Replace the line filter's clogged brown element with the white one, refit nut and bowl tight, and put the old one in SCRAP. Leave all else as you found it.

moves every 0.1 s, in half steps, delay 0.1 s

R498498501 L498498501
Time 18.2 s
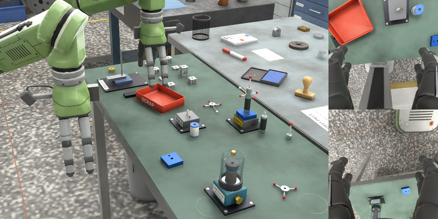C529 R454618425500600500475500597126t518426647i518574647m482574647r482426647e391580464 L490618521500600500525500403126t518574647i518426647m482426647r482574647e417571542

hold
Re504512498 Le502498499
hold
L496500502
hold
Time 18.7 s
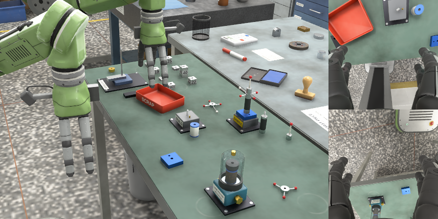C529 R454618425500600500475500597126t518426647i518574647m482574647r482426647e392581463 L490618520500600500525500403126t518574647i518426647m482426647r482574647e417571542

hold
B501497502
B504488510
B509474521
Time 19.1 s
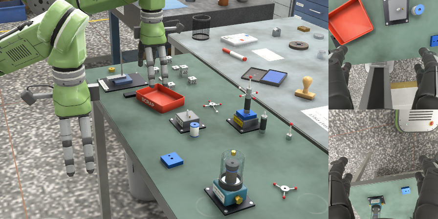C529 R454618425500600500475500597126t518426647i518574647m482574647r482426647e392581463 L490618521500600500525500403126t518574647i518426647m482426647r482574647e417571542

B514461530
B517454535
B517454535
B514461530
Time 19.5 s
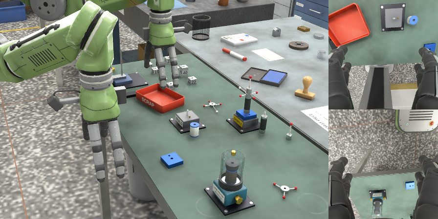C529 R470618419500600500466500594126t518426647i518574647m482574647r482426647e403581453 L497618517500600500533500406126t518574647i518426647m482426647r482574647e423571533

B509473521
Re501512502 B504487510
hold
hold
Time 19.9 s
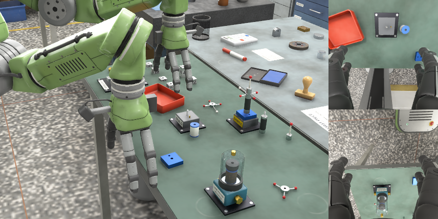C529 R481618415499600500462500592126t518426647i518574647m482574647r482426647e413581444 L503618514500600500538500408126t518574647i518426647m482426647r482574647e427571526

hold
hold
hold
hold
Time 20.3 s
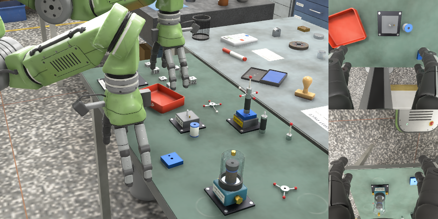C529 R479617416500600500462500592126t518426647i518574647m482574647r482426647e413582445 L502618516500600500538500408126t518574647i518426647m482426647r482574647e427571526

hold
hold
hold
hold
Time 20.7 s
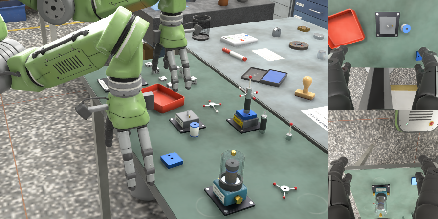C529 R480618415500600500462500592126t518426647i518574647m482574647r482426647e414582444 L503618515500600500538500408126t518574647i518426647m482426647r482574647e428571526

R509500504500514500500t500505500i500495500m500495500r500505500 L491498509
R523500506500532500500t500510500i500490500m500490500r500510500e520500490 L481498521
R545500513500560500500t500511500i500489500m500489500r500511500 L464496543
R560500521500584500500t500510500i500489500m500489500r500511500 L447494563
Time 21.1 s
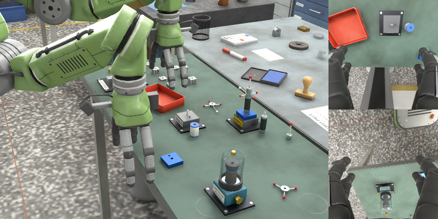C529 R482618416500600500472500596121t518432647i518568647m482568647r482432647e415582444 L501618517500600500538500408126t518574647i518426647m482426647r482574647e426571527

R572498527499600498500t500507500i500489500m500489500r500511500 L434494578
R577496528499608498500t500505500i500491500m500491500r500509500 L427492586
R579498527501612497500t500505500i500496500m500496500r500504500 L426492589
R579498527501614497500t500501500 L426492589
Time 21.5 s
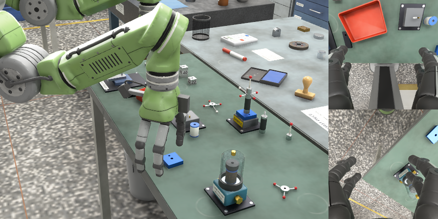C529 R499618422499600499547501588095t518443647i518554647m482554647r482446647e427583439 L487616534501600500538499407126t518574647i518426647m482426647r482574647e413574532

R581498526501612497500t500506501i500484500m500484500r500516500 L428492588
R581498526501612497500t500499500i500499500m500499500r500501500 L428494588
R581498526501612497500t500502500i500500499m500500499r500500499 L426494589e445480507
R578498526501612497500t500501499i500506499m500506499r500494499 L426494589e450474503
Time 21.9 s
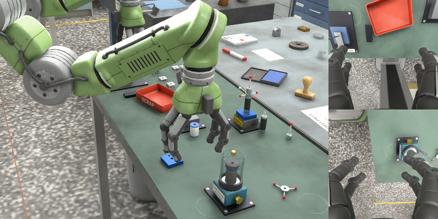C529 R514618427500600500593500537083t518447648i518546647m482546647r482454647e443584438 L474615550501600499538499408126t518574647i518426647m482426647r482574647e401574536

R575498525501608497500e543502501 L425492587e458482501
R568498524501598497500i500502500m500502500r500498500e530492503 L425492587e469492500
R552496519500574500500 L424492590
R532496511500548500500 L428494588
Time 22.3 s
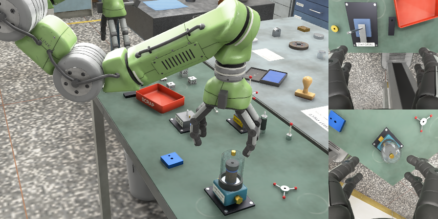C529 R531619433500600500590499456087t518448647i518552646m482552646r482448646e457582438 L457613570501600499538499408126t518574647i518426647m482426647r482574647e391570536

R515498504502524499500 L431494582
R503498501501508497500 L437494575
L452494556
L468496534
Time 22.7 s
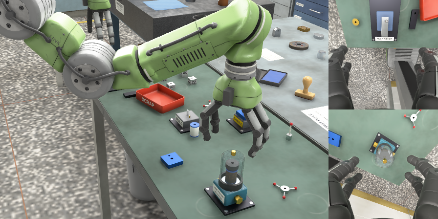C529 R534618434500600500582500442088t518448647i518552647m482552647r482448647e462580438 L444612586501600500538499408126t518574647i518426647m482426647r482574647e388568536

R497498499 L486498516
Re498480501
Re498480501 L498500501
Re498480501
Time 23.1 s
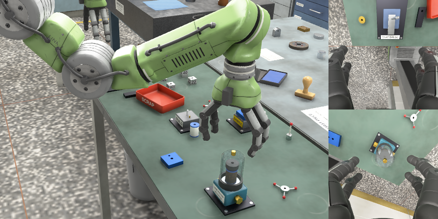C529 R534618434500600500582500443088t518448647i518552647m482552647r482448647e461581438 L441612589500600500538500408126t518574647i518426647m482426647r482574647e388567536

Re498480501
Re498480501
R496498500
R495496498 L497498499
hold
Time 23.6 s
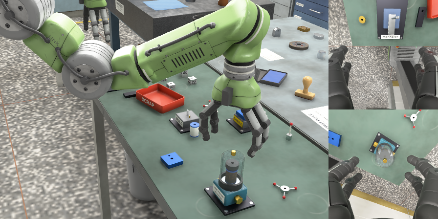C529 R534618434500600500582500443088t518448647i518552647m482552647r482448647e461581438 L441612589500600500538500408126t518574647i518426647m482426647r482574647e388567536

R497498499e498480501
L497500499
hold
R500502500t500506500i500494500m500494500r500506500
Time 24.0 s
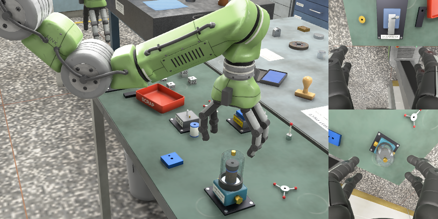C529 R534618434500600500582500443088t518448647i518552647m482552647r482448647e461580438 L441612589500600500538500408126t518574647i518426647m482426647r482574647e388567536

R501510502t500512500i500489500m500489500r500511500
R504524503t500512500i500488500m500488500r500512500
R505540502i500488500m500488500r500512500
R505552502i500488500m500488500r500512500
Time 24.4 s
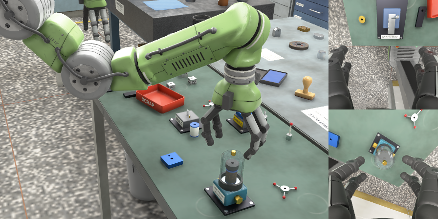C529 R535622434500600500582500443066t518460647i518542647m482541647r482459647e461581438 L441612589500600500538500408126t518574647i518426647m482426647r482574647e388567536

R503554501t500504500i500488500m500488500r500512500
R498546501t500509500i500488500m500488500r500512500
R497530499t500512500i500489500m500489500r500511500
R497516499t500512500i500495500m500495500r500505500
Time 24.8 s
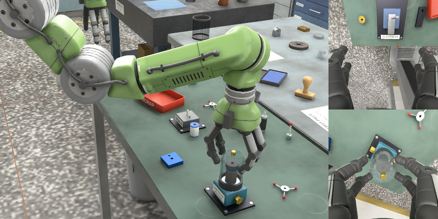C529 R536632434500600500582500443045t518467647i518528647m482528647r482472647e460583439 L441612589500600500538500408126t518574647i518426647m482426647r482574647e388567536

R496508500500500500500t500502500i500495499m500495499r500506499
Rt500511496i500478492m500478492r500524492
Rt500524489i500460480m500460480r500541480
Rt500532483i500452470m500451470r500550470
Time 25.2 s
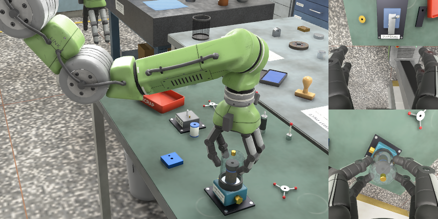C529 R536633434501600500582499443034t519474646i518524646m482525646r482474646e460583439 L441612589500600500538500408126t518574647i518426647m482426647r482574647e388567536

Rt500530485i500453472m500453472
Rt499529486
Ri500455473m500454473r500548472
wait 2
R496502502501498502500
R496502502501490502500
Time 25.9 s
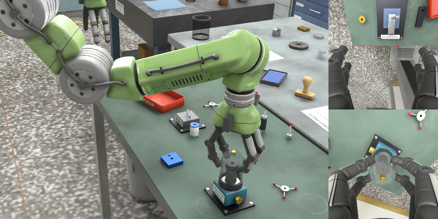C529 R536633434501600499582499443030t519476645i518523645m482524645r482474646e460583439 L441612589500600500538500408126t518574647i518426647m482426647r482574647e388567536

R496502502500476500500
R496502502502460499500
R496502502503434501500i500454472r500549471
R496502502501404502500
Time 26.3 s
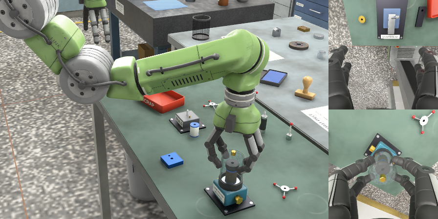C529 R536633434501600499590499456030t520476645i518523645m482523645r482474646e460583439 L441612589500600500538500408126t518574647i518426647m482426647r482574647e388567536

R496502502500384500500
R496502500500376500500
R496502500501376502500
R496502500501378502500i501455473m501455473r501549471
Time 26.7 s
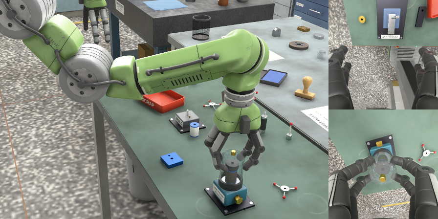C529 R536633434501600500596499529030t520476645i518523645m482523645r482475646e459583439 L441612589500600500538500408126t518574647i518426647m482426647r482574647e388567536

R496502500500378500500
R497502499500378500500
R497502499498376501500
R497502499498376501500
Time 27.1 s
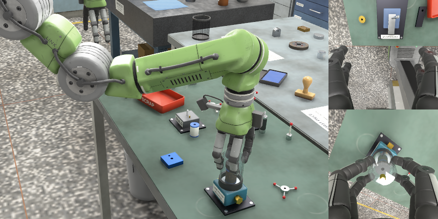C529 R536633434501600500540500592031t520476645i518523645m482523645r482475646e459582439 L441612589500600500538500408126t518574647i518426647m482426647r482574647e388567536

R497502499500378500500
R497502499501378502500
R499502498498376501500
R500502500498376501500
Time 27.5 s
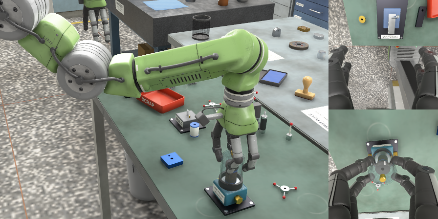C529 R536633434500600501456500590031t520476645i518523645m482523645r482475646e459581439 L441612589500600500538500408126t518574647i518426647m482426647r482574647e388567536

R498502501500378500500
R500502500500378500500i501454473m501455474r501549471
R500502500500378500500i501454473m501455474r501549471
R498502501499376498500t498528487i501454473m501454474r501548471
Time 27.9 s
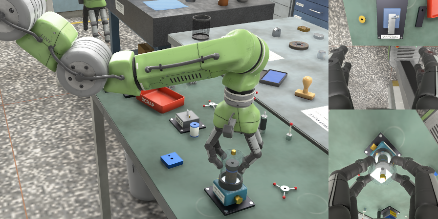C529 R535633434500600500403500525031t520477645i518523645m482523645r482475646e459579439 L441612589500600500538500408126t518574647i518426647m482426647r482574647e388567536

R498502501499390498500i501454473m501454473r501548471
R498502501500416500500i501454473m501455474r501549471
R499502503500446500500i501454473m501455474r501548471
Ri501454473m502454474r501548471
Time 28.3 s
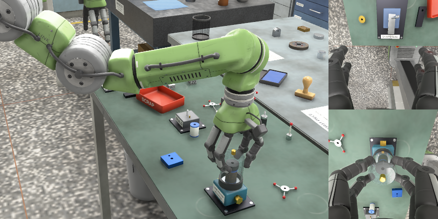C529 R536633434500600500412500452031t520476645i518523645m482523645r482475646e459578439 L441612589500600500538500408126t518574647i518426647m482426647r482574647e388567536

R499502503500492500500i502454473m502454474r502548471
Ri502454473m502454474r502548471
Ri502454473m502454473r502548471
Rt499515495i501474490m501474490r501528490
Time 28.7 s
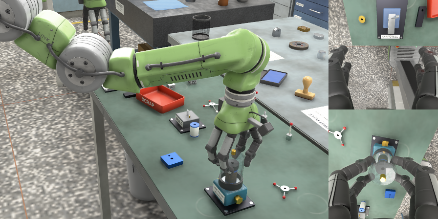C529 R536633434500600500418500443031t520476645i518523645m482523645r482475645e459577439 L441612589500600500538500408126t518574647i518426647m482426647r482574647e388567536

R499502503499500498500t500499500i500499500m500499500r500501500
R499504503499502498500i500501500m500501500r500499500
R498504501500504500500t500498500r500499500
R498504501500510500500t500498500i500500499m500500499r500499500
R496504502500518500500t500497500i500501500m500501500r500498500
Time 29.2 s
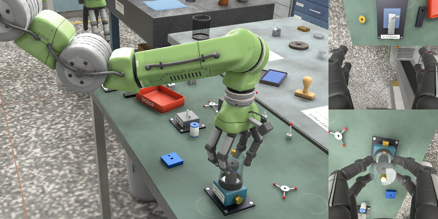C529 R536633434500600500417500444036t520475645i518527646m482527645r482473646e459577439 L441612589500600500538500408126t518574647i518426647m482426647r482574647e388567536

R496502502500536500500t499494501i500505501m500505501r500494501
R496502502502560499500i500507501m500506501
R498498501502584499500i500506501m500505501
R497498499500600500500i500503501m500502501
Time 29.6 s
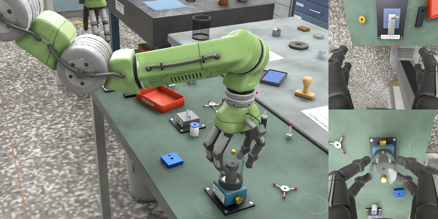C529 R536634434500600500406500467045t519469646i518531646m482531646r482469647e459578439 L441612589500600500538500408126t518574647i518426647m482426647r482574647e388567536

R497496499500608500500t500499501
R497498499500612500500i500499500
R497498499500612500500
R499498498500612500500
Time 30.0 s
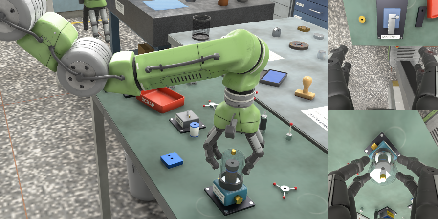C529 R536633434500600500408500540050t519468647i518534647m482533647r482467647e459580439 L441612589500600500538500408126t518574647i518426647m482426647r482574647e388567536

R500498500500610500500
R498500501500610500500
R496500502500612500500
R497498499500612500500
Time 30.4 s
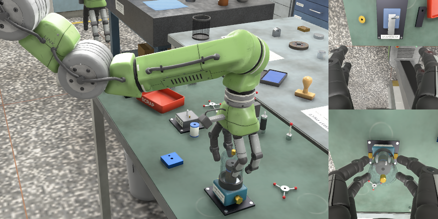C529 R536633434500600500464500593050t519467647i518533647m482533647r482467647e459581439 L441612589500600500538500408126t518574647i518426647m482426647r482574647e388567536

R497498499500612500500
R497498499500612500500
R498498501500610500500
R500498500500610500500
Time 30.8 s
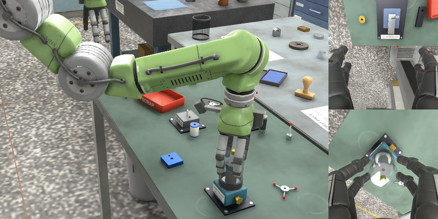C529 R536633434500600500543500590050t519467647i518533647m482533647r482467647e459582439 L441612589500600500538500408126t518574647i518426647m482426647r482574647e388567536

R498500501500612500500
R497498499500612500500
R497498499500600500500
R497498499499578498500
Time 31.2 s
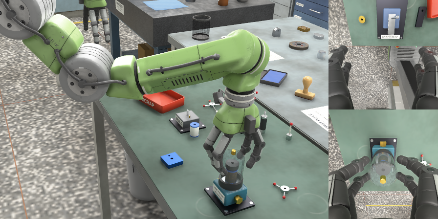C529 R536633434500600500594500533050t519467647i518533647m482533647r482467647e460583439 L441612589500600500538500408126t518574647i518426647m482426647r482574647e388567536

R498500501499550498500
R498498501
R498498501502506499500
hold
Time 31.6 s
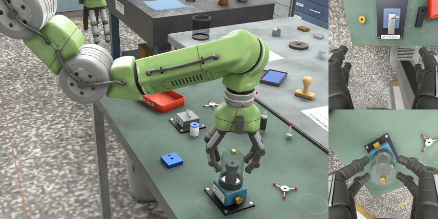C529 R536633434500600499600500494050t519467647i518533647m482533647r482467647e459583439 L441612589500600500538500408126t518574647i518426647m482426647r482574647e388567536

hold
R497498499500498500500t500505500i500495500m500495500r500505500
hold
R497498499500494500500t500505500i500495500m500495500r500505500
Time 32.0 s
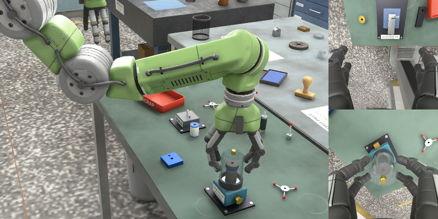C529 R536633434500600500600500494045t519470647i518531647m482531647r482469647e459583439 L441612589500600500538500408126t518574647i518426647m482426647r482574647e388567536

R497498499500490500500t500505500i500495500m500494500r500505500
R497498499500476500500i500495500r500505500
R498500501500454500500t500505498i500493498m500492498r500508498
R498500501500422500500t499514495i500480493m500479493r500521493
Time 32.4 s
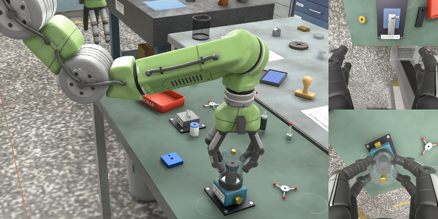C529 R536633434500600500600500507036t519474647i518527647m482527647r482473647e459583439 L441612589500600500538500408126t518574647i518426647m482426647r482574647e388567536

R498498501500394500500t499521492i500470488m500469487r500531487
R497498499500380500500i500473489m500471488r500528488
R498496501500378500500t500518493i500474490m500472489r500527489
R498496501500378500500i500475491m500474490r500526490
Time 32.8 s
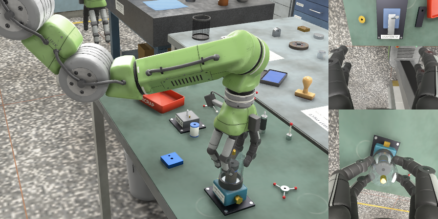C529 R536633434500600500569500573032t519476646i518524646m482525646r482475646e459582439 L441612589500600500538500408126t518574647i518426647m482426647r482574647e388567536

R498496501500378500500t500517494i500476491r500525491
R498496501499378498500m500475490
R498496501499378498500t499516494
R498496501500378500500m500475491
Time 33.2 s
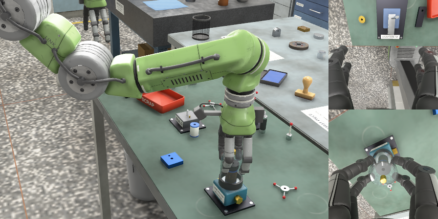C529 R536633434500600500488500599032t519476646i518524646m482525646r482475646e459581439 L441612589500600500538500408126t518574647i518426647m482426647r482574647e388567536

R498496501500378500500
R498496501500378500500
R498496501500378500500
R496496502500378500500
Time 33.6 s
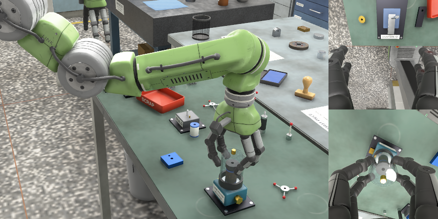C529 R536633434500600500416500555032t519476646i518525646m482525646r482475646e459580439 L441612589500600500538500408126t518574647i518426647m482426647r482574647e388567536

R496496502500376500500
R496496502500376500500
R496496502502378499500
R496496502502378499500
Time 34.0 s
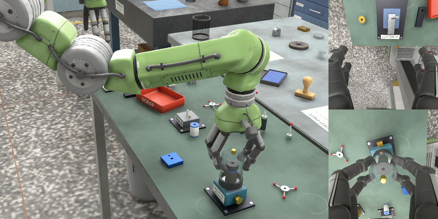C529 R536633434500600500402500481032t519476646i518525646m482525646r482475646e459578439 L441612589500600500538500408126t518574647i518426647m482426647r482574647e388567536

R496496502500382500500
R496496502500404500500
R496498502500432500500
R496498502500462500500
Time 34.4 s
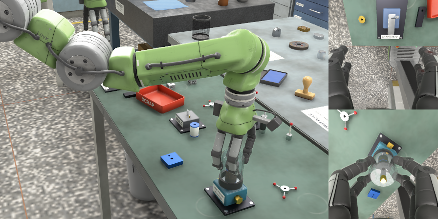C529 R536633434500600500451500413032t519476646i518525646m482525646r482475646e459576439 L441612589500600500538500408126t518574647i518426647m482426647r482574647e388567536

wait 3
Rt500508497i500488496m500487496r500513496
R496496502500502500500t500499500i500499500m500499500r500501500
R496498502500504500500i500501500m500501500r500499500
R496498500500508500500t500499500i500501500m500501500r500499500
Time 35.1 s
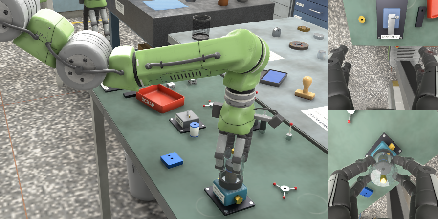C529 R536633434500600500461500408034t519475646i518526646m482526646r482474646e459576439 L441612589500600500538500408126t518574647i518426647m482426647r482574647e388567536

R496498500500516500500t500498500i500501500m500501500r500498500
R497498499500528500500t500498500i500502500m500502500r500498500
R498498501500550500500t499494500i500506500m500506500r500494500
R498498501500574500500t499494500i500507500m500505500
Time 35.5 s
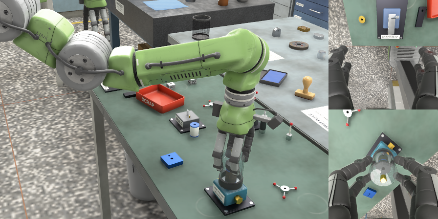C529 R536633434500600500451500413039t520473646i518527646m482528647r482472646e459576439 L441612589500600500538500408126t518574647i518426647m482426647r482574647e388567536

R496498500500592500500
R497498499500604500500i500502500
R497500499500610500500
R500500500500612500500
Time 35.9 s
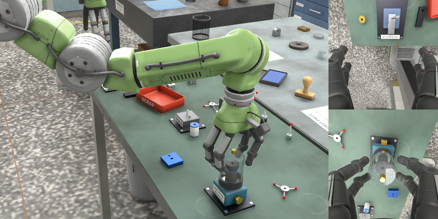C529 R535633434500600500409500458051t519467646i518534646m482533647r482467646e459577439 L441612589500600500538500408126t518574647i518426647m482426647r482574647e388567536

R498500501500612500500
R498498501500612500500
R497498499500612500500
R497498499500610500500
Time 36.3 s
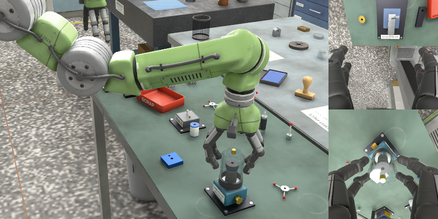C529 R536633434500600500407500536051t519467646i518534646m482533647r482467646e459579439 L441612589500600500538500408126t518574647i518426647m482426647r482574647e388567536

R497498499500612500500
R500498500500612500500
R498500501498610501500
R498498501498610501500
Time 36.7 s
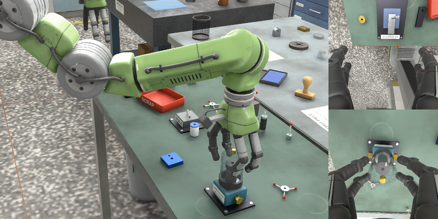C529 R536633434500600500461500592051t519467646i518534646m482533647r482467646e459581439 L441612589500600500538500408126t518574647i518426647m482426647r482574647e388567536

R498498501500612500500
R497498499502612499500
R497500499500610500500
R499498498500608500500
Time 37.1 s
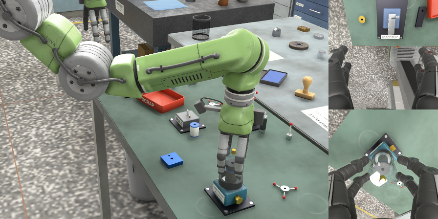C529 R535633434500600500538500592051t519467646i518534646m482533647r482467646e459582439 L441612589500600500538500408126t518574647i518426647m482426647r482574647e388567536

R497498499500588500500
R497500499500566500500
R498498501500536500500
hold
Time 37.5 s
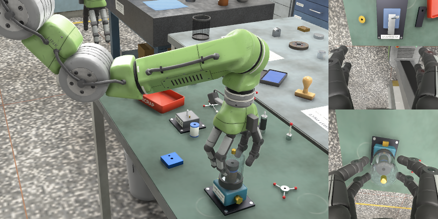C529 R536633434500600500586500551051t519467646i518534646m482533647r482467646e459582439 L441612589500600500538500408126t518574647i518426647m482426647r482574647e388567536

hold
hold
Rt500505500i500495500m500495500r500505500
R497498499500498500500t500510500i500490500
R500498500500494500500t500504500i500495500m500495500r500505500
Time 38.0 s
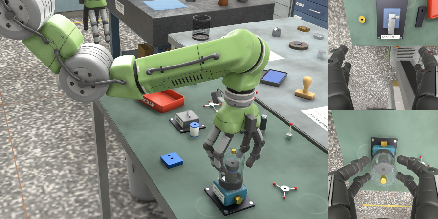C529 R535633434500600500589500547050t519467646i518533646m482533647r482467646e459582439 L441612589500600500538500408126t518574647i518426647m482426647r482574647e388567536

R500500500499490498500t500504500i500496500m500495500r500505500
R498498501499476498500t500499500i500501500m500495500r500505500
R497498499500456500500t500505499i500493499m500494498r500507498
R497500499500422500500t500513496i500480494m500481494r500520494
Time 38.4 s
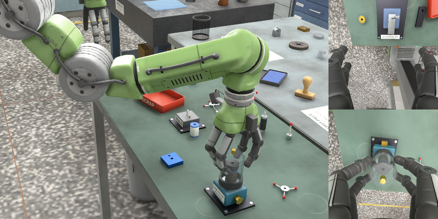C529 R536633434500600500584500554038t519473646i518527646m482527647r482472647e459582439 L441612589500600500538500408126t518574647i518426647m482426647r482574647e388567536

R499498498500394500500t500518494i500474491m500474490r500526490
R497498499500380500500t500518494i500475491m500473490r500527490
R498496501500378500500t499519493i500473489m500471488r500529488
R498496501500378500500t499521492i500470487m500468486r500532487
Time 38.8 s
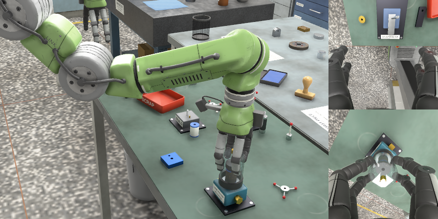C529 R536633434500600500531500595032t519476646i518524646m482525646r482474646e459582439 L441612589500600500538500408126t518574647i518426647m482426647r482574647e388567536

R498496501500378500500i500469487m500467486r500533486
R498496501500378500500i500470488m500468487r500532487
R498496501502378499500t499520492i500471488m500469487r500531487
R498496501502378499500
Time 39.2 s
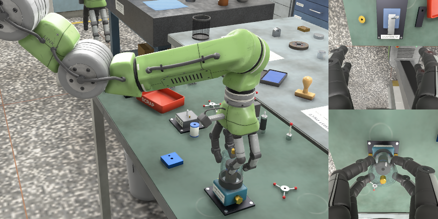C529 R535633434500600500447500585031t519476646i518524646m482525646r482475646e459580439 L441612589500600500538500408126t518574647i518426647m482426647r482574647e388567536

R498496501500378500500t499519493i500472489m500471488r500530488
R498496501499378498500
R498496501500378500500
R498496501500378500500
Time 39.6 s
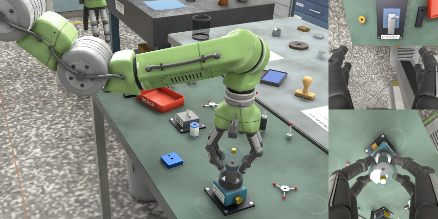C529 R536633434500600500401500514031t519476646i518524646m482525646r482475646e459579439 L441612589500600500538500408126t518574647i518426647m482426647r482574647e388567536

R498496501500378500500t499518493i500473489r500529488
R498496501502378499500m501472489r501529489
R496496502500376500500
R496496502500378500500
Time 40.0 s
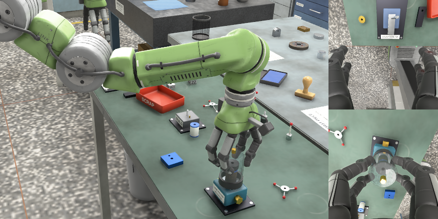C529 R536633434500600500426500433031t519476646i518524646m482525646r482475646e459577439 L441612589500600500538500408126t518574647i518426647m482426647r482574647e388567536

R496498502500382500500i501473489r501529489
R496496502500404500500
R496496502500430500500
R498496501500462500500
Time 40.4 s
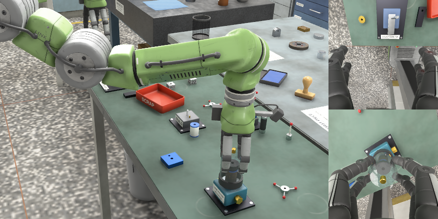C529 R536633434500600500497500400031t520476645i518524646m482525646r482475646e458575439 L441612589500600500538500408126t518574647i518426647m482426647r482574647e388567536

R497494499
R497492499t499515495i501477492m501475491r501525491
R497492499t499512496i501482494m501480493r501520493
Ri501482494m501480494r501520494
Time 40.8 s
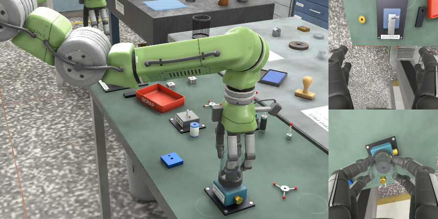C529 R536632434500600500514500401031t520476646i518524646m482525646r482474646e458574439 L441612589500600500538500408126t518574647i518426647m482426647r482574647e388567536

Ri501482493m501480493r501520493
Ri501481493m501479493r501521493
hold
R498496501t499513495i501480493m501478492r501522492
R498486501i501480493m501478492r501522492
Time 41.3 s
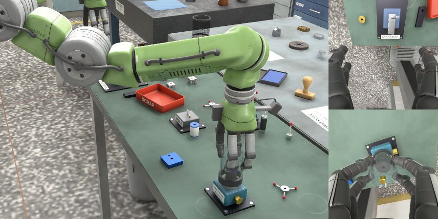C529 R536631434500600500514500401032t519476646i518524646m482525646r482474646e459574439 L441612589500600500538500408126t518574647i518426647m482426647r482574647e388567536

R498472501i501480493m501478492r501522492
R497454499t499514496i501479493m501477492r501523492
R497440499t499515495i501478492m501476491r501524491
R498432501t499516494i501476491m501474490r501526490
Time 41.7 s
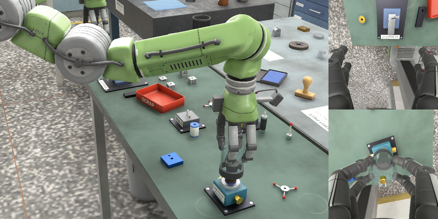C529 R536625434500600500514500401032t519476646i518524646m482525646r482474646e459572439 L441612589500600500538500408126t518574647i518426647m482426647r482574647e388567536

R500434504500506500500t499519493i501473489m501471488r501529488
R503446523501536502500t499521492i501471487m501469487r501532487
R506460544501568502500i501469487m501467486r501533486
R510478560500590500500i501470487m501468486r501532486
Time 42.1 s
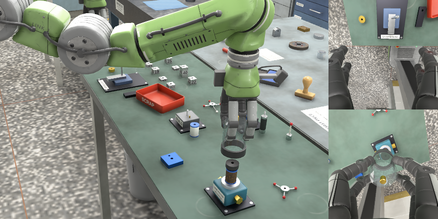C529 R536613437500600500497500400031t519476645i518524645m482525646r482475646e460567439 L441612589500600500538500408126t518574647i518426647m482426647r482574647e388567536

R512490568500600500500i501470487m501468486r501531486
R511498571500604500500t499520492i502471488m502469487r502531487
R512500568500606500500i502471488m502470487r502531487
R510510564500606500500i502472488m502470487r502530487
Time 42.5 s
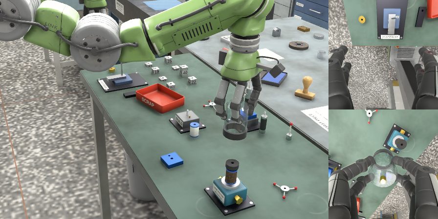C529 R539611451500600500432500427031t519477645i518524645m482525646r482475646e464568444 L441612589500600500538500408126t518574647i518426647m482426647r482574647e388567536

R510522560502606499500i502472488m502469487r502530488
R507546550502604499500i502471488m502469487r502530488
R506570539500600500500i502471488m502469487r502531488
R502590521500584500500i502471488m502469487r502531487
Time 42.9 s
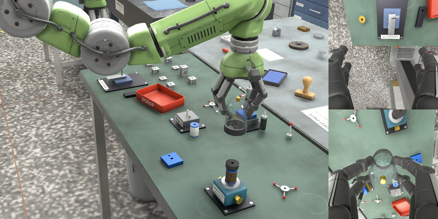C529 R541618463500600500400500492031t519477645i518524645m482525646r482475646e467573449 L441612589500600500538500408126t518574647i518426647m482426647r482574647e388567536

R500598509501568497500i502471488m502469487r502531487
R496590502501552497500i502471488m502469487r502530487
R497574499502540499500t498519493i502471488m502469487r502530488
R496552497502524499500i502471488m502469487r502530488
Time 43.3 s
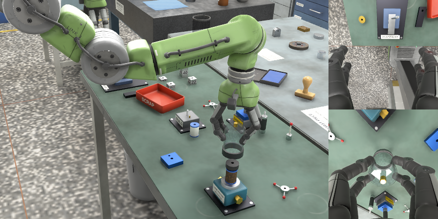C529 R542637465499600500407500537031t519477645i518524645m482525646r482475646e466578450 L441612589500600500538500408126t518574647i518426647m482426647r482574647e388567536

R497532499501512497500i502471488m502469487r502530487
R497520499i502472488m502470487r502530487
R497514499t499514496i502480493m502478493r502522493
R499508498t499513496i502481494m502479493r502521493
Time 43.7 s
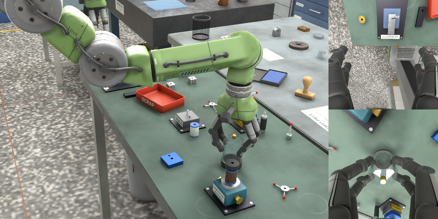C529 R541644465500600500411500545031t519476645i518524645m482525646r482475646e466580450 L441612589500600500538500408126t518574647i518426647m482426647r482574647e388567536

Ri502480494m502478493r502522493
Ri502481494m502478493r502522493
R497500499i502480494m502478493r502521493
Rt499510497i502485495m502483495r502516495
Rt500503499i501495499m501494499r501506499
Rt500499500i500501500m500501500r500499500
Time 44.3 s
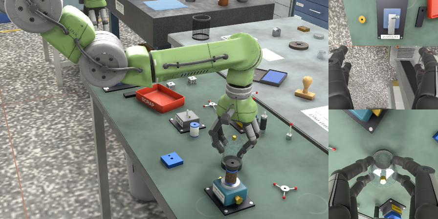C529 R542645465500600500411500545034t519475646i518525646m482526646r482473646e466580450 L441612589500600500538500408126t518574647i518426647m482426647r482574647e388567536

R497500499500502500500t500499500i500501500m500501500r500499500
R497498499t500498500i500502500m500502500r500499500
R497486499t500498500i500502500m500502500r500498500
R499468498t500494500i500506500m500506500r500495500
R499438498500502500500t499490500i500510500m500508500r500491500
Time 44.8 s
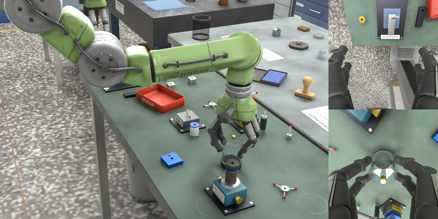C529 R541643465500600500411500546039t519472646i518527646m482529646r482471646e465580450 L441612589500600500538500408126t518574647i518426647m482426647r482574647e388567536

R498418496500510500500t499493500i500508500r500493500
R495422485500542500500r500496500
R490440471500578500500r500499500
R489466461501600502500
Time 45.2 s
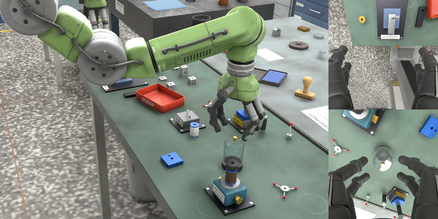C529 R541629463501600500422500562055t518465646i518536646m482536646r482464646e465578449 L441612589500600500538500408126t518574647i518426647m482426647r482574647e388567536

R490488458501610502500
R490498458499614503500
R488500459498614501500
R488498459500614500500
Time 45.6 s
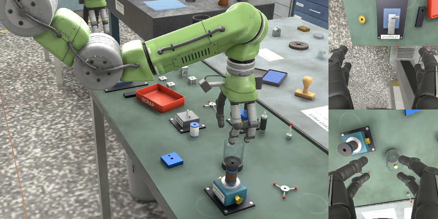C529 R539626454500600500489500599055t518465646i518536646m482536646r482464646e464580446 L441612589500600500538500408126t518574647i518426647m482426647r482574647e388567536

R487500457500612500500
R487498457500612500500
R486500460500614500500
R488500459500614500500
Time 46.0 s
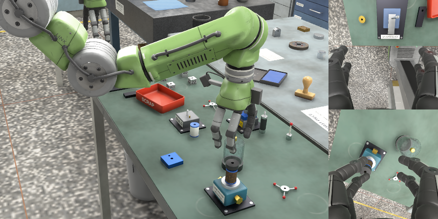C529 R537626446500600500565500576055t518465646i518536646m482536646r482464646e462582443 L441612589500600500538500408126t518574647i518426647m482426647r482574647e388567536

R488498459500614500500
R488498459500614500500
R487500457500614500500
R488504459500612500500
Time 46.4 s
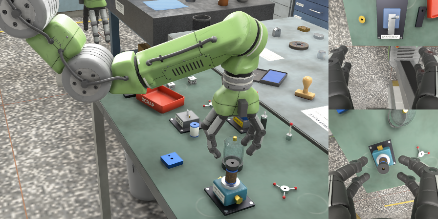C529 R535626437500600500600500504055t518465646i518536646m482536646r482464646e460583440 L441612589500600500538500408126t518574647i518426647m482426647r482574647e388567536

R489508461500604500500
R492518475500570500500
R495524489500534500500
R496516497
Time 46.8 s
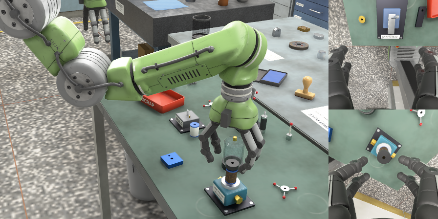C529 R533629430500600500584500446055t518465646i518536646m482536646r482464646e459584437 L441612589500600500538500408126t518574647i518426647m482426647r482574647e388567536

R497506499500502500500
hold
hold
R498504501t500502500i500498500m500497500r500503500
R497510499t500508500i500492500m500492500r500508500
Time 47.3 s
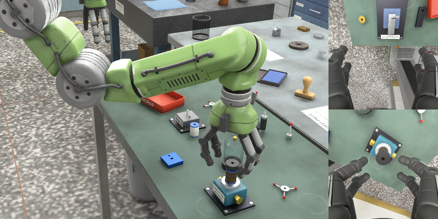C529 R533631430500600500583500444055t518465646i518536646m482536646r482464646e458585437 L441612589500600500538500408126t518574647i518426647m482426647r482574647e388567536

R497512499t500511500i500488500m500488500r500512500
R498512501t500511500i500489500m500488500r500512500
Rt500511500i500489500m500488500r500512500
Rt500510500i500489500m500489500r500511500
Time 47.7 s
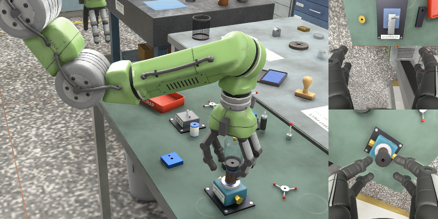C529 R533633430500600500583500444035t518475646i518526646m482526647r482474646e458585437 L441612589500600500538500408126t518574647i518426647m482426647r482574647e388567536

Rt500507498i500488497m500488496r500512496
R497498499t500519491i500471486m500472486r500528486
Rt500531482i500456472m500461474r500539474
Rt500532481i500455470m500468477
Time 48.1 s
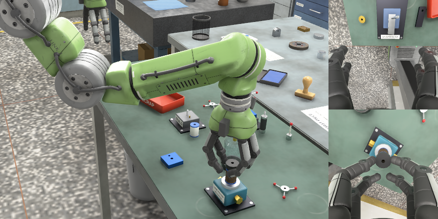C529 R533634430500600500583500444023t518481646i518520646m482508642r482492642e458585437 L441612589500600500538500408126t518574647i518426647m482426647r482574647e388567536

Rt500534481i500453470m500469479r500531479
hold
R499496498500494500500i500453469m500469478
R501496497500484500500m500469478
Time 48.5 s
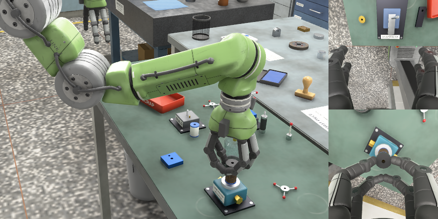C529 R533634430500600500583500444021t518482645i518519646m482505641r482495641e457585437 L441612589500600500538500408126t518574647i518426647m482426647r482574647e388567536

R503496496500468500500t500532482i500454471m500470479r500530479
R504496496500450500500t500532483i500455472m500471480r500529480
R510496497500422500500
R514496497500400500500
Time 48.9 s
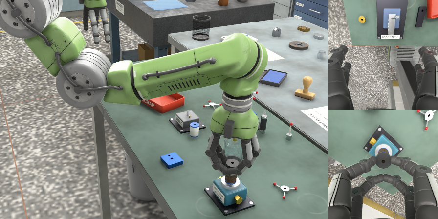C529 R534634430500600500593500464021t518482645i518519646m482505641r482495641e458585437 L441612589500600500538500408126t518574647i518426647m482426647r482574647e388567536

R516496501502390499500t500531484i500456473m500472481r500528481
R515496504502386499500
R514496506500386500500t500530484i500457474m500473482r500527482
R513496512499386498500
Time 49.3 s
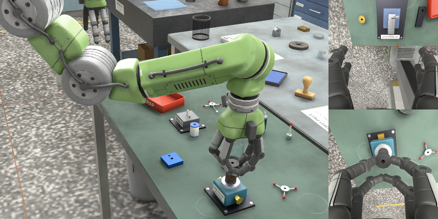C529 R537634430500600500593500538021t518482646i518519646m482505641r482495641e461583437 L441612589500600500538500408126t518574647i518426647m482426647r482574647e388567536

R509496513502386499500i500458475r500526483
R505496515502386499500m500474483
R505496518500386500500
R500496518500386500500
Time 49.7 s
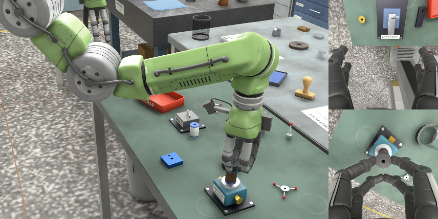C529 R540634432500600500536500593021t518482645i518519646m482505641r482495641e463581438 L441612589500600500538500408126t518574647i518426647m482426647r482574647e388567536

R497496520500386500500
R494496519500386500500e495504507
R488496517500386500500e492506506
R486496516500386500500e489506505
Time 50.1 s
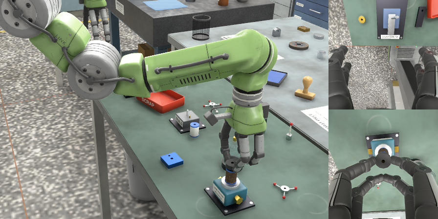C529 R540634436500600500457500590021t518482645i518519646m482505641r482495641e463581439 L441612589500600500538500408126t518574647i518426647m482426647r482574647e388568536

R484496513500386500500e488504504
R482496509501386502500e487504505
R480496505501386502500e487504502
R479496502500386500500
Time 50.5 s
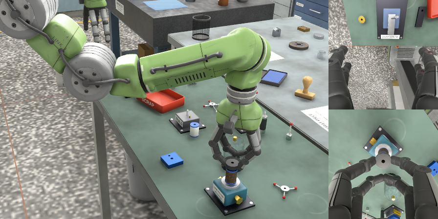C529 R537634438500600500405500530021t518482645i518519646m482505641r482495641e460583440 L441612589500600500538500408126t518574647i518426647m482426647r482574647e388567536

R479496499500386500500
R479496495500386500500
R482496491500386500500
R483496488500386500500t500529485i500459476
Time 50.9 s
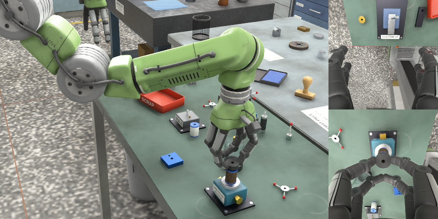C529 R534634438500600500413500451021t518482646i518519646m482505641r482495641e457583440 L441612589500600500538500408126t518574647i518426647m482426647r482574647e388567536

R487496487500386500500
R490496485500390500500
R493496486500410500500
R495496489499434498500
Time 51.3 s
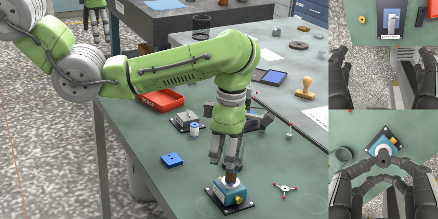C529 R531634435500600500475500403021t518482645i518519646m482505641r482495641e455583439 L441612589500600500538500408126t518574647i518426647m482426647r482574647e388567536

R497496495499464498500
R496496497
R497496499500498500500
hold
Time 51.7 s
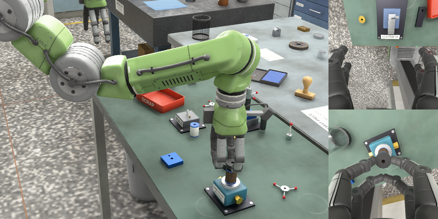C529 R531634434500600500506500400021t518482645i518519646m482505641r482495641e455582439 L441612589500600500538500408126t518574647i518426647m482426647r482574647e388567536

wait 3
R496496500500502500500t500516494i500477491m500486493r500514493
R496496502500508500500t500501500i500499500m500499500r500501500
R497496504500522500500t500499500i500501500m500501500r500499500
R496498506499540498500t500499500i500501500
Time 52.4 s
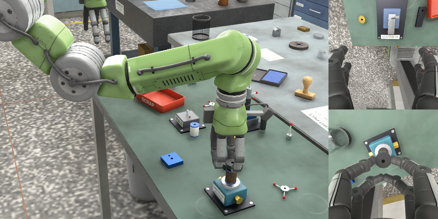C529 R531633434500600500504500400023t518481646i518520646m482506642r482494642e455582439 L441612589500600500538500408126t518574647i518426647m482426647r482574647e388567536

R498498510499570498500t500499499i500501499m500501499r500499499
R503498514500598500500t500498500i500502500m500502500r500498500
R508498516500614500500t500495500i500505500m500511502r500489502
R512498514500616500500t500494501m500514504r500486504
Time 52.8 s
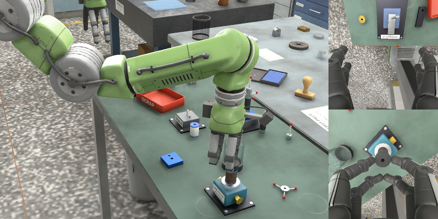C529 R531633435500600500468500405027t518479646i518522646m482507642r482493642e455583439 L441612589500600500538500408126t518574647i518426647m482426647r482574647e388567536

R512500510500616500500t500496500i500503500m500513504r500487504
R513500507500614500500t500500501i500500501m500509502r500491502
R513498504500616500500t500502500i500499500m500505501r500495501
R514498502500616500500r500497501
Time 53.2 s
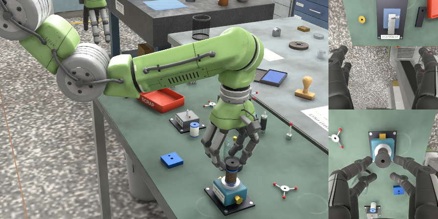C529 R534633438500600500405500469037t518473647i518526647m482522646r482478646e458583440 L441612589500600500538500408126t518574647i518426647m482426647r482574647e388567536

R514498497500616500500
R515498495500616500500
R512498489499616498500
R509498487499614498500
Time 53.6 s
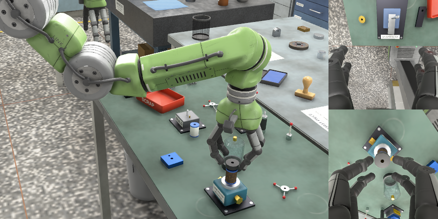C529 R538633438499600500413499549034t518475647i518525646m482524646r482475647e462582440 L441612589500600500538500408126t518574647i518426647m482426647r482574647e388567536

R508498485500614500500
R504498485500616500500
R501498484500616500500
R496500484500616500500
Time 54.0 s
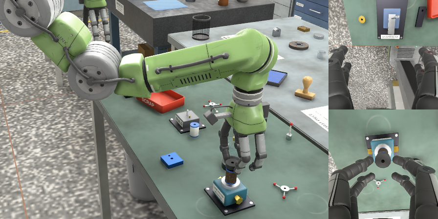C529 R540633435500600500477500597034t518475647i518525646m482524646r482475647e464581439 L441612589500600500538500408126t518574647i518426647m482426647r482574647e388567536

R495498482500616500500
R492498484500616500500
R488496486499616498500
R483498488500614500500
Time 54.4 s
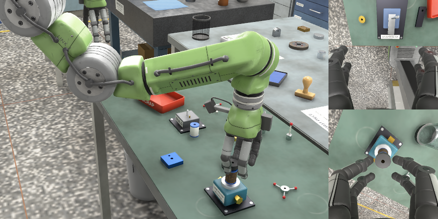C529 R539633431500600500557500582034t518475647i518525646m482524646r482475647e463582438 L441612589500600500538500408126t518574647i518426647m482426647r482574647e388567536

R482498491500616500500
R479500495500616500500
R481498498500616500500
R481498503500610500500
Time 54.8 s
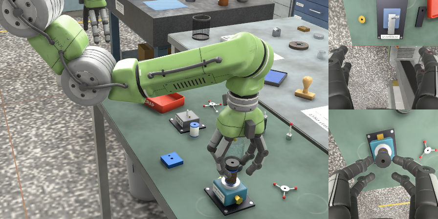C529 R536633430500600500599500514034t518475647i518525646m482524646r482475647e460584437 L441612589500600500538500408126t518574647i518426647m482426647r482574647e388567536

R486498503500592500500
R488500504500566500500
R493500504500536500500
R496498502500514500500
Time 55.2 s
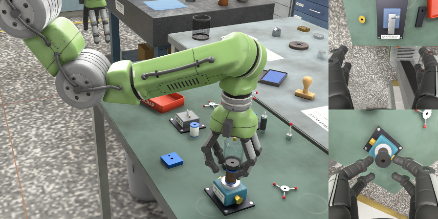C529 R533633430500600500587500451034t518475647i518525646m482524646r482475647e458585437 L441612589500600500538500408126t518574647i518426647m482426647r482574647e388567536

hold
hold
R497498499500498500500t500503500i500498500m500498500r500503500
R497498499500496500500t500505500i500495500m500496500r500505500
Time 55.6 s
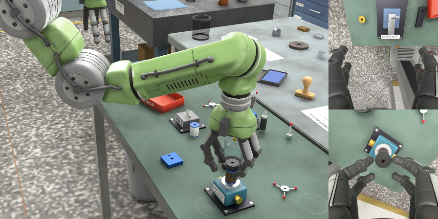C529 R533633430500600500584500445034t518475647i518525646m482524646r482475647e458585437 L441612589500600500538500408126t518574647i518426647m482426647r482574647e388567536

R497500499500494500500t500505500r500505500
R500500500500490500500t500505500i500495500m500496500r500505500
R502498499500476500500t500499500i500501500m500496501r500504500
R505498497500456500500t500502499i500498499m500500501r500501499
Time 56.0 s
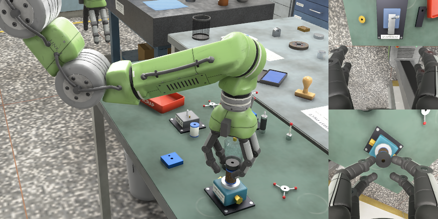C529 R533633430500600500587500451027t518479647i518522647m482520646r482481647e458585437 L441612589500600500538500408126t518574647i518426647m482426647r482574647e388567536

R509500495500426500500t500508497i500489496m500492497r500509496
R514498497500400500500t500515495i500479493m500483493r500517493
R515498499500388500500t500518493i500475490m500478490r500521491
R515496504500386500500m500485493
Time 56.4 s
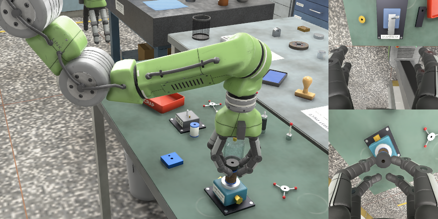C529 R536633429500600500600500506023t518481646i518520646m482508642r482493642e460584437 L441612589500600500538500408126t518574647i518426647m482426647r482574647e388567536

R513496507500384500500t500518493i500476491
R513496512502384499500m500491496r500509496
R509498513502384499500t500517494
R508498516500384500500t500516494i500478491m500492497r500508497
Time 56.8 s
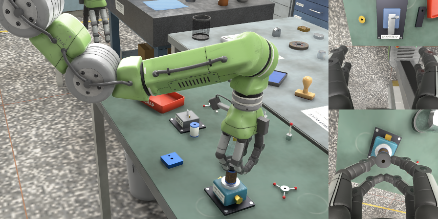C529 R539633431499600500563500577022t518481646i518519646m482506642r482495641e463582437 L441612589500600500538500408126t518574647i518426647m482426647r482574647e388567536

R503498519499386498500i500479492m500494498r500506498
R500498518500386500500t500514495i500481493m500495498r500505499
R496498518502386499500t500512496i500483494m500497499r500503499e496504506
R493498517500384500500t500511496i500485495m500499500r500501500e495506507
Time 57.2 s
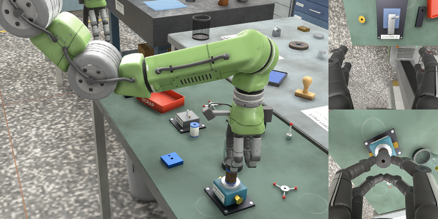C529 R540633434500600500497500600022t518481647i518520646m482507642r482495642e464581439 L441612589500600500538500408126t518574647i518426647m482426647r482574647e388567536

R488498517500386500500t500510497i500487496m500501500r500499500e492506506
R485498514500386500500t500509497i500489496m500501500r500498500e489502505
R483498511500386500500t500508497i500490497m500502501r500498501e487504505
R482498509500386500500i500491497m500502501r500498501e488506504
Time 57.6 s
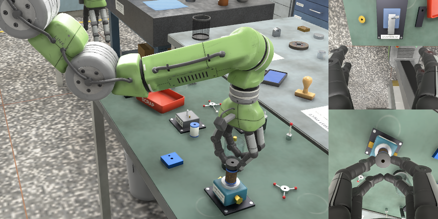C529 R538633437500600500418500557023t519481647i518520646m482508643r482493642e462582440 L441612589500600500538500408126t518574647i518426647m482426647r482574647e388568536

R480498505501384502500i500490497
R479498502501384502500t500509497i500489497m500500499r500501500
R480498497500386500500t500510496i500488496m500498499r500502499
R481498494500384500500
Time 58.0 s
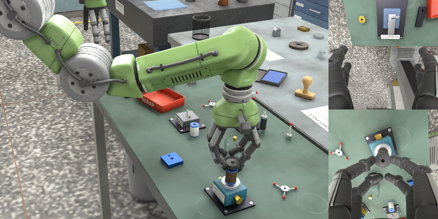C529 R535633438500600500402500479023t519480647i518520647m482509643r482492643e459583440 L441612589500600500538500408126t518574647i518426647m482426647r482574647e388568536

R482498491500384500500
R485498488500386500500t500511496i500486495m500498499r500502499
R487498484500386500500t500512496m500497499r500503499
R490498485500388500500i501485495
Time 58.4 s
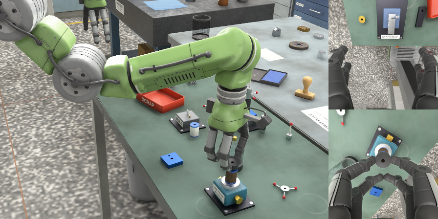C529 R532633436500600500449500414023t519481647i518520647m482508643r482494642e456583440 L441612589500600500538500408126t518574647i518426647m482426647r482574647e388568536

R493498486500408500500
R496498488500434500500
R497498495500464500500t499511496i501486495m500499499r500501499
Rt499510497i501487496m500500499r500500499
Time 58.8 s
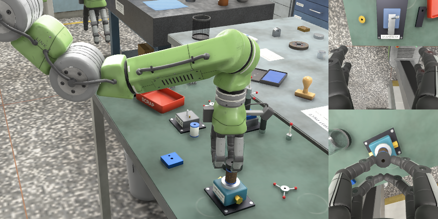C529 R531633434500600500506500400023t519481647i518520647m482508643r482494642e455582439 L441612589500600500538500408126t518574647i518426647m482426647r482574647e388568536

R497498499i501488496m500501500r500499500
Ri501488496
Rt500508497i501490496m500499500r500501500
R497498499500502500500t500503499i500497499m500499500r500501500
R498498501500506500500t500499500i500501500m500500499r500500499
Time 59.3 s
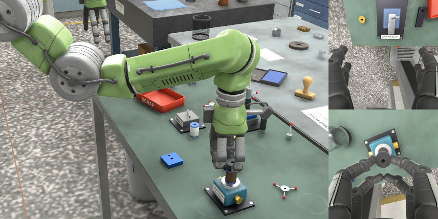C529 R531633434500600500508500400023t518481647i518520647m482508642r482493642e455582439 L441612589500600500538500408126t518574647i518426647m482426647r482574647e388568536

R497498504500522500500t500499500i500501500m500501500r500499500
R498498505500540500500t500498500i500502500m500503500r500497500
R500498509500572500500t500498500i500502500
R503498514500598500500t500495500i500505500m500508502r500491502
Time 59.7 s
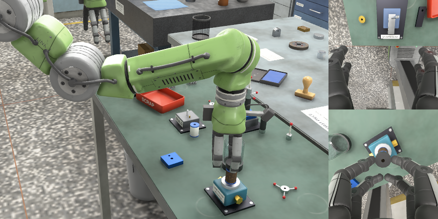C529 R531633434500600500487500401028t518478647i518522647m482510642r482492642e455582439 L441612589500600500538500408126t518574647i518426647m482426647r482574647e388568536

R506498517500612500500t500495499i500503500m500511503r500488503
R510500515500614500500t500497499m500511503r500488503
R512500510500616500500t500500499m500508503r500491503
R513498507499616498500t500501500m500505501r500494501
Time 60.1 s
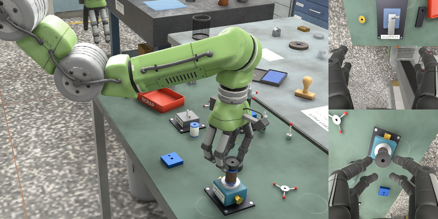C529 R533633437500600500420500440036t518473646i518526647m482521645r482480645e457583440 L441612589500600500538500408126t518574647i518426647m482426647r482574647e388568536

R513498504499616498500m500503501r500496501
R514498502500616500500
R515498499500614500500t500501500
R515500495500616500500m500501500
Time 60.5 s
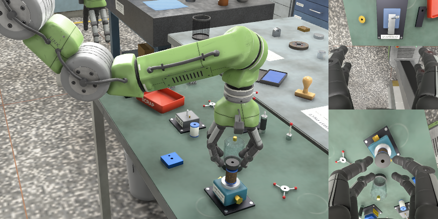C529 R536633438500600500402500518035t518474646i518526647m482524647r482475646e460583440 L441612589500600500538500408126t518574647i518426647m482426647r482574647e388568536

R513500491500616500500
R512498487500616500500
R508498485500616500500
R503498483499616498500
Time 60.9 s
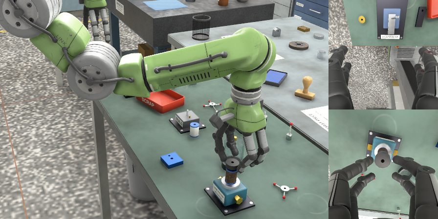C529 R539633436500600500447500585035t518475646i518526647m482525647r482475647e463582439 L441612589500600500538500408126t518574647i518426647m482426647r482574647e388568536

R500498482499616498500
R496498484500616500500
R494498483500616500500
R492498484500616500500
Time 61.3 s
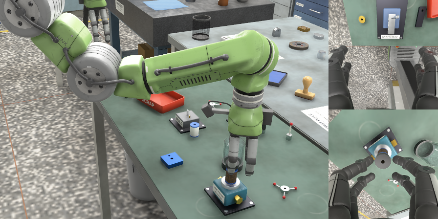C529 R540633433500600500527500596035t518475646i518526647m482525647r482475647e463582438 L441612589500600500538500408126t518574647i518426647m482426647r482574647e388568536

R488500486500616500500
R486498489500614500500
R482498491500614500500
R481498494500616500500
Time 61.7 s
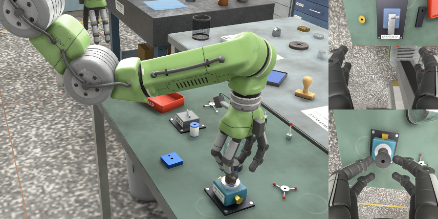C529 R538633430500600500589500545035t518475646i518526647m482525647r482475647e462583437 L441612589500600500538500408126t518574647i518426647m482426647r482574647e388568536

R481500498500616500500
R481500503500610500500
R484498504500592500500
R488498504500566500500
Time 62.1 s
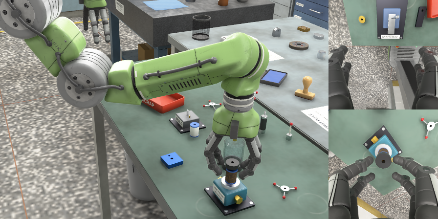C529 R534633430500600500595500468035t518475646i518526647m482525647r482475647e459585437 L441612589500600500538500408126t518574647i518426647m482426647r482574647e388568536

R492500502500536500500
hold
R498498501
hold
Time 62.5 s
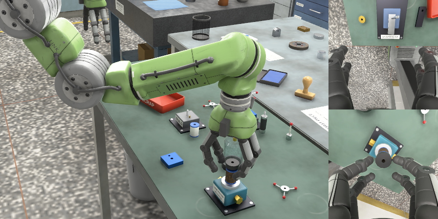C529 R533633430500600500585500447035t518475646i518526647m482525647r482475647e458585437 L441612589500600500538500408126t518574647i518426647m482426647r482574647e388568536

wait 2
Rt500504500i500495500m500495500r500505500
R499498498500498500500
R499498498500494500500t500504500i500495500m500495500r500505500
R499498498500490500500t500504500i500494500m500495500r500505500
R501498497500476500500t500501500i500498499m500499500r500501500
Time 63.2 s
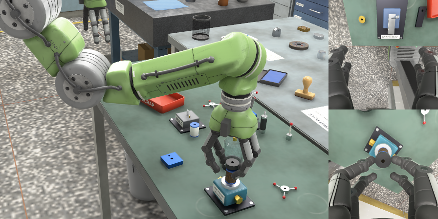C529 R533633430500600500586500449027t518478646i518522647m482521647r482479647e458585437 L441612589500600500538500408126t518574647i518426647m482426647r482574647e388568536

R505498497500456500500t500506498i500489496m500491497r500509497
R510500497500426500500t500513495i500480492m500482493r500517493
R513498498500400500500t500517493i500474489m500478490r500522490
R514498502500388500500i500476490m500485493r500515493
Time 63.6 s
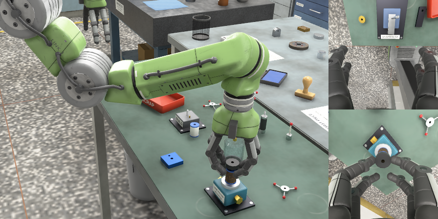C529 R535633429500600500598500478024t518480646i518520646m482511644r482489644e459584437 L441612589500600500538500408126t518574647i518426647m482426647r482574647e388568536

R515498504500386500500t500518493i500474489m500489495r500511495
R513496507500384500500
R512496510500384500500
R509498513502384499500
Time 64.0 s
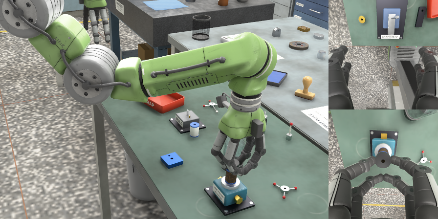C529 R538633430499600500583501556022t518481646i518520646m482506642r482494642e462582437 L441612589500600500538500408126t518574647i518426647m482426647r482574647e388568536

R505496515502386499500t500516494i500475490m500490496r500510496
R502496517500386500500
R500498518500384500500t500515494i500476490m500492496r500508496
R496498518500384500500t500514495i500478492m500493497r500507497
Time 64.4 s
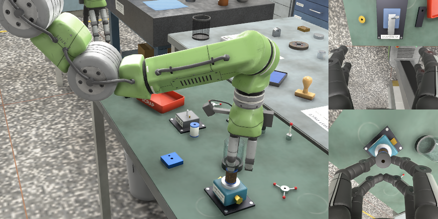C529 R540633433500600500516500599023t518481646i518520646m482506642r482494642e464581438 L441612589500600500538500408126t518574647i518426647m482426647r482574647e388568536

R493496517502384499500t500513495i500480492m500495497r500506497
R488498515502386499500t500512496i500481493m500495498r500505498
R487498513500386500500m500496498r500504498
R483498511500384500500t500512496i500482494
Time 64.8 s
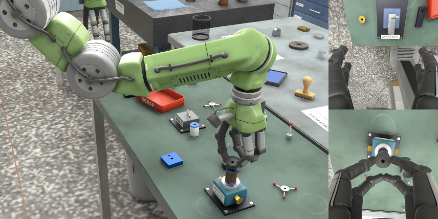C529 R539633436500600500446500584023t518481646i518520646m482506642r482494642e463581439 L441612589500600500538500408126t518574647i518426647m482426647r482574647e388568536

R481498507500384500500t500511496i500483494m500497499r500503499
R481498503500386500500
R480498501500386500500i500484494m500498499r500502499
R480498497500384500500t500510497i500485495
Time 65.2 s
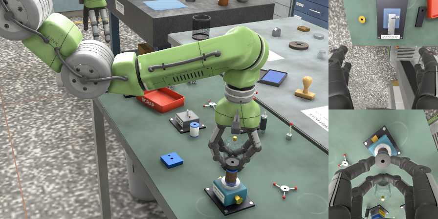C529 R536633438500600500400500508023t518480646i518520647m482506643r482494643e459581440 L441612589500600500538500408126t518574647i518426647m482426647r482574647e388567536

R481498494500384500500m500499499r500501499
R484498490500386500500
R487498487500384500500
R488498486500386500500
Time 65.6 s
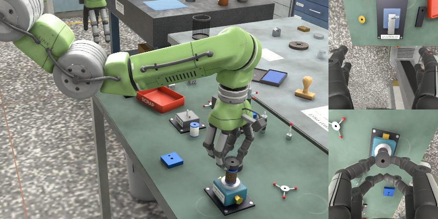C529 R533633437500600500427500432023t518480647i518520647m482507643r482493642e456581440 L441612589500600500538500408126t518574647i518426647m482426647r482574647e388568536

R492498484500390500500
R495498487500408500500
R497498490500432500500
R497498495500464500500
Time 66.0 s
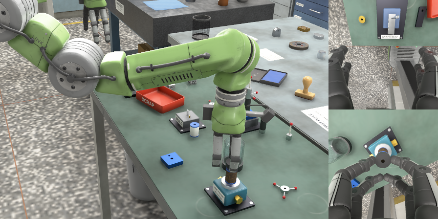C529 R531633434500600500494500400023t518480647i518520647m482507643r482493642e455580439 L441612589500600500538500408126t518574647i518426647m482426647r482574647e388568536

hold
hold
R498498501500502500500t500508498i500489497r500501500
R498498501500506500500t500503499i500496499m500499500
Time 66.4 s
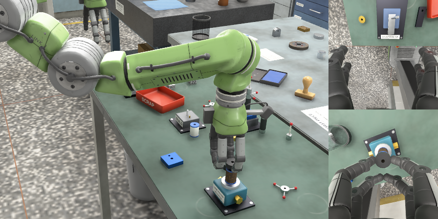C529 R531633433500600500510500400023t518480647i518520647m482507643r482493642e455579439 L441612589500600500538500408126t518574647i518426647m482426647r482574647e388568536

R497498504500522500500t500499500i500501500m500501500r500499500
R498498505500540500500t500498500m500502500r500499500
R501498511500572500500t500498500i500501500m500502500r500498500
R503498514500598500500t500498500i500502500m500503500r500497500
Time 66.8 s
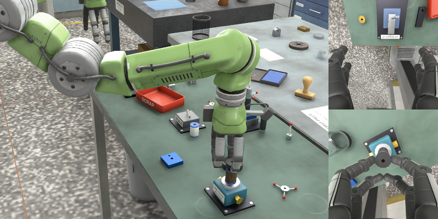C529 R531633434500600500495500400027t518479647i518522647m482508643r482492643e455580439 L441612589500600500538500408126t518574647i518426647m482426647r482574647e388568536

R505500515500612500500t500495500i500505500m500508501r500491501
R507500514500616500500t500497500m500512503r500488503
R510498511498616501500i500502500m500512503r500488503
R513498509500616500500i500500499m500509502r500491502
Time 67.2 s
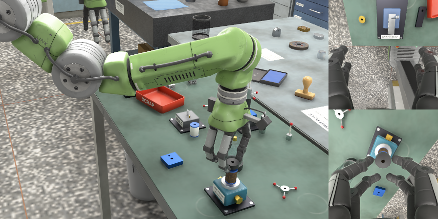C529 R533633437500600500428500431035t518474647i518525647m482515644r482485644e456581440 L441612589500600500538500408126t518574647i518426647m482426647r482574647e388568536

R514498506500616500500m500505501r500495501
R514498502500614500500m500503501r500497501
R516498496500616500500m500502501
R515498495499616498500
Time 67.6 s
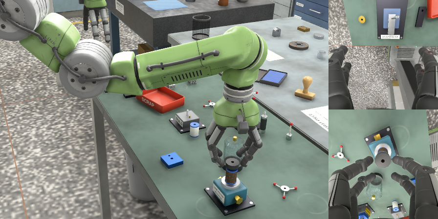C529 R535633438500600500400500496035t518474647i518525646m482523646r482476646e460581440 L441612589500600500538500408126t518574647i518426647m482426647r482574647e388568536

R513498491499616498500r500499500
R510498488500616500500
R508498485500614500500
R505498484500614500500
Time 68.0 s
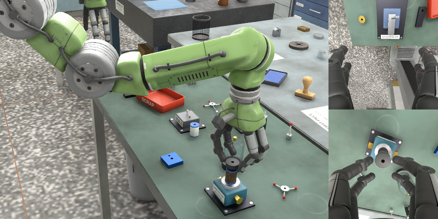C529 R539633437500600500437500578035t518474647i518525646m482525647r482475647e463581439 L441612589500600500538500408126t518574647i518426647m482426647r482574647e388568536

R501498484500616500500
R498498483500616500500
R494500483500614500500
R492498484500614500500
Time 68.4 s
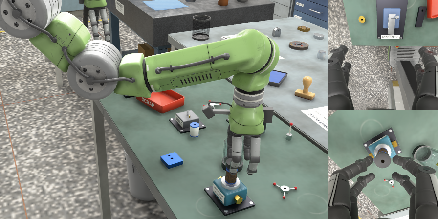C529 R540633433500600500515500599035t518474647i518525646m482525647r482475646e464581438 L441612589500600500538500408126t518574647i518426647m482426647r482574647e388568536

R487498487500616500500
R485498488498616501500
R482500491498616501500
R481498494500616500500
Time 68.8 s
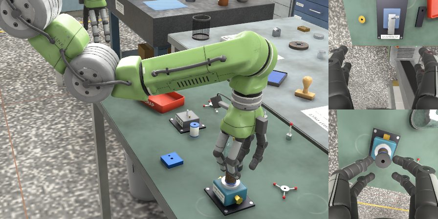C529 R538633430500600500583500556035t518474647i518525646m482525647r482475646e462582437 L441612589500600500538500408126t518574647i518426647m482426647r482574647e388568536

R481498498499616498500
R482498500500610500500
R484498504500592500500
R488498504500566500500
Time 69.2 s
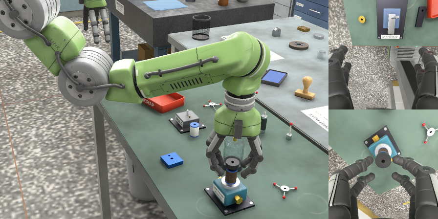C529 R535633430500600500597500478035t518474647i518525646m482525647r482475646e459584437 L441612589500600500538500408126t518574647i518426647m482426647r482574647e388568536

R493500504500536500500
hold
hold
hold
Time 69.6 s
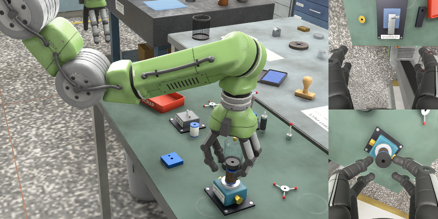C529 R533633430500600500586500449035t518474647i518525646m482525647r482475646e458585437 L441612589500600500538500408126t518574647i518426647m482426647r482574647e388568536

R499498498t500506500i500496500m500495500r500505500
R499498498500498500500
R499498498500494500500t500506500i500496500m500495500r500505500
R499498498500490500500t500501499i500496500m500495500r500505500
R501498497500476500500t500505498i500495499m500495499r500505499
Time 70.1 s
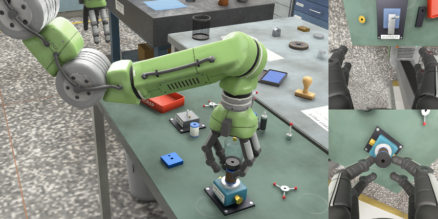C529 R533633430500600500587500450028t518479647i518522646m482520647r482479646e458585437 L441612589500600500538500408126t518574647i518426647m482426647r482574647e388568536

R505498497499456498500t500512496i500486495m500487495r500513495
R510498497499426498500t500518493i500477491m500480491r500520491
R513498498500400500500t500518493i500476490m500481491r500518492
R516496501500388500500t500519493i500475490m500487494r500512495
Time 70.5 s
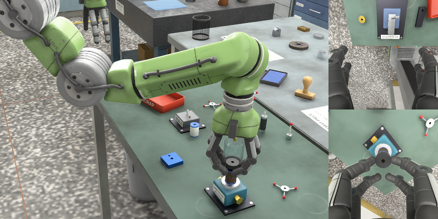C529 R535633429500600500598500480024t518481647i518520646m482508642r482492642e459584437 L441612589500600500538500408126t518574647i518426647m482426647r482574647e388568536

R516496505500386500500i500476490m500490496r500509496
R515496508500384500500t500517494i500477491m500492497r500508497
R513498512500384500500t500516494i500479492m500493497r500507497
R509498513502384499500t500514495i500481494m500495498r500505499
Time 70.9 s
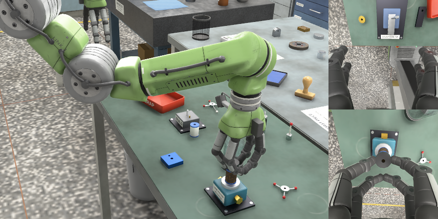C529 R538633430500600500582501557023t518481647i518520646m482505642r482494642e462582437 L441612589500600500538500408126t518574647i518426647m482426647r482574647e388568536

R505496515502384499500t500513495i500484494m500498499r500502499
R502498517500386500500t500511496i500485495m500499500r500501500
R498498519500386500500t500509497i500487496m500501500r500499500
R494498519500386500500i500488496m500502500r500498500
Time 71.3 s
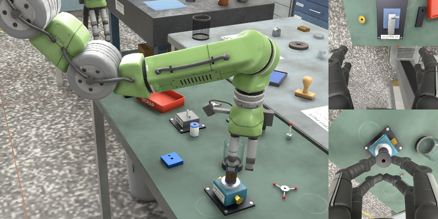C529 R540633433500600500513500599023t519481647i518521646m482506642r482493642e464580438 L441612589500600500538500408126t518574647i518426647m482426647r482574647e388568536

R491498518500386500500t500508498i500489497m500502501r500498501
R488498515500384500500
R484498513500384500500t500509497i500488496m500500501
R482498509500386500500i500489496
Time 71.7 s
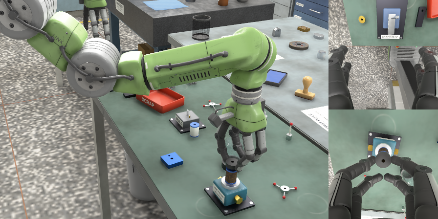C529 R539633437500600500436500577024t519481647i518521647m482508643r482491643e463580439 L441612589500600500538500408126t518574647i518426647m482426647r482574647e388567536

R481498507500386500500t500508497i500490497m500501500r500499500
R479498504500384500500t500507498i500492498m500503501r500497501e487506502
R479498499501386502500t500506498i500493498m500504501e487506500
R479498495501386502500
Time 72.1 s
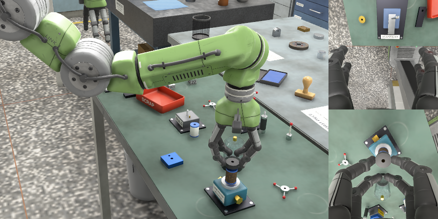C529 R537633438500600500401500516024t519480647i518521647m482509644r482490644e459581440 L441612589500600500538500408126t518574647i518426647m482426647r482574647e388568536

R480498492500386500500t500508497i501492497m500501500
R483498488500384500500t500509497i501490497m500498499r500502499
R486498485500386500500t500510496i501488496m500496498r500504498
R489498483500386500500t500511496i501486495m500494498r500505498
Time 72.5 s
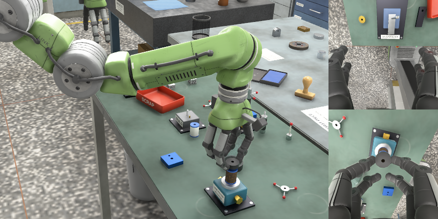C529 R533633437500600500428500431024t519480647i518520646m482511644r482488644e456581440 L441612589500600500538500408126t518574647i518426647m482426647r482574647e388568536

R491498482500388500500t500512496i501486495
R495498485500408500500i501485495m500496499r500504499
R498498487500434500500i501486495m500498499r500502499
R499498494500464500500i501487496m500499500r500501500
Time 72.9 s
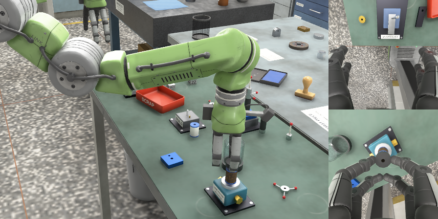C529 R531633434500600500489500401024t519480647i518520646m482507643r482492643e455579439 L441612589500600500538500408126t518574647i518426647m482426647r482574647e388568536

Rt499510497i501488496m500501500r500499500
Rt499509497i501489497m500502501r500498501
Ri501490497m500503501r500498501
Rt500506498i501493498m500502501
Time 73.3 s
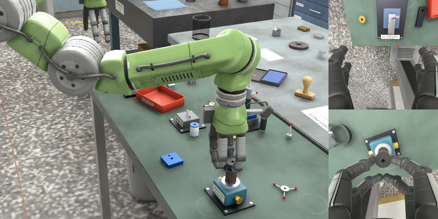C529 R531633433500600500512500401024t518480647i518520646m482507643r482492643e455579439 L441612589500600500538500408126t518574647i518426647m482426647r482574647e388568536

R497498499500502500500t500502500i500497500m500499500r500500499
R497498499500506500500t500499500i500501500m500499499r500501499
R498498501500522500500t500499500m500500499r500499500
R498498505499540498500t500499499i500502499m500502499r500498500
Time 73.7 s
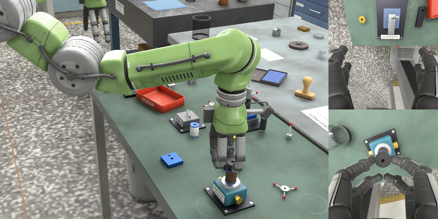C529 R531633433500600500508500400027t518479648i518521647m482508643r482491643e455579439 L441612589500600500538500408126t518574647i518426647m482426647r482574647e388568536

R499498512499572498500t500498499i500503499m500503500r500497500
R503500514500598500500t500495499i500506500m500509501r500491501
R507498514500612500500m500512503r500489503
R507500514500614500500t500498500i500502500m500512503r500489503
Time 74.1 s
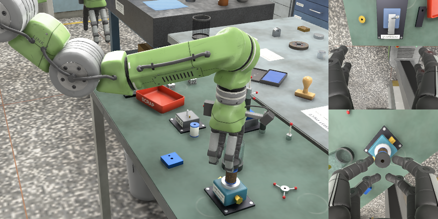C529 R532633435500600500463500407033t518476647i518524646m482511643r482488643e455580439 L441612589500600500538500408126t518574647i518426647m482426647r482574647e388568536

R511498512500616500500t500501500i500499500m500509502r500492502
R512498510500616500500m500505501
R514498506500616500500m500503501
R514500502500616500500
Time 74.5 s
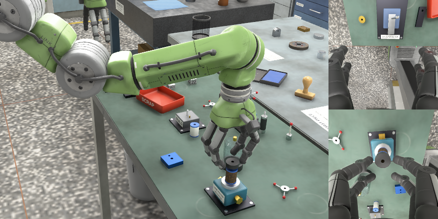C529 R534633438500600500404500473035t518474647i518526646m482524646r482476646e458581440 L441612589500600500538500408126t518574647i518426647m482426647r482574647e388568536

R517498498499616498500
R515498495499616498500r500499501
R513498491500614500500
R510498488500616500500
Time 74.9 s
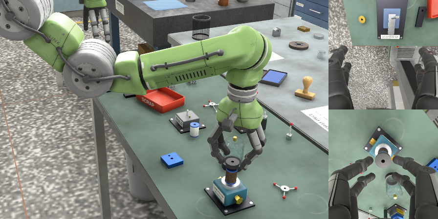C529 R538633438500600500415500553035t518475647i518525646m482525647r482475646e461581440 L441612589500600500538500408126t518574647i518426647m482426647r482574647e388568536

R508498485500616500500
R505498484500616500500
R503498483499614498500
R498498483499616498500
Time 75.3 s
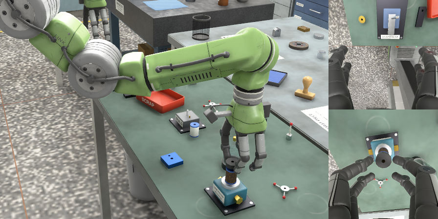C529 R540633434499600500482500598035t518475647i518525646m482525647r482475647e464580439 L441612589500600500538500408126t518574647i518426647m482426647r482574647e388568536

R494498483500616500500
R490498485500614500500
R488498486500614500500
R485500488500616500500
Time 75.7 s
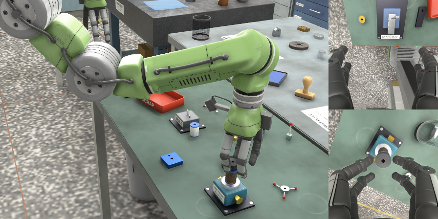C529 R539633431500600500560500580035t518475647i518525646m482525647r482475647e463581438 L441612589500600500538500408126t518574647i518426647m482426647r482574647e388568536

R484498490500616500500
R481498494500616500500
R481498498500614500500
R480498501500610500500
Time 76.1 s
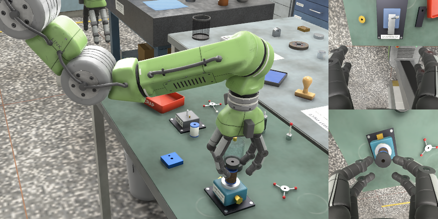C529 R536633429500600500600500510035t518475647i518525646m482525647r482475647e461583437 L441612589500600500538500408126t518574647i518426647m482426647r482574647e388568536

R484498504500592500500
R488500504498566501500
R495500503500536500500
R496500502500514500500
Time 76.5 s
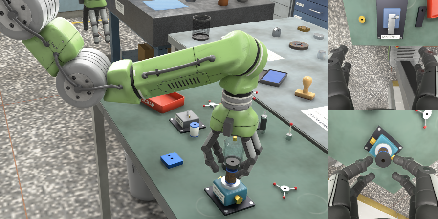C529 R533633430500600500588500453035t518475647i518525646m482525647r482475647e458585437 L441612589500600500538500408126t518574647i518426647m482426647r482574647e388568536

R497498499
hold
Rt500503500i500498500m500497500r500503500
Rt500505500i500496500m500495500r500506500
R498498501500498500500t500505500i500496500m500495500
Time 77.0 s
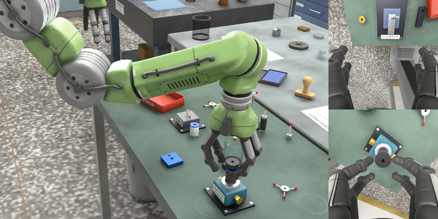C529 R533633430500600500587500450034t518475647i518525646m482524647r482475647e458585437 L441612589500600500538500408126t518574647i518426647m482426647r482574647e388568536

R498498501500494500500t500505500i500496500m500495500r500506500
R499498498500490500500t500504500i500496500m500496500
R501498497500474500500t500501500i500499500m500499500r500501500
R505498497500456500500t500507497i500491497m500492497r500509496
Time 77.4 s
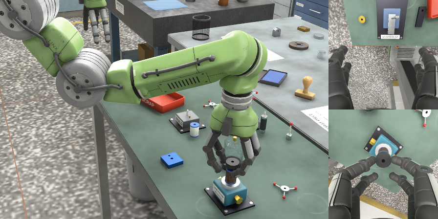C529 R533633430500600500589500454025t518480647i518522647m482519647r482482647e458585437 L441612589500600500538500408126t518574647i518426647m482426647r482574647e388568536

R510500497500426500500t500513495i500482493m500483493r500517493
R514498497502400499500t500516493i500477490m500479490r500521490
R516498501502388499500t500516493i500477490m500485493r500515493
R515498504499386498500t500516494i500477491m500490496r500510496
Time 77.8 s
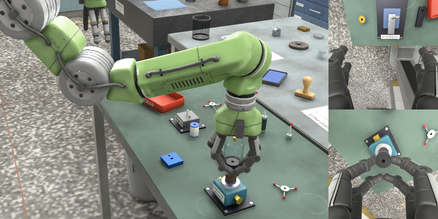C529 R536633429499600500600501502022t518482646i518520646m482506642r482494642e460583437 L441612589500600500538500408126t518574647i518426647m482426647r482574647e388568536

R513496509499384498500i500478492m500491496
R513496512500386500500i500479493m500492497r500509497
R509498513500386500500t500514495i500480493m500493497r500507497
R505498515500386500500t500513496i500482494m500495498r500505498
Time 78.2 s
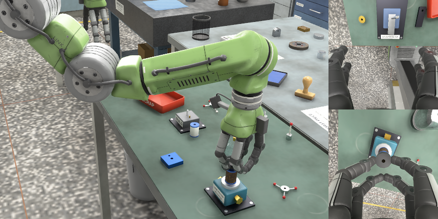C529 R539633431500600500567500574022t518482646i518520646m482506642r482495642e463581437 L441612589500600500538500408126t518574647i518426647m482426647r482574647e388568536

R502498517500384500500t500511496i500485495m500497499r500503499
R498498519500386500500t500509497i500487496m500499500r500501500
R494498519502386499500t500507498i500490497m500501501r500498501
R491498518500386500500t500506498i500492498m500503501r500497501
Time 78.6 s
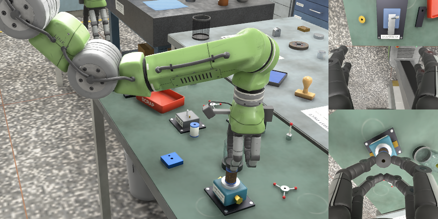C529 R540633434500600499491501600023t518481647i518520646m482507643r482494643e464580439 L441612589500600500538500408126t518574647i518426647m482426647r482574647e388568536

R488498515500384500500t500505498i500494498m500504501r500495501
R484498513500384500500t500504499i500495499m500505502r500495502
R482498509500386500500
R481498507500386500500t500508497i500492497m500499499r500502499e486506503
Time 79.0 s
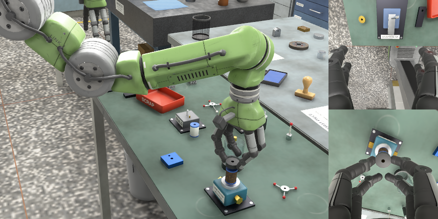C529 R538632437500600500421500561024t518480647i518520647m482511644r482490644e462580440 L441612589500600500538500408126t518574647i518426647m482426647r482574647e388568536

R479498504501384502500i500491497m500497498e486506503
R479498499501386502500i500492498m500498499e487504500
R479498495500386500500t500509497i500491497m500497499r500503499
R480498492500384500500t500511496i500488496m500495498r500504498
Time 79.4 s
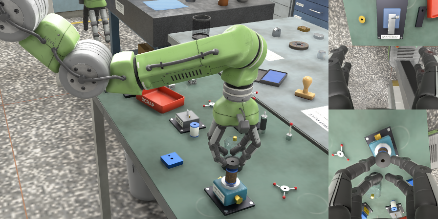C529 R535632438500600500401500483023t518480647i518520646m482510644r482491644e458581440 L441612589500600500538500408126t518574647i518426647m482426647r482574647e388568536

R483498488500384500500r500504498
R487498487500386500500m500497499r500502499
R489498483500386500500t500510497m500499500
R492498484500388500500
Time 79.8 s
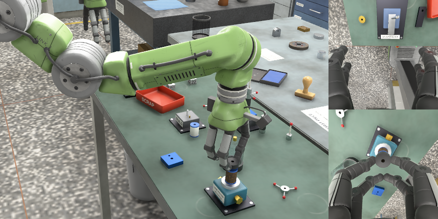C529 R532632436500600500445500416023t518481647i518520646m482507643r482493643e455581439 L441612589500600500538500408126t518574647i518426647m482426647r482574647e388568536

R495498487500408500500
R497498490500434500500t500509497i500489497r500501500
R499496494500464500500t500508497i500490497m500501500r500500501
R498494496i500491497m500501501r500499501
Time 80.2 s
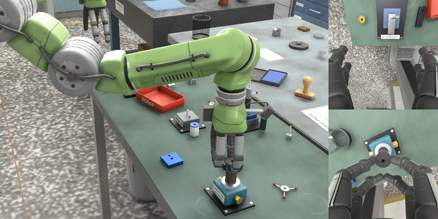C529 R531632434500600500508500400023t518481647i518520647m482508643r482493643e455579439 L441612589500600500538500408126t518574647i518426647m482426647r482574647e388568536

R497492499t500507498i500492497m500502501r500498501
R497492499m500502501
Rt500506498i500492498r500498501
hold
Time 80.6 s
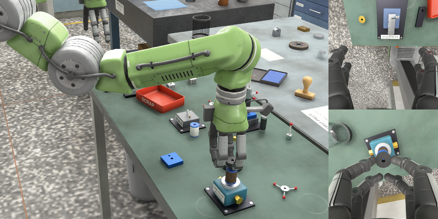C529 R531631433500600500514500401023t518481647i518521646m482509644r482492644e455579439 L441612589500600500538500408126t518574647i518426647m482426647r482574647e388568536

Ri500493498m500502500
Rt500505498r500499500
hold
Rt500506498i500491497m500499500
R497492499t500508497i500488496m500496499r500503498
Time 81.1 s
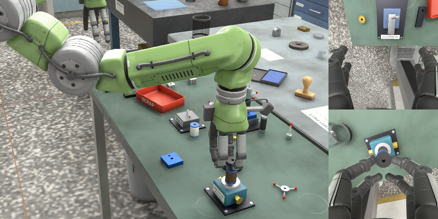C529 R531631433500600500514500401024t518481647i518521647m482511644r482490644e455579439 L441612589500600500538500408126t518574647i518426647m482426647r482574647e388568536

R496482497t500510497i500486495m500494498r500506497
R495476480500510500500r500505498
R488478454500526500500
R484486428500540500500t500508497i500488496m500499500r500501500
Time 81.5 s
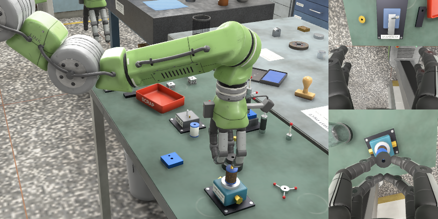C529 R531629432500600500511500401023t518482647i518520646m482508643r482494643e455578438 L441612589500600500538500408126t518574647i518426647m482426647r482574647e388568536

R479494410500550500500t500507498i500489497m500501501r500499501
R479512405500554500500t500506498i500491497m500502501r500498501
R480536412500556500500i500492498m500503501r500497501
R484564437498548501500t500505498i500493498m500504501r500496501
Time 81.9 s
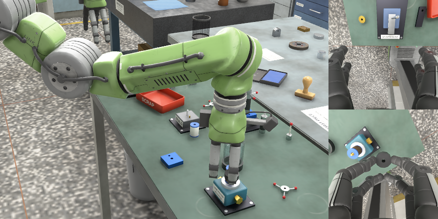C529 R527628415500600500478500402023t518481647i518521646m482509644r482493643e454578433 L441612589500600500538500408126t518574647i518426647m482426647r482574647e388568536

R489584465497536499500t500504498i500494498r500496501
R496590488497526499500
R497580499499518498500t500507498i500490497m500498499r500502499
R497562504499512498500t500511497i500485495m500492497r500508497
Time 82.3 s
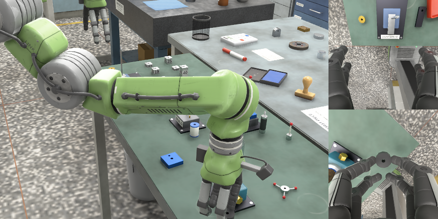C529 R525644405499600500451500413024t518481647i518521646m482512645r482489644e453582430 L441612589500600500538500408126t518574647i518426647m482426647r482574647e388568536

R497540504t500514495i500480493m500488495r500513495
R498524501t500513495i500481493m500491496r500509496
R498514501t500510496i500484495m500497499r500503499
R498510501t500508497i500488496m500500501r500499500
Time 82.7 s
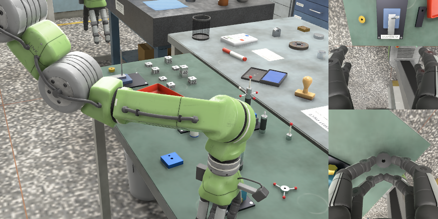C529 R525654405500600500446500416022t518482647i518520646m482507643r482495642e453584430 L441612589500600500538500408126t518574647i518426647m482426647r482574647e388568536

Rt500506498i500490497m500502501r500498501
Rt500506498i500492497m500503501r500497501
Rt500505498i500493498m500503501r500497501
Rm500503501r500497501
Rt500502499i500496499m500501500r500499500
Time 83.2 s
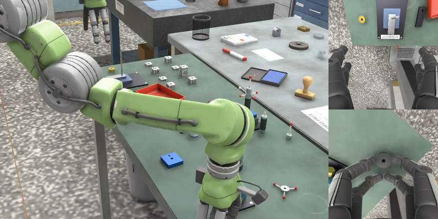C529 R525655406500600500447500415024t518481647i518521646m482510644r482491644e453584430 L441612589500600500538500408126t518574647i518426647m482426647r482574647e388568536

Rt500500501i500499500m500498499r500502499
Rt500499500i500501500m500499499r500501499
R498498501500498500500t500499500i500502500m500501500r500499500
R498492501t500498499i500502500m500502500r500498500
R498480501t500497500i500503500m500503501r500497501
R497456499t500492500i500508500m500513502r500486502
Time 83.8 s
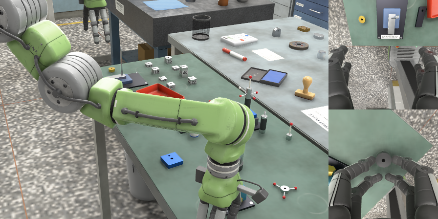C529 R525655406500600500447500415028t518479647i518523647m482511644r482491643e453584430 L441612589500600500538500408126t518574647i518426647m482426647r482574647e388568536

R497428499t500491500i500510500m500518502r500482503
R499408503i500507500m500516502r500483502
R501396506500498500500i500502500
R505408529501492502500
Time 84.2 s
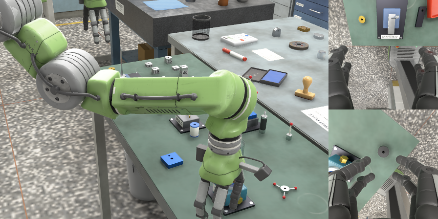C529 R525639406501600500448500415046t518470647i518532647m482528646r482473646e452582431 L441612589500600500538500408126t518574647i518426647m482426647r482574647e388568536

R513436565501484502500m500502500r500497500
R518468594501476502500
R521488608500472500500m500501500
R517508601500474500500
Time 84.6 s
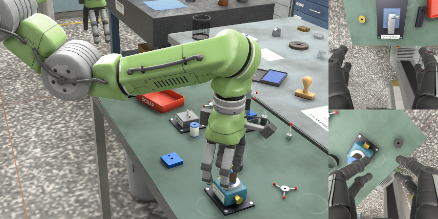C529 R528628420500600500459500409046t518469647i518531647m482530647r482469646e454579434 L441612589500600500538500408126t518574647i518426647m482426647r482574647e388568536

R514526580500478500500
R508536552503486501500
R504534525502494499500
R499524507502498499500
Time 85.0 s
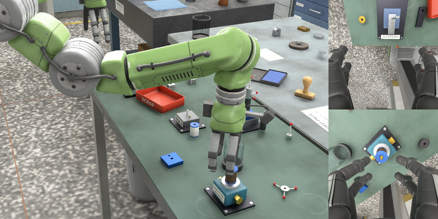C529 R531633435500600500472500404046t518469647i518531647m482530647r482469646e455580439 L441612589500600500538500408126t518574647i518426647m482426647r482574647e388568536

R497512499
hold
hold
hold
R498504501t500506500i500494500m500495500r500505501
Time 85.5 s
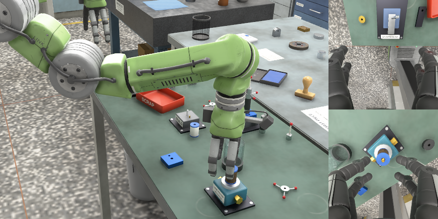C529 R531636435500600500472500404046t518469647i518531647m482530647r482469646e455581439 L441612589500600500538500408126t518574647i518426647m482426647r482574647e388568536

R498510501t500511500i500489500m500489500r500510501
R497514499t500512500i500488500m500488500r500511500
R497512499t500510500i500488500m500489500r500512500
Rt500509497i500486496m500487496r500514496
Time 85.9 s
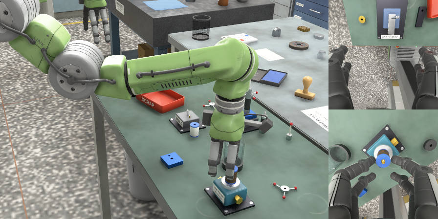C529 R531638435500600500472500404025t518480647i518521647m482520647r482478647e454581439 L441612589500600500538500408126t518574647i518426647m482426647r482574647e388568536

Rt500520490i500471485m500472486r500529486
Rt500531482i500457472m500462474r500539474
R500500500t500528485i500461476m500474483r500527483
Rt500528486i500461478m500476486r500524486
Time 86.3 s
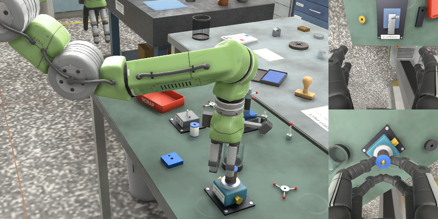C529 R531639435500600500472500404018t518484645i518518646m482505640r482495640e454581439 L441612589500600500538500408126t518574647i518426647m482426647r482574647e388568536

R499496498i500462478m500477487
R499486498t500527487i500462479r500523487
R500472500t500526487i500463479m500478487r500522487
R500450500t500525488i500464481m500479488r500521488
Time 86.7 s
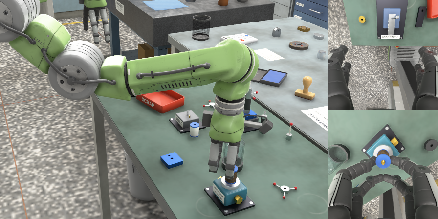C529 R531638435499600500472500404018t518484646i518518646m482505641r482495641e454581439 L441612589500600500538500408126t518574647i518426647m482426647r482574647e388568536

R498434501t500523489i500466482m500482490r500519489
R498424501t500521490i500468484m500483491r500517491
R496412502t500520491i500470485m500485492r500515492
R492412511499506498500t500519492i500471486m500486493r500514493
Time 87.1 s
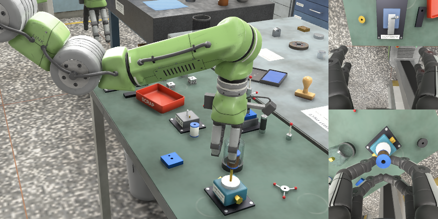C529 R532625435500600500472500404018t518484646i518518646m482505641r482495642e455578439 L441612589500600500538500408126t518574647i518426647m482426647r482574647e388567536

R488426526500514500500i500472487m500487493r500513493
R482462558499530503500t500518493i500473488m500488494r500512494
R474488590499546503500i500474488e485496528
R466502607501554502500t500517493m500489495r500511495e476498532 Le500500500
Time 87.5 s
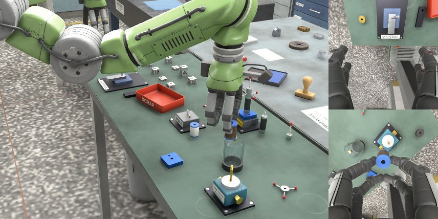C529 R529613444501600500458500409019t518483646i518518646m482505642r482494642e456574441 L441612589500600500538500408126t518574647i518426647m482426647r482574647e388568536

R465498607500558500500i500476489m500490495r500510495
R462500607501558502500t501516493i500477490m500491496r500509496
R465500607503558501500t501515494i500478491m500492496r500508496
R468500606502558499500t500514494i500479491m500493496r500507496
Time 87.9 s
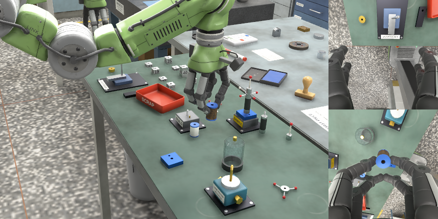C529 R522613466500600499425500434019t519483646i518518646m482506642r482494642e451574448 L441612589500600500538500408126t518574647i518426647m482426647r482574647e388567536

R468500606502558499500m500493497r500507497
R466498607503558501500i500480492m500494497
R466498607503558501500i500479491m500493497
R466498607500556500500
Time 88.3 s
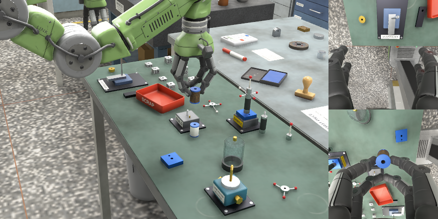C529 R515613488500600500405500470019t518483646i518518646m482506642r482494642e450577455 L441612589500600500538500408126t518574647i518426647m482426647r482574647e388567536

R466498607500558500500
R466498607503558501500
R468498606503558501500
R468498606502558499500
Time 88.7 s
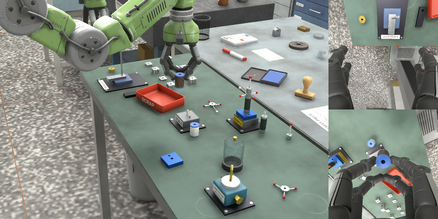C529 R508613511500600499401500511019t518483646i518518646m482506642r482494642e452578464 L441612589500600500538500408126t518574647i518426647m482426647r482574647e388567536

R467498604502558499500
R466498605502558499500
R467498604502556499500
R468504601502556499500
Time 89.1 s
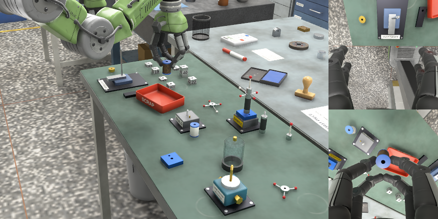C529 R502613533500600499413501550019t518483646i518518646m482506642r482494642e454576477 L441612589500600500538500408126t518574647i518426647m482426647r482574647e388567536

R471514593503552501500
R481538564503536501500
R490558530502518499500
R496570506504508498500
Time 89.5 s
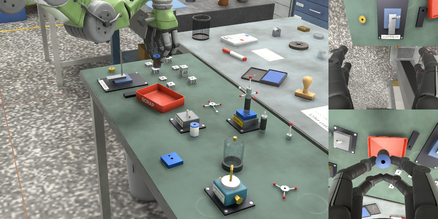C529 R496619550500600498432501573019t518483646i518518646m482506642r482494642e454571488 L441612589500600500538500408126t518574647i518426647m482426647r482574647e388567536

R501570497
R501570493
R501566493
R500554496
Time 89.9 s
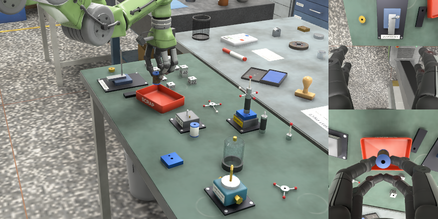C529 R496633551500600500434500575019t518483646i518518646m482506642r482494642e453572487 L441612589500600500538500408126t518574647i518426647m482426647r482574647e388567536

R501538497
R501518497
hold
hold
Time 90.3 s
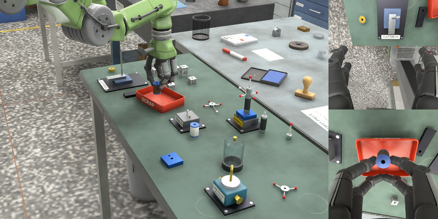C529 R497640551500600500434500575019t518483646i518518646m482506642r482494642e453572487 L441612589500600500538500408126t518574647i518426647m482426647r482574647e388567536

hold
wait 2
R500500496
hold
R500498496
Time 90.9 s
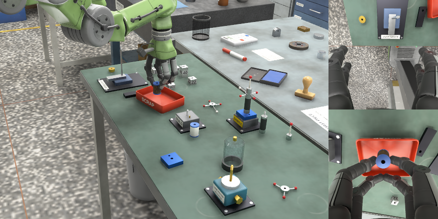C529 R497640551500600500434500575019t518483646i518518646m482506642r482494642e453573487 L441612589500600500538500408126t518574647i518426647m482426647r482574647e388567536

hold
hold
hold
R496502504t500507497i500489496m500497498r500503498
R491508509t500499500i500499500m500499500r500501500
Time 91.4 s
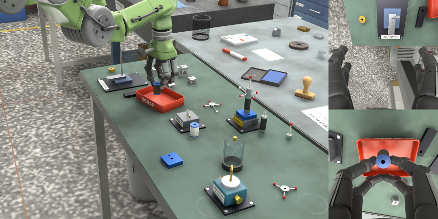C529 R497640551500600500434500575019t518483646i518518646m482506642r482494642e453573487 L441612589500600500538500408126t518574647i518426647m482426647r482574647e388567536

R489522510i500501500m500501500r500499500
R491536505
R496536502
R498530496
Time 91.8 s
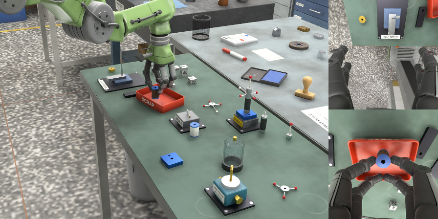C529 R495646553500600500434500575023t518481647i518520647m482507642r482492643e453571489 L441612589500600500538500408126t518574647i518426647m482426647r482574647e388567536

R498520496i500498500
R499512498t500502500m500499500
R499504498500500500500
Ri500498499
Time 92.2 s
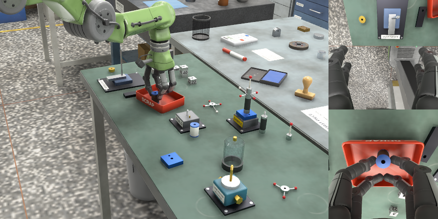C529 R495650553500600500434500575023t518481647i518520647m482507642r482492643e453570490 L441612589500600500538500408126t518574647i518426647m482426647r482574647e388567536

Rt500502499i500497499r500501500
hold
hold
Ri500497499
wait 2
Ri500496499
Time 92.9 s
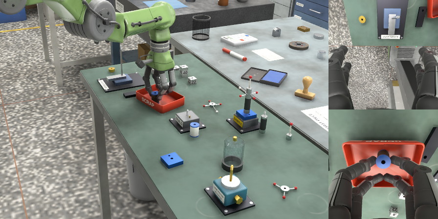C529 R495650553500600500434500575022t518482646i518520646m482507643r482492643e454570490 L441612589500600500538500408126t518574647i518426647m482426647r482574647e388567536

hold
Rt500500499i500498500m500501500r500499500
Rt500493499i500505499m500511501r500489501
Rt500486500i500512500m500519503r500481503
R499498498t500480500i500519499m500525503r500476503
R499496498500502500500t500483500i500519500m500524502r500476502
R499486498t500491500i500511500m500517501
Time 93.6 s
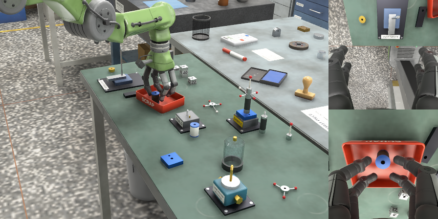C529 R495651553500600500434500575046t518468646i518530646m482524645r482476646e454570490 L441612589500600500538500408126t518574647i518426647m482426647r482574647e388567536

R499474498
R499450498r500496500
R498426496
R504410487500510500500
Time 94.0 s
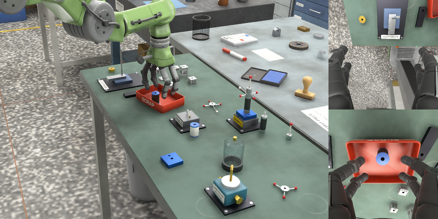C529 R495647553500600500434500575065t518459646i518540646m482540646r482461646e453571489 L441612589500600500538500408126t518574647i518426647m482426647r482574647e388567536

R511408472500524500500
R526434444500548500500
R539468418500574500500
R546494401499588503500
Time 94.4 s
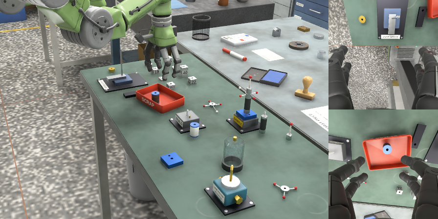C529 R498628547501600501448500586065t518459646i518540646m482540646r482460646e453574484 L441612589500600500538500408126t518574647i518426647m482426647r482574647e388567536

R547498398499592503500
R547500398498592501500
R547498398497592499500
R545498399499590498500
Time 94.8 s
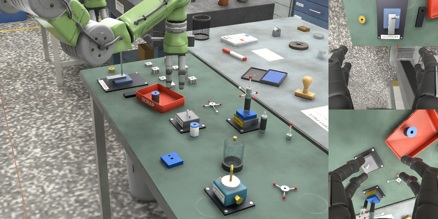C529 R506627530500600501502499600065t518459646i518540646m482540646r482460646e454579473 L441612589500600500538500408126t518574647i518426647m482426647r482574647e388567536

R546500401500590500500
R543508404500588500500
R543520407498584501500
R530544431498562501500
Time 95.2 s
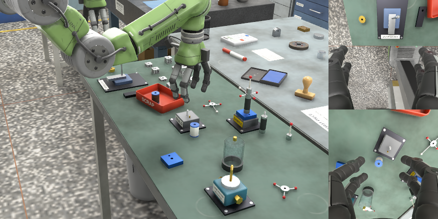C529 R518628507500600501569499573065t518459646i518540646m482540646r482460646e455582464 L441612589500600500538500408126t518574647i518426647m482426647r482574647e388567536

R518566460500536500500
R505562484499514498500
R500544496
R498522501
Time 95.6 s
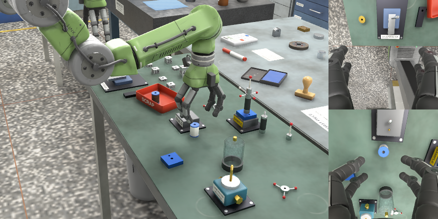C529 R523639497499600500588501548065t518459646i518540646m482540646r482460646e455584460 L441612589500600500538500408126t518574647i518426647m482426647r482574647e388567536

hold
hold
hold
R497508499t500505500i500495500m500495500r500505500
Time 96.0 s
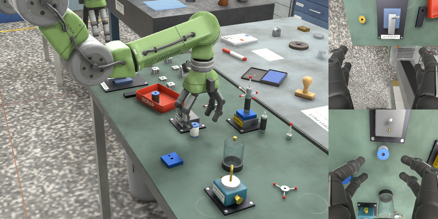C529 R523642497500600500588500548065t518459646i518540646m482540646r482460646e455584460 L441612589500600500538500408126t518574647i518426647m482426647r482574647e388567536

R496518502t500510500i500490500m500490500r500510500
R496530502t500512500i500488500m500488500r500512500
R496538502t500512500i500488500m500488500r500512500
R497534499t500511500i500488500m500488500r500512500
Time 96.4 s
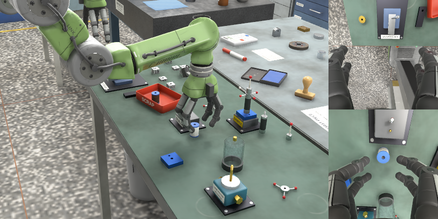C529 R522647497500600500588500548045t518470646i518531646m482531646r482469646e455584460 L441612589500600500538500408126t518574647i518426647m482426647r482574647e388567536

R497522499t500511500i500489500m500488500r500512500
R499510498m500492500r500508500
Ri500495499m500495499r500505499
Rt500506498i500490497m500491497r500509497
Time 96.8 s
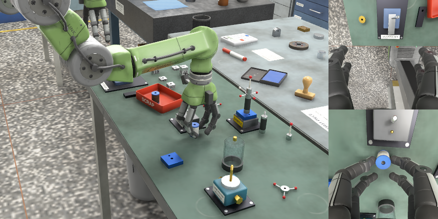C529 R522651497500600500588500548023t518481646i518520647m482519646r482482647e455584460 L441612589500600500538500408126t518574647i518426647m482426647r482574647e388567536

Rt500509497i500485495m500487495r500513495
Rt500509496
Rt500511496i500485495m500492497r500508497
Rm500496499
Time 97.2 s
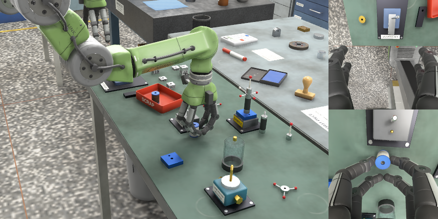C529 R522651497500600500588500548020t518482646i518518646m482507642r482493642e455584460 L441612589500600500538500408126t518574647i518426647m482426647r482574647e388567536

hold
hold
R497496499
R497486499
R497472499
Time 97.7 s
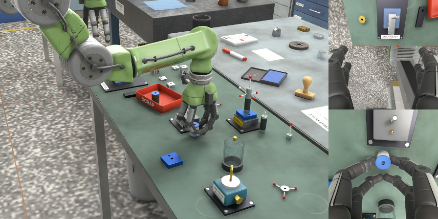C529 R522651497500600500588500548020t518482646i518518646m482507642r482493642e455584460 L441612589500600500538500408126t518574647i518426647m482426647r482574647e388567536

R500446500
R500424500
R499404498500498500500
R500400491500490500500
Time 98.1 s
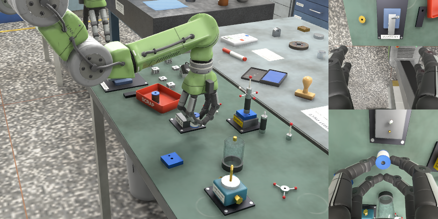C529 R522641498500600500588500548020t518482646i518518646m482506642r482493642e455584460 L441612589500600500538500408126t518574647i518426647m482426647r482574647e388567536

R505414470500460500500
R508440449498428501500
R511466434498406501500
R512488427499396503500
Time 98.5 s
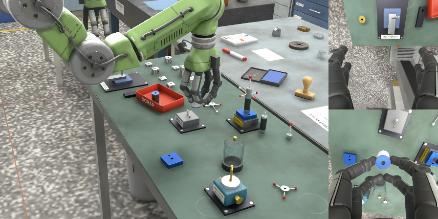C529 R523624492501600500572499570020t518482646i518518646m482506642r482493642e456583458 L441612589500600500538500408126t518574647i518426647m482426647r482574647e388567536

R513498424499394503500
R514500426498394501500e502504477
R514500426497392499500e502504477
R512500427499392498500e500502478
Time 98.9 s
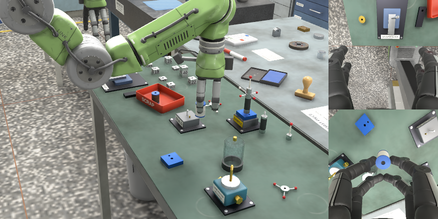C529 R526623477500600501505499600020t518482646i518518646m482506642r482493642e457583453 L441612589500600500538500408126t518574647i518426647m482426647r482574647e388568536

R512498427500392500500e503498476
R510498428498394501500
R512498427497392499500
R512498427499392498500
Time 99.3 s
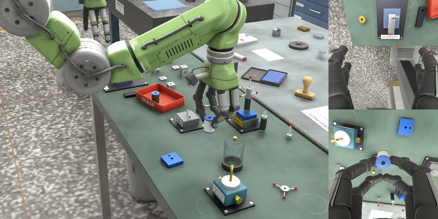C529 R529623462500600500435500576020t518482646i518518646m482506642r482493642e457583448 L441612589500600500538500408126t518574647i518426647m482426647r482574647e388568536

R512500427500392500500
R510498428500394500500
R510500432499398498500
R509504437499408498500
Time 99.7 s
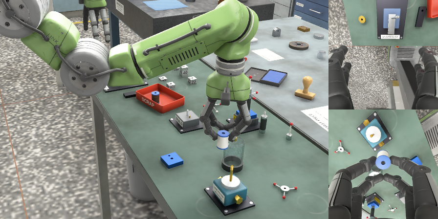C529 R532623447500600501400500509020t518482646i518518646m482506642r482493642e458581443 L441612589500600500538500408126t518574647i518426647m482426647r482574647e388568536

R506512459499440498500
R502520481499472498500
R500514496499490498500
hold
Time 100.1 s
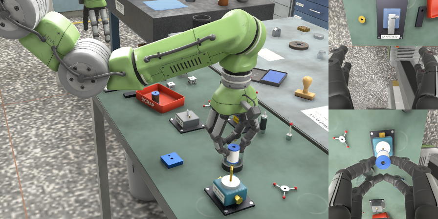C529 R534626438500600501407500464020t518482646i518518646m482506642r482493642e459581440 L441612589500600500538500408126t518574647i518426647m482426647r482574647e388568536

hold
hold
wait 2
R496498502
hold
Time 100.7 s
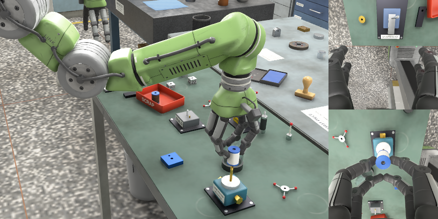C529 R534626438501600500407501463020t518482646i518518646m482506642r482493642e458581440 L441612589500600500538500408126t518574647i518426647m482426647r482574647e388568536

R496498502498500501500
hold
hold
R499504498
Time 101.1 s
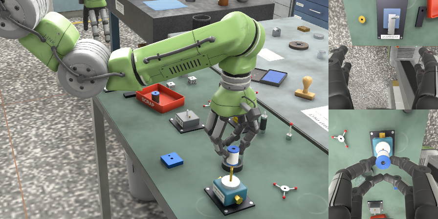C529 R534626438500600499407500463020t518482646i518518646m482506642r482493642e458581440 L441612589500600500538500408126t518574647i518426647m482426647r482574647e388568536

R499508498
R499510498
R498510501
R498512501502500499500
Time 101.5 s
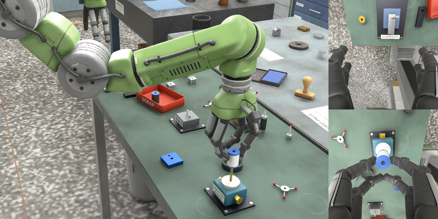C529 R534628438500600499407500463020t518482646i518518646m482506642r482493642e458581440 L441612589500600500538500408126t518574647i518426647m482426647r482574647e388568536

R498514501
R497522499
R497532499
R497536499
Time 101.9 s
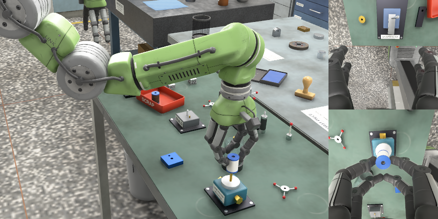C529 R534632438500600500407500463020t518482646i518518646m482506642r482493642e458582440 L441612589500600500538500408126t518574647i518426647m482426647r482574647e388568536

R497532499
R497524499
R498514501
hold
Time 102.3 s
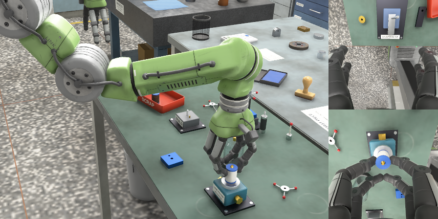C529 R534639438500600500407500463020t518482646i518518646m482506642r482493642e457583440 L441612589500600500538500408126t518574647i518426647m482426647r482574647e388568536

R498500501
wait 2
Rt500505499i500492498m500499500r500502500
Rt501500500i500499500m500499500r500501500
R497498499500498500500t500499500i500501500m500501500r500499500
R497498499t500499500i500502500m500502500r500498500
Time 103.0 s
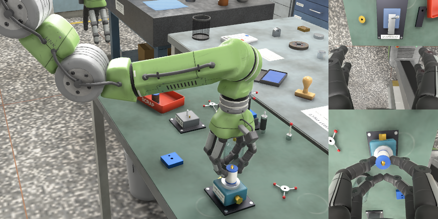C529 R534639438500600500407500463021t519482646i518519646m482507643r482493643e457583440 L441612589500600500538500408126t518574647i518426647m482426647r482574647e388568536

R497488499t500498500i500502500m500503500r500497500
R498472496500498500500t500497500i500503500m500503500r500497500
R495450485500492500500t500491500i500508500m500514502r500486502
R488438468500484500500t500487500i500513500m500521503r500479503
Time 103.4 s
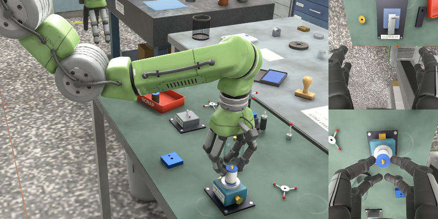C529 R534637438500600500408500461026t519479646i518521647m482510643r482490643e457583440 L441612589500600500538500408126t518574647i518426647m482426647r482574647e388568536

R479454437500466500500t500483500i500517500m500525503r500475503
R475478410500452500500t500485500i500516500m500522502r500478502
R470496396499444503500t500491500i500510500m500515501r500485501
R470504396498444501500
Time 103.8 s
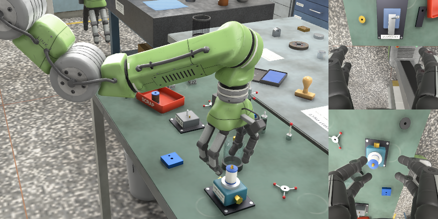C529 R531628426501600500418501442061t519461647i518538647m482534646r482465646e456581436 L441612589500600500538500408126t518574647i518426647m482426647r482574647e388568536

R475530410500450500500
R477558429500460500500
R486576460498478501500m500501500
R495582485497492499500
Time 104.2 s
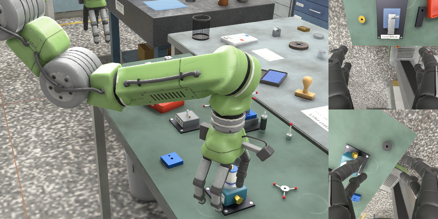C529 R526634407500600501443501418069t519458647i518542647m482542647r482458647e453582430 L441612589500600500538500408126t518574647i518426647m482426647r482574647e388568536

R500564500
R499540503499500498500
R499516503
hold
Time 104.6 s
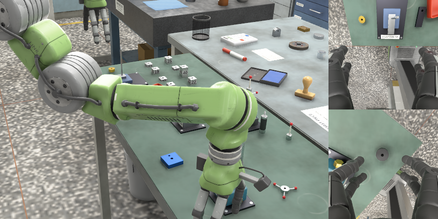C529 R525647405500600500447500415069t519458647i518542647m482543647r482458647e453584430 L441612589500600500538500408126t518574647i518426647m482426647r482574647e388568536

hold
hold
hold
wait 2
R499498503
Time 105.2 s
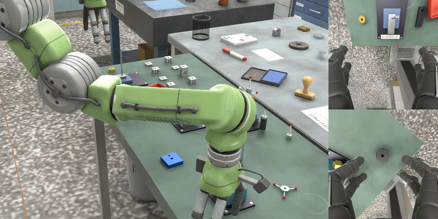C529 R525648405500600500446500416069t519458647i518542647m482543647r482458647e452584430 L441612589500600500538500408126t518574647i518426647m482426647r482574647e388568536

hold
hold
hold
R497506499t500506500i500494500m500494500r500506500
R497514499t500511500i500489500m500489500r500511500
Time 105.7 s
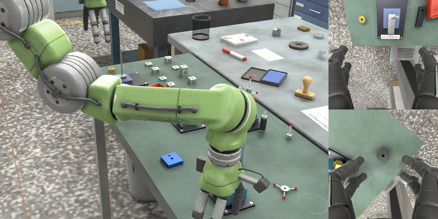C529 R525648405500600500446500416069t519458647i518542647m482542647r482458647e452584430 L441612589500600500538500408126t518574647i518426647m482426647r482574647e388568536

R496524502t500512500i500488500m500488500r500512500
R496530502t500512500i500488500m500488500r500512500
R496528502t500512500i500488500m500488500r500512500
R499516498t500512500i500488500m500488500r500512500
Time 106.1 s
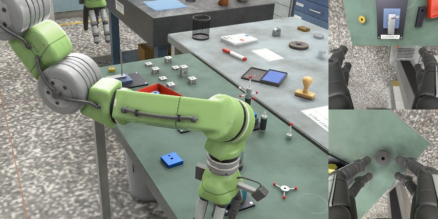C529 R525654406500600500446500416040t519473647i518529647m482529647r482471647e452584430 L441612589500600500538500408126t518574647i518426647m482426647r482574647e388568536

R497506499t500502499i500497499m500497499r500503499
R498500501t500508498i500488497m500488497r500512497
Rt500514495i500480493m500481493r500519493
Rt500518493i500475490m500476490r500524490
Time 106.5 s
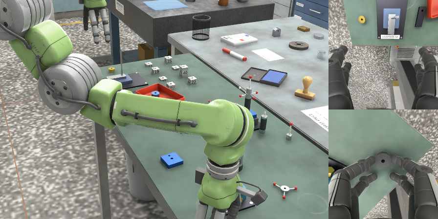C529 R525655405500600500446500416024t519480646i518520646m482517645r482483645e452585430 L441612589500600500538500408126t518574647i518426647m482426647r482574647e388568536

Rm500484493r500516493
Rt500518493i500475490m500490496r500510496
hold
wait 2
Rt500516494i500476490m500492496r500508496
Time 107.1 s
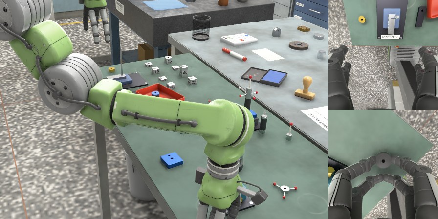C529 R525655406500600500446500416022t519482646i518520646m482506642r482494642e453585430 L441612589500600500538500408126t518574647i518426647m482426647r482574647e388568536

R497488499t500515494i500477491m500493497r500507497
R497474499t500514495i500478492m500494498r500506498
R498450501i500479492m500495498r500505498
R498430501t500513495i500480493
R499410503i500482493m500496498r500504498
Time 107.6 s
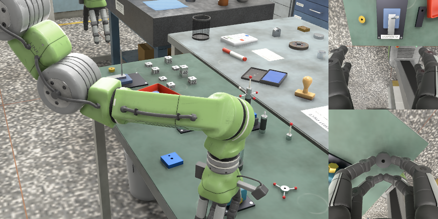C529 R525650405500600500446500416022t519481646i518520646m482506642r482494642e452584430 L441612589500600500538500408126t518574647i518426647m482426647r482574647e388568536

R500404509500494500500t500512496i500483494m500497499r500502499
R506418533501476502500m500498499
R511440562501454502500t500511496i500484494r500502499
R518466585501438502500i500485495m500499499r500501499
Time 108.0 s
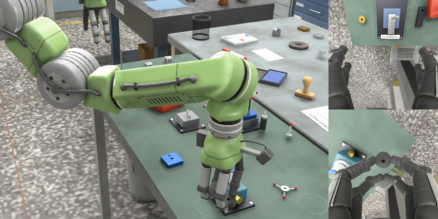C529 R526632408501600500452500412022t519481647i518520646m482506642r482493642e453582431 L441612589500600500538500408126t518574647i518426647m482426647r482574647e388568536

R519488596500432500500m500499500r500501500
R518498589500436500500e509500527
R514500576500444500500e509502522
R509508549500464500500e505502515
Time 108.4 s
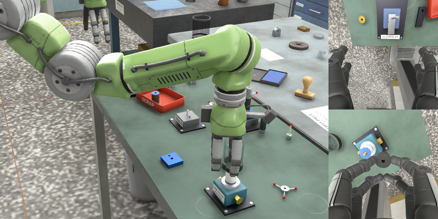C529 R530628426500600500496500400022t519481646i518520646m482507643r482493643e454580437 L441612589500600500538500408126t518574647i518426647m482426647r482574647e388568536

R503514523502482499500t500510496m500499499e504504507 Le501498502
Rt500510497i500486496r500500499
R498502501i500487496m500501500
hold
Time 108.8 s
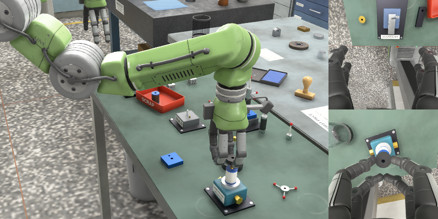C529 R531630433500600500514500401023t519481646i518520646m482507643r482493643e455581439 L441612589500600500538500408126t518574647i518426647m482426647r482574647e388568536

R497500499
Rt500509497r500500501
hold
Ri500487496r500499501
R496498497t500508497
Ri500488496m500501500r500499500
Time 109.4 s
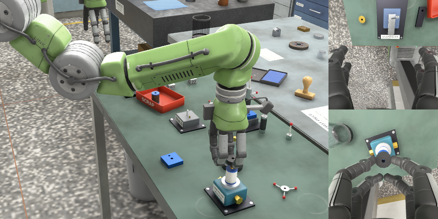C529 R531631433500600500514500401023t519481647i518520647m482508643r482492643e455581439 L441612589500600500538500408126t518574647i518426647m482426647r482574647e388568536

Ri500489496
Rr500499500
Ri500487496
R499502503t500510496i500485495m500498499r500502499
R499506503r500503499
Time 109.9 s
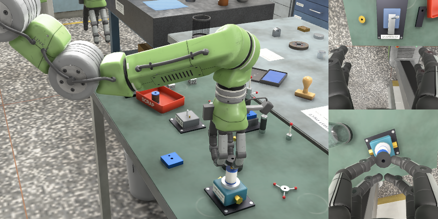C529 R531631433500600500514500401023t519481647i518520647m482509643r482491643e455581438 L441612589500600500538500408126t518574647i518426647m482426647r482574647e388568536

R499508503i500484495m500497499
R498510501t500511496i500484494r500502499
R498508501500502500500i500483494r500502499
R498502501500508500500
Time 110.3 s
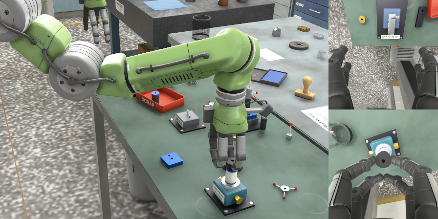C529 R531633433500600500513500401022t519482646i518520646m482507642r482493642e455581439 L441612589500600500538500408126t518574647i518426647m482426647r482574647e388568536

R497500504500524500500i500485495
R497500508500548500500
R499500512500572500500
R503500514500594500500
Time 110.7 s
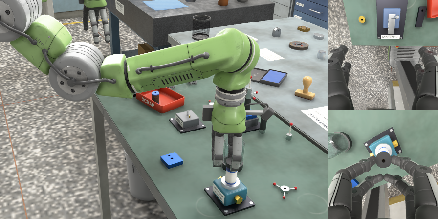C529 R531633435500600500489500401022t519482646i518520646m482507642r482493642e455582439 L441612589500600500538500408126t518574647i518426647m482426647r482574647e388568536

R505500515500608500500t500510497m500499500r500501500
R509500513500614500500
R513500512500614500500
R513500509500612500500
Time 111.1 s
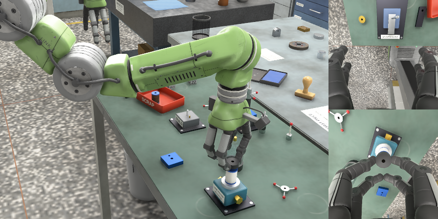C529 R533633437500600500423500436022t519482647i518520646m482507642r482493643e456583440 L441612589500600500538500408126t518574647i518426647m482426647r482574647e388568536

R514500506500612500500t500509497i500487496m500501500r500499500
R514500502500614500500t500508497i500488496m500502501
R515500499500612500500t500507497i500489497r500498501
R515500495502612499500m500502501r500498501
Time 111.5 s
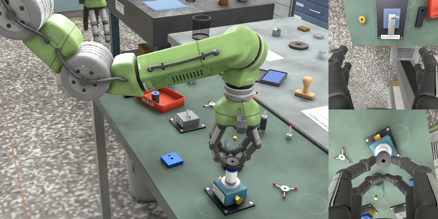C529 R536633438500600499401500511023t519481647i518520647m482508643r482492643e460582440 L441612589500600500538500408126t518574647i518426647m482426647r482574647e388568536

R513500491502612499500t500509497i500487496m500499500r500501500
R511500490500614500500t500511497i500484495m500497499r500503499
R509500487500614500500t500512496i500482494m500495498r500505498
R505500484500612500500i500483494
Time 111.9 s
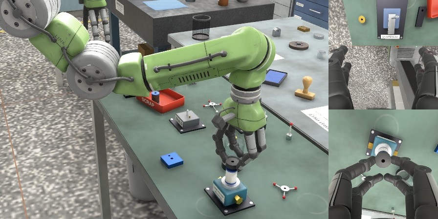C529 R539633437500600500439500580022t519481647i518520647m482508643r482493643e463581440 L441612589500600500538500408126t518574647i518426647m482426647r482574647e388568536

R503500483500612500500t500511496i500486495m500499499r500501499
R500500482500614500500t500509497i500488496m500501500r500499500
R495500482499614498500i500489497m500502501r500498501
R492500484499612498500t500508497m500502501r500498501
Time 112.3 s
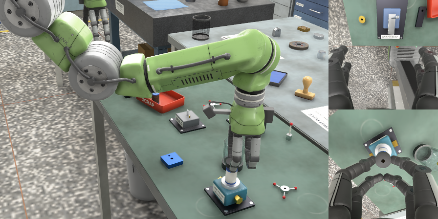C529 R540633433500600500516500599023t519481647i518520647m482508643r482493643e464581438 L441612589500600500538500408126t518574647i518426647m482426647r482574647e388568536

R488500486500612500500t500509497i500488496m500501500r500499500
R487500487500614500500
R484500490500612500500
R481500494500612500500t500510497i500487496m500499500r500501500
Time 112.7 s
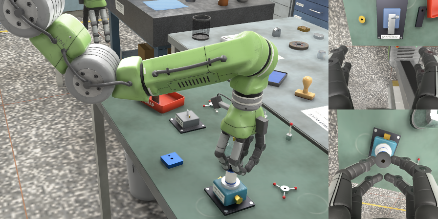C529 R538633430500600500582500557023t519481647i518520647m482509643r482491643e463582437 L441612589500600500538500408126t518574647i518426647m482426647r482574647e388568536

R480500497500614500500t500511496i500486495m500497499r500502499
R480500501500614500500i500485495r500503499
R481500503500600500500i500486495r500502499
R487500505500578500500m500499500r500501500
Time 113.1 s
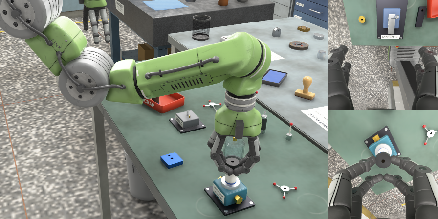C529 R535633429500600500598500480022t518481647i518520647m482507642r482493642e460584437 L441612589500600500538500408126t518574647i518426647m482426647r482574647e388568536

R491500505498550501500
R495500503498524501500
hold
Rt500509497i500486496m500501500
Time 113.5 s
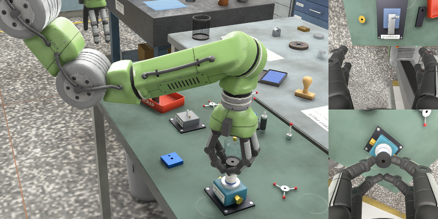C529 R533633430500600500587500452023t518481646i518520647m482507643r482493643e458585437 L441612589500600500538500408126t518574647i518426647m482426647r482574647e388568536

hold
Rt500505499i500493498m500501500r500500499
R500500500500496500500t500501500i500499500m500499500r500499500
R502500499500486500500t500499500i500501500m500500499
R504500498500470500500t500498500i500502500m500501500r500498501
R507500496500444500500i500502500m500503501r500497501
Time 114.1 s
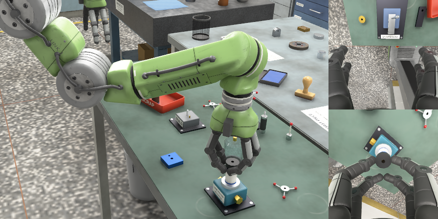C529 R534633430499600500590500457026t518480647i518522647m482508642r482492643e458585437 L441612589500600500538500408126t518574647i518426647m482426647r482574647e388568536

R512498496500412500500t500497500i500502500m500503501r500496501
R515498499501392497500t500495500i500505500m500511502r500489502
R516498501501384497500t500495500i500504500m500513503r500488503
R514498506500384500500t500498500i500501500m500512503r500489503
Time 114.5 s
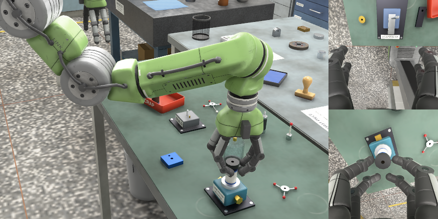C529 R537633430500600500598500519034t518475647i518525647m482515644r482485644e460584437 L441612589500600500538500408126t518574647i518426647m482426647r482574647e388568536

R513496509500384500500r500493502
R511498512500384500500m500504501
R507498514500382500500r500498500
R505498518500382500500
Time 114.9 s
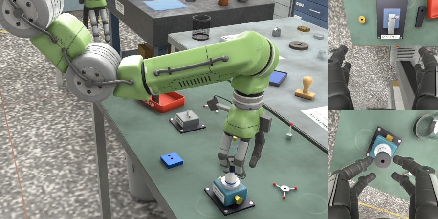C529 R540633432500600500551500586035t518474647i518526647m482524647r482476647e463582437 L441612589500600500538500408126t518574647i518426647m482426647r482574647e388568536

R502498517500384500500r500499500
R497498517500384500500
R493498517502384499500
R490498516502384499500
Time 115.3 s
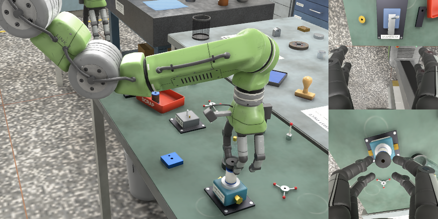C529 R540633435500600500471500596035t518474647i518525647m482525647r482475647e464581439 L441612589500600500538500408126t518574647i518426647m482426647r482574647e388568536

R487500513500384500500
R486498512500384500500
R482498509500384500500
R480498505500384500500
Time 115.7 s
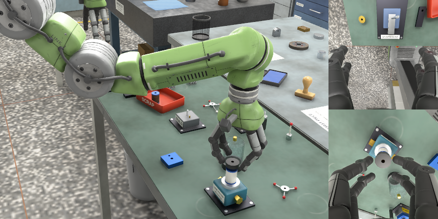C529 R538633438500600500410500543035t518474647i518525647m482525647r482475647e462581440 L441612589500600500538500408126t518574647i518426647m482426647r482574647e388568536

R480500501500384500500
R481500498502384499500
R481498494502384499500
R482498491500384500500
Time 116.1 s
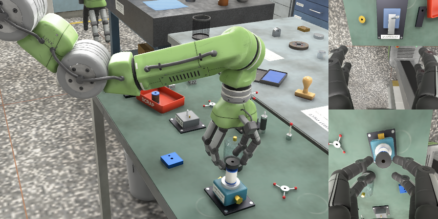C529 R534633438500600500407500462035t518474647i518525647m482525647r482475647e458581440 L441612589500600500538500408126t518574647i518426647m482426647r482574647e388568536

R485498488500384500500
R488500486500382500500
R492500484500384500500
R495500485500396500500
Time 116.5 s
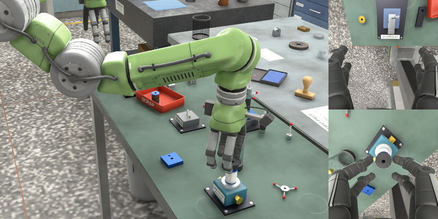C529 R532633436500600500466500406035t518474647i518525647m482525647r482475647e455580439 L441612589500600500538500408126t518574647i518426647m482426647r482574647e388568536

R495498487500420500500
R498498492500450500500
R498498496500478500500
hold
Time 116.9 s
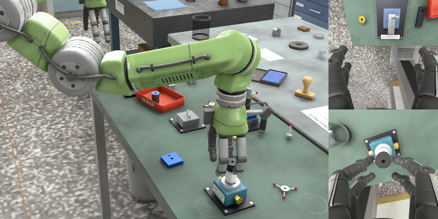C529 R531633433500600500516500401035t518474647i518525647m482525647r482475647e455579439 L441612589500600500538500408126t518574647i518426647m482426647r482574647e388568536

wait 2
Rt500506500i500494500m500495500r500505500
R497498499500502500500
R498498501500504500500t500506500i500494500m500495500r500505500
R498498501499510498500t500501499i500498499m500499499r500501499
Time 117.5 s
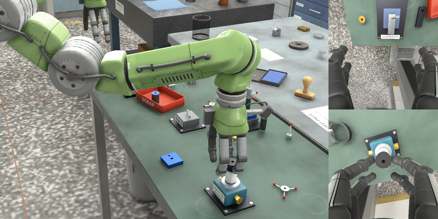C529 R531633433500600500516500401027t518479647i518522647m482522647r482478647e455579439 L441612589500600500538500408126t518574647i518426647m482426647r482574647e388568536

R497498504499526498500t500507497i500489496m500491497r500509497
R498498505500544500500t500514495i500480492m500482493r500518493
R501498511500574500500t500518493i500475489m500478491r500522491
R503498514500600500500
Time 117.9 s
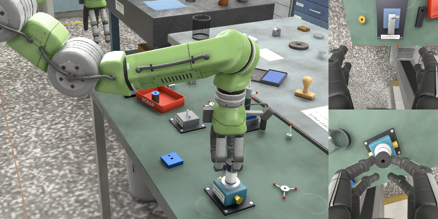C529 R531633434500600500498500400023t518480646i518520646m482512644r482488644e455579439 L441612589500600500538500408126t518574647i518426647m482426647r482574647e388568536

R505498515500612500500t500518493i500475490r500510496
R509498513500614500500i500476490m500491496r500509496
R513498512499614498500t500517494i500477491m500492497r500508497
R513498509499616498500t500516494i500478491m500493497r500507497
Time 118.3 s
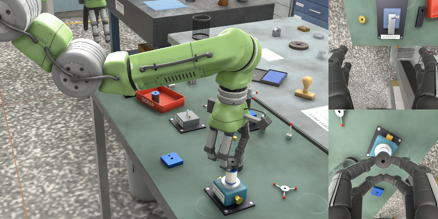C529 R532633437499600500430500428022t518481646i518519646m482506641r482494641e456581440 L441612589500600500538500408126t518574647i518426647m482426647r482574647e388568536

R513498504500616500500t500514495i500478492m500494498r500506498
R514498502500614500500t500513495i500480493m500496498r500504498
R514498497500614500500t500512496i500482494m500497499r500502499
R515498495500614500500t500511497i500484495m500499500r500501500
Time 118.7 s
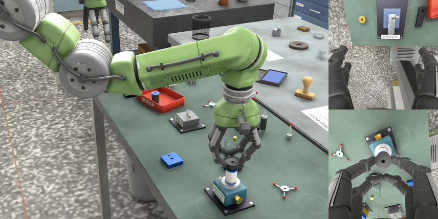C529 R536633438500600500400500502022t518481647i518519647m482506642r482494642e459581440 L441612589500600500538500408126t518574647i518426647m482426647r482574647e388568536

R513498491500616500500t500510497i500485495m500500501r500500501
R510498488499616498500i500486495m500501500r500499500
R507498487499614498500t500508497i500489496m500503501r500497501
R505500484500614500500t501506498i500491497m500505501r500495501
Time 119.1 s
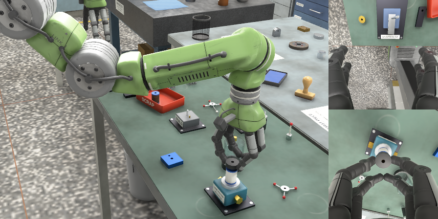C529 R539633437500600500434500575023t518481647i518520647m482507643r482493643e462581439 L441612589500600500538500408126t518574647i518426647m482426647r482574647e388568536

R503498483500614500500t501505498i500492498m500505502r500495502
R498498483500614500500t500506498i500491497m500502501r500498501
R494500483500616500500t500509497i500487496m500497499r500503499
R492500484500616500500t500511496i500485495m500494498r500506498
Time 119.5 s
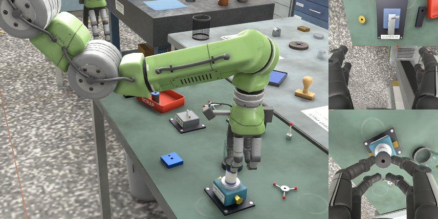C529 R540633433500600500509500600024t519480647i518520647m482512644r482488644e464581438 L441612589500600500538500408126t518574647i518426647m482426647r482574647e388568536

R488498486500616500500
R486498489500614500500m500498499r500502499
R483498493500614500500t500509497i500487496r500499500
R481498494500614500500t500508497i500489496m500502500r500498500
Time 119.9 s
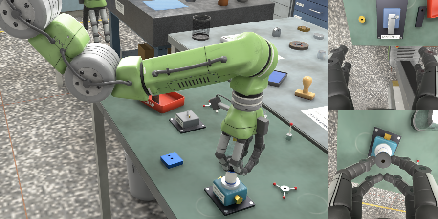C529 R538633430500600500580500561023t519481647i518520647m482507643r482493643e462582437 L441612589500600500538500408126t518574647i518426647m482426647r482574647e388568536

R481498498500614500500i500489497m500503501r500498501
R482498500500612500500m500502501
R484498504500592500500t500509497i500487496m500499500r500501500
R488498504500568500500t500510496i500486495m500497499r500503499
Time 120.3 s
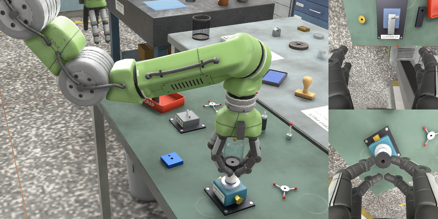C529 R535633429500600500599500484023t518480647i518520647m482509643r482491644e459584437 L441612589500600500538500408126t518574647i518426647m482426647r482574647e388568536

R495500503500536500500
Rt500510497m500499500r500501500
R498498501i500487496
hold
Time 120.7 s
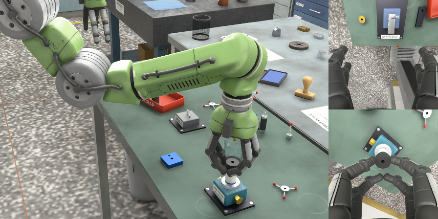C529 R534634430500600500589500454023t518480647i518519647m482508643r482493643e458585437 L441612589500600500538500408126t518574647i518426647m482426647r482574647e388568536

Rt500508498i500490497
R498498501500498500500t500502499i500496499
R500498500500494500500t500499500i500501500m500501500r500499500
R502500499500480500500t500499500m500502500
R504500498499460498500t500498500i500502500m500503500r500497500
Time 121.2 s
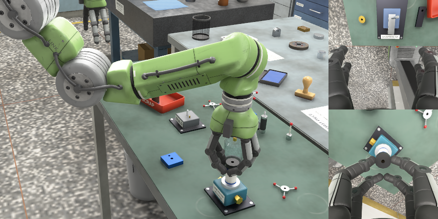C529 R534633430500600500590500456025t518479647i518520647m482508643r482492643e458584437 L441612589500600500538500408126t518574647i518426647m482426647r482574647e388568536

R508498498499428498500t500498500i500502500m500503500r500497500
R513498498500400500500t500494500i500505500m500508501r500491501
R516498501500386500500t500496499m500512502r500488502
R515498504500384500500t500498499m500511502r500488502
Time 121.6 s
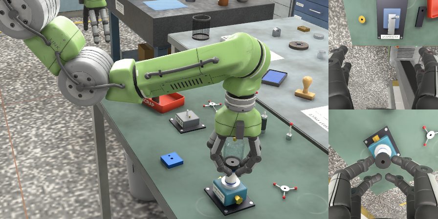C529 R536633430500600500600500502031t518476647i518523647m482512643r482488644e460583437 L441612589500600500538500408126t518574647i518426647m482426647r482574647e388568536

R514496506500384500500i500500499m500508502r500492502
R512498510500384500500t500501500m500505501r500495501
R507498514500384500500m500503501
R505498518500384500500r500498501
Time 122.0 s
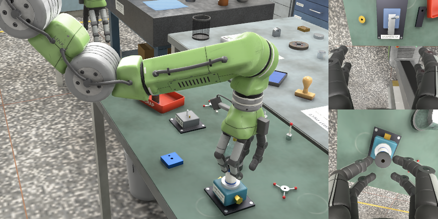C529 R539633431500600500566500575035t518474646i518525646m482523646r482477646e463581437 L441612589500600500538500408126t518574647i518426647m482426647r482574647e388568536

R503498519500384500500
R500498518500384500500
R495498516502384499500
R490498516502384499500
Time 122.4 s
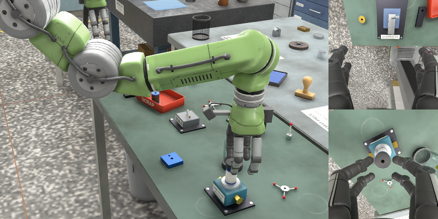C529 R540633434500600500488500599034t518475646i518525646m482525646r482474647e464580439 L441612589500600500538500408126t518574647i518426647m482426647r482574647e388568536

R488498515500384500500
R487498513499384498500
R482498509500384500500
R480498505500384500500
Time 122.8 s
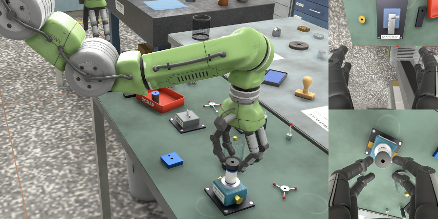C529 R538633438500600500419500558034t518475646i518525646m482525646r482474647e462580440 L441612589500600500538500408126t518574647i518426647m482426647r482574647e388568536

R481498503500384500500
R481500498500384500500e487506500
R482498496500384500500e486506498
R482498491500384500500
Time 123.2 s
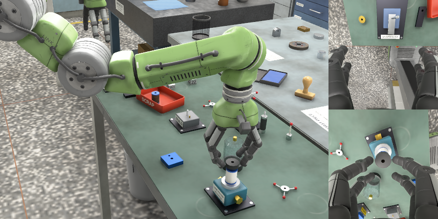C529 R535633438500600500402500479034t518475646i518525646m482525646r482474647e458580440 L441612589500600500538500408126t518574647i518426647m482426647r482574647e388568536

R486498489500384500500
R487500487500384500500
R490498485500384500500
R492498484500388500500
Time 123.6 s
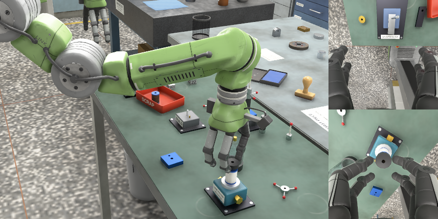C529 R532633436500600500450500414034t518475646i518525646m482525646r482474647e455580440 L441612589500600500538500408126t518574647i518426647m482426647r482574647e388568536

R495498487500408500500
R499498489500432500500
R499498494500464500500
R498498496500488500500
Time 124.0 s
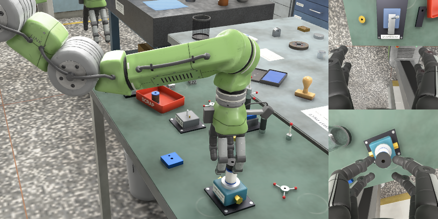C529 R531633433500600500514500401034t518475646i518525646m482525646r482474647e455579439 L441612589500600500538500408126t518574647i518426647m482426647r482574647e388568536

R497500499
R498500501500500500500
Rt500502500i500498500m500498500r500503499
R498498501500502500500t500505500i500496500m500496500r500506499
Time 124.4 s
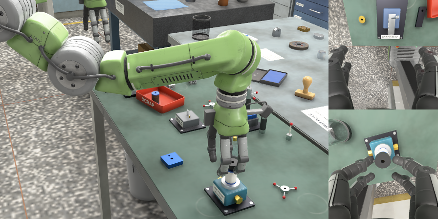C529 R531633433500600500520500402034t518475646i518525646m482525646r482474647e455579439 L441612589500600500538500408126t518574647i518426647m482426647r482574647e388568536

R496498500r500505500
R496498500500504500500t500505500i500496500m500496500r500504500
R496498502500510500500t500499500i500496500m500496500r500504500
R497498504500526500500t500503499i500496499m500497499r500504499
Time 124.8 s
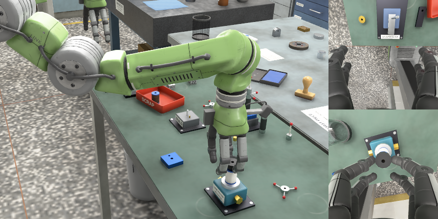C529 R531633433500600500518500402027t518479647i518522646m482521646r482480646e455579439 L441612589500600500538500408126t518574647i518426647m482426647r482574647e388568536

R497498508500546500500t500510497i500487496m500488496r500512496
R499498512500574500500t500516494i500479492m500481492r500519492
R501498515500598500500i500478491m500483493
R504498516500612500500t500516493i500477490m500488494r500512494
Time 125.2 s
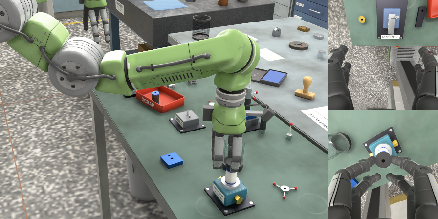C529 R531633435500600500486500401023t518481646i518520646m482509643r482491643e455579439 L441612589500600500538500408126t518574647i518426647m482426647r482574647e388568536

R507498514499616498500m500492496r500508496
R511498512499614498500
R512498510500614500500
R514498506500614500500
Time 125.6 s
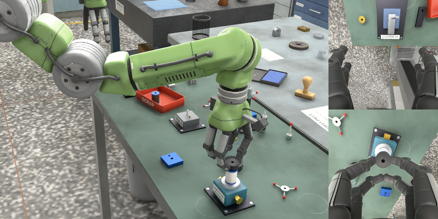C529 R533633438500600500419500442023t518481646i518520646m482506641r482494641e456581440 L441612589500600500538500408126t518574647i518426647m482426647r482574647e388568536

R514498502500614500500
R513498500500614500500
R513498495500616500500
R512498492500616500500
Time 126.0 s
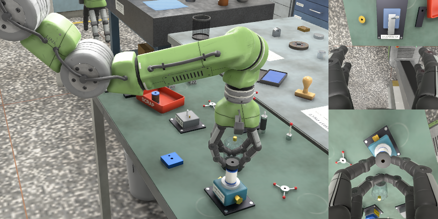C529 R537633438500600500402500519023t518481646i518519646m482506641r482494641e460581440 L441612589500600500538500408126t518574647i518426647m482426647r482574647e388568536

R511498490500616500500
R507498487500616500500
R504498485500616500500
R501498484500614500500
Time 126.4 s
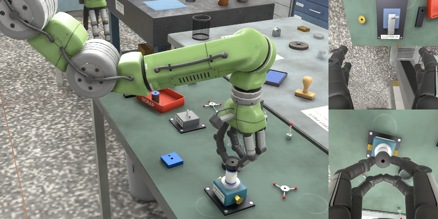C529 R539633436500600500448500585023t518481646i518519646m482506641r482494641e463580439 L441612589500600500538500408126t518574647i518426647m482426647r482574647e388568536

R498498483500614500500
R495498485500614500500
R490498485500616500500
R488498486500616500500
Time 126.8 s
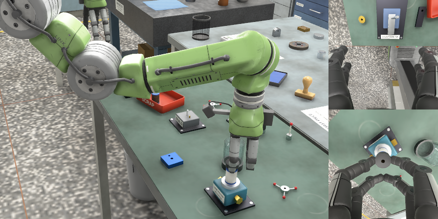C529 R540633433500600500527500596023t518481646i518519646m482506641r482494641e463581438 L441612589500600500538500408126t518574647i518426647m482426647r482574647e388568536

R485498488500616500500
R482498491500616500500
R481498494500614500500
R481498498500614500500
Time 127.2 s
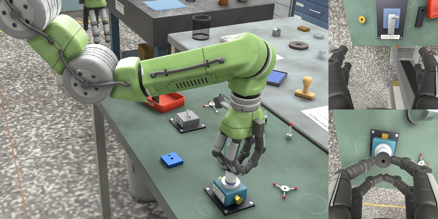C529 R538634430500600500589500545022t518481646i518519646m482506641r482494641e461583437 L441612589500600500538500408126t518574647i518426647m482426647r482574647e388568536

R480498501500612500500
R484498504500592500500
R488498504500566500500
R493498504500536500500
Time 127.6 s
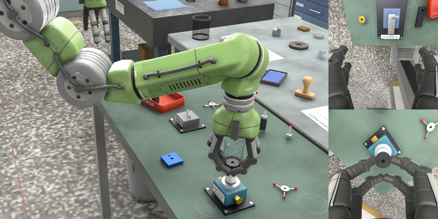C529 R534634430500600500596500472022t518481646i518519646m482506641r482494641e458584437 L441612589500600500538500408126t518574647i518426647m482426647r482574647e388568536

hold
hold
hold
R498498501500498500500t500508497i500488496m500496498r500504498
R498498501500492500500t500501500i500499500m500499500r500501500
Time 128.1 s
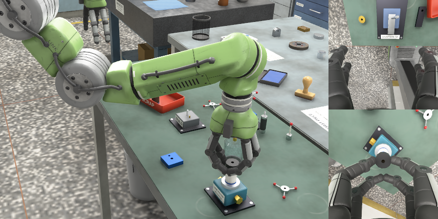C529 R534634430500600500590500457022t518481646i518520646m482506641r482494641e458585437 L441612589500600500538500408126t518574647i518426647m482426647r482574647e388568536

R500498500500478500500t500499500i500501500m500501500r500499500
R504498498500460500500t500498500i500501500m500502500r500498500
R510498497500428500500t500498500i500501500m500502500r500498500
R513498498500402500500t500497500i500502500m500503500r500497500
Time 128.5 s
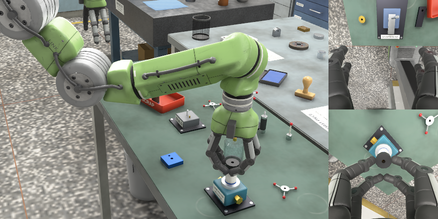C529 R534633430500600500596500471027t518479646i518522646m482508642r482493642e459584437 L441612589500600500538500408126t518574647i518426647m482426647r482574647e388568536

R514498502500388500500i500503500m500503500r500497500
R516498505500384500500t500499500
R513498509500384500500m500506502r500494502
R513498512500382500500t500499500m500510503r500490503
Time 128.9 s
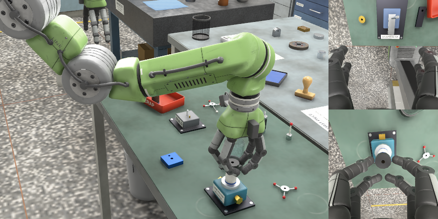C529 R538634430500600500590500544032t518477646i518524646m482511642r482490642e462582437 L441612589500600500538500408126t518574647i518426647m482426647r482574647e388568536

R507498514502382499500m500511504r500489504
R505498515502384499500m500509503r500491503
R502498517499386498500t500499500m500506502r500494502
R498498519499384498500
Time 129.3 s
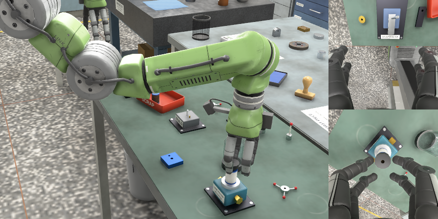C529 R540634433500600500527500596033t518476646i518525646m482522645r482479646e464581438 L441612589500600500538500408126t518574647i518426647m482426647r482574647e388568536

R493498517500384500500
R490498516500384500500r500499500
R489498514500384500500r500499500
R486498512500384500500
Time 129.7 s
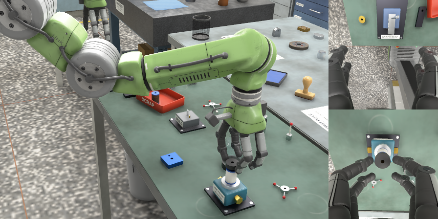C529 R539633436500600500447500585034t518475646i518525646m482524646r482476646e463580439 L441612589500600500538500408126t518574647i518426647m482426647r482574647e388568536

R482498509500384500500
R480500505500384500500e486508503
R481500503500384500500m500501500e485506501
R481498498500384500500e485504501
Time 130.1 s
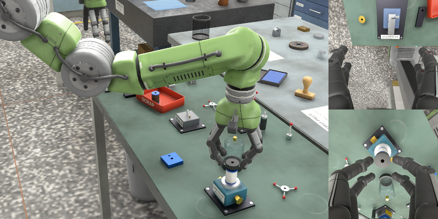C529 R536633438500600500402500518034t518475646i518525646m482524646r482475646e460581440 L441612589500600500538500408126t518574647i518426647m482426647r482574647e388568536

R482498496500382500500 L498498501
R482498491500384500500
R483500488500384500500
R487498487500384500500
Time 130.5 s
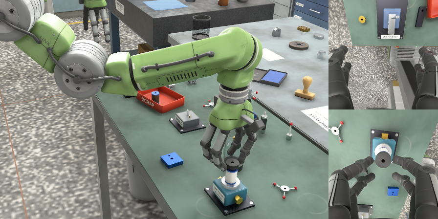C529 R533633438500600500421500439034t518475646i518525646m482525646r482475646e456581440 L441612589500600500538500408126t518574647i518426647m482426647r482574647e388568536

R492498484500382500500
R494498483500388500500
R497498486500408500500
R499500489500432500500
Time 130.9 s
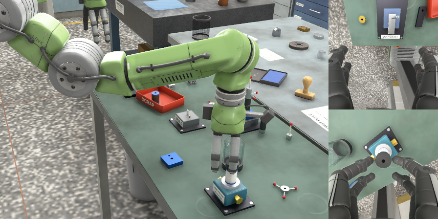C529 R531633434500600500491500400034t518475646i518525646m482525646r482475646e454580439 L441612589500600500538500408126t518574647i518426647m482426647r482574647e388568536

R499498494500464500500
hold
hold
hold
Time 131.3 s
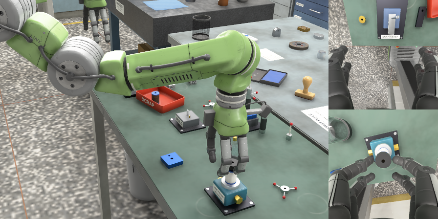C529 R531633433500600500522500403034t518475646i518525646m482525646r482475646e455579439 L441612589500600500538500408126t518574647i518426647m482426647r482574647e388568536

Rt500504500i500496500m500496500r500505500
R498498501500502500500
R498498501500506500500t500504500i500496500m500496500
R498500501500510500500t500504500i500501500m500496500r500505500
R497500504500524500500t500499500i500501500m500496500
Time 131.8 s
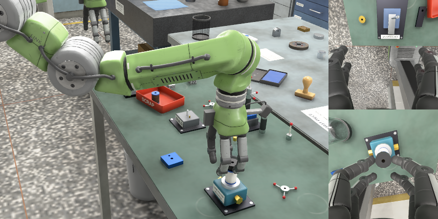C529 R531633433500600500520500402028t518478646i518523647m482522646r482479646e455579439 L441612589500600500538500408126t518574647i518426647m482426647r482574647e388568536

R496498506500544500500t500502499i500495499m500497499r500503499
R499498512500574500500t500509497i500485496m500488496r500511496
R503498514500600500500t500516494i500476491m500480491r500520491
R505498515500612500500t500517494i500476490m500480491r500520491
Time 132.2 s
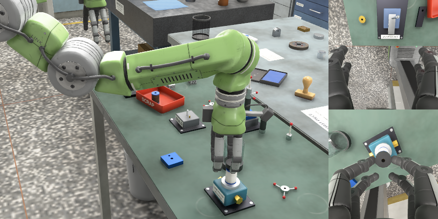C529 R531633434500600500489500401025t518480646i518521646m482516645r482485645e455580439 L441612589500600500538500408126t518574647i518426647m482426647r482574647e388568536

R507498514500614500500t500518494i500475490r500514494
R511498512499614498500i500476490m500490496
R513498509499614498500t501517493
R514498506500616500500i500477491r500509496
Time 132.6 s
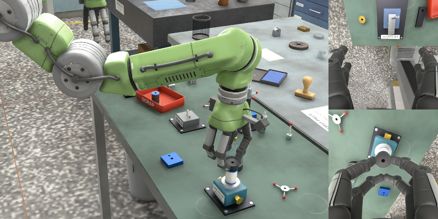C529 R533633438500600500421500439022t518481646i518520646m482507641r482495642e456581440 L441612589500600500538500408126t518574647i518426647m482426647r482574647e388568536

R514498502500616500500t501514494i500479492m500493497r500507497
R514500497500616500500t500513495i500481493m500494498r500505498
R513500495500614500500i500482493m500495498r500504498
R512498492500614500500t500512495
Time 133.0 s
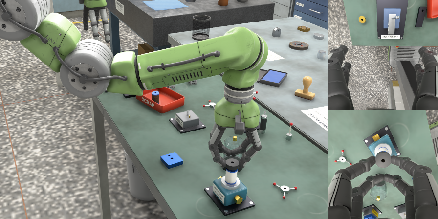C529 R537634438500600500401500517022t519481646i518520646m482507642r482495642e460581440 L441612589500600500538500408126t518574647i518426647m482426647r482574647e388568536

R510498488500616500500t500512496i500483494m500496498r500504498
R509500487500616500500r500504498
R505500484500616500500
R501498484500616500500
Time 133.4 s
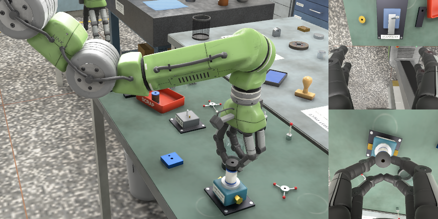C529 R540634436500600500445500584023t518481646i518519646m482507642r482494642e463580439 L441612589500600500538500408126t518574647i518426647m482426647r482574647e388568536

R498500483500616500500
R494500483500614500500
R490500485500614500500t500512496i500485495m500497499r500503499
R488500486500616500500t500511496
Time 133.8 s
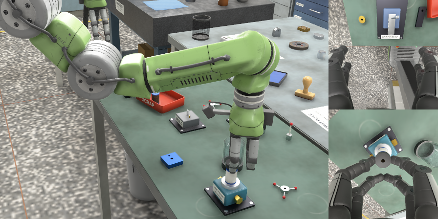C529 R540634433500600500524500597023t518481646i518520646m482507642r482494642e464581438 L441612589500600500538500408126t518574647i518426647m482426647r482574647e388568536

R485500488500616500500m500498499r500502499
R482500491500614500500i500485495
R481500494500614500500i500486495m500498499r500502499
R481500498500614500500
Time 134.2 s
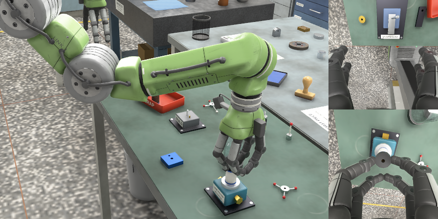C529 R538634430500600500588500548023t518481646i518520646m482507642r482494643e462582437 L441612589500600500538500408126t518574647i518426647m482426647r482574647e388568536

R480500501500612500500
R484498504500592500500
R488500504500566500500
R493500504500536500500
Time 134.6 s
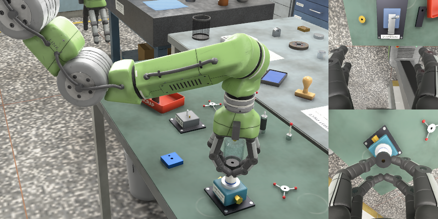C529 R534634429500600500597500474023t518481646i518520646m482507642r482494643e459584437 L441612589500600500538500408126t518574647i518426647m482426647r482574647e388568536

hold
Ri500484495m500497499r500503499
hold
Rt501508497i500488496m500498499r500502499
R498498501500496500500t500503499i500496499m500499500r500501500
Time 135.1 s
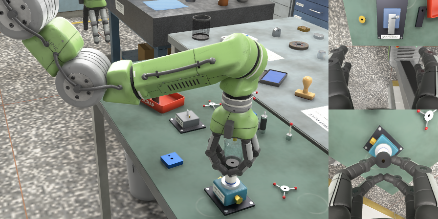C529 R534634430500600500591500459023t518481646i518520646m482507642r482494643e458584437 L441612589500600500538500408126t518574647i518426647m482426647r482574647e388568536

R500498500500492500500t500499500i500501500m500501500r500499500
R502500499500478500500t500499500i500501500r500498500
R506500499499460498500t500498500i500501500m500502500r500498500
R511498499499428498500t500498500i500502500m500503500r500497500
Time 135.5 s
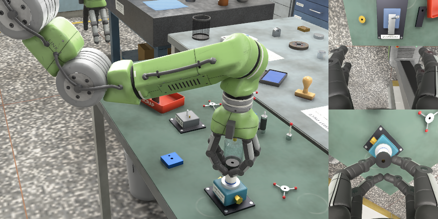C529 R534634430500600500594500466026t518480646i518522647m482508643r482493643e459584437 L441612589500600500538500408126t518574647i518426647m482426647r482574647e388568536

R513498500500400500500t500495500i500505500m500509501r500492501
R514498502500388500500t500494500i500505500m500512503r500487503
R515498504500384500500t500496500i500502500m500511503r500487503
R513498509500384500500t501500500i500499500m500508502r500490502
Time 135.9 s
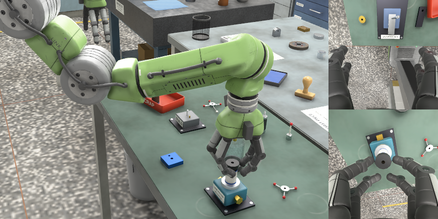C529 R537634430500600500596500528035t518475647i518526647m482516644r482486644e461583437 L441612589500600500538500408126t518574647i518426647m482426647r482574647e388568536

R511498512500384500500m500505501
R507498514502384499500r500497501
R504498516502384499500t500501500m500502501
R502498517499384498500
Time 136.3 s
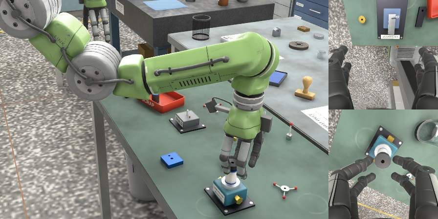C529 R540634432500600500544500590035t519474647i518525647m482524646r482476646e463581438 L441612589500600500538500408126t518574647i518426647m482426647r482574647e388568536

R497498517499384498500
R495498516500384500500
R490500516500384500500
R488498515500384500500
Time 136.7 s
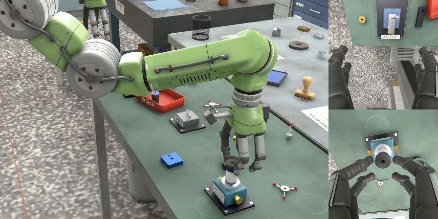C529 R540634435500600500473500596034t519475647i518525647m482525647r482475647e463580439 L441612589500600500538500408126t518574647i518426647m482426647r482574647e388568536

R486498512500384500500
R482498509500384500500e488506504
R480498505500384500500e485508501
R480498501500384500500e485506501
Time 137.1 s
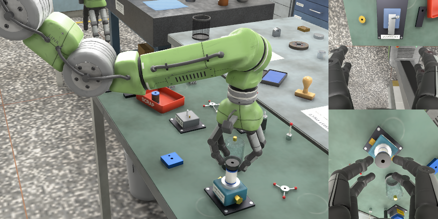C529 R537634438500600500406500535034t519475647i518525647m482525647r482475647e461580440 L441612589500600500538500408126t518574647i518426647m482426647r482574647e388568536

R481498498500382500500
R481500494502384499500
R482500491502384499500
R485498488500384500500
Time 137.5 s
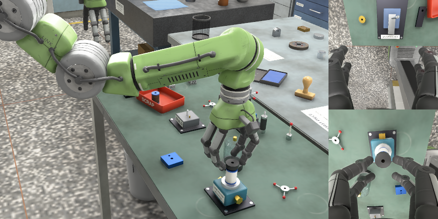C529 R534634438500600500411500454034t519475647i518525647m482525647r482475647e457581440 L441612589500600500538500408126t518574647i518426647m482426647r482574647e388568536

R488498486500384500500
R492498484500384500500
R494500483500386500500
R497498486500406500500
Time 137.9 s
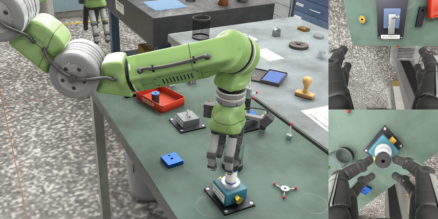C529 R531634435500600500474500404034t519475647i518525647m482525647r482475647e455580439 L441612589500600500538500408126t518574647i518426647m482426647r482574647e388568536

R497500490500434500500
R499498494500464500500
R499498498
hold
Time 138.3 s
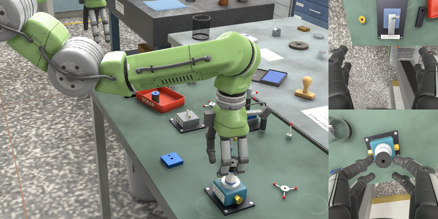C529 R531634433500600500524500403034t519475647i518525647m482525647r482475647e455579438 L441612589500600500538500408126t518574647i518426647m482426647r482574647e388568536

hold
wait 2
Rt500505500i500495500m500495500r500505500
R497498499499502498500t500510500
R498498501499506498500t500505500i500495500m500495500r500505500
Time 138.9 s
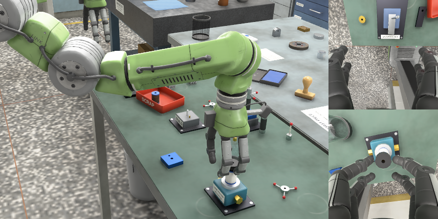C529 R531634433500600500525500403032t519476647i518524647m482524647r482476647e455579438 L441612589500600500538500408126t518574647i518426647m482426647r482574647e388568536

R496498502500510500500t500499500i500495500m500495500r500505500
R497498504500524500500t500499500i500499500m500495500r500505500
R496500506500544500500t500509497i500489496m500491496r500509496
R499500512500576500500t500523491i500470486m500473487r500527487
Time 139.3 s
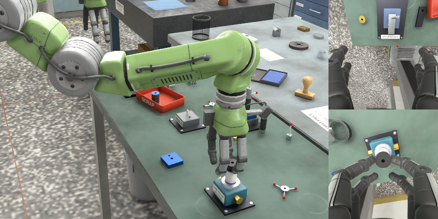C529 R531634433500600500516500401026t519479647i518521647m482518647r482482647e455579439 L441612589500600500538500408126t518574647i518426647m482426647r482574647e388568536

R501498515500602500500t500534482i500456473m500461474r500539474
R504498516500614500500t500533481i500456471m500468478r500532478
R507498514500616500500t500532483i500458475m500473483r500527483
R511498512500618500500t500529486i500460478m500476486r500524486
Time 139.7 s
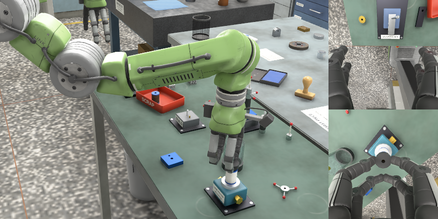C529 R532634436500600500453500412021t519482646i518519646m482505641r482495641e455581439 L441612589500600500538500408126t518574647i518426647m482426647r482574647e388568536

R512498510500618500500t500528486i500462479m500478487r500522487
R514498506499618498500t500527487i500463480m500479487r500521487
R514498502499618498500t500525488i500465482m500480489r500519489
R515498499500618500500t500524489i500466483m500482490r500518490
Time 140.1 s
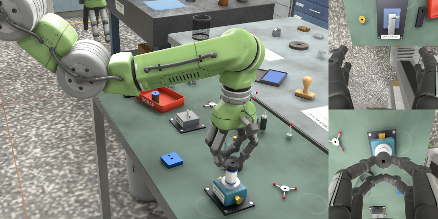C529 R535634438500600500403500477021t519482646i518519646m482505642r482495642e458581440 L441612589500600500538500408126t518574647i518426647m482426647r482574647e388568536

R513498495500618500500i500467484
R512498492500618500500t500523490m500483491r500517491
R511498490500618500500i500468485
R507498487500618500500i500469485m500484491r500516491
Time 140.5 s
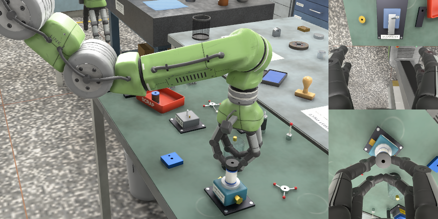C529 R538634437500600500418500557021t519482646i518519646m482505642r482495642e462581440 L441612589500600500538500408126t518574647i518426647m482426647r482574647e388568536

R505498484500618500500t500523490i500470486r500515492
R501498484500618500500t500522490m500485492
R498498483500618500500t500522491i500471487
R494498483499618498500m500486493r500514493
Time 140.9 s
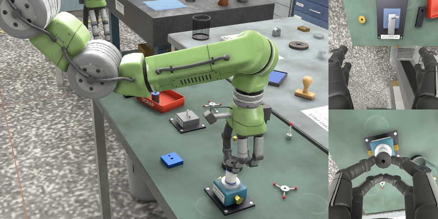C529 R540634434500600500488500599021t519482646i518519646m482505642r482495642e464581439 L441612589500600500538500408126t518574647i518426647m482426647r482574647e388568536

R490498485500618500500
R488498486500618500500
R486498489500618500500t500520491i500473488m500487493r500513493
R483498493500616500500t500520492i500474489m500488494r500512494
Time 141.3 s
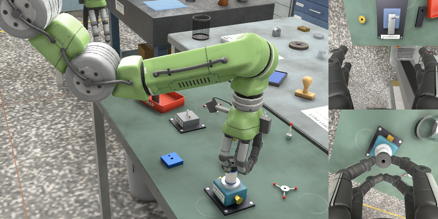C529 R539634431500600500558500581021t519482647i518519646m482505642r482495642e463582437 L441612589500600500538500408126t518574647i518426647m482426647r482574647e388568536

R482498496500614500500t500519492m500489494r500511494
R483498497500598500500i500475489
R487498500500580500500i500475490m500489495r500510495
R489498501500562500500
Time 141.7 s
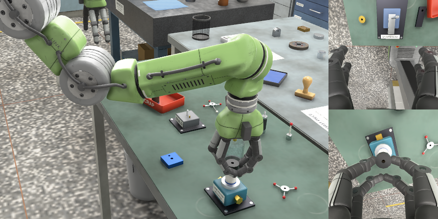C529 R536634429500600500600500506022t518482647i518520646m482506642r482495642e460583437 L441612589500600500538500408126t518574647i518426647m482426647r482574647e388568536

R492498502500548500500
R494498501500538500500
R494498501500530500500t501518493i500475490m500490495
hold
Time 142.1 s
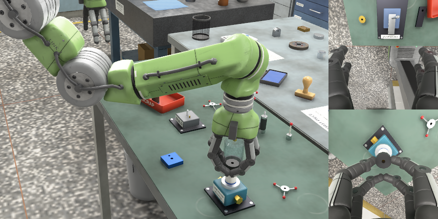C529 R534634430500600500595500469022t518482647i518520647m482506642r482495642e459584437 L441612589500600500538500408126t518574647i518426647m482426647r482574647e388568536

R497500499499506498500i500476490
Rr500509495
R497498499500502500500
hold
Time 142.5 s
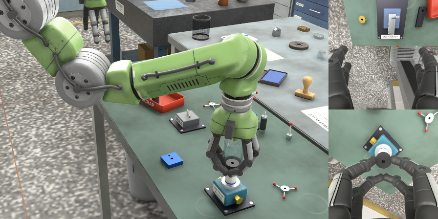C529 R534634430501600500593499463022t518482647i518520647m482506642r482495642e458585437 L441612589500600500538500408126t518574647i518426647m482426647r482574647e388568536

Rt501517493i500477491m500491496r500509496
R498498501500504500500
R498498501500512500500
R496500500500522500500
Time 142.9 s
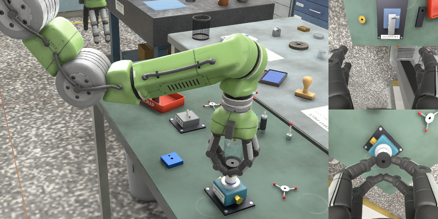C529 R534634430500600500593500462022t518482647i518520647m482506642r482494642e458585437 L441612589500600500538500408126t518574647i518426647m482426647r482574647e388568536

R494500501500530500500
R495498503500534500500
R495498503500532500500
R496500500500526500500
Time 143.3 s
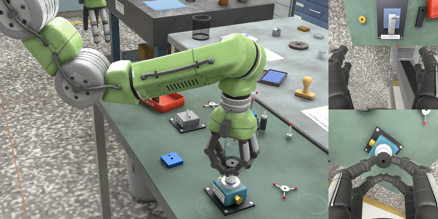C529 R533634430500600500584500446022t518482647i518520647m482506642r482494642e458585437 L441612589500600500538500408126t518574647i518426647m482426647r482574647e388568536

R496500500
R497498499500506500500
hold
Ri499477491m500492496
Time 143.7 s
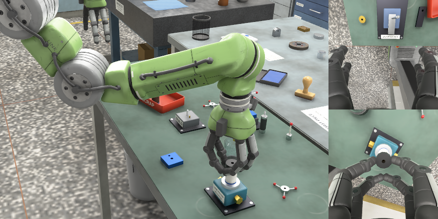C529 R533634431500600500578500437022t518482647i518520647m482506642r482494642e457585438 L441612589500600500538500408126t518574647i518426647m482426647r482574647e388568536

Rt501513495i499482494m500494497r500506497
Rt500504498i500494498m500498499r500502499
Rt500499500i500501500m500501500r500499500
Rt500499500i500501500m500501500r500499500
R497496499500500500500t501499500i500502500m500502500r500498500
R498486501500498500500t501498500i500502500m500502500r500498500
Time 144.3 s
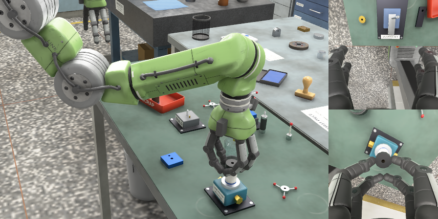C529 R533634430500600500578500437026t517479647i518522647m482507643r482493643e457585437 L441612589500600500538500408126t518574647i518426647m482426647r482574647e388568536

R500474504499492498500t501495500i500505500m500508501r500492501
R503462514499464498500t500490500i500510500m500517503r500483503
R505460527500432500500t500486499i500514499m500523503r500477503
R507472537501406502500t500484499i500516499m500525502r500475502
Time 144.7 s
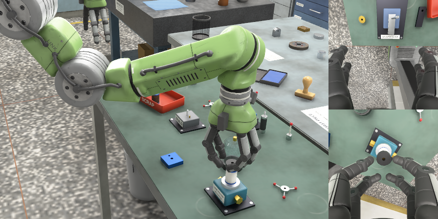C529 R533629431501600500584499445037t518474647i518527647m482515644r482485644e458584438 L441612589500600500538500408126t518574647i518426647m482426647r482574647e388568536

R507488541500394500500t500483499i500517499m500523501r500477501
R508498543500390500500t500483500i500518500m500521501r500479501
R509500540500392500500t500490500i500511500r500485500
R509498540500390500500i500505500m500508500
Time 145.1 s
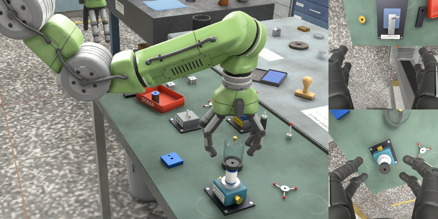C529 R535626440500600500599500514078t518453646i518547647m482544647r482456647e460582440 L441612589500600500538500408126t518574647i518426647m482426647r482574647e388568536

R509498540500390500500
R509498540500390500500r500499500
R510498542500390500500
R507498541500390500500
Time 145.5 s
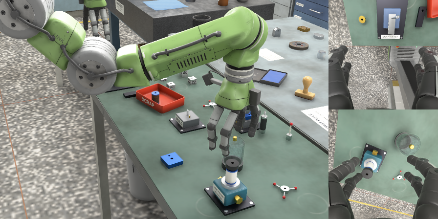C529 R537626448500600500560500580087t518449646i518552647m482551647r482448646e462580444 L441612589500600500538500408126t518574647i518426647m482426647r482574647e388568536

R507498541502390499500
R507498541502390499500
R509498540500390500500
R509500540500392500500
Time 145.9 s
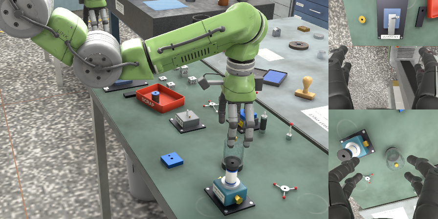C529 R539626457500600500484500599087t518449646i518552647m482551647r482448646e464578447 L441612589500600500538500408126t518574647i518426647m482426647r482574647e388568536

R508502538500398500500
R505510527500428500500
R503516514502462499500
R500514504502486499500
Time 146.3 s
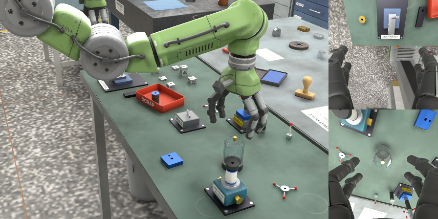C529 R541627464500600500426500567087t518449646i518552647m482551647r482448646e466576450 L441612589500600500538500408126t518574647i518426647m482426647r482574647e388568536

hold
hold
hold
R497506499t501506500i500495500m500495500r500506500
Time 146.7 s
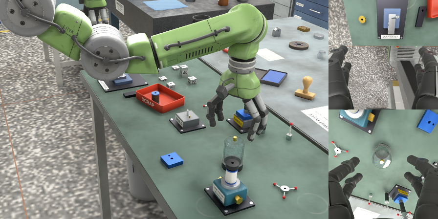C529 R542629465500600500421500562087t518449646i518552647m482551647r482448646e466576450 L441612589500600500538500408126t518574647i518426647m482426647r482574647e388568536

R498516496t501512500i500489500m500489500r500512500
R500534496t500511500i500488500m500488500r500512500
R500546496t500507500i500488500m500488500r500512500
R500552496499498498500t500504500i500488500m500488500r500512500
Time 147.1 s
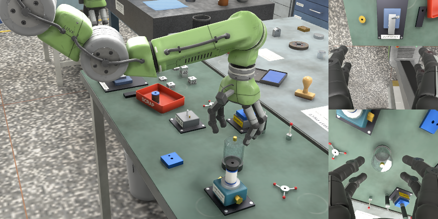C529 R542634465500600500422500562066t518460646i518542647m482541647r482459646e466577450 L441612589500600500538500408126t518574647i518426647m482426647r482574647e388568536

R498550496t500505500i500488500m500488500r500512500
R497538499t500510500i500488500m500488500r500512500
R500520500t500512500i500495500m500495500r500505500
R498508501t500511500i500495500m500495500r500505500
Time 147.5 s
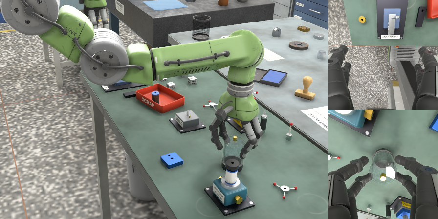C529 R542643464500600500421500561044t519468647i518528647m482528647r482472647e466578450 L441612589500600500538500408126t518574647i518426647m482426647r482574647e388568536

Rt500501500i500495499m500495499r500505499
R497502499t500506497i500483495m500483495r500517495
Rt500516493i500471488m500471488r500529488
Rt500522491i500466485m500466484r500536484
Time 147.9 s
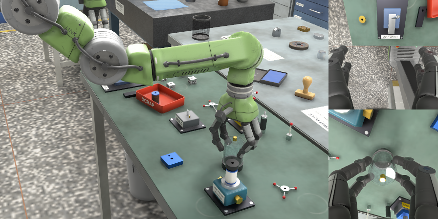C529 R542644464500600500421500561036t519473646i518525646m482524646r482474646e466578450 L441612589500600500538500408126t518574647i518426647m482426647r482574647e388568536

Rm500468485
Ri500468486m500469486
Rt499519493
hold
R497496499
R499486498
R499470498
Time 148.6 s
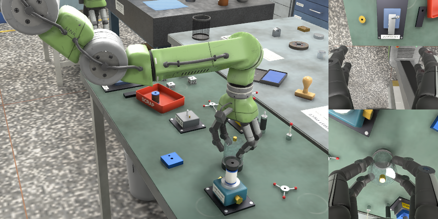C529 R542644464500600500421500561033t519474645i518524645m482523645r482475646e466579450 L441612589500600500538500408126t518574647i518426647m482426647r482574647e388568536

R498444501
R497422499
R497402499500498500500
R497396495500490500500
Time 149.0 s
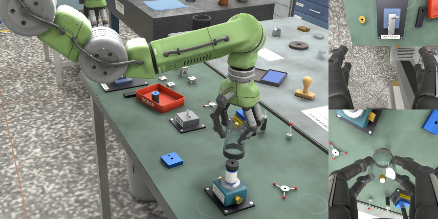C529 R542632464501600500421501561033t519474645i518524645m482523645r482475646e466577450 L441612589500600500538500408126t518574647i518426647m482426647r482574647e388568536

R495412482501460502500
R492436466499426503500
R489468456499404503500
R487488453500394500500
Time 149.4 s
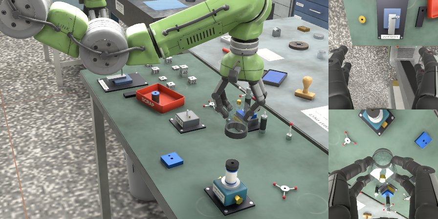C529 R541616460501600500404501530033t519474645i518524645m482523645r482475646e467572448 L441612589500600500538500408126t518574647i518426647m482426647r482574647e388568536

R486498451500392500500
R486498451498392501500e489498483
R487498453498392501500e491498482
R489498452500392500500
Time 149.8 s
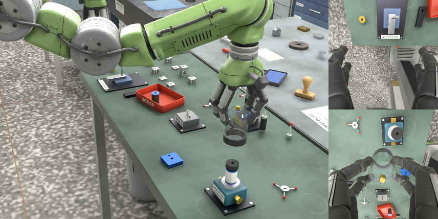C529 R539615449500600500411500455033t519474645i518524645m482523645r482475646e464571444 L441612589500600500538500408126t518574647i518426647m482426647r482574647e388568536

R489498452500392500500
R487500453500392500500
R487498453499394498500
R487500457499400498500
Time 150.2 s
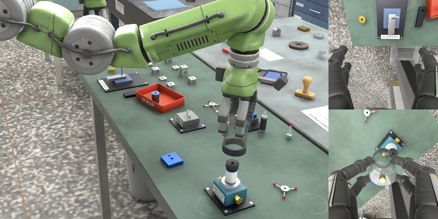C529 R537615439500600500468500405033t519474645i518524645m482523645r482475646e461569441 L441612589500600500538500408126t518574647i518426647m482426647r482574647e388567536

R491506469498428501500
R494512483498460501500
R497510495500482500500
R497506499
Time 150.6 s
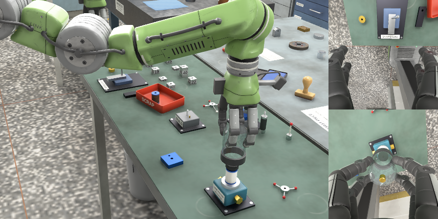C529 R535617434500600500512500401033t519474645i518524645m482523645r482475646e460567439 L441612589500600500538500408126t518574647i518426647m482426647r482574647e388567536

hold
R497498499
R497498499
R497510499
R498526501
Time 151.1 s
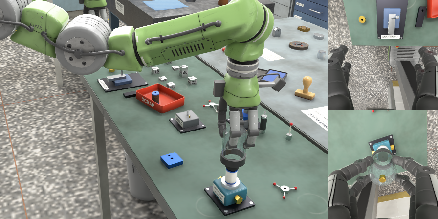C529 R536618434500600500513500401033t519474645i518524645m482523645r482475646e459568439 L441612589500600500538500408126t518574647i518426647m482426647r482574647e388567536

R498546501
R497556499
R497550499
R498534501
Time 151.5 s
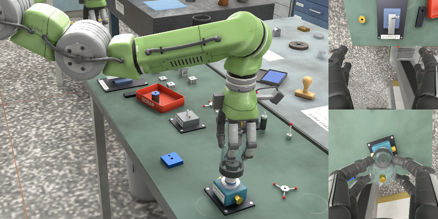C529 R535626434500600500513500401033t519475645i518524645m482523645r482475646e459571439 L441612589500600500538500408126t518574647i518426647m482426647r482574647e388567536

R498520501
R497512499
R497504499500506500500
R497500499500514500500
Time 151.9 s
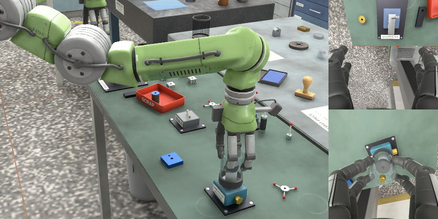C529 R536632434500600500513500401033t519474645i518524645m482523645r482475646e459573439 L441612589500600500538500408126t518574647i518426647m482426647r482574647e388567536

R498498501499536498500
R496498502499560498500m500469487r500536484
R496498502500586500500
R498498501502606499500
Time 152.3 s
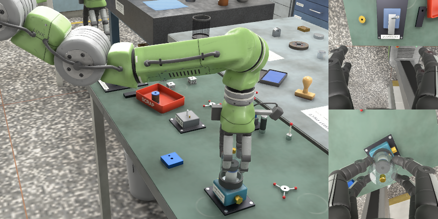C529 R536632434500600500489500401033t519475645i518524645m482523645r482475646e458574439 L441612589500600500538500408126t518574647i518426647m482426647r482574647e388567536

R498498501500616500500
R498498501500618500500
R498498501500616500500
R498498501500618500500
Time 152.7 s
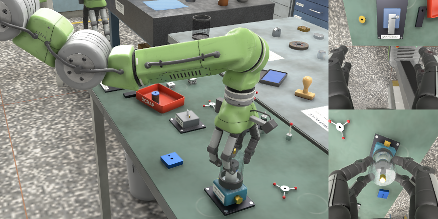C529 R535632434500600500421500438033t519475645i518524645m482523646r482475646e459576439 L441612589500600500538500408126t518574647i518426647m482426647r482574647e388567536

R498498501500618500500
R498498501500618500500
R497498499500618500500
R497500499500618500500
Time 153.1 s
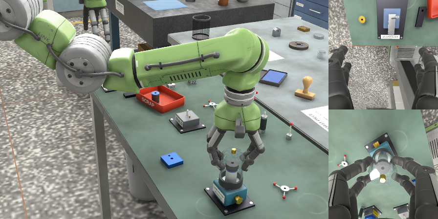C529 R535632434500600500402500518033t519475645i518524645m482523646r482475646e459578439 L441612589500600500538500408126t518574647i518426647m482426647r482574647e388567536

R498500501500618500500
R497498499500618500500
R497498499500618500500
R497500499500618500500
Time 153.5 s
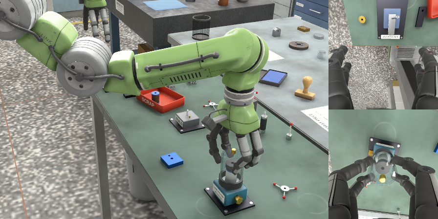C529 R536633434501600500448500585033t519475645i518524645m482523646r482475646e459579439 L441612589500600500538500408126t518574647i518426647m482426647r482574647e388567536

R497498499500618500500
R497498499500618500500
R497500499501618502500
R497498499500614500500
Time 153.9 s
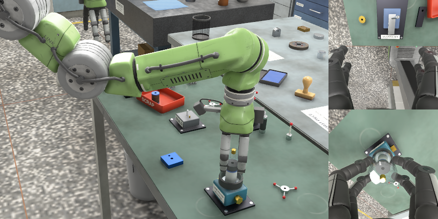C529 R536633434501600500529500596033t519475645i518524645m482523646r482475646e459581439 L441612589500600500538500408126t518574647i518426647m482426647r482574647e388567536

R497498499500594500500
R497498499500568500500
R497498499500536500500
hold
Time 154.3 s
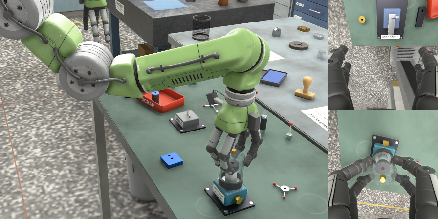C529 R536633434500600500580500560033t519475645i518524645m482523646r482475646e459582439 L441612589500600500538500408126t518574647i518426647m482426647r482574647e388567536

hold
R496498500t500514496i501475491m501476491r500527489
Rt500505499i500491498m500491498r500510498
R496498500502498499500t500499500i500501500m500501500r500499500
R496500500502494499500t500499500r500499500
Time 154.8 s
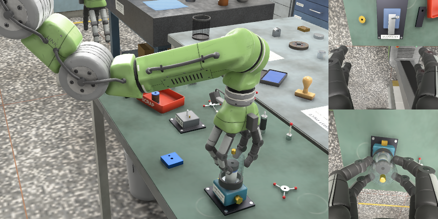C529 R536633434500600499585500552034t519474645i518525646m482524646r482474646e459582439 L441612589500600500538500408126t518574647i518426647m482426647r482574647e388567536

R496500500500486500500t500498500i500501500m500501500r500499500
R496500500500474500500t500498500i500501500m500501500r500498500
R497500499500450500500t500496500i500502500m500503500r500496500
R498500501500426500500i500502500
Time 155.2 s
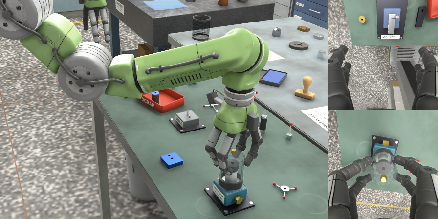C529 R536633434501600500580499560040t519472645i518528646m482527646r482473646e459582439 L441612589500600500538500408126t518574647i518426647m482426647r482574647e388567536

R496500502498404501500t500499500
R496498502498390501500t500501500
R498496501500386500500
R500496500500384500500
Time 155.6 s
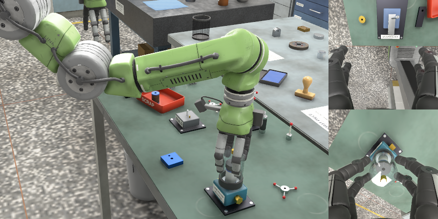C529 R535633434500600500528500596044t519470645i518530646m482529646r482469646e459581439 L441612589500600500538500408126t518574647i518426647m482426647r482574647e388567536

R499498498500384500500t500499500i500502500m500503500r500499500
R497500499500382500500t500498501i500503500r500498500
R497500499500382500500t500497501
R498498501500384500500
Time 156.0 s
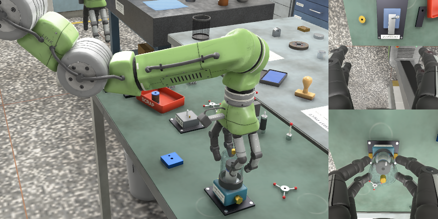C529 R535633434500600500447500585045t519469646i518531646m482531646r482468646e459579439 L441612589500600500538500408126t518574647i518426647m482426647r482574647e388567536

R498498501500384500500m500501500
R498498501499384498500
R497498499499382498500
R497498499500382500500
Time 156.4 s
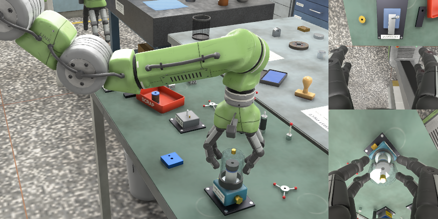C529 R536633434500600500402500518049t519467646i518532646m482532646r482467646e459578439 L441612589500600500538500408126t518574647i518426647m482426647r482574647e388567536

R497498499500384500500
R498498501500384500500
R498498501500382500500
R497498499500386500500
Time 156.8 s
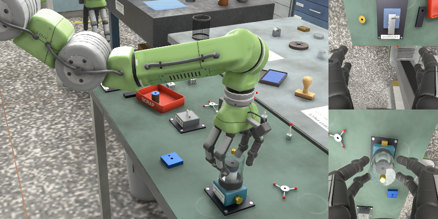C529 R535633434500600500421500439049t519467646i518532646m482532646r482467646e458576439 L441612589500600500538500408126t518574647i518426647m482426647r482574647e388567536

R497498499500408500500
R497498499500434500500
R500498500500464500500
hold
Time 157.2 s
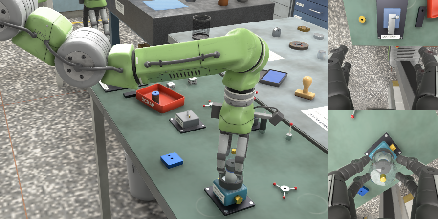C529 R535633434500600500476500403049t519467646i518532646m482532646r482467646e458574439 L441612589500600500538500408126t518574647i518426647m482426647r482574647e388567536

hold
hold
Rt499502500i500498500m500498500r500502500
R496498500502502499500t499504500i500496500m500496500r500504500
R496498500502506499500t500504500
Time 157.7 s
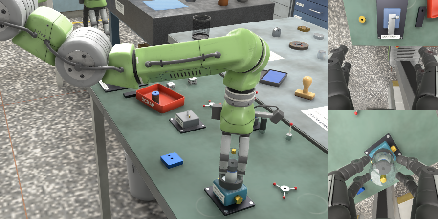C529 R536633434500600500482500402048t519468646i518532646m482532646r482468646e459574439 L441612589500600500538500408126t518574647i518426647m482426647r482574647e388567536

R497498499500510500500t500504500i500496500m500496500r500504500
R500498500500524500500t500504500i500496500m500496500r500504500
R498500501500544500500t500504500i500496500m500496500r500504500
R497500499500576500500t500499500i500501500m500496500r500504500
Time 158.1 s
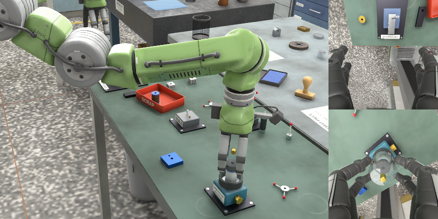C529 R536633434500600500473500404040t518472646i518528646m482528646r482472646e459574439 L441612589500600500538500408126t518574647i518426647m482426647r482574647e388567536

R497500499500604500500t500505499i500493499m500493499r500506499
R497500499500618500500t500515495i500479493m500480493r500520493
R497500499500620500500t500525491i500467487m500468487r500532487
R498500501500620500500t500526490i500466485m500467485r500534485
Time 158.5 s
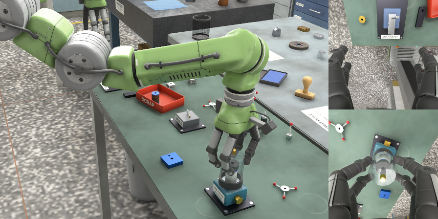C529 R535633434500600501419500441036t518473646i518526646m482525646r482474646e458576439 L441612589500600500538500408126t518574647i518426647m482426647r482574647e388567536

R497498499500622500500t500525490
R497498499500622500500i500468486m500468486r500532486
R497498499500620500500t499523490m500469486
R497498499500620500500t499523491i500469487m500469487r500531487
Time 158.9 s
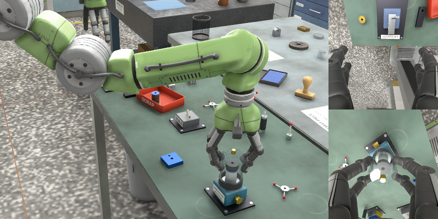C529 R536633434501600500403501523034t519475646i518525646m482524646r482476646e458578439 L441612589500600500538500408126t518574647i518426647m482426647r482574647e388567536

R497498499501620502500
R497498499501622502500
R496498500500622500500
R496498500500620500500
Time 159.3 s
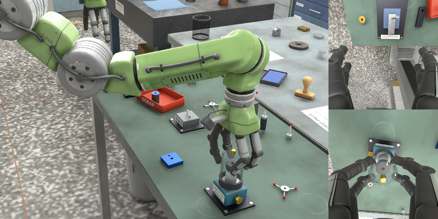C529 R536633434500600500454500589034t519475646i518525646m482524646r482476646e459580439 L441612589500600500538500408126t518574647i518426647m482426647r482574647e388567536

R496498500500620500500
R496498500500620500500
R496498500500622500500
R496498500502620499500
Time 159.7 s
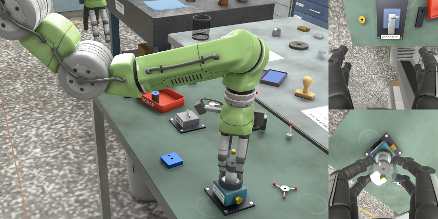C529 R536633434500600500538500593034t519475646i518525646m482524646r482476646e459581439 L441612589500600500538500408126t518574647i518426647m482426647r482574647e388567536

R496498500502616499500
R496498500500594500500
R496498502500568500500
R496498502500538500500
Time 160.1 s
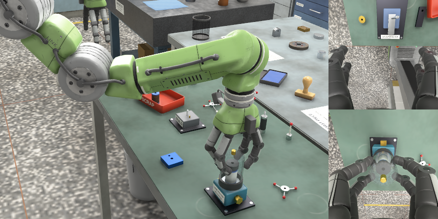C529 R536633434500600500592500538034t519475646i518525646m482524646r482476646e459582439 L441612589500600500538500408126t518574647i518426647m482426647r482574647e388567536

hold
hold
hold
Rt500511497i500483495m500484495r500516495
R496498502502498499500t500501500i500499500m500499500r500501500
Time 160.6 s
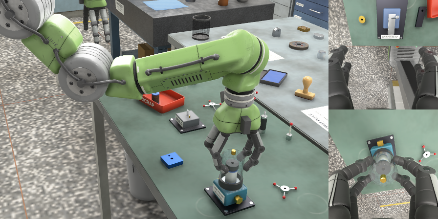C529 R536633434500600500598500522034t519475646i518525646m482524646r482476646e459582439 L441612589500600500538500408126t518574647i518426647m482426647r482574647e388567536

R496498502502496499500t500499500i500501500m500501500r500499500
R496498502500492500500t500499500i500501500m500501500r500499500
R496498502500484500500t500498500i500501500m500501500r500499500
R498498501500474500500t500497500i500501500m500502500r500498500
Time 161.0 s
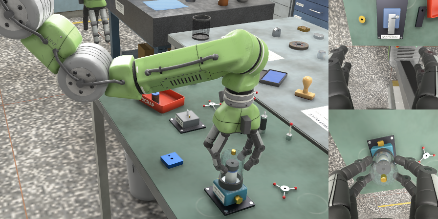C529 R536633434501600500597499526039t519473646i518528646m482527646r482474646e459582439 L441612589500600500538500408126t518574647i518426647m482426647r482574647e388567536

R498500501500450500500t500494500i500505500m500506500r500494500
R498498501500426500500m500507500r500493500
R498498501500406500500m500504500r500495500
R497498499500392500500t499499500
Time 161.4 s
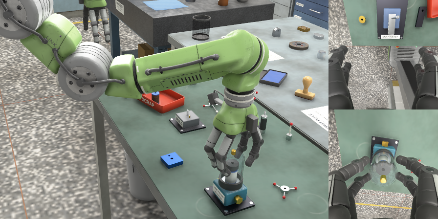C529 R536633434500600500578499562048t519468646i518532646m482533646r482468646e459582439 L441612589500600500538500408126t518574647i518426647m482426647r482574647e388567536

R497498499500386500500
R497498499499382498500
R497498499499382498500
R498498501500382500500
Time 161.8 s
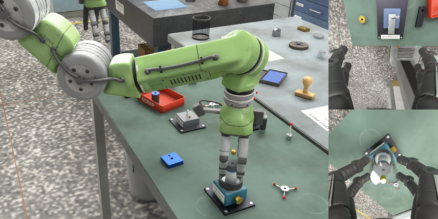C529 R535633434501600500508500600050t518467646i518533646m482533646r482467646e459581439 L441612589500600500538500408126t518574647i518426647m482426647r482574647e388567536

R498498501500384500500
R498498501500384500500
R499498498499384498500
R499498498499382498500
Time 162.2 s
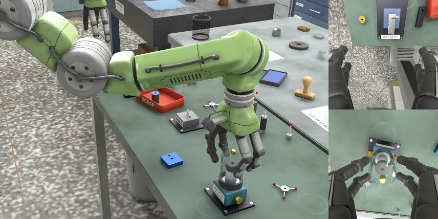C529 R535633434500600501439500580050t518467646i518533646m482533646r482467646e459579439 L441612589500600500538500408126t518574647i518426647m482426647r482574647e388567536

R497500499500382500500
R498498501500382500500
R498498501499384498500
R497498499499384498500
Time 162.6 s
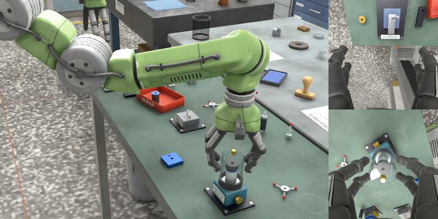C529 R536633434500600500400500497050t518467646i518533646m482533646r482467646e459578439 L441612589500600500538500408126t518574647i518426647m482426647r482574647e388567536

R496498500500382500500
R498498501500386500500
R498500501500408500500
R497498499499434498500
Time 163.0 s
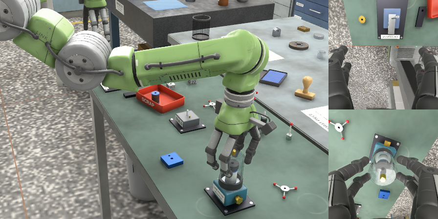C529 R535633434500600500433500425050t518467646i518533646m482533646r482467646e459576439 L441612589500600500538500408126t518574647i518426647m482426647r482574647e388567536

R497498499500464500500
hold
R499498498500498500500
hold
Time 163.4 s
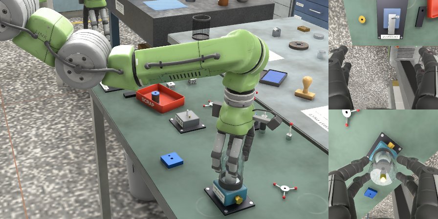C529 R535633434500600500452500412050t518467646i518533646m482533646r482467646e459575439 L441612589500600500538500408126t518574647i518426647m482426647r482574647e388567536

hold
R498498501500502500500t500502500i500498500m500498500r500502500
R498498501500504500500t500508500i500492500m500492500r500508500
R498500501500506500500t500511500i500489500m500489500r500511500
R498500501500510500500t500504499i500493499m500493499r500506499
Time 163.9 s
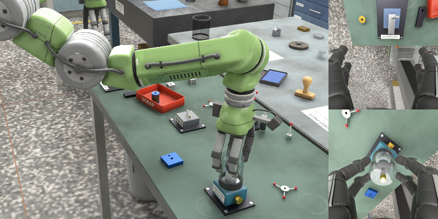C529 R536633434500600500451500413041t518472646i518529646m482529646r482471646e459575439 L441612589500600500538500408126t518574647i518426647m482426647r482574647e388567536

R498498501500524500500t500515495i500478492m500479492r500521493
R498498501500544500500t500526489i500463482m500463483r500535484
R498498501499572498500t500530487i500459479m500460479r500539480
R498498501499596498500t500526489i500463482m500464483r500535483
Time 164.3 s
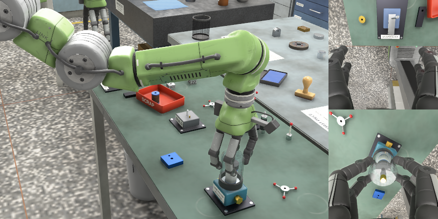C529 R536634434500600500432500427034t518475646i518525645m482524645r482476645e459576439 L441612589500600500538500408126t518574647i518426647m482426647r482574647e388567536

R497496499500608500500t500525490i500464484m500466484r500533485
R499496498502610499500t500528488i500460480m500462481r500537482
R499496498500612500500t499531485i500456476m500458477r500542477
R497496499500612500500t499533484i500454474m500456475r500543475
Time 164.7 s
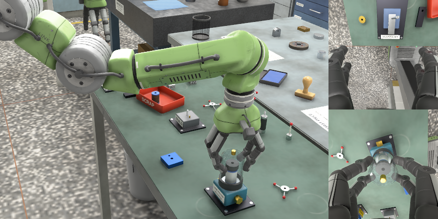C529 R536634434500600500400500494033t519475645i518525645m482524645r482476645e458578439 L441612589500600500538500408126t518574647i518426647m482426647r482574647e388567536

R497496499500612500500i500455474
R497496499500612500500
R497496499500612500500
R497496499500610500500
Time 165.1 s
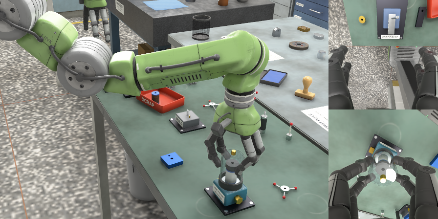C529 R536634434500600500420500560033t519475645i518524645m482524645r482477645e459579439 L441612589500600500538500408126t518574647i518426647m482426647r482574647e388567536

R497496499500610500500
R496496500500610500500
R496496500500612500500
R496496500502612499500
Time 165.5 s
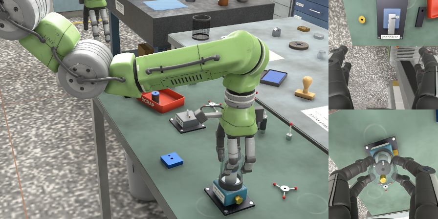C529 R536634434500600500497500600033t519475645i518524645m482524645r482476645e459580439 L441612589500600500538500408126t518574647i518426647m482426647r482574647e388567536

R496496500502612499500
R496496500500612500500
R496496502500612500500
R496496502500608500500
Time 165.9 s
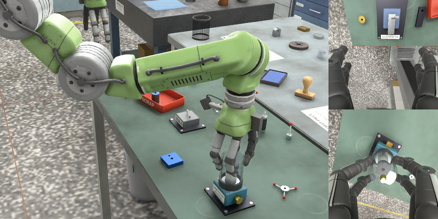C529 R536634434500600500570500572033t519476645i518524645m482524645r482477645e459582439 L441612589500600500538500408126t518574647i518426647m482426647r482574647e388567536

R496496502502594499500
R496496502502578499500
R496496502500560500500
R496496502500548500500
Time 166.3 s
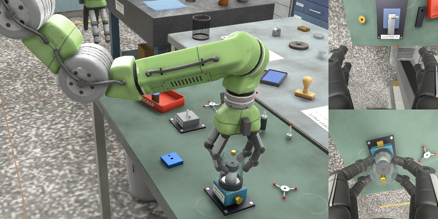C529 R536634434500600500599500517033t519475645i518524645m482524645r482477645e459582439 L441612589500600500538500408126t518574647i518426647m482426647r482574647e388567536

R496496502500538500500
R496496502500530500500
R497496504500518500500
hold
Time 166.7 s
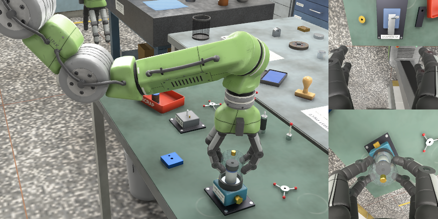C529 R536634434500600500600500492033t519475645i518524645m482524645r482477645e459582439 L441612589500600500538500408126t518574647i518426647m482426647r482574647e388567536

hold
R496496502500510500500
R496496502500518500500
R497496504500524500500
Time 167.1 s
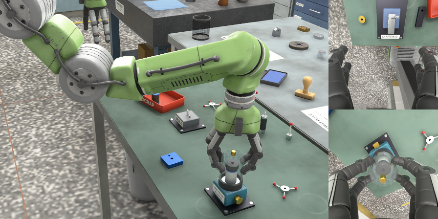C529 R536634434500600500599500488033t519475645i518525645m482524645r482477645e459582439 L441612589500600500538500408126t518574647i518426647m482426647r482574647e388567536

R497496504500524500500
R499496503502520499500
hold
Ri501455474m501456475r501542475
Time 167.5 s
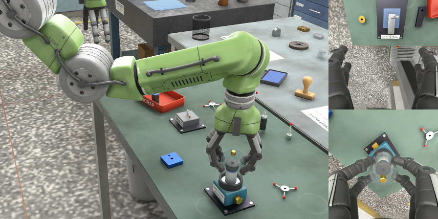C529 R536634434500600500598500481033t519475645i518524645m482524645r482477645e459582439 L441611589500600500538500408126t518574647i518426647m482426647r482574647e388567536

Ri501455474m501456475r501542476
Rt499526489i501464483m501465484r501534484
Rt500509497i500487496m500487496r500513496
R496496502499514498500t500499500i500500501m500500501r500500501
R496496502i500501500m500501500r500499500
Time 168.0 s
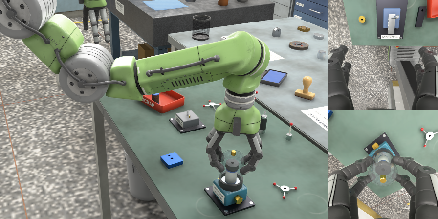C529 R536634434500600500598500481034t518474645i518524645m482524645r482476645e460582439 L441612589500600500538500408126t518574647i518426647m482426647r482574647e388567536

Rt500499500i500501500m500501500r500498500
Ri500501499m500501499r500498499
R497496504502504499500t500496500i500505500m500506500r500492500
R498486505t500488500i500513500m500512501r500483501
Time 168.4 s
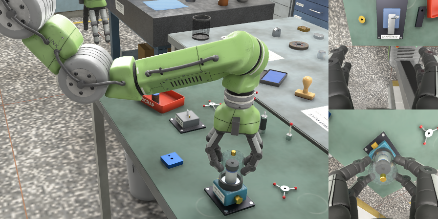C529 R536634433500600499597499478041t518471646i518528646m482526646r482476645e459583439 L441612589500600500538500408126t518574647i518426647m482426647r482574647e388567536

R498470505t500482500i500519500m500517501r500475501
R498448501t500481500i500519500m500519500r500478500
R495428498t500483500i500518500m500520500r500482500
R482412500t500489500i500513500m500515500r500489500
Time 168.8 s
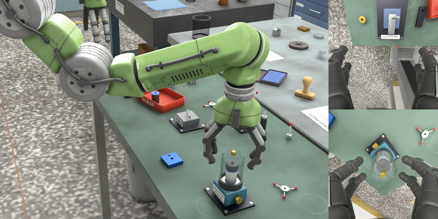C529 R536628434501600500597499476076t518453646i518545646m482543647r482453646e460582439 L441612589500600500538500408126t518574647i518426647m482426647r482574647e388567536

R465412502m500509500
R445434503
R430460504
R439480504m500501500
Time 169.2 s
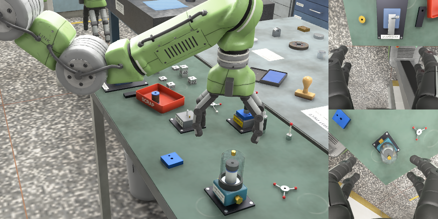C529 R530612434502600500597498476099t518443646i518557646m482557647r482442647e457578439 L441612589500600500538500408126t518574647i518426647m482426647r482574647e388567536

R459488503
R480496501
hold
hold
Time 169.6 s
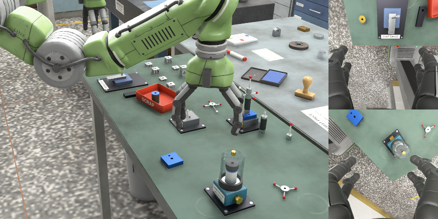C529 R521609435501600500597499476099t518442646i518558646m482558647r482442647e449575439 L441612589500600500538500408126t518574647i518426647m482426647r482574647e388567536

hold
hold
hold
Re500488500
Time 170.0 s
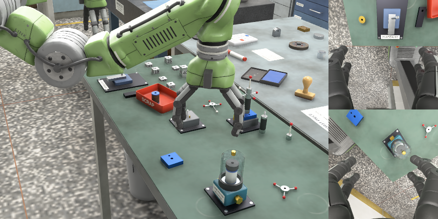C529 R521609435501600500597499476099t518442646i518558646m482558647r482442647e449575439 L441612589500600500538500408126t518574647i518426647m482426647r482574647e388567536

hold
hold
R497498499500500500500
R497498499
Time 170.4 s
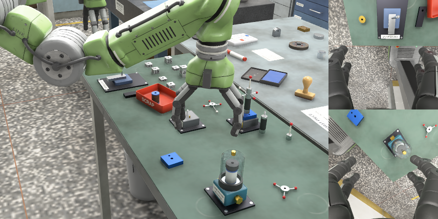C529 R521609435501600500597499476099t518442646i518558646m482558647r482442647e449574439 L441612589500600500538500408126t518574647i518426647m482426647r482574647e388567536

hold
hold
hold
hold
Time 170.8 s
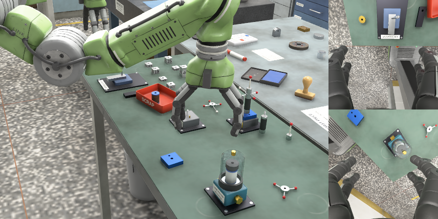C529 R521609435500600500597500476099t518442646i518558646m482558647r482442647e448574439 L441612589500600500538500408126t518574647i518426647m482426647r482574647e388567536

hold
hold
hold
hold
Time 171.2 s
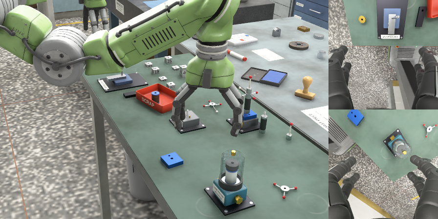C529 R520609435500600500597500476099t518442646i518558646m482558647r482442647e448574439 L441612589500600500538500408126t518574647i518426647m482426647r482574647e388567536

done
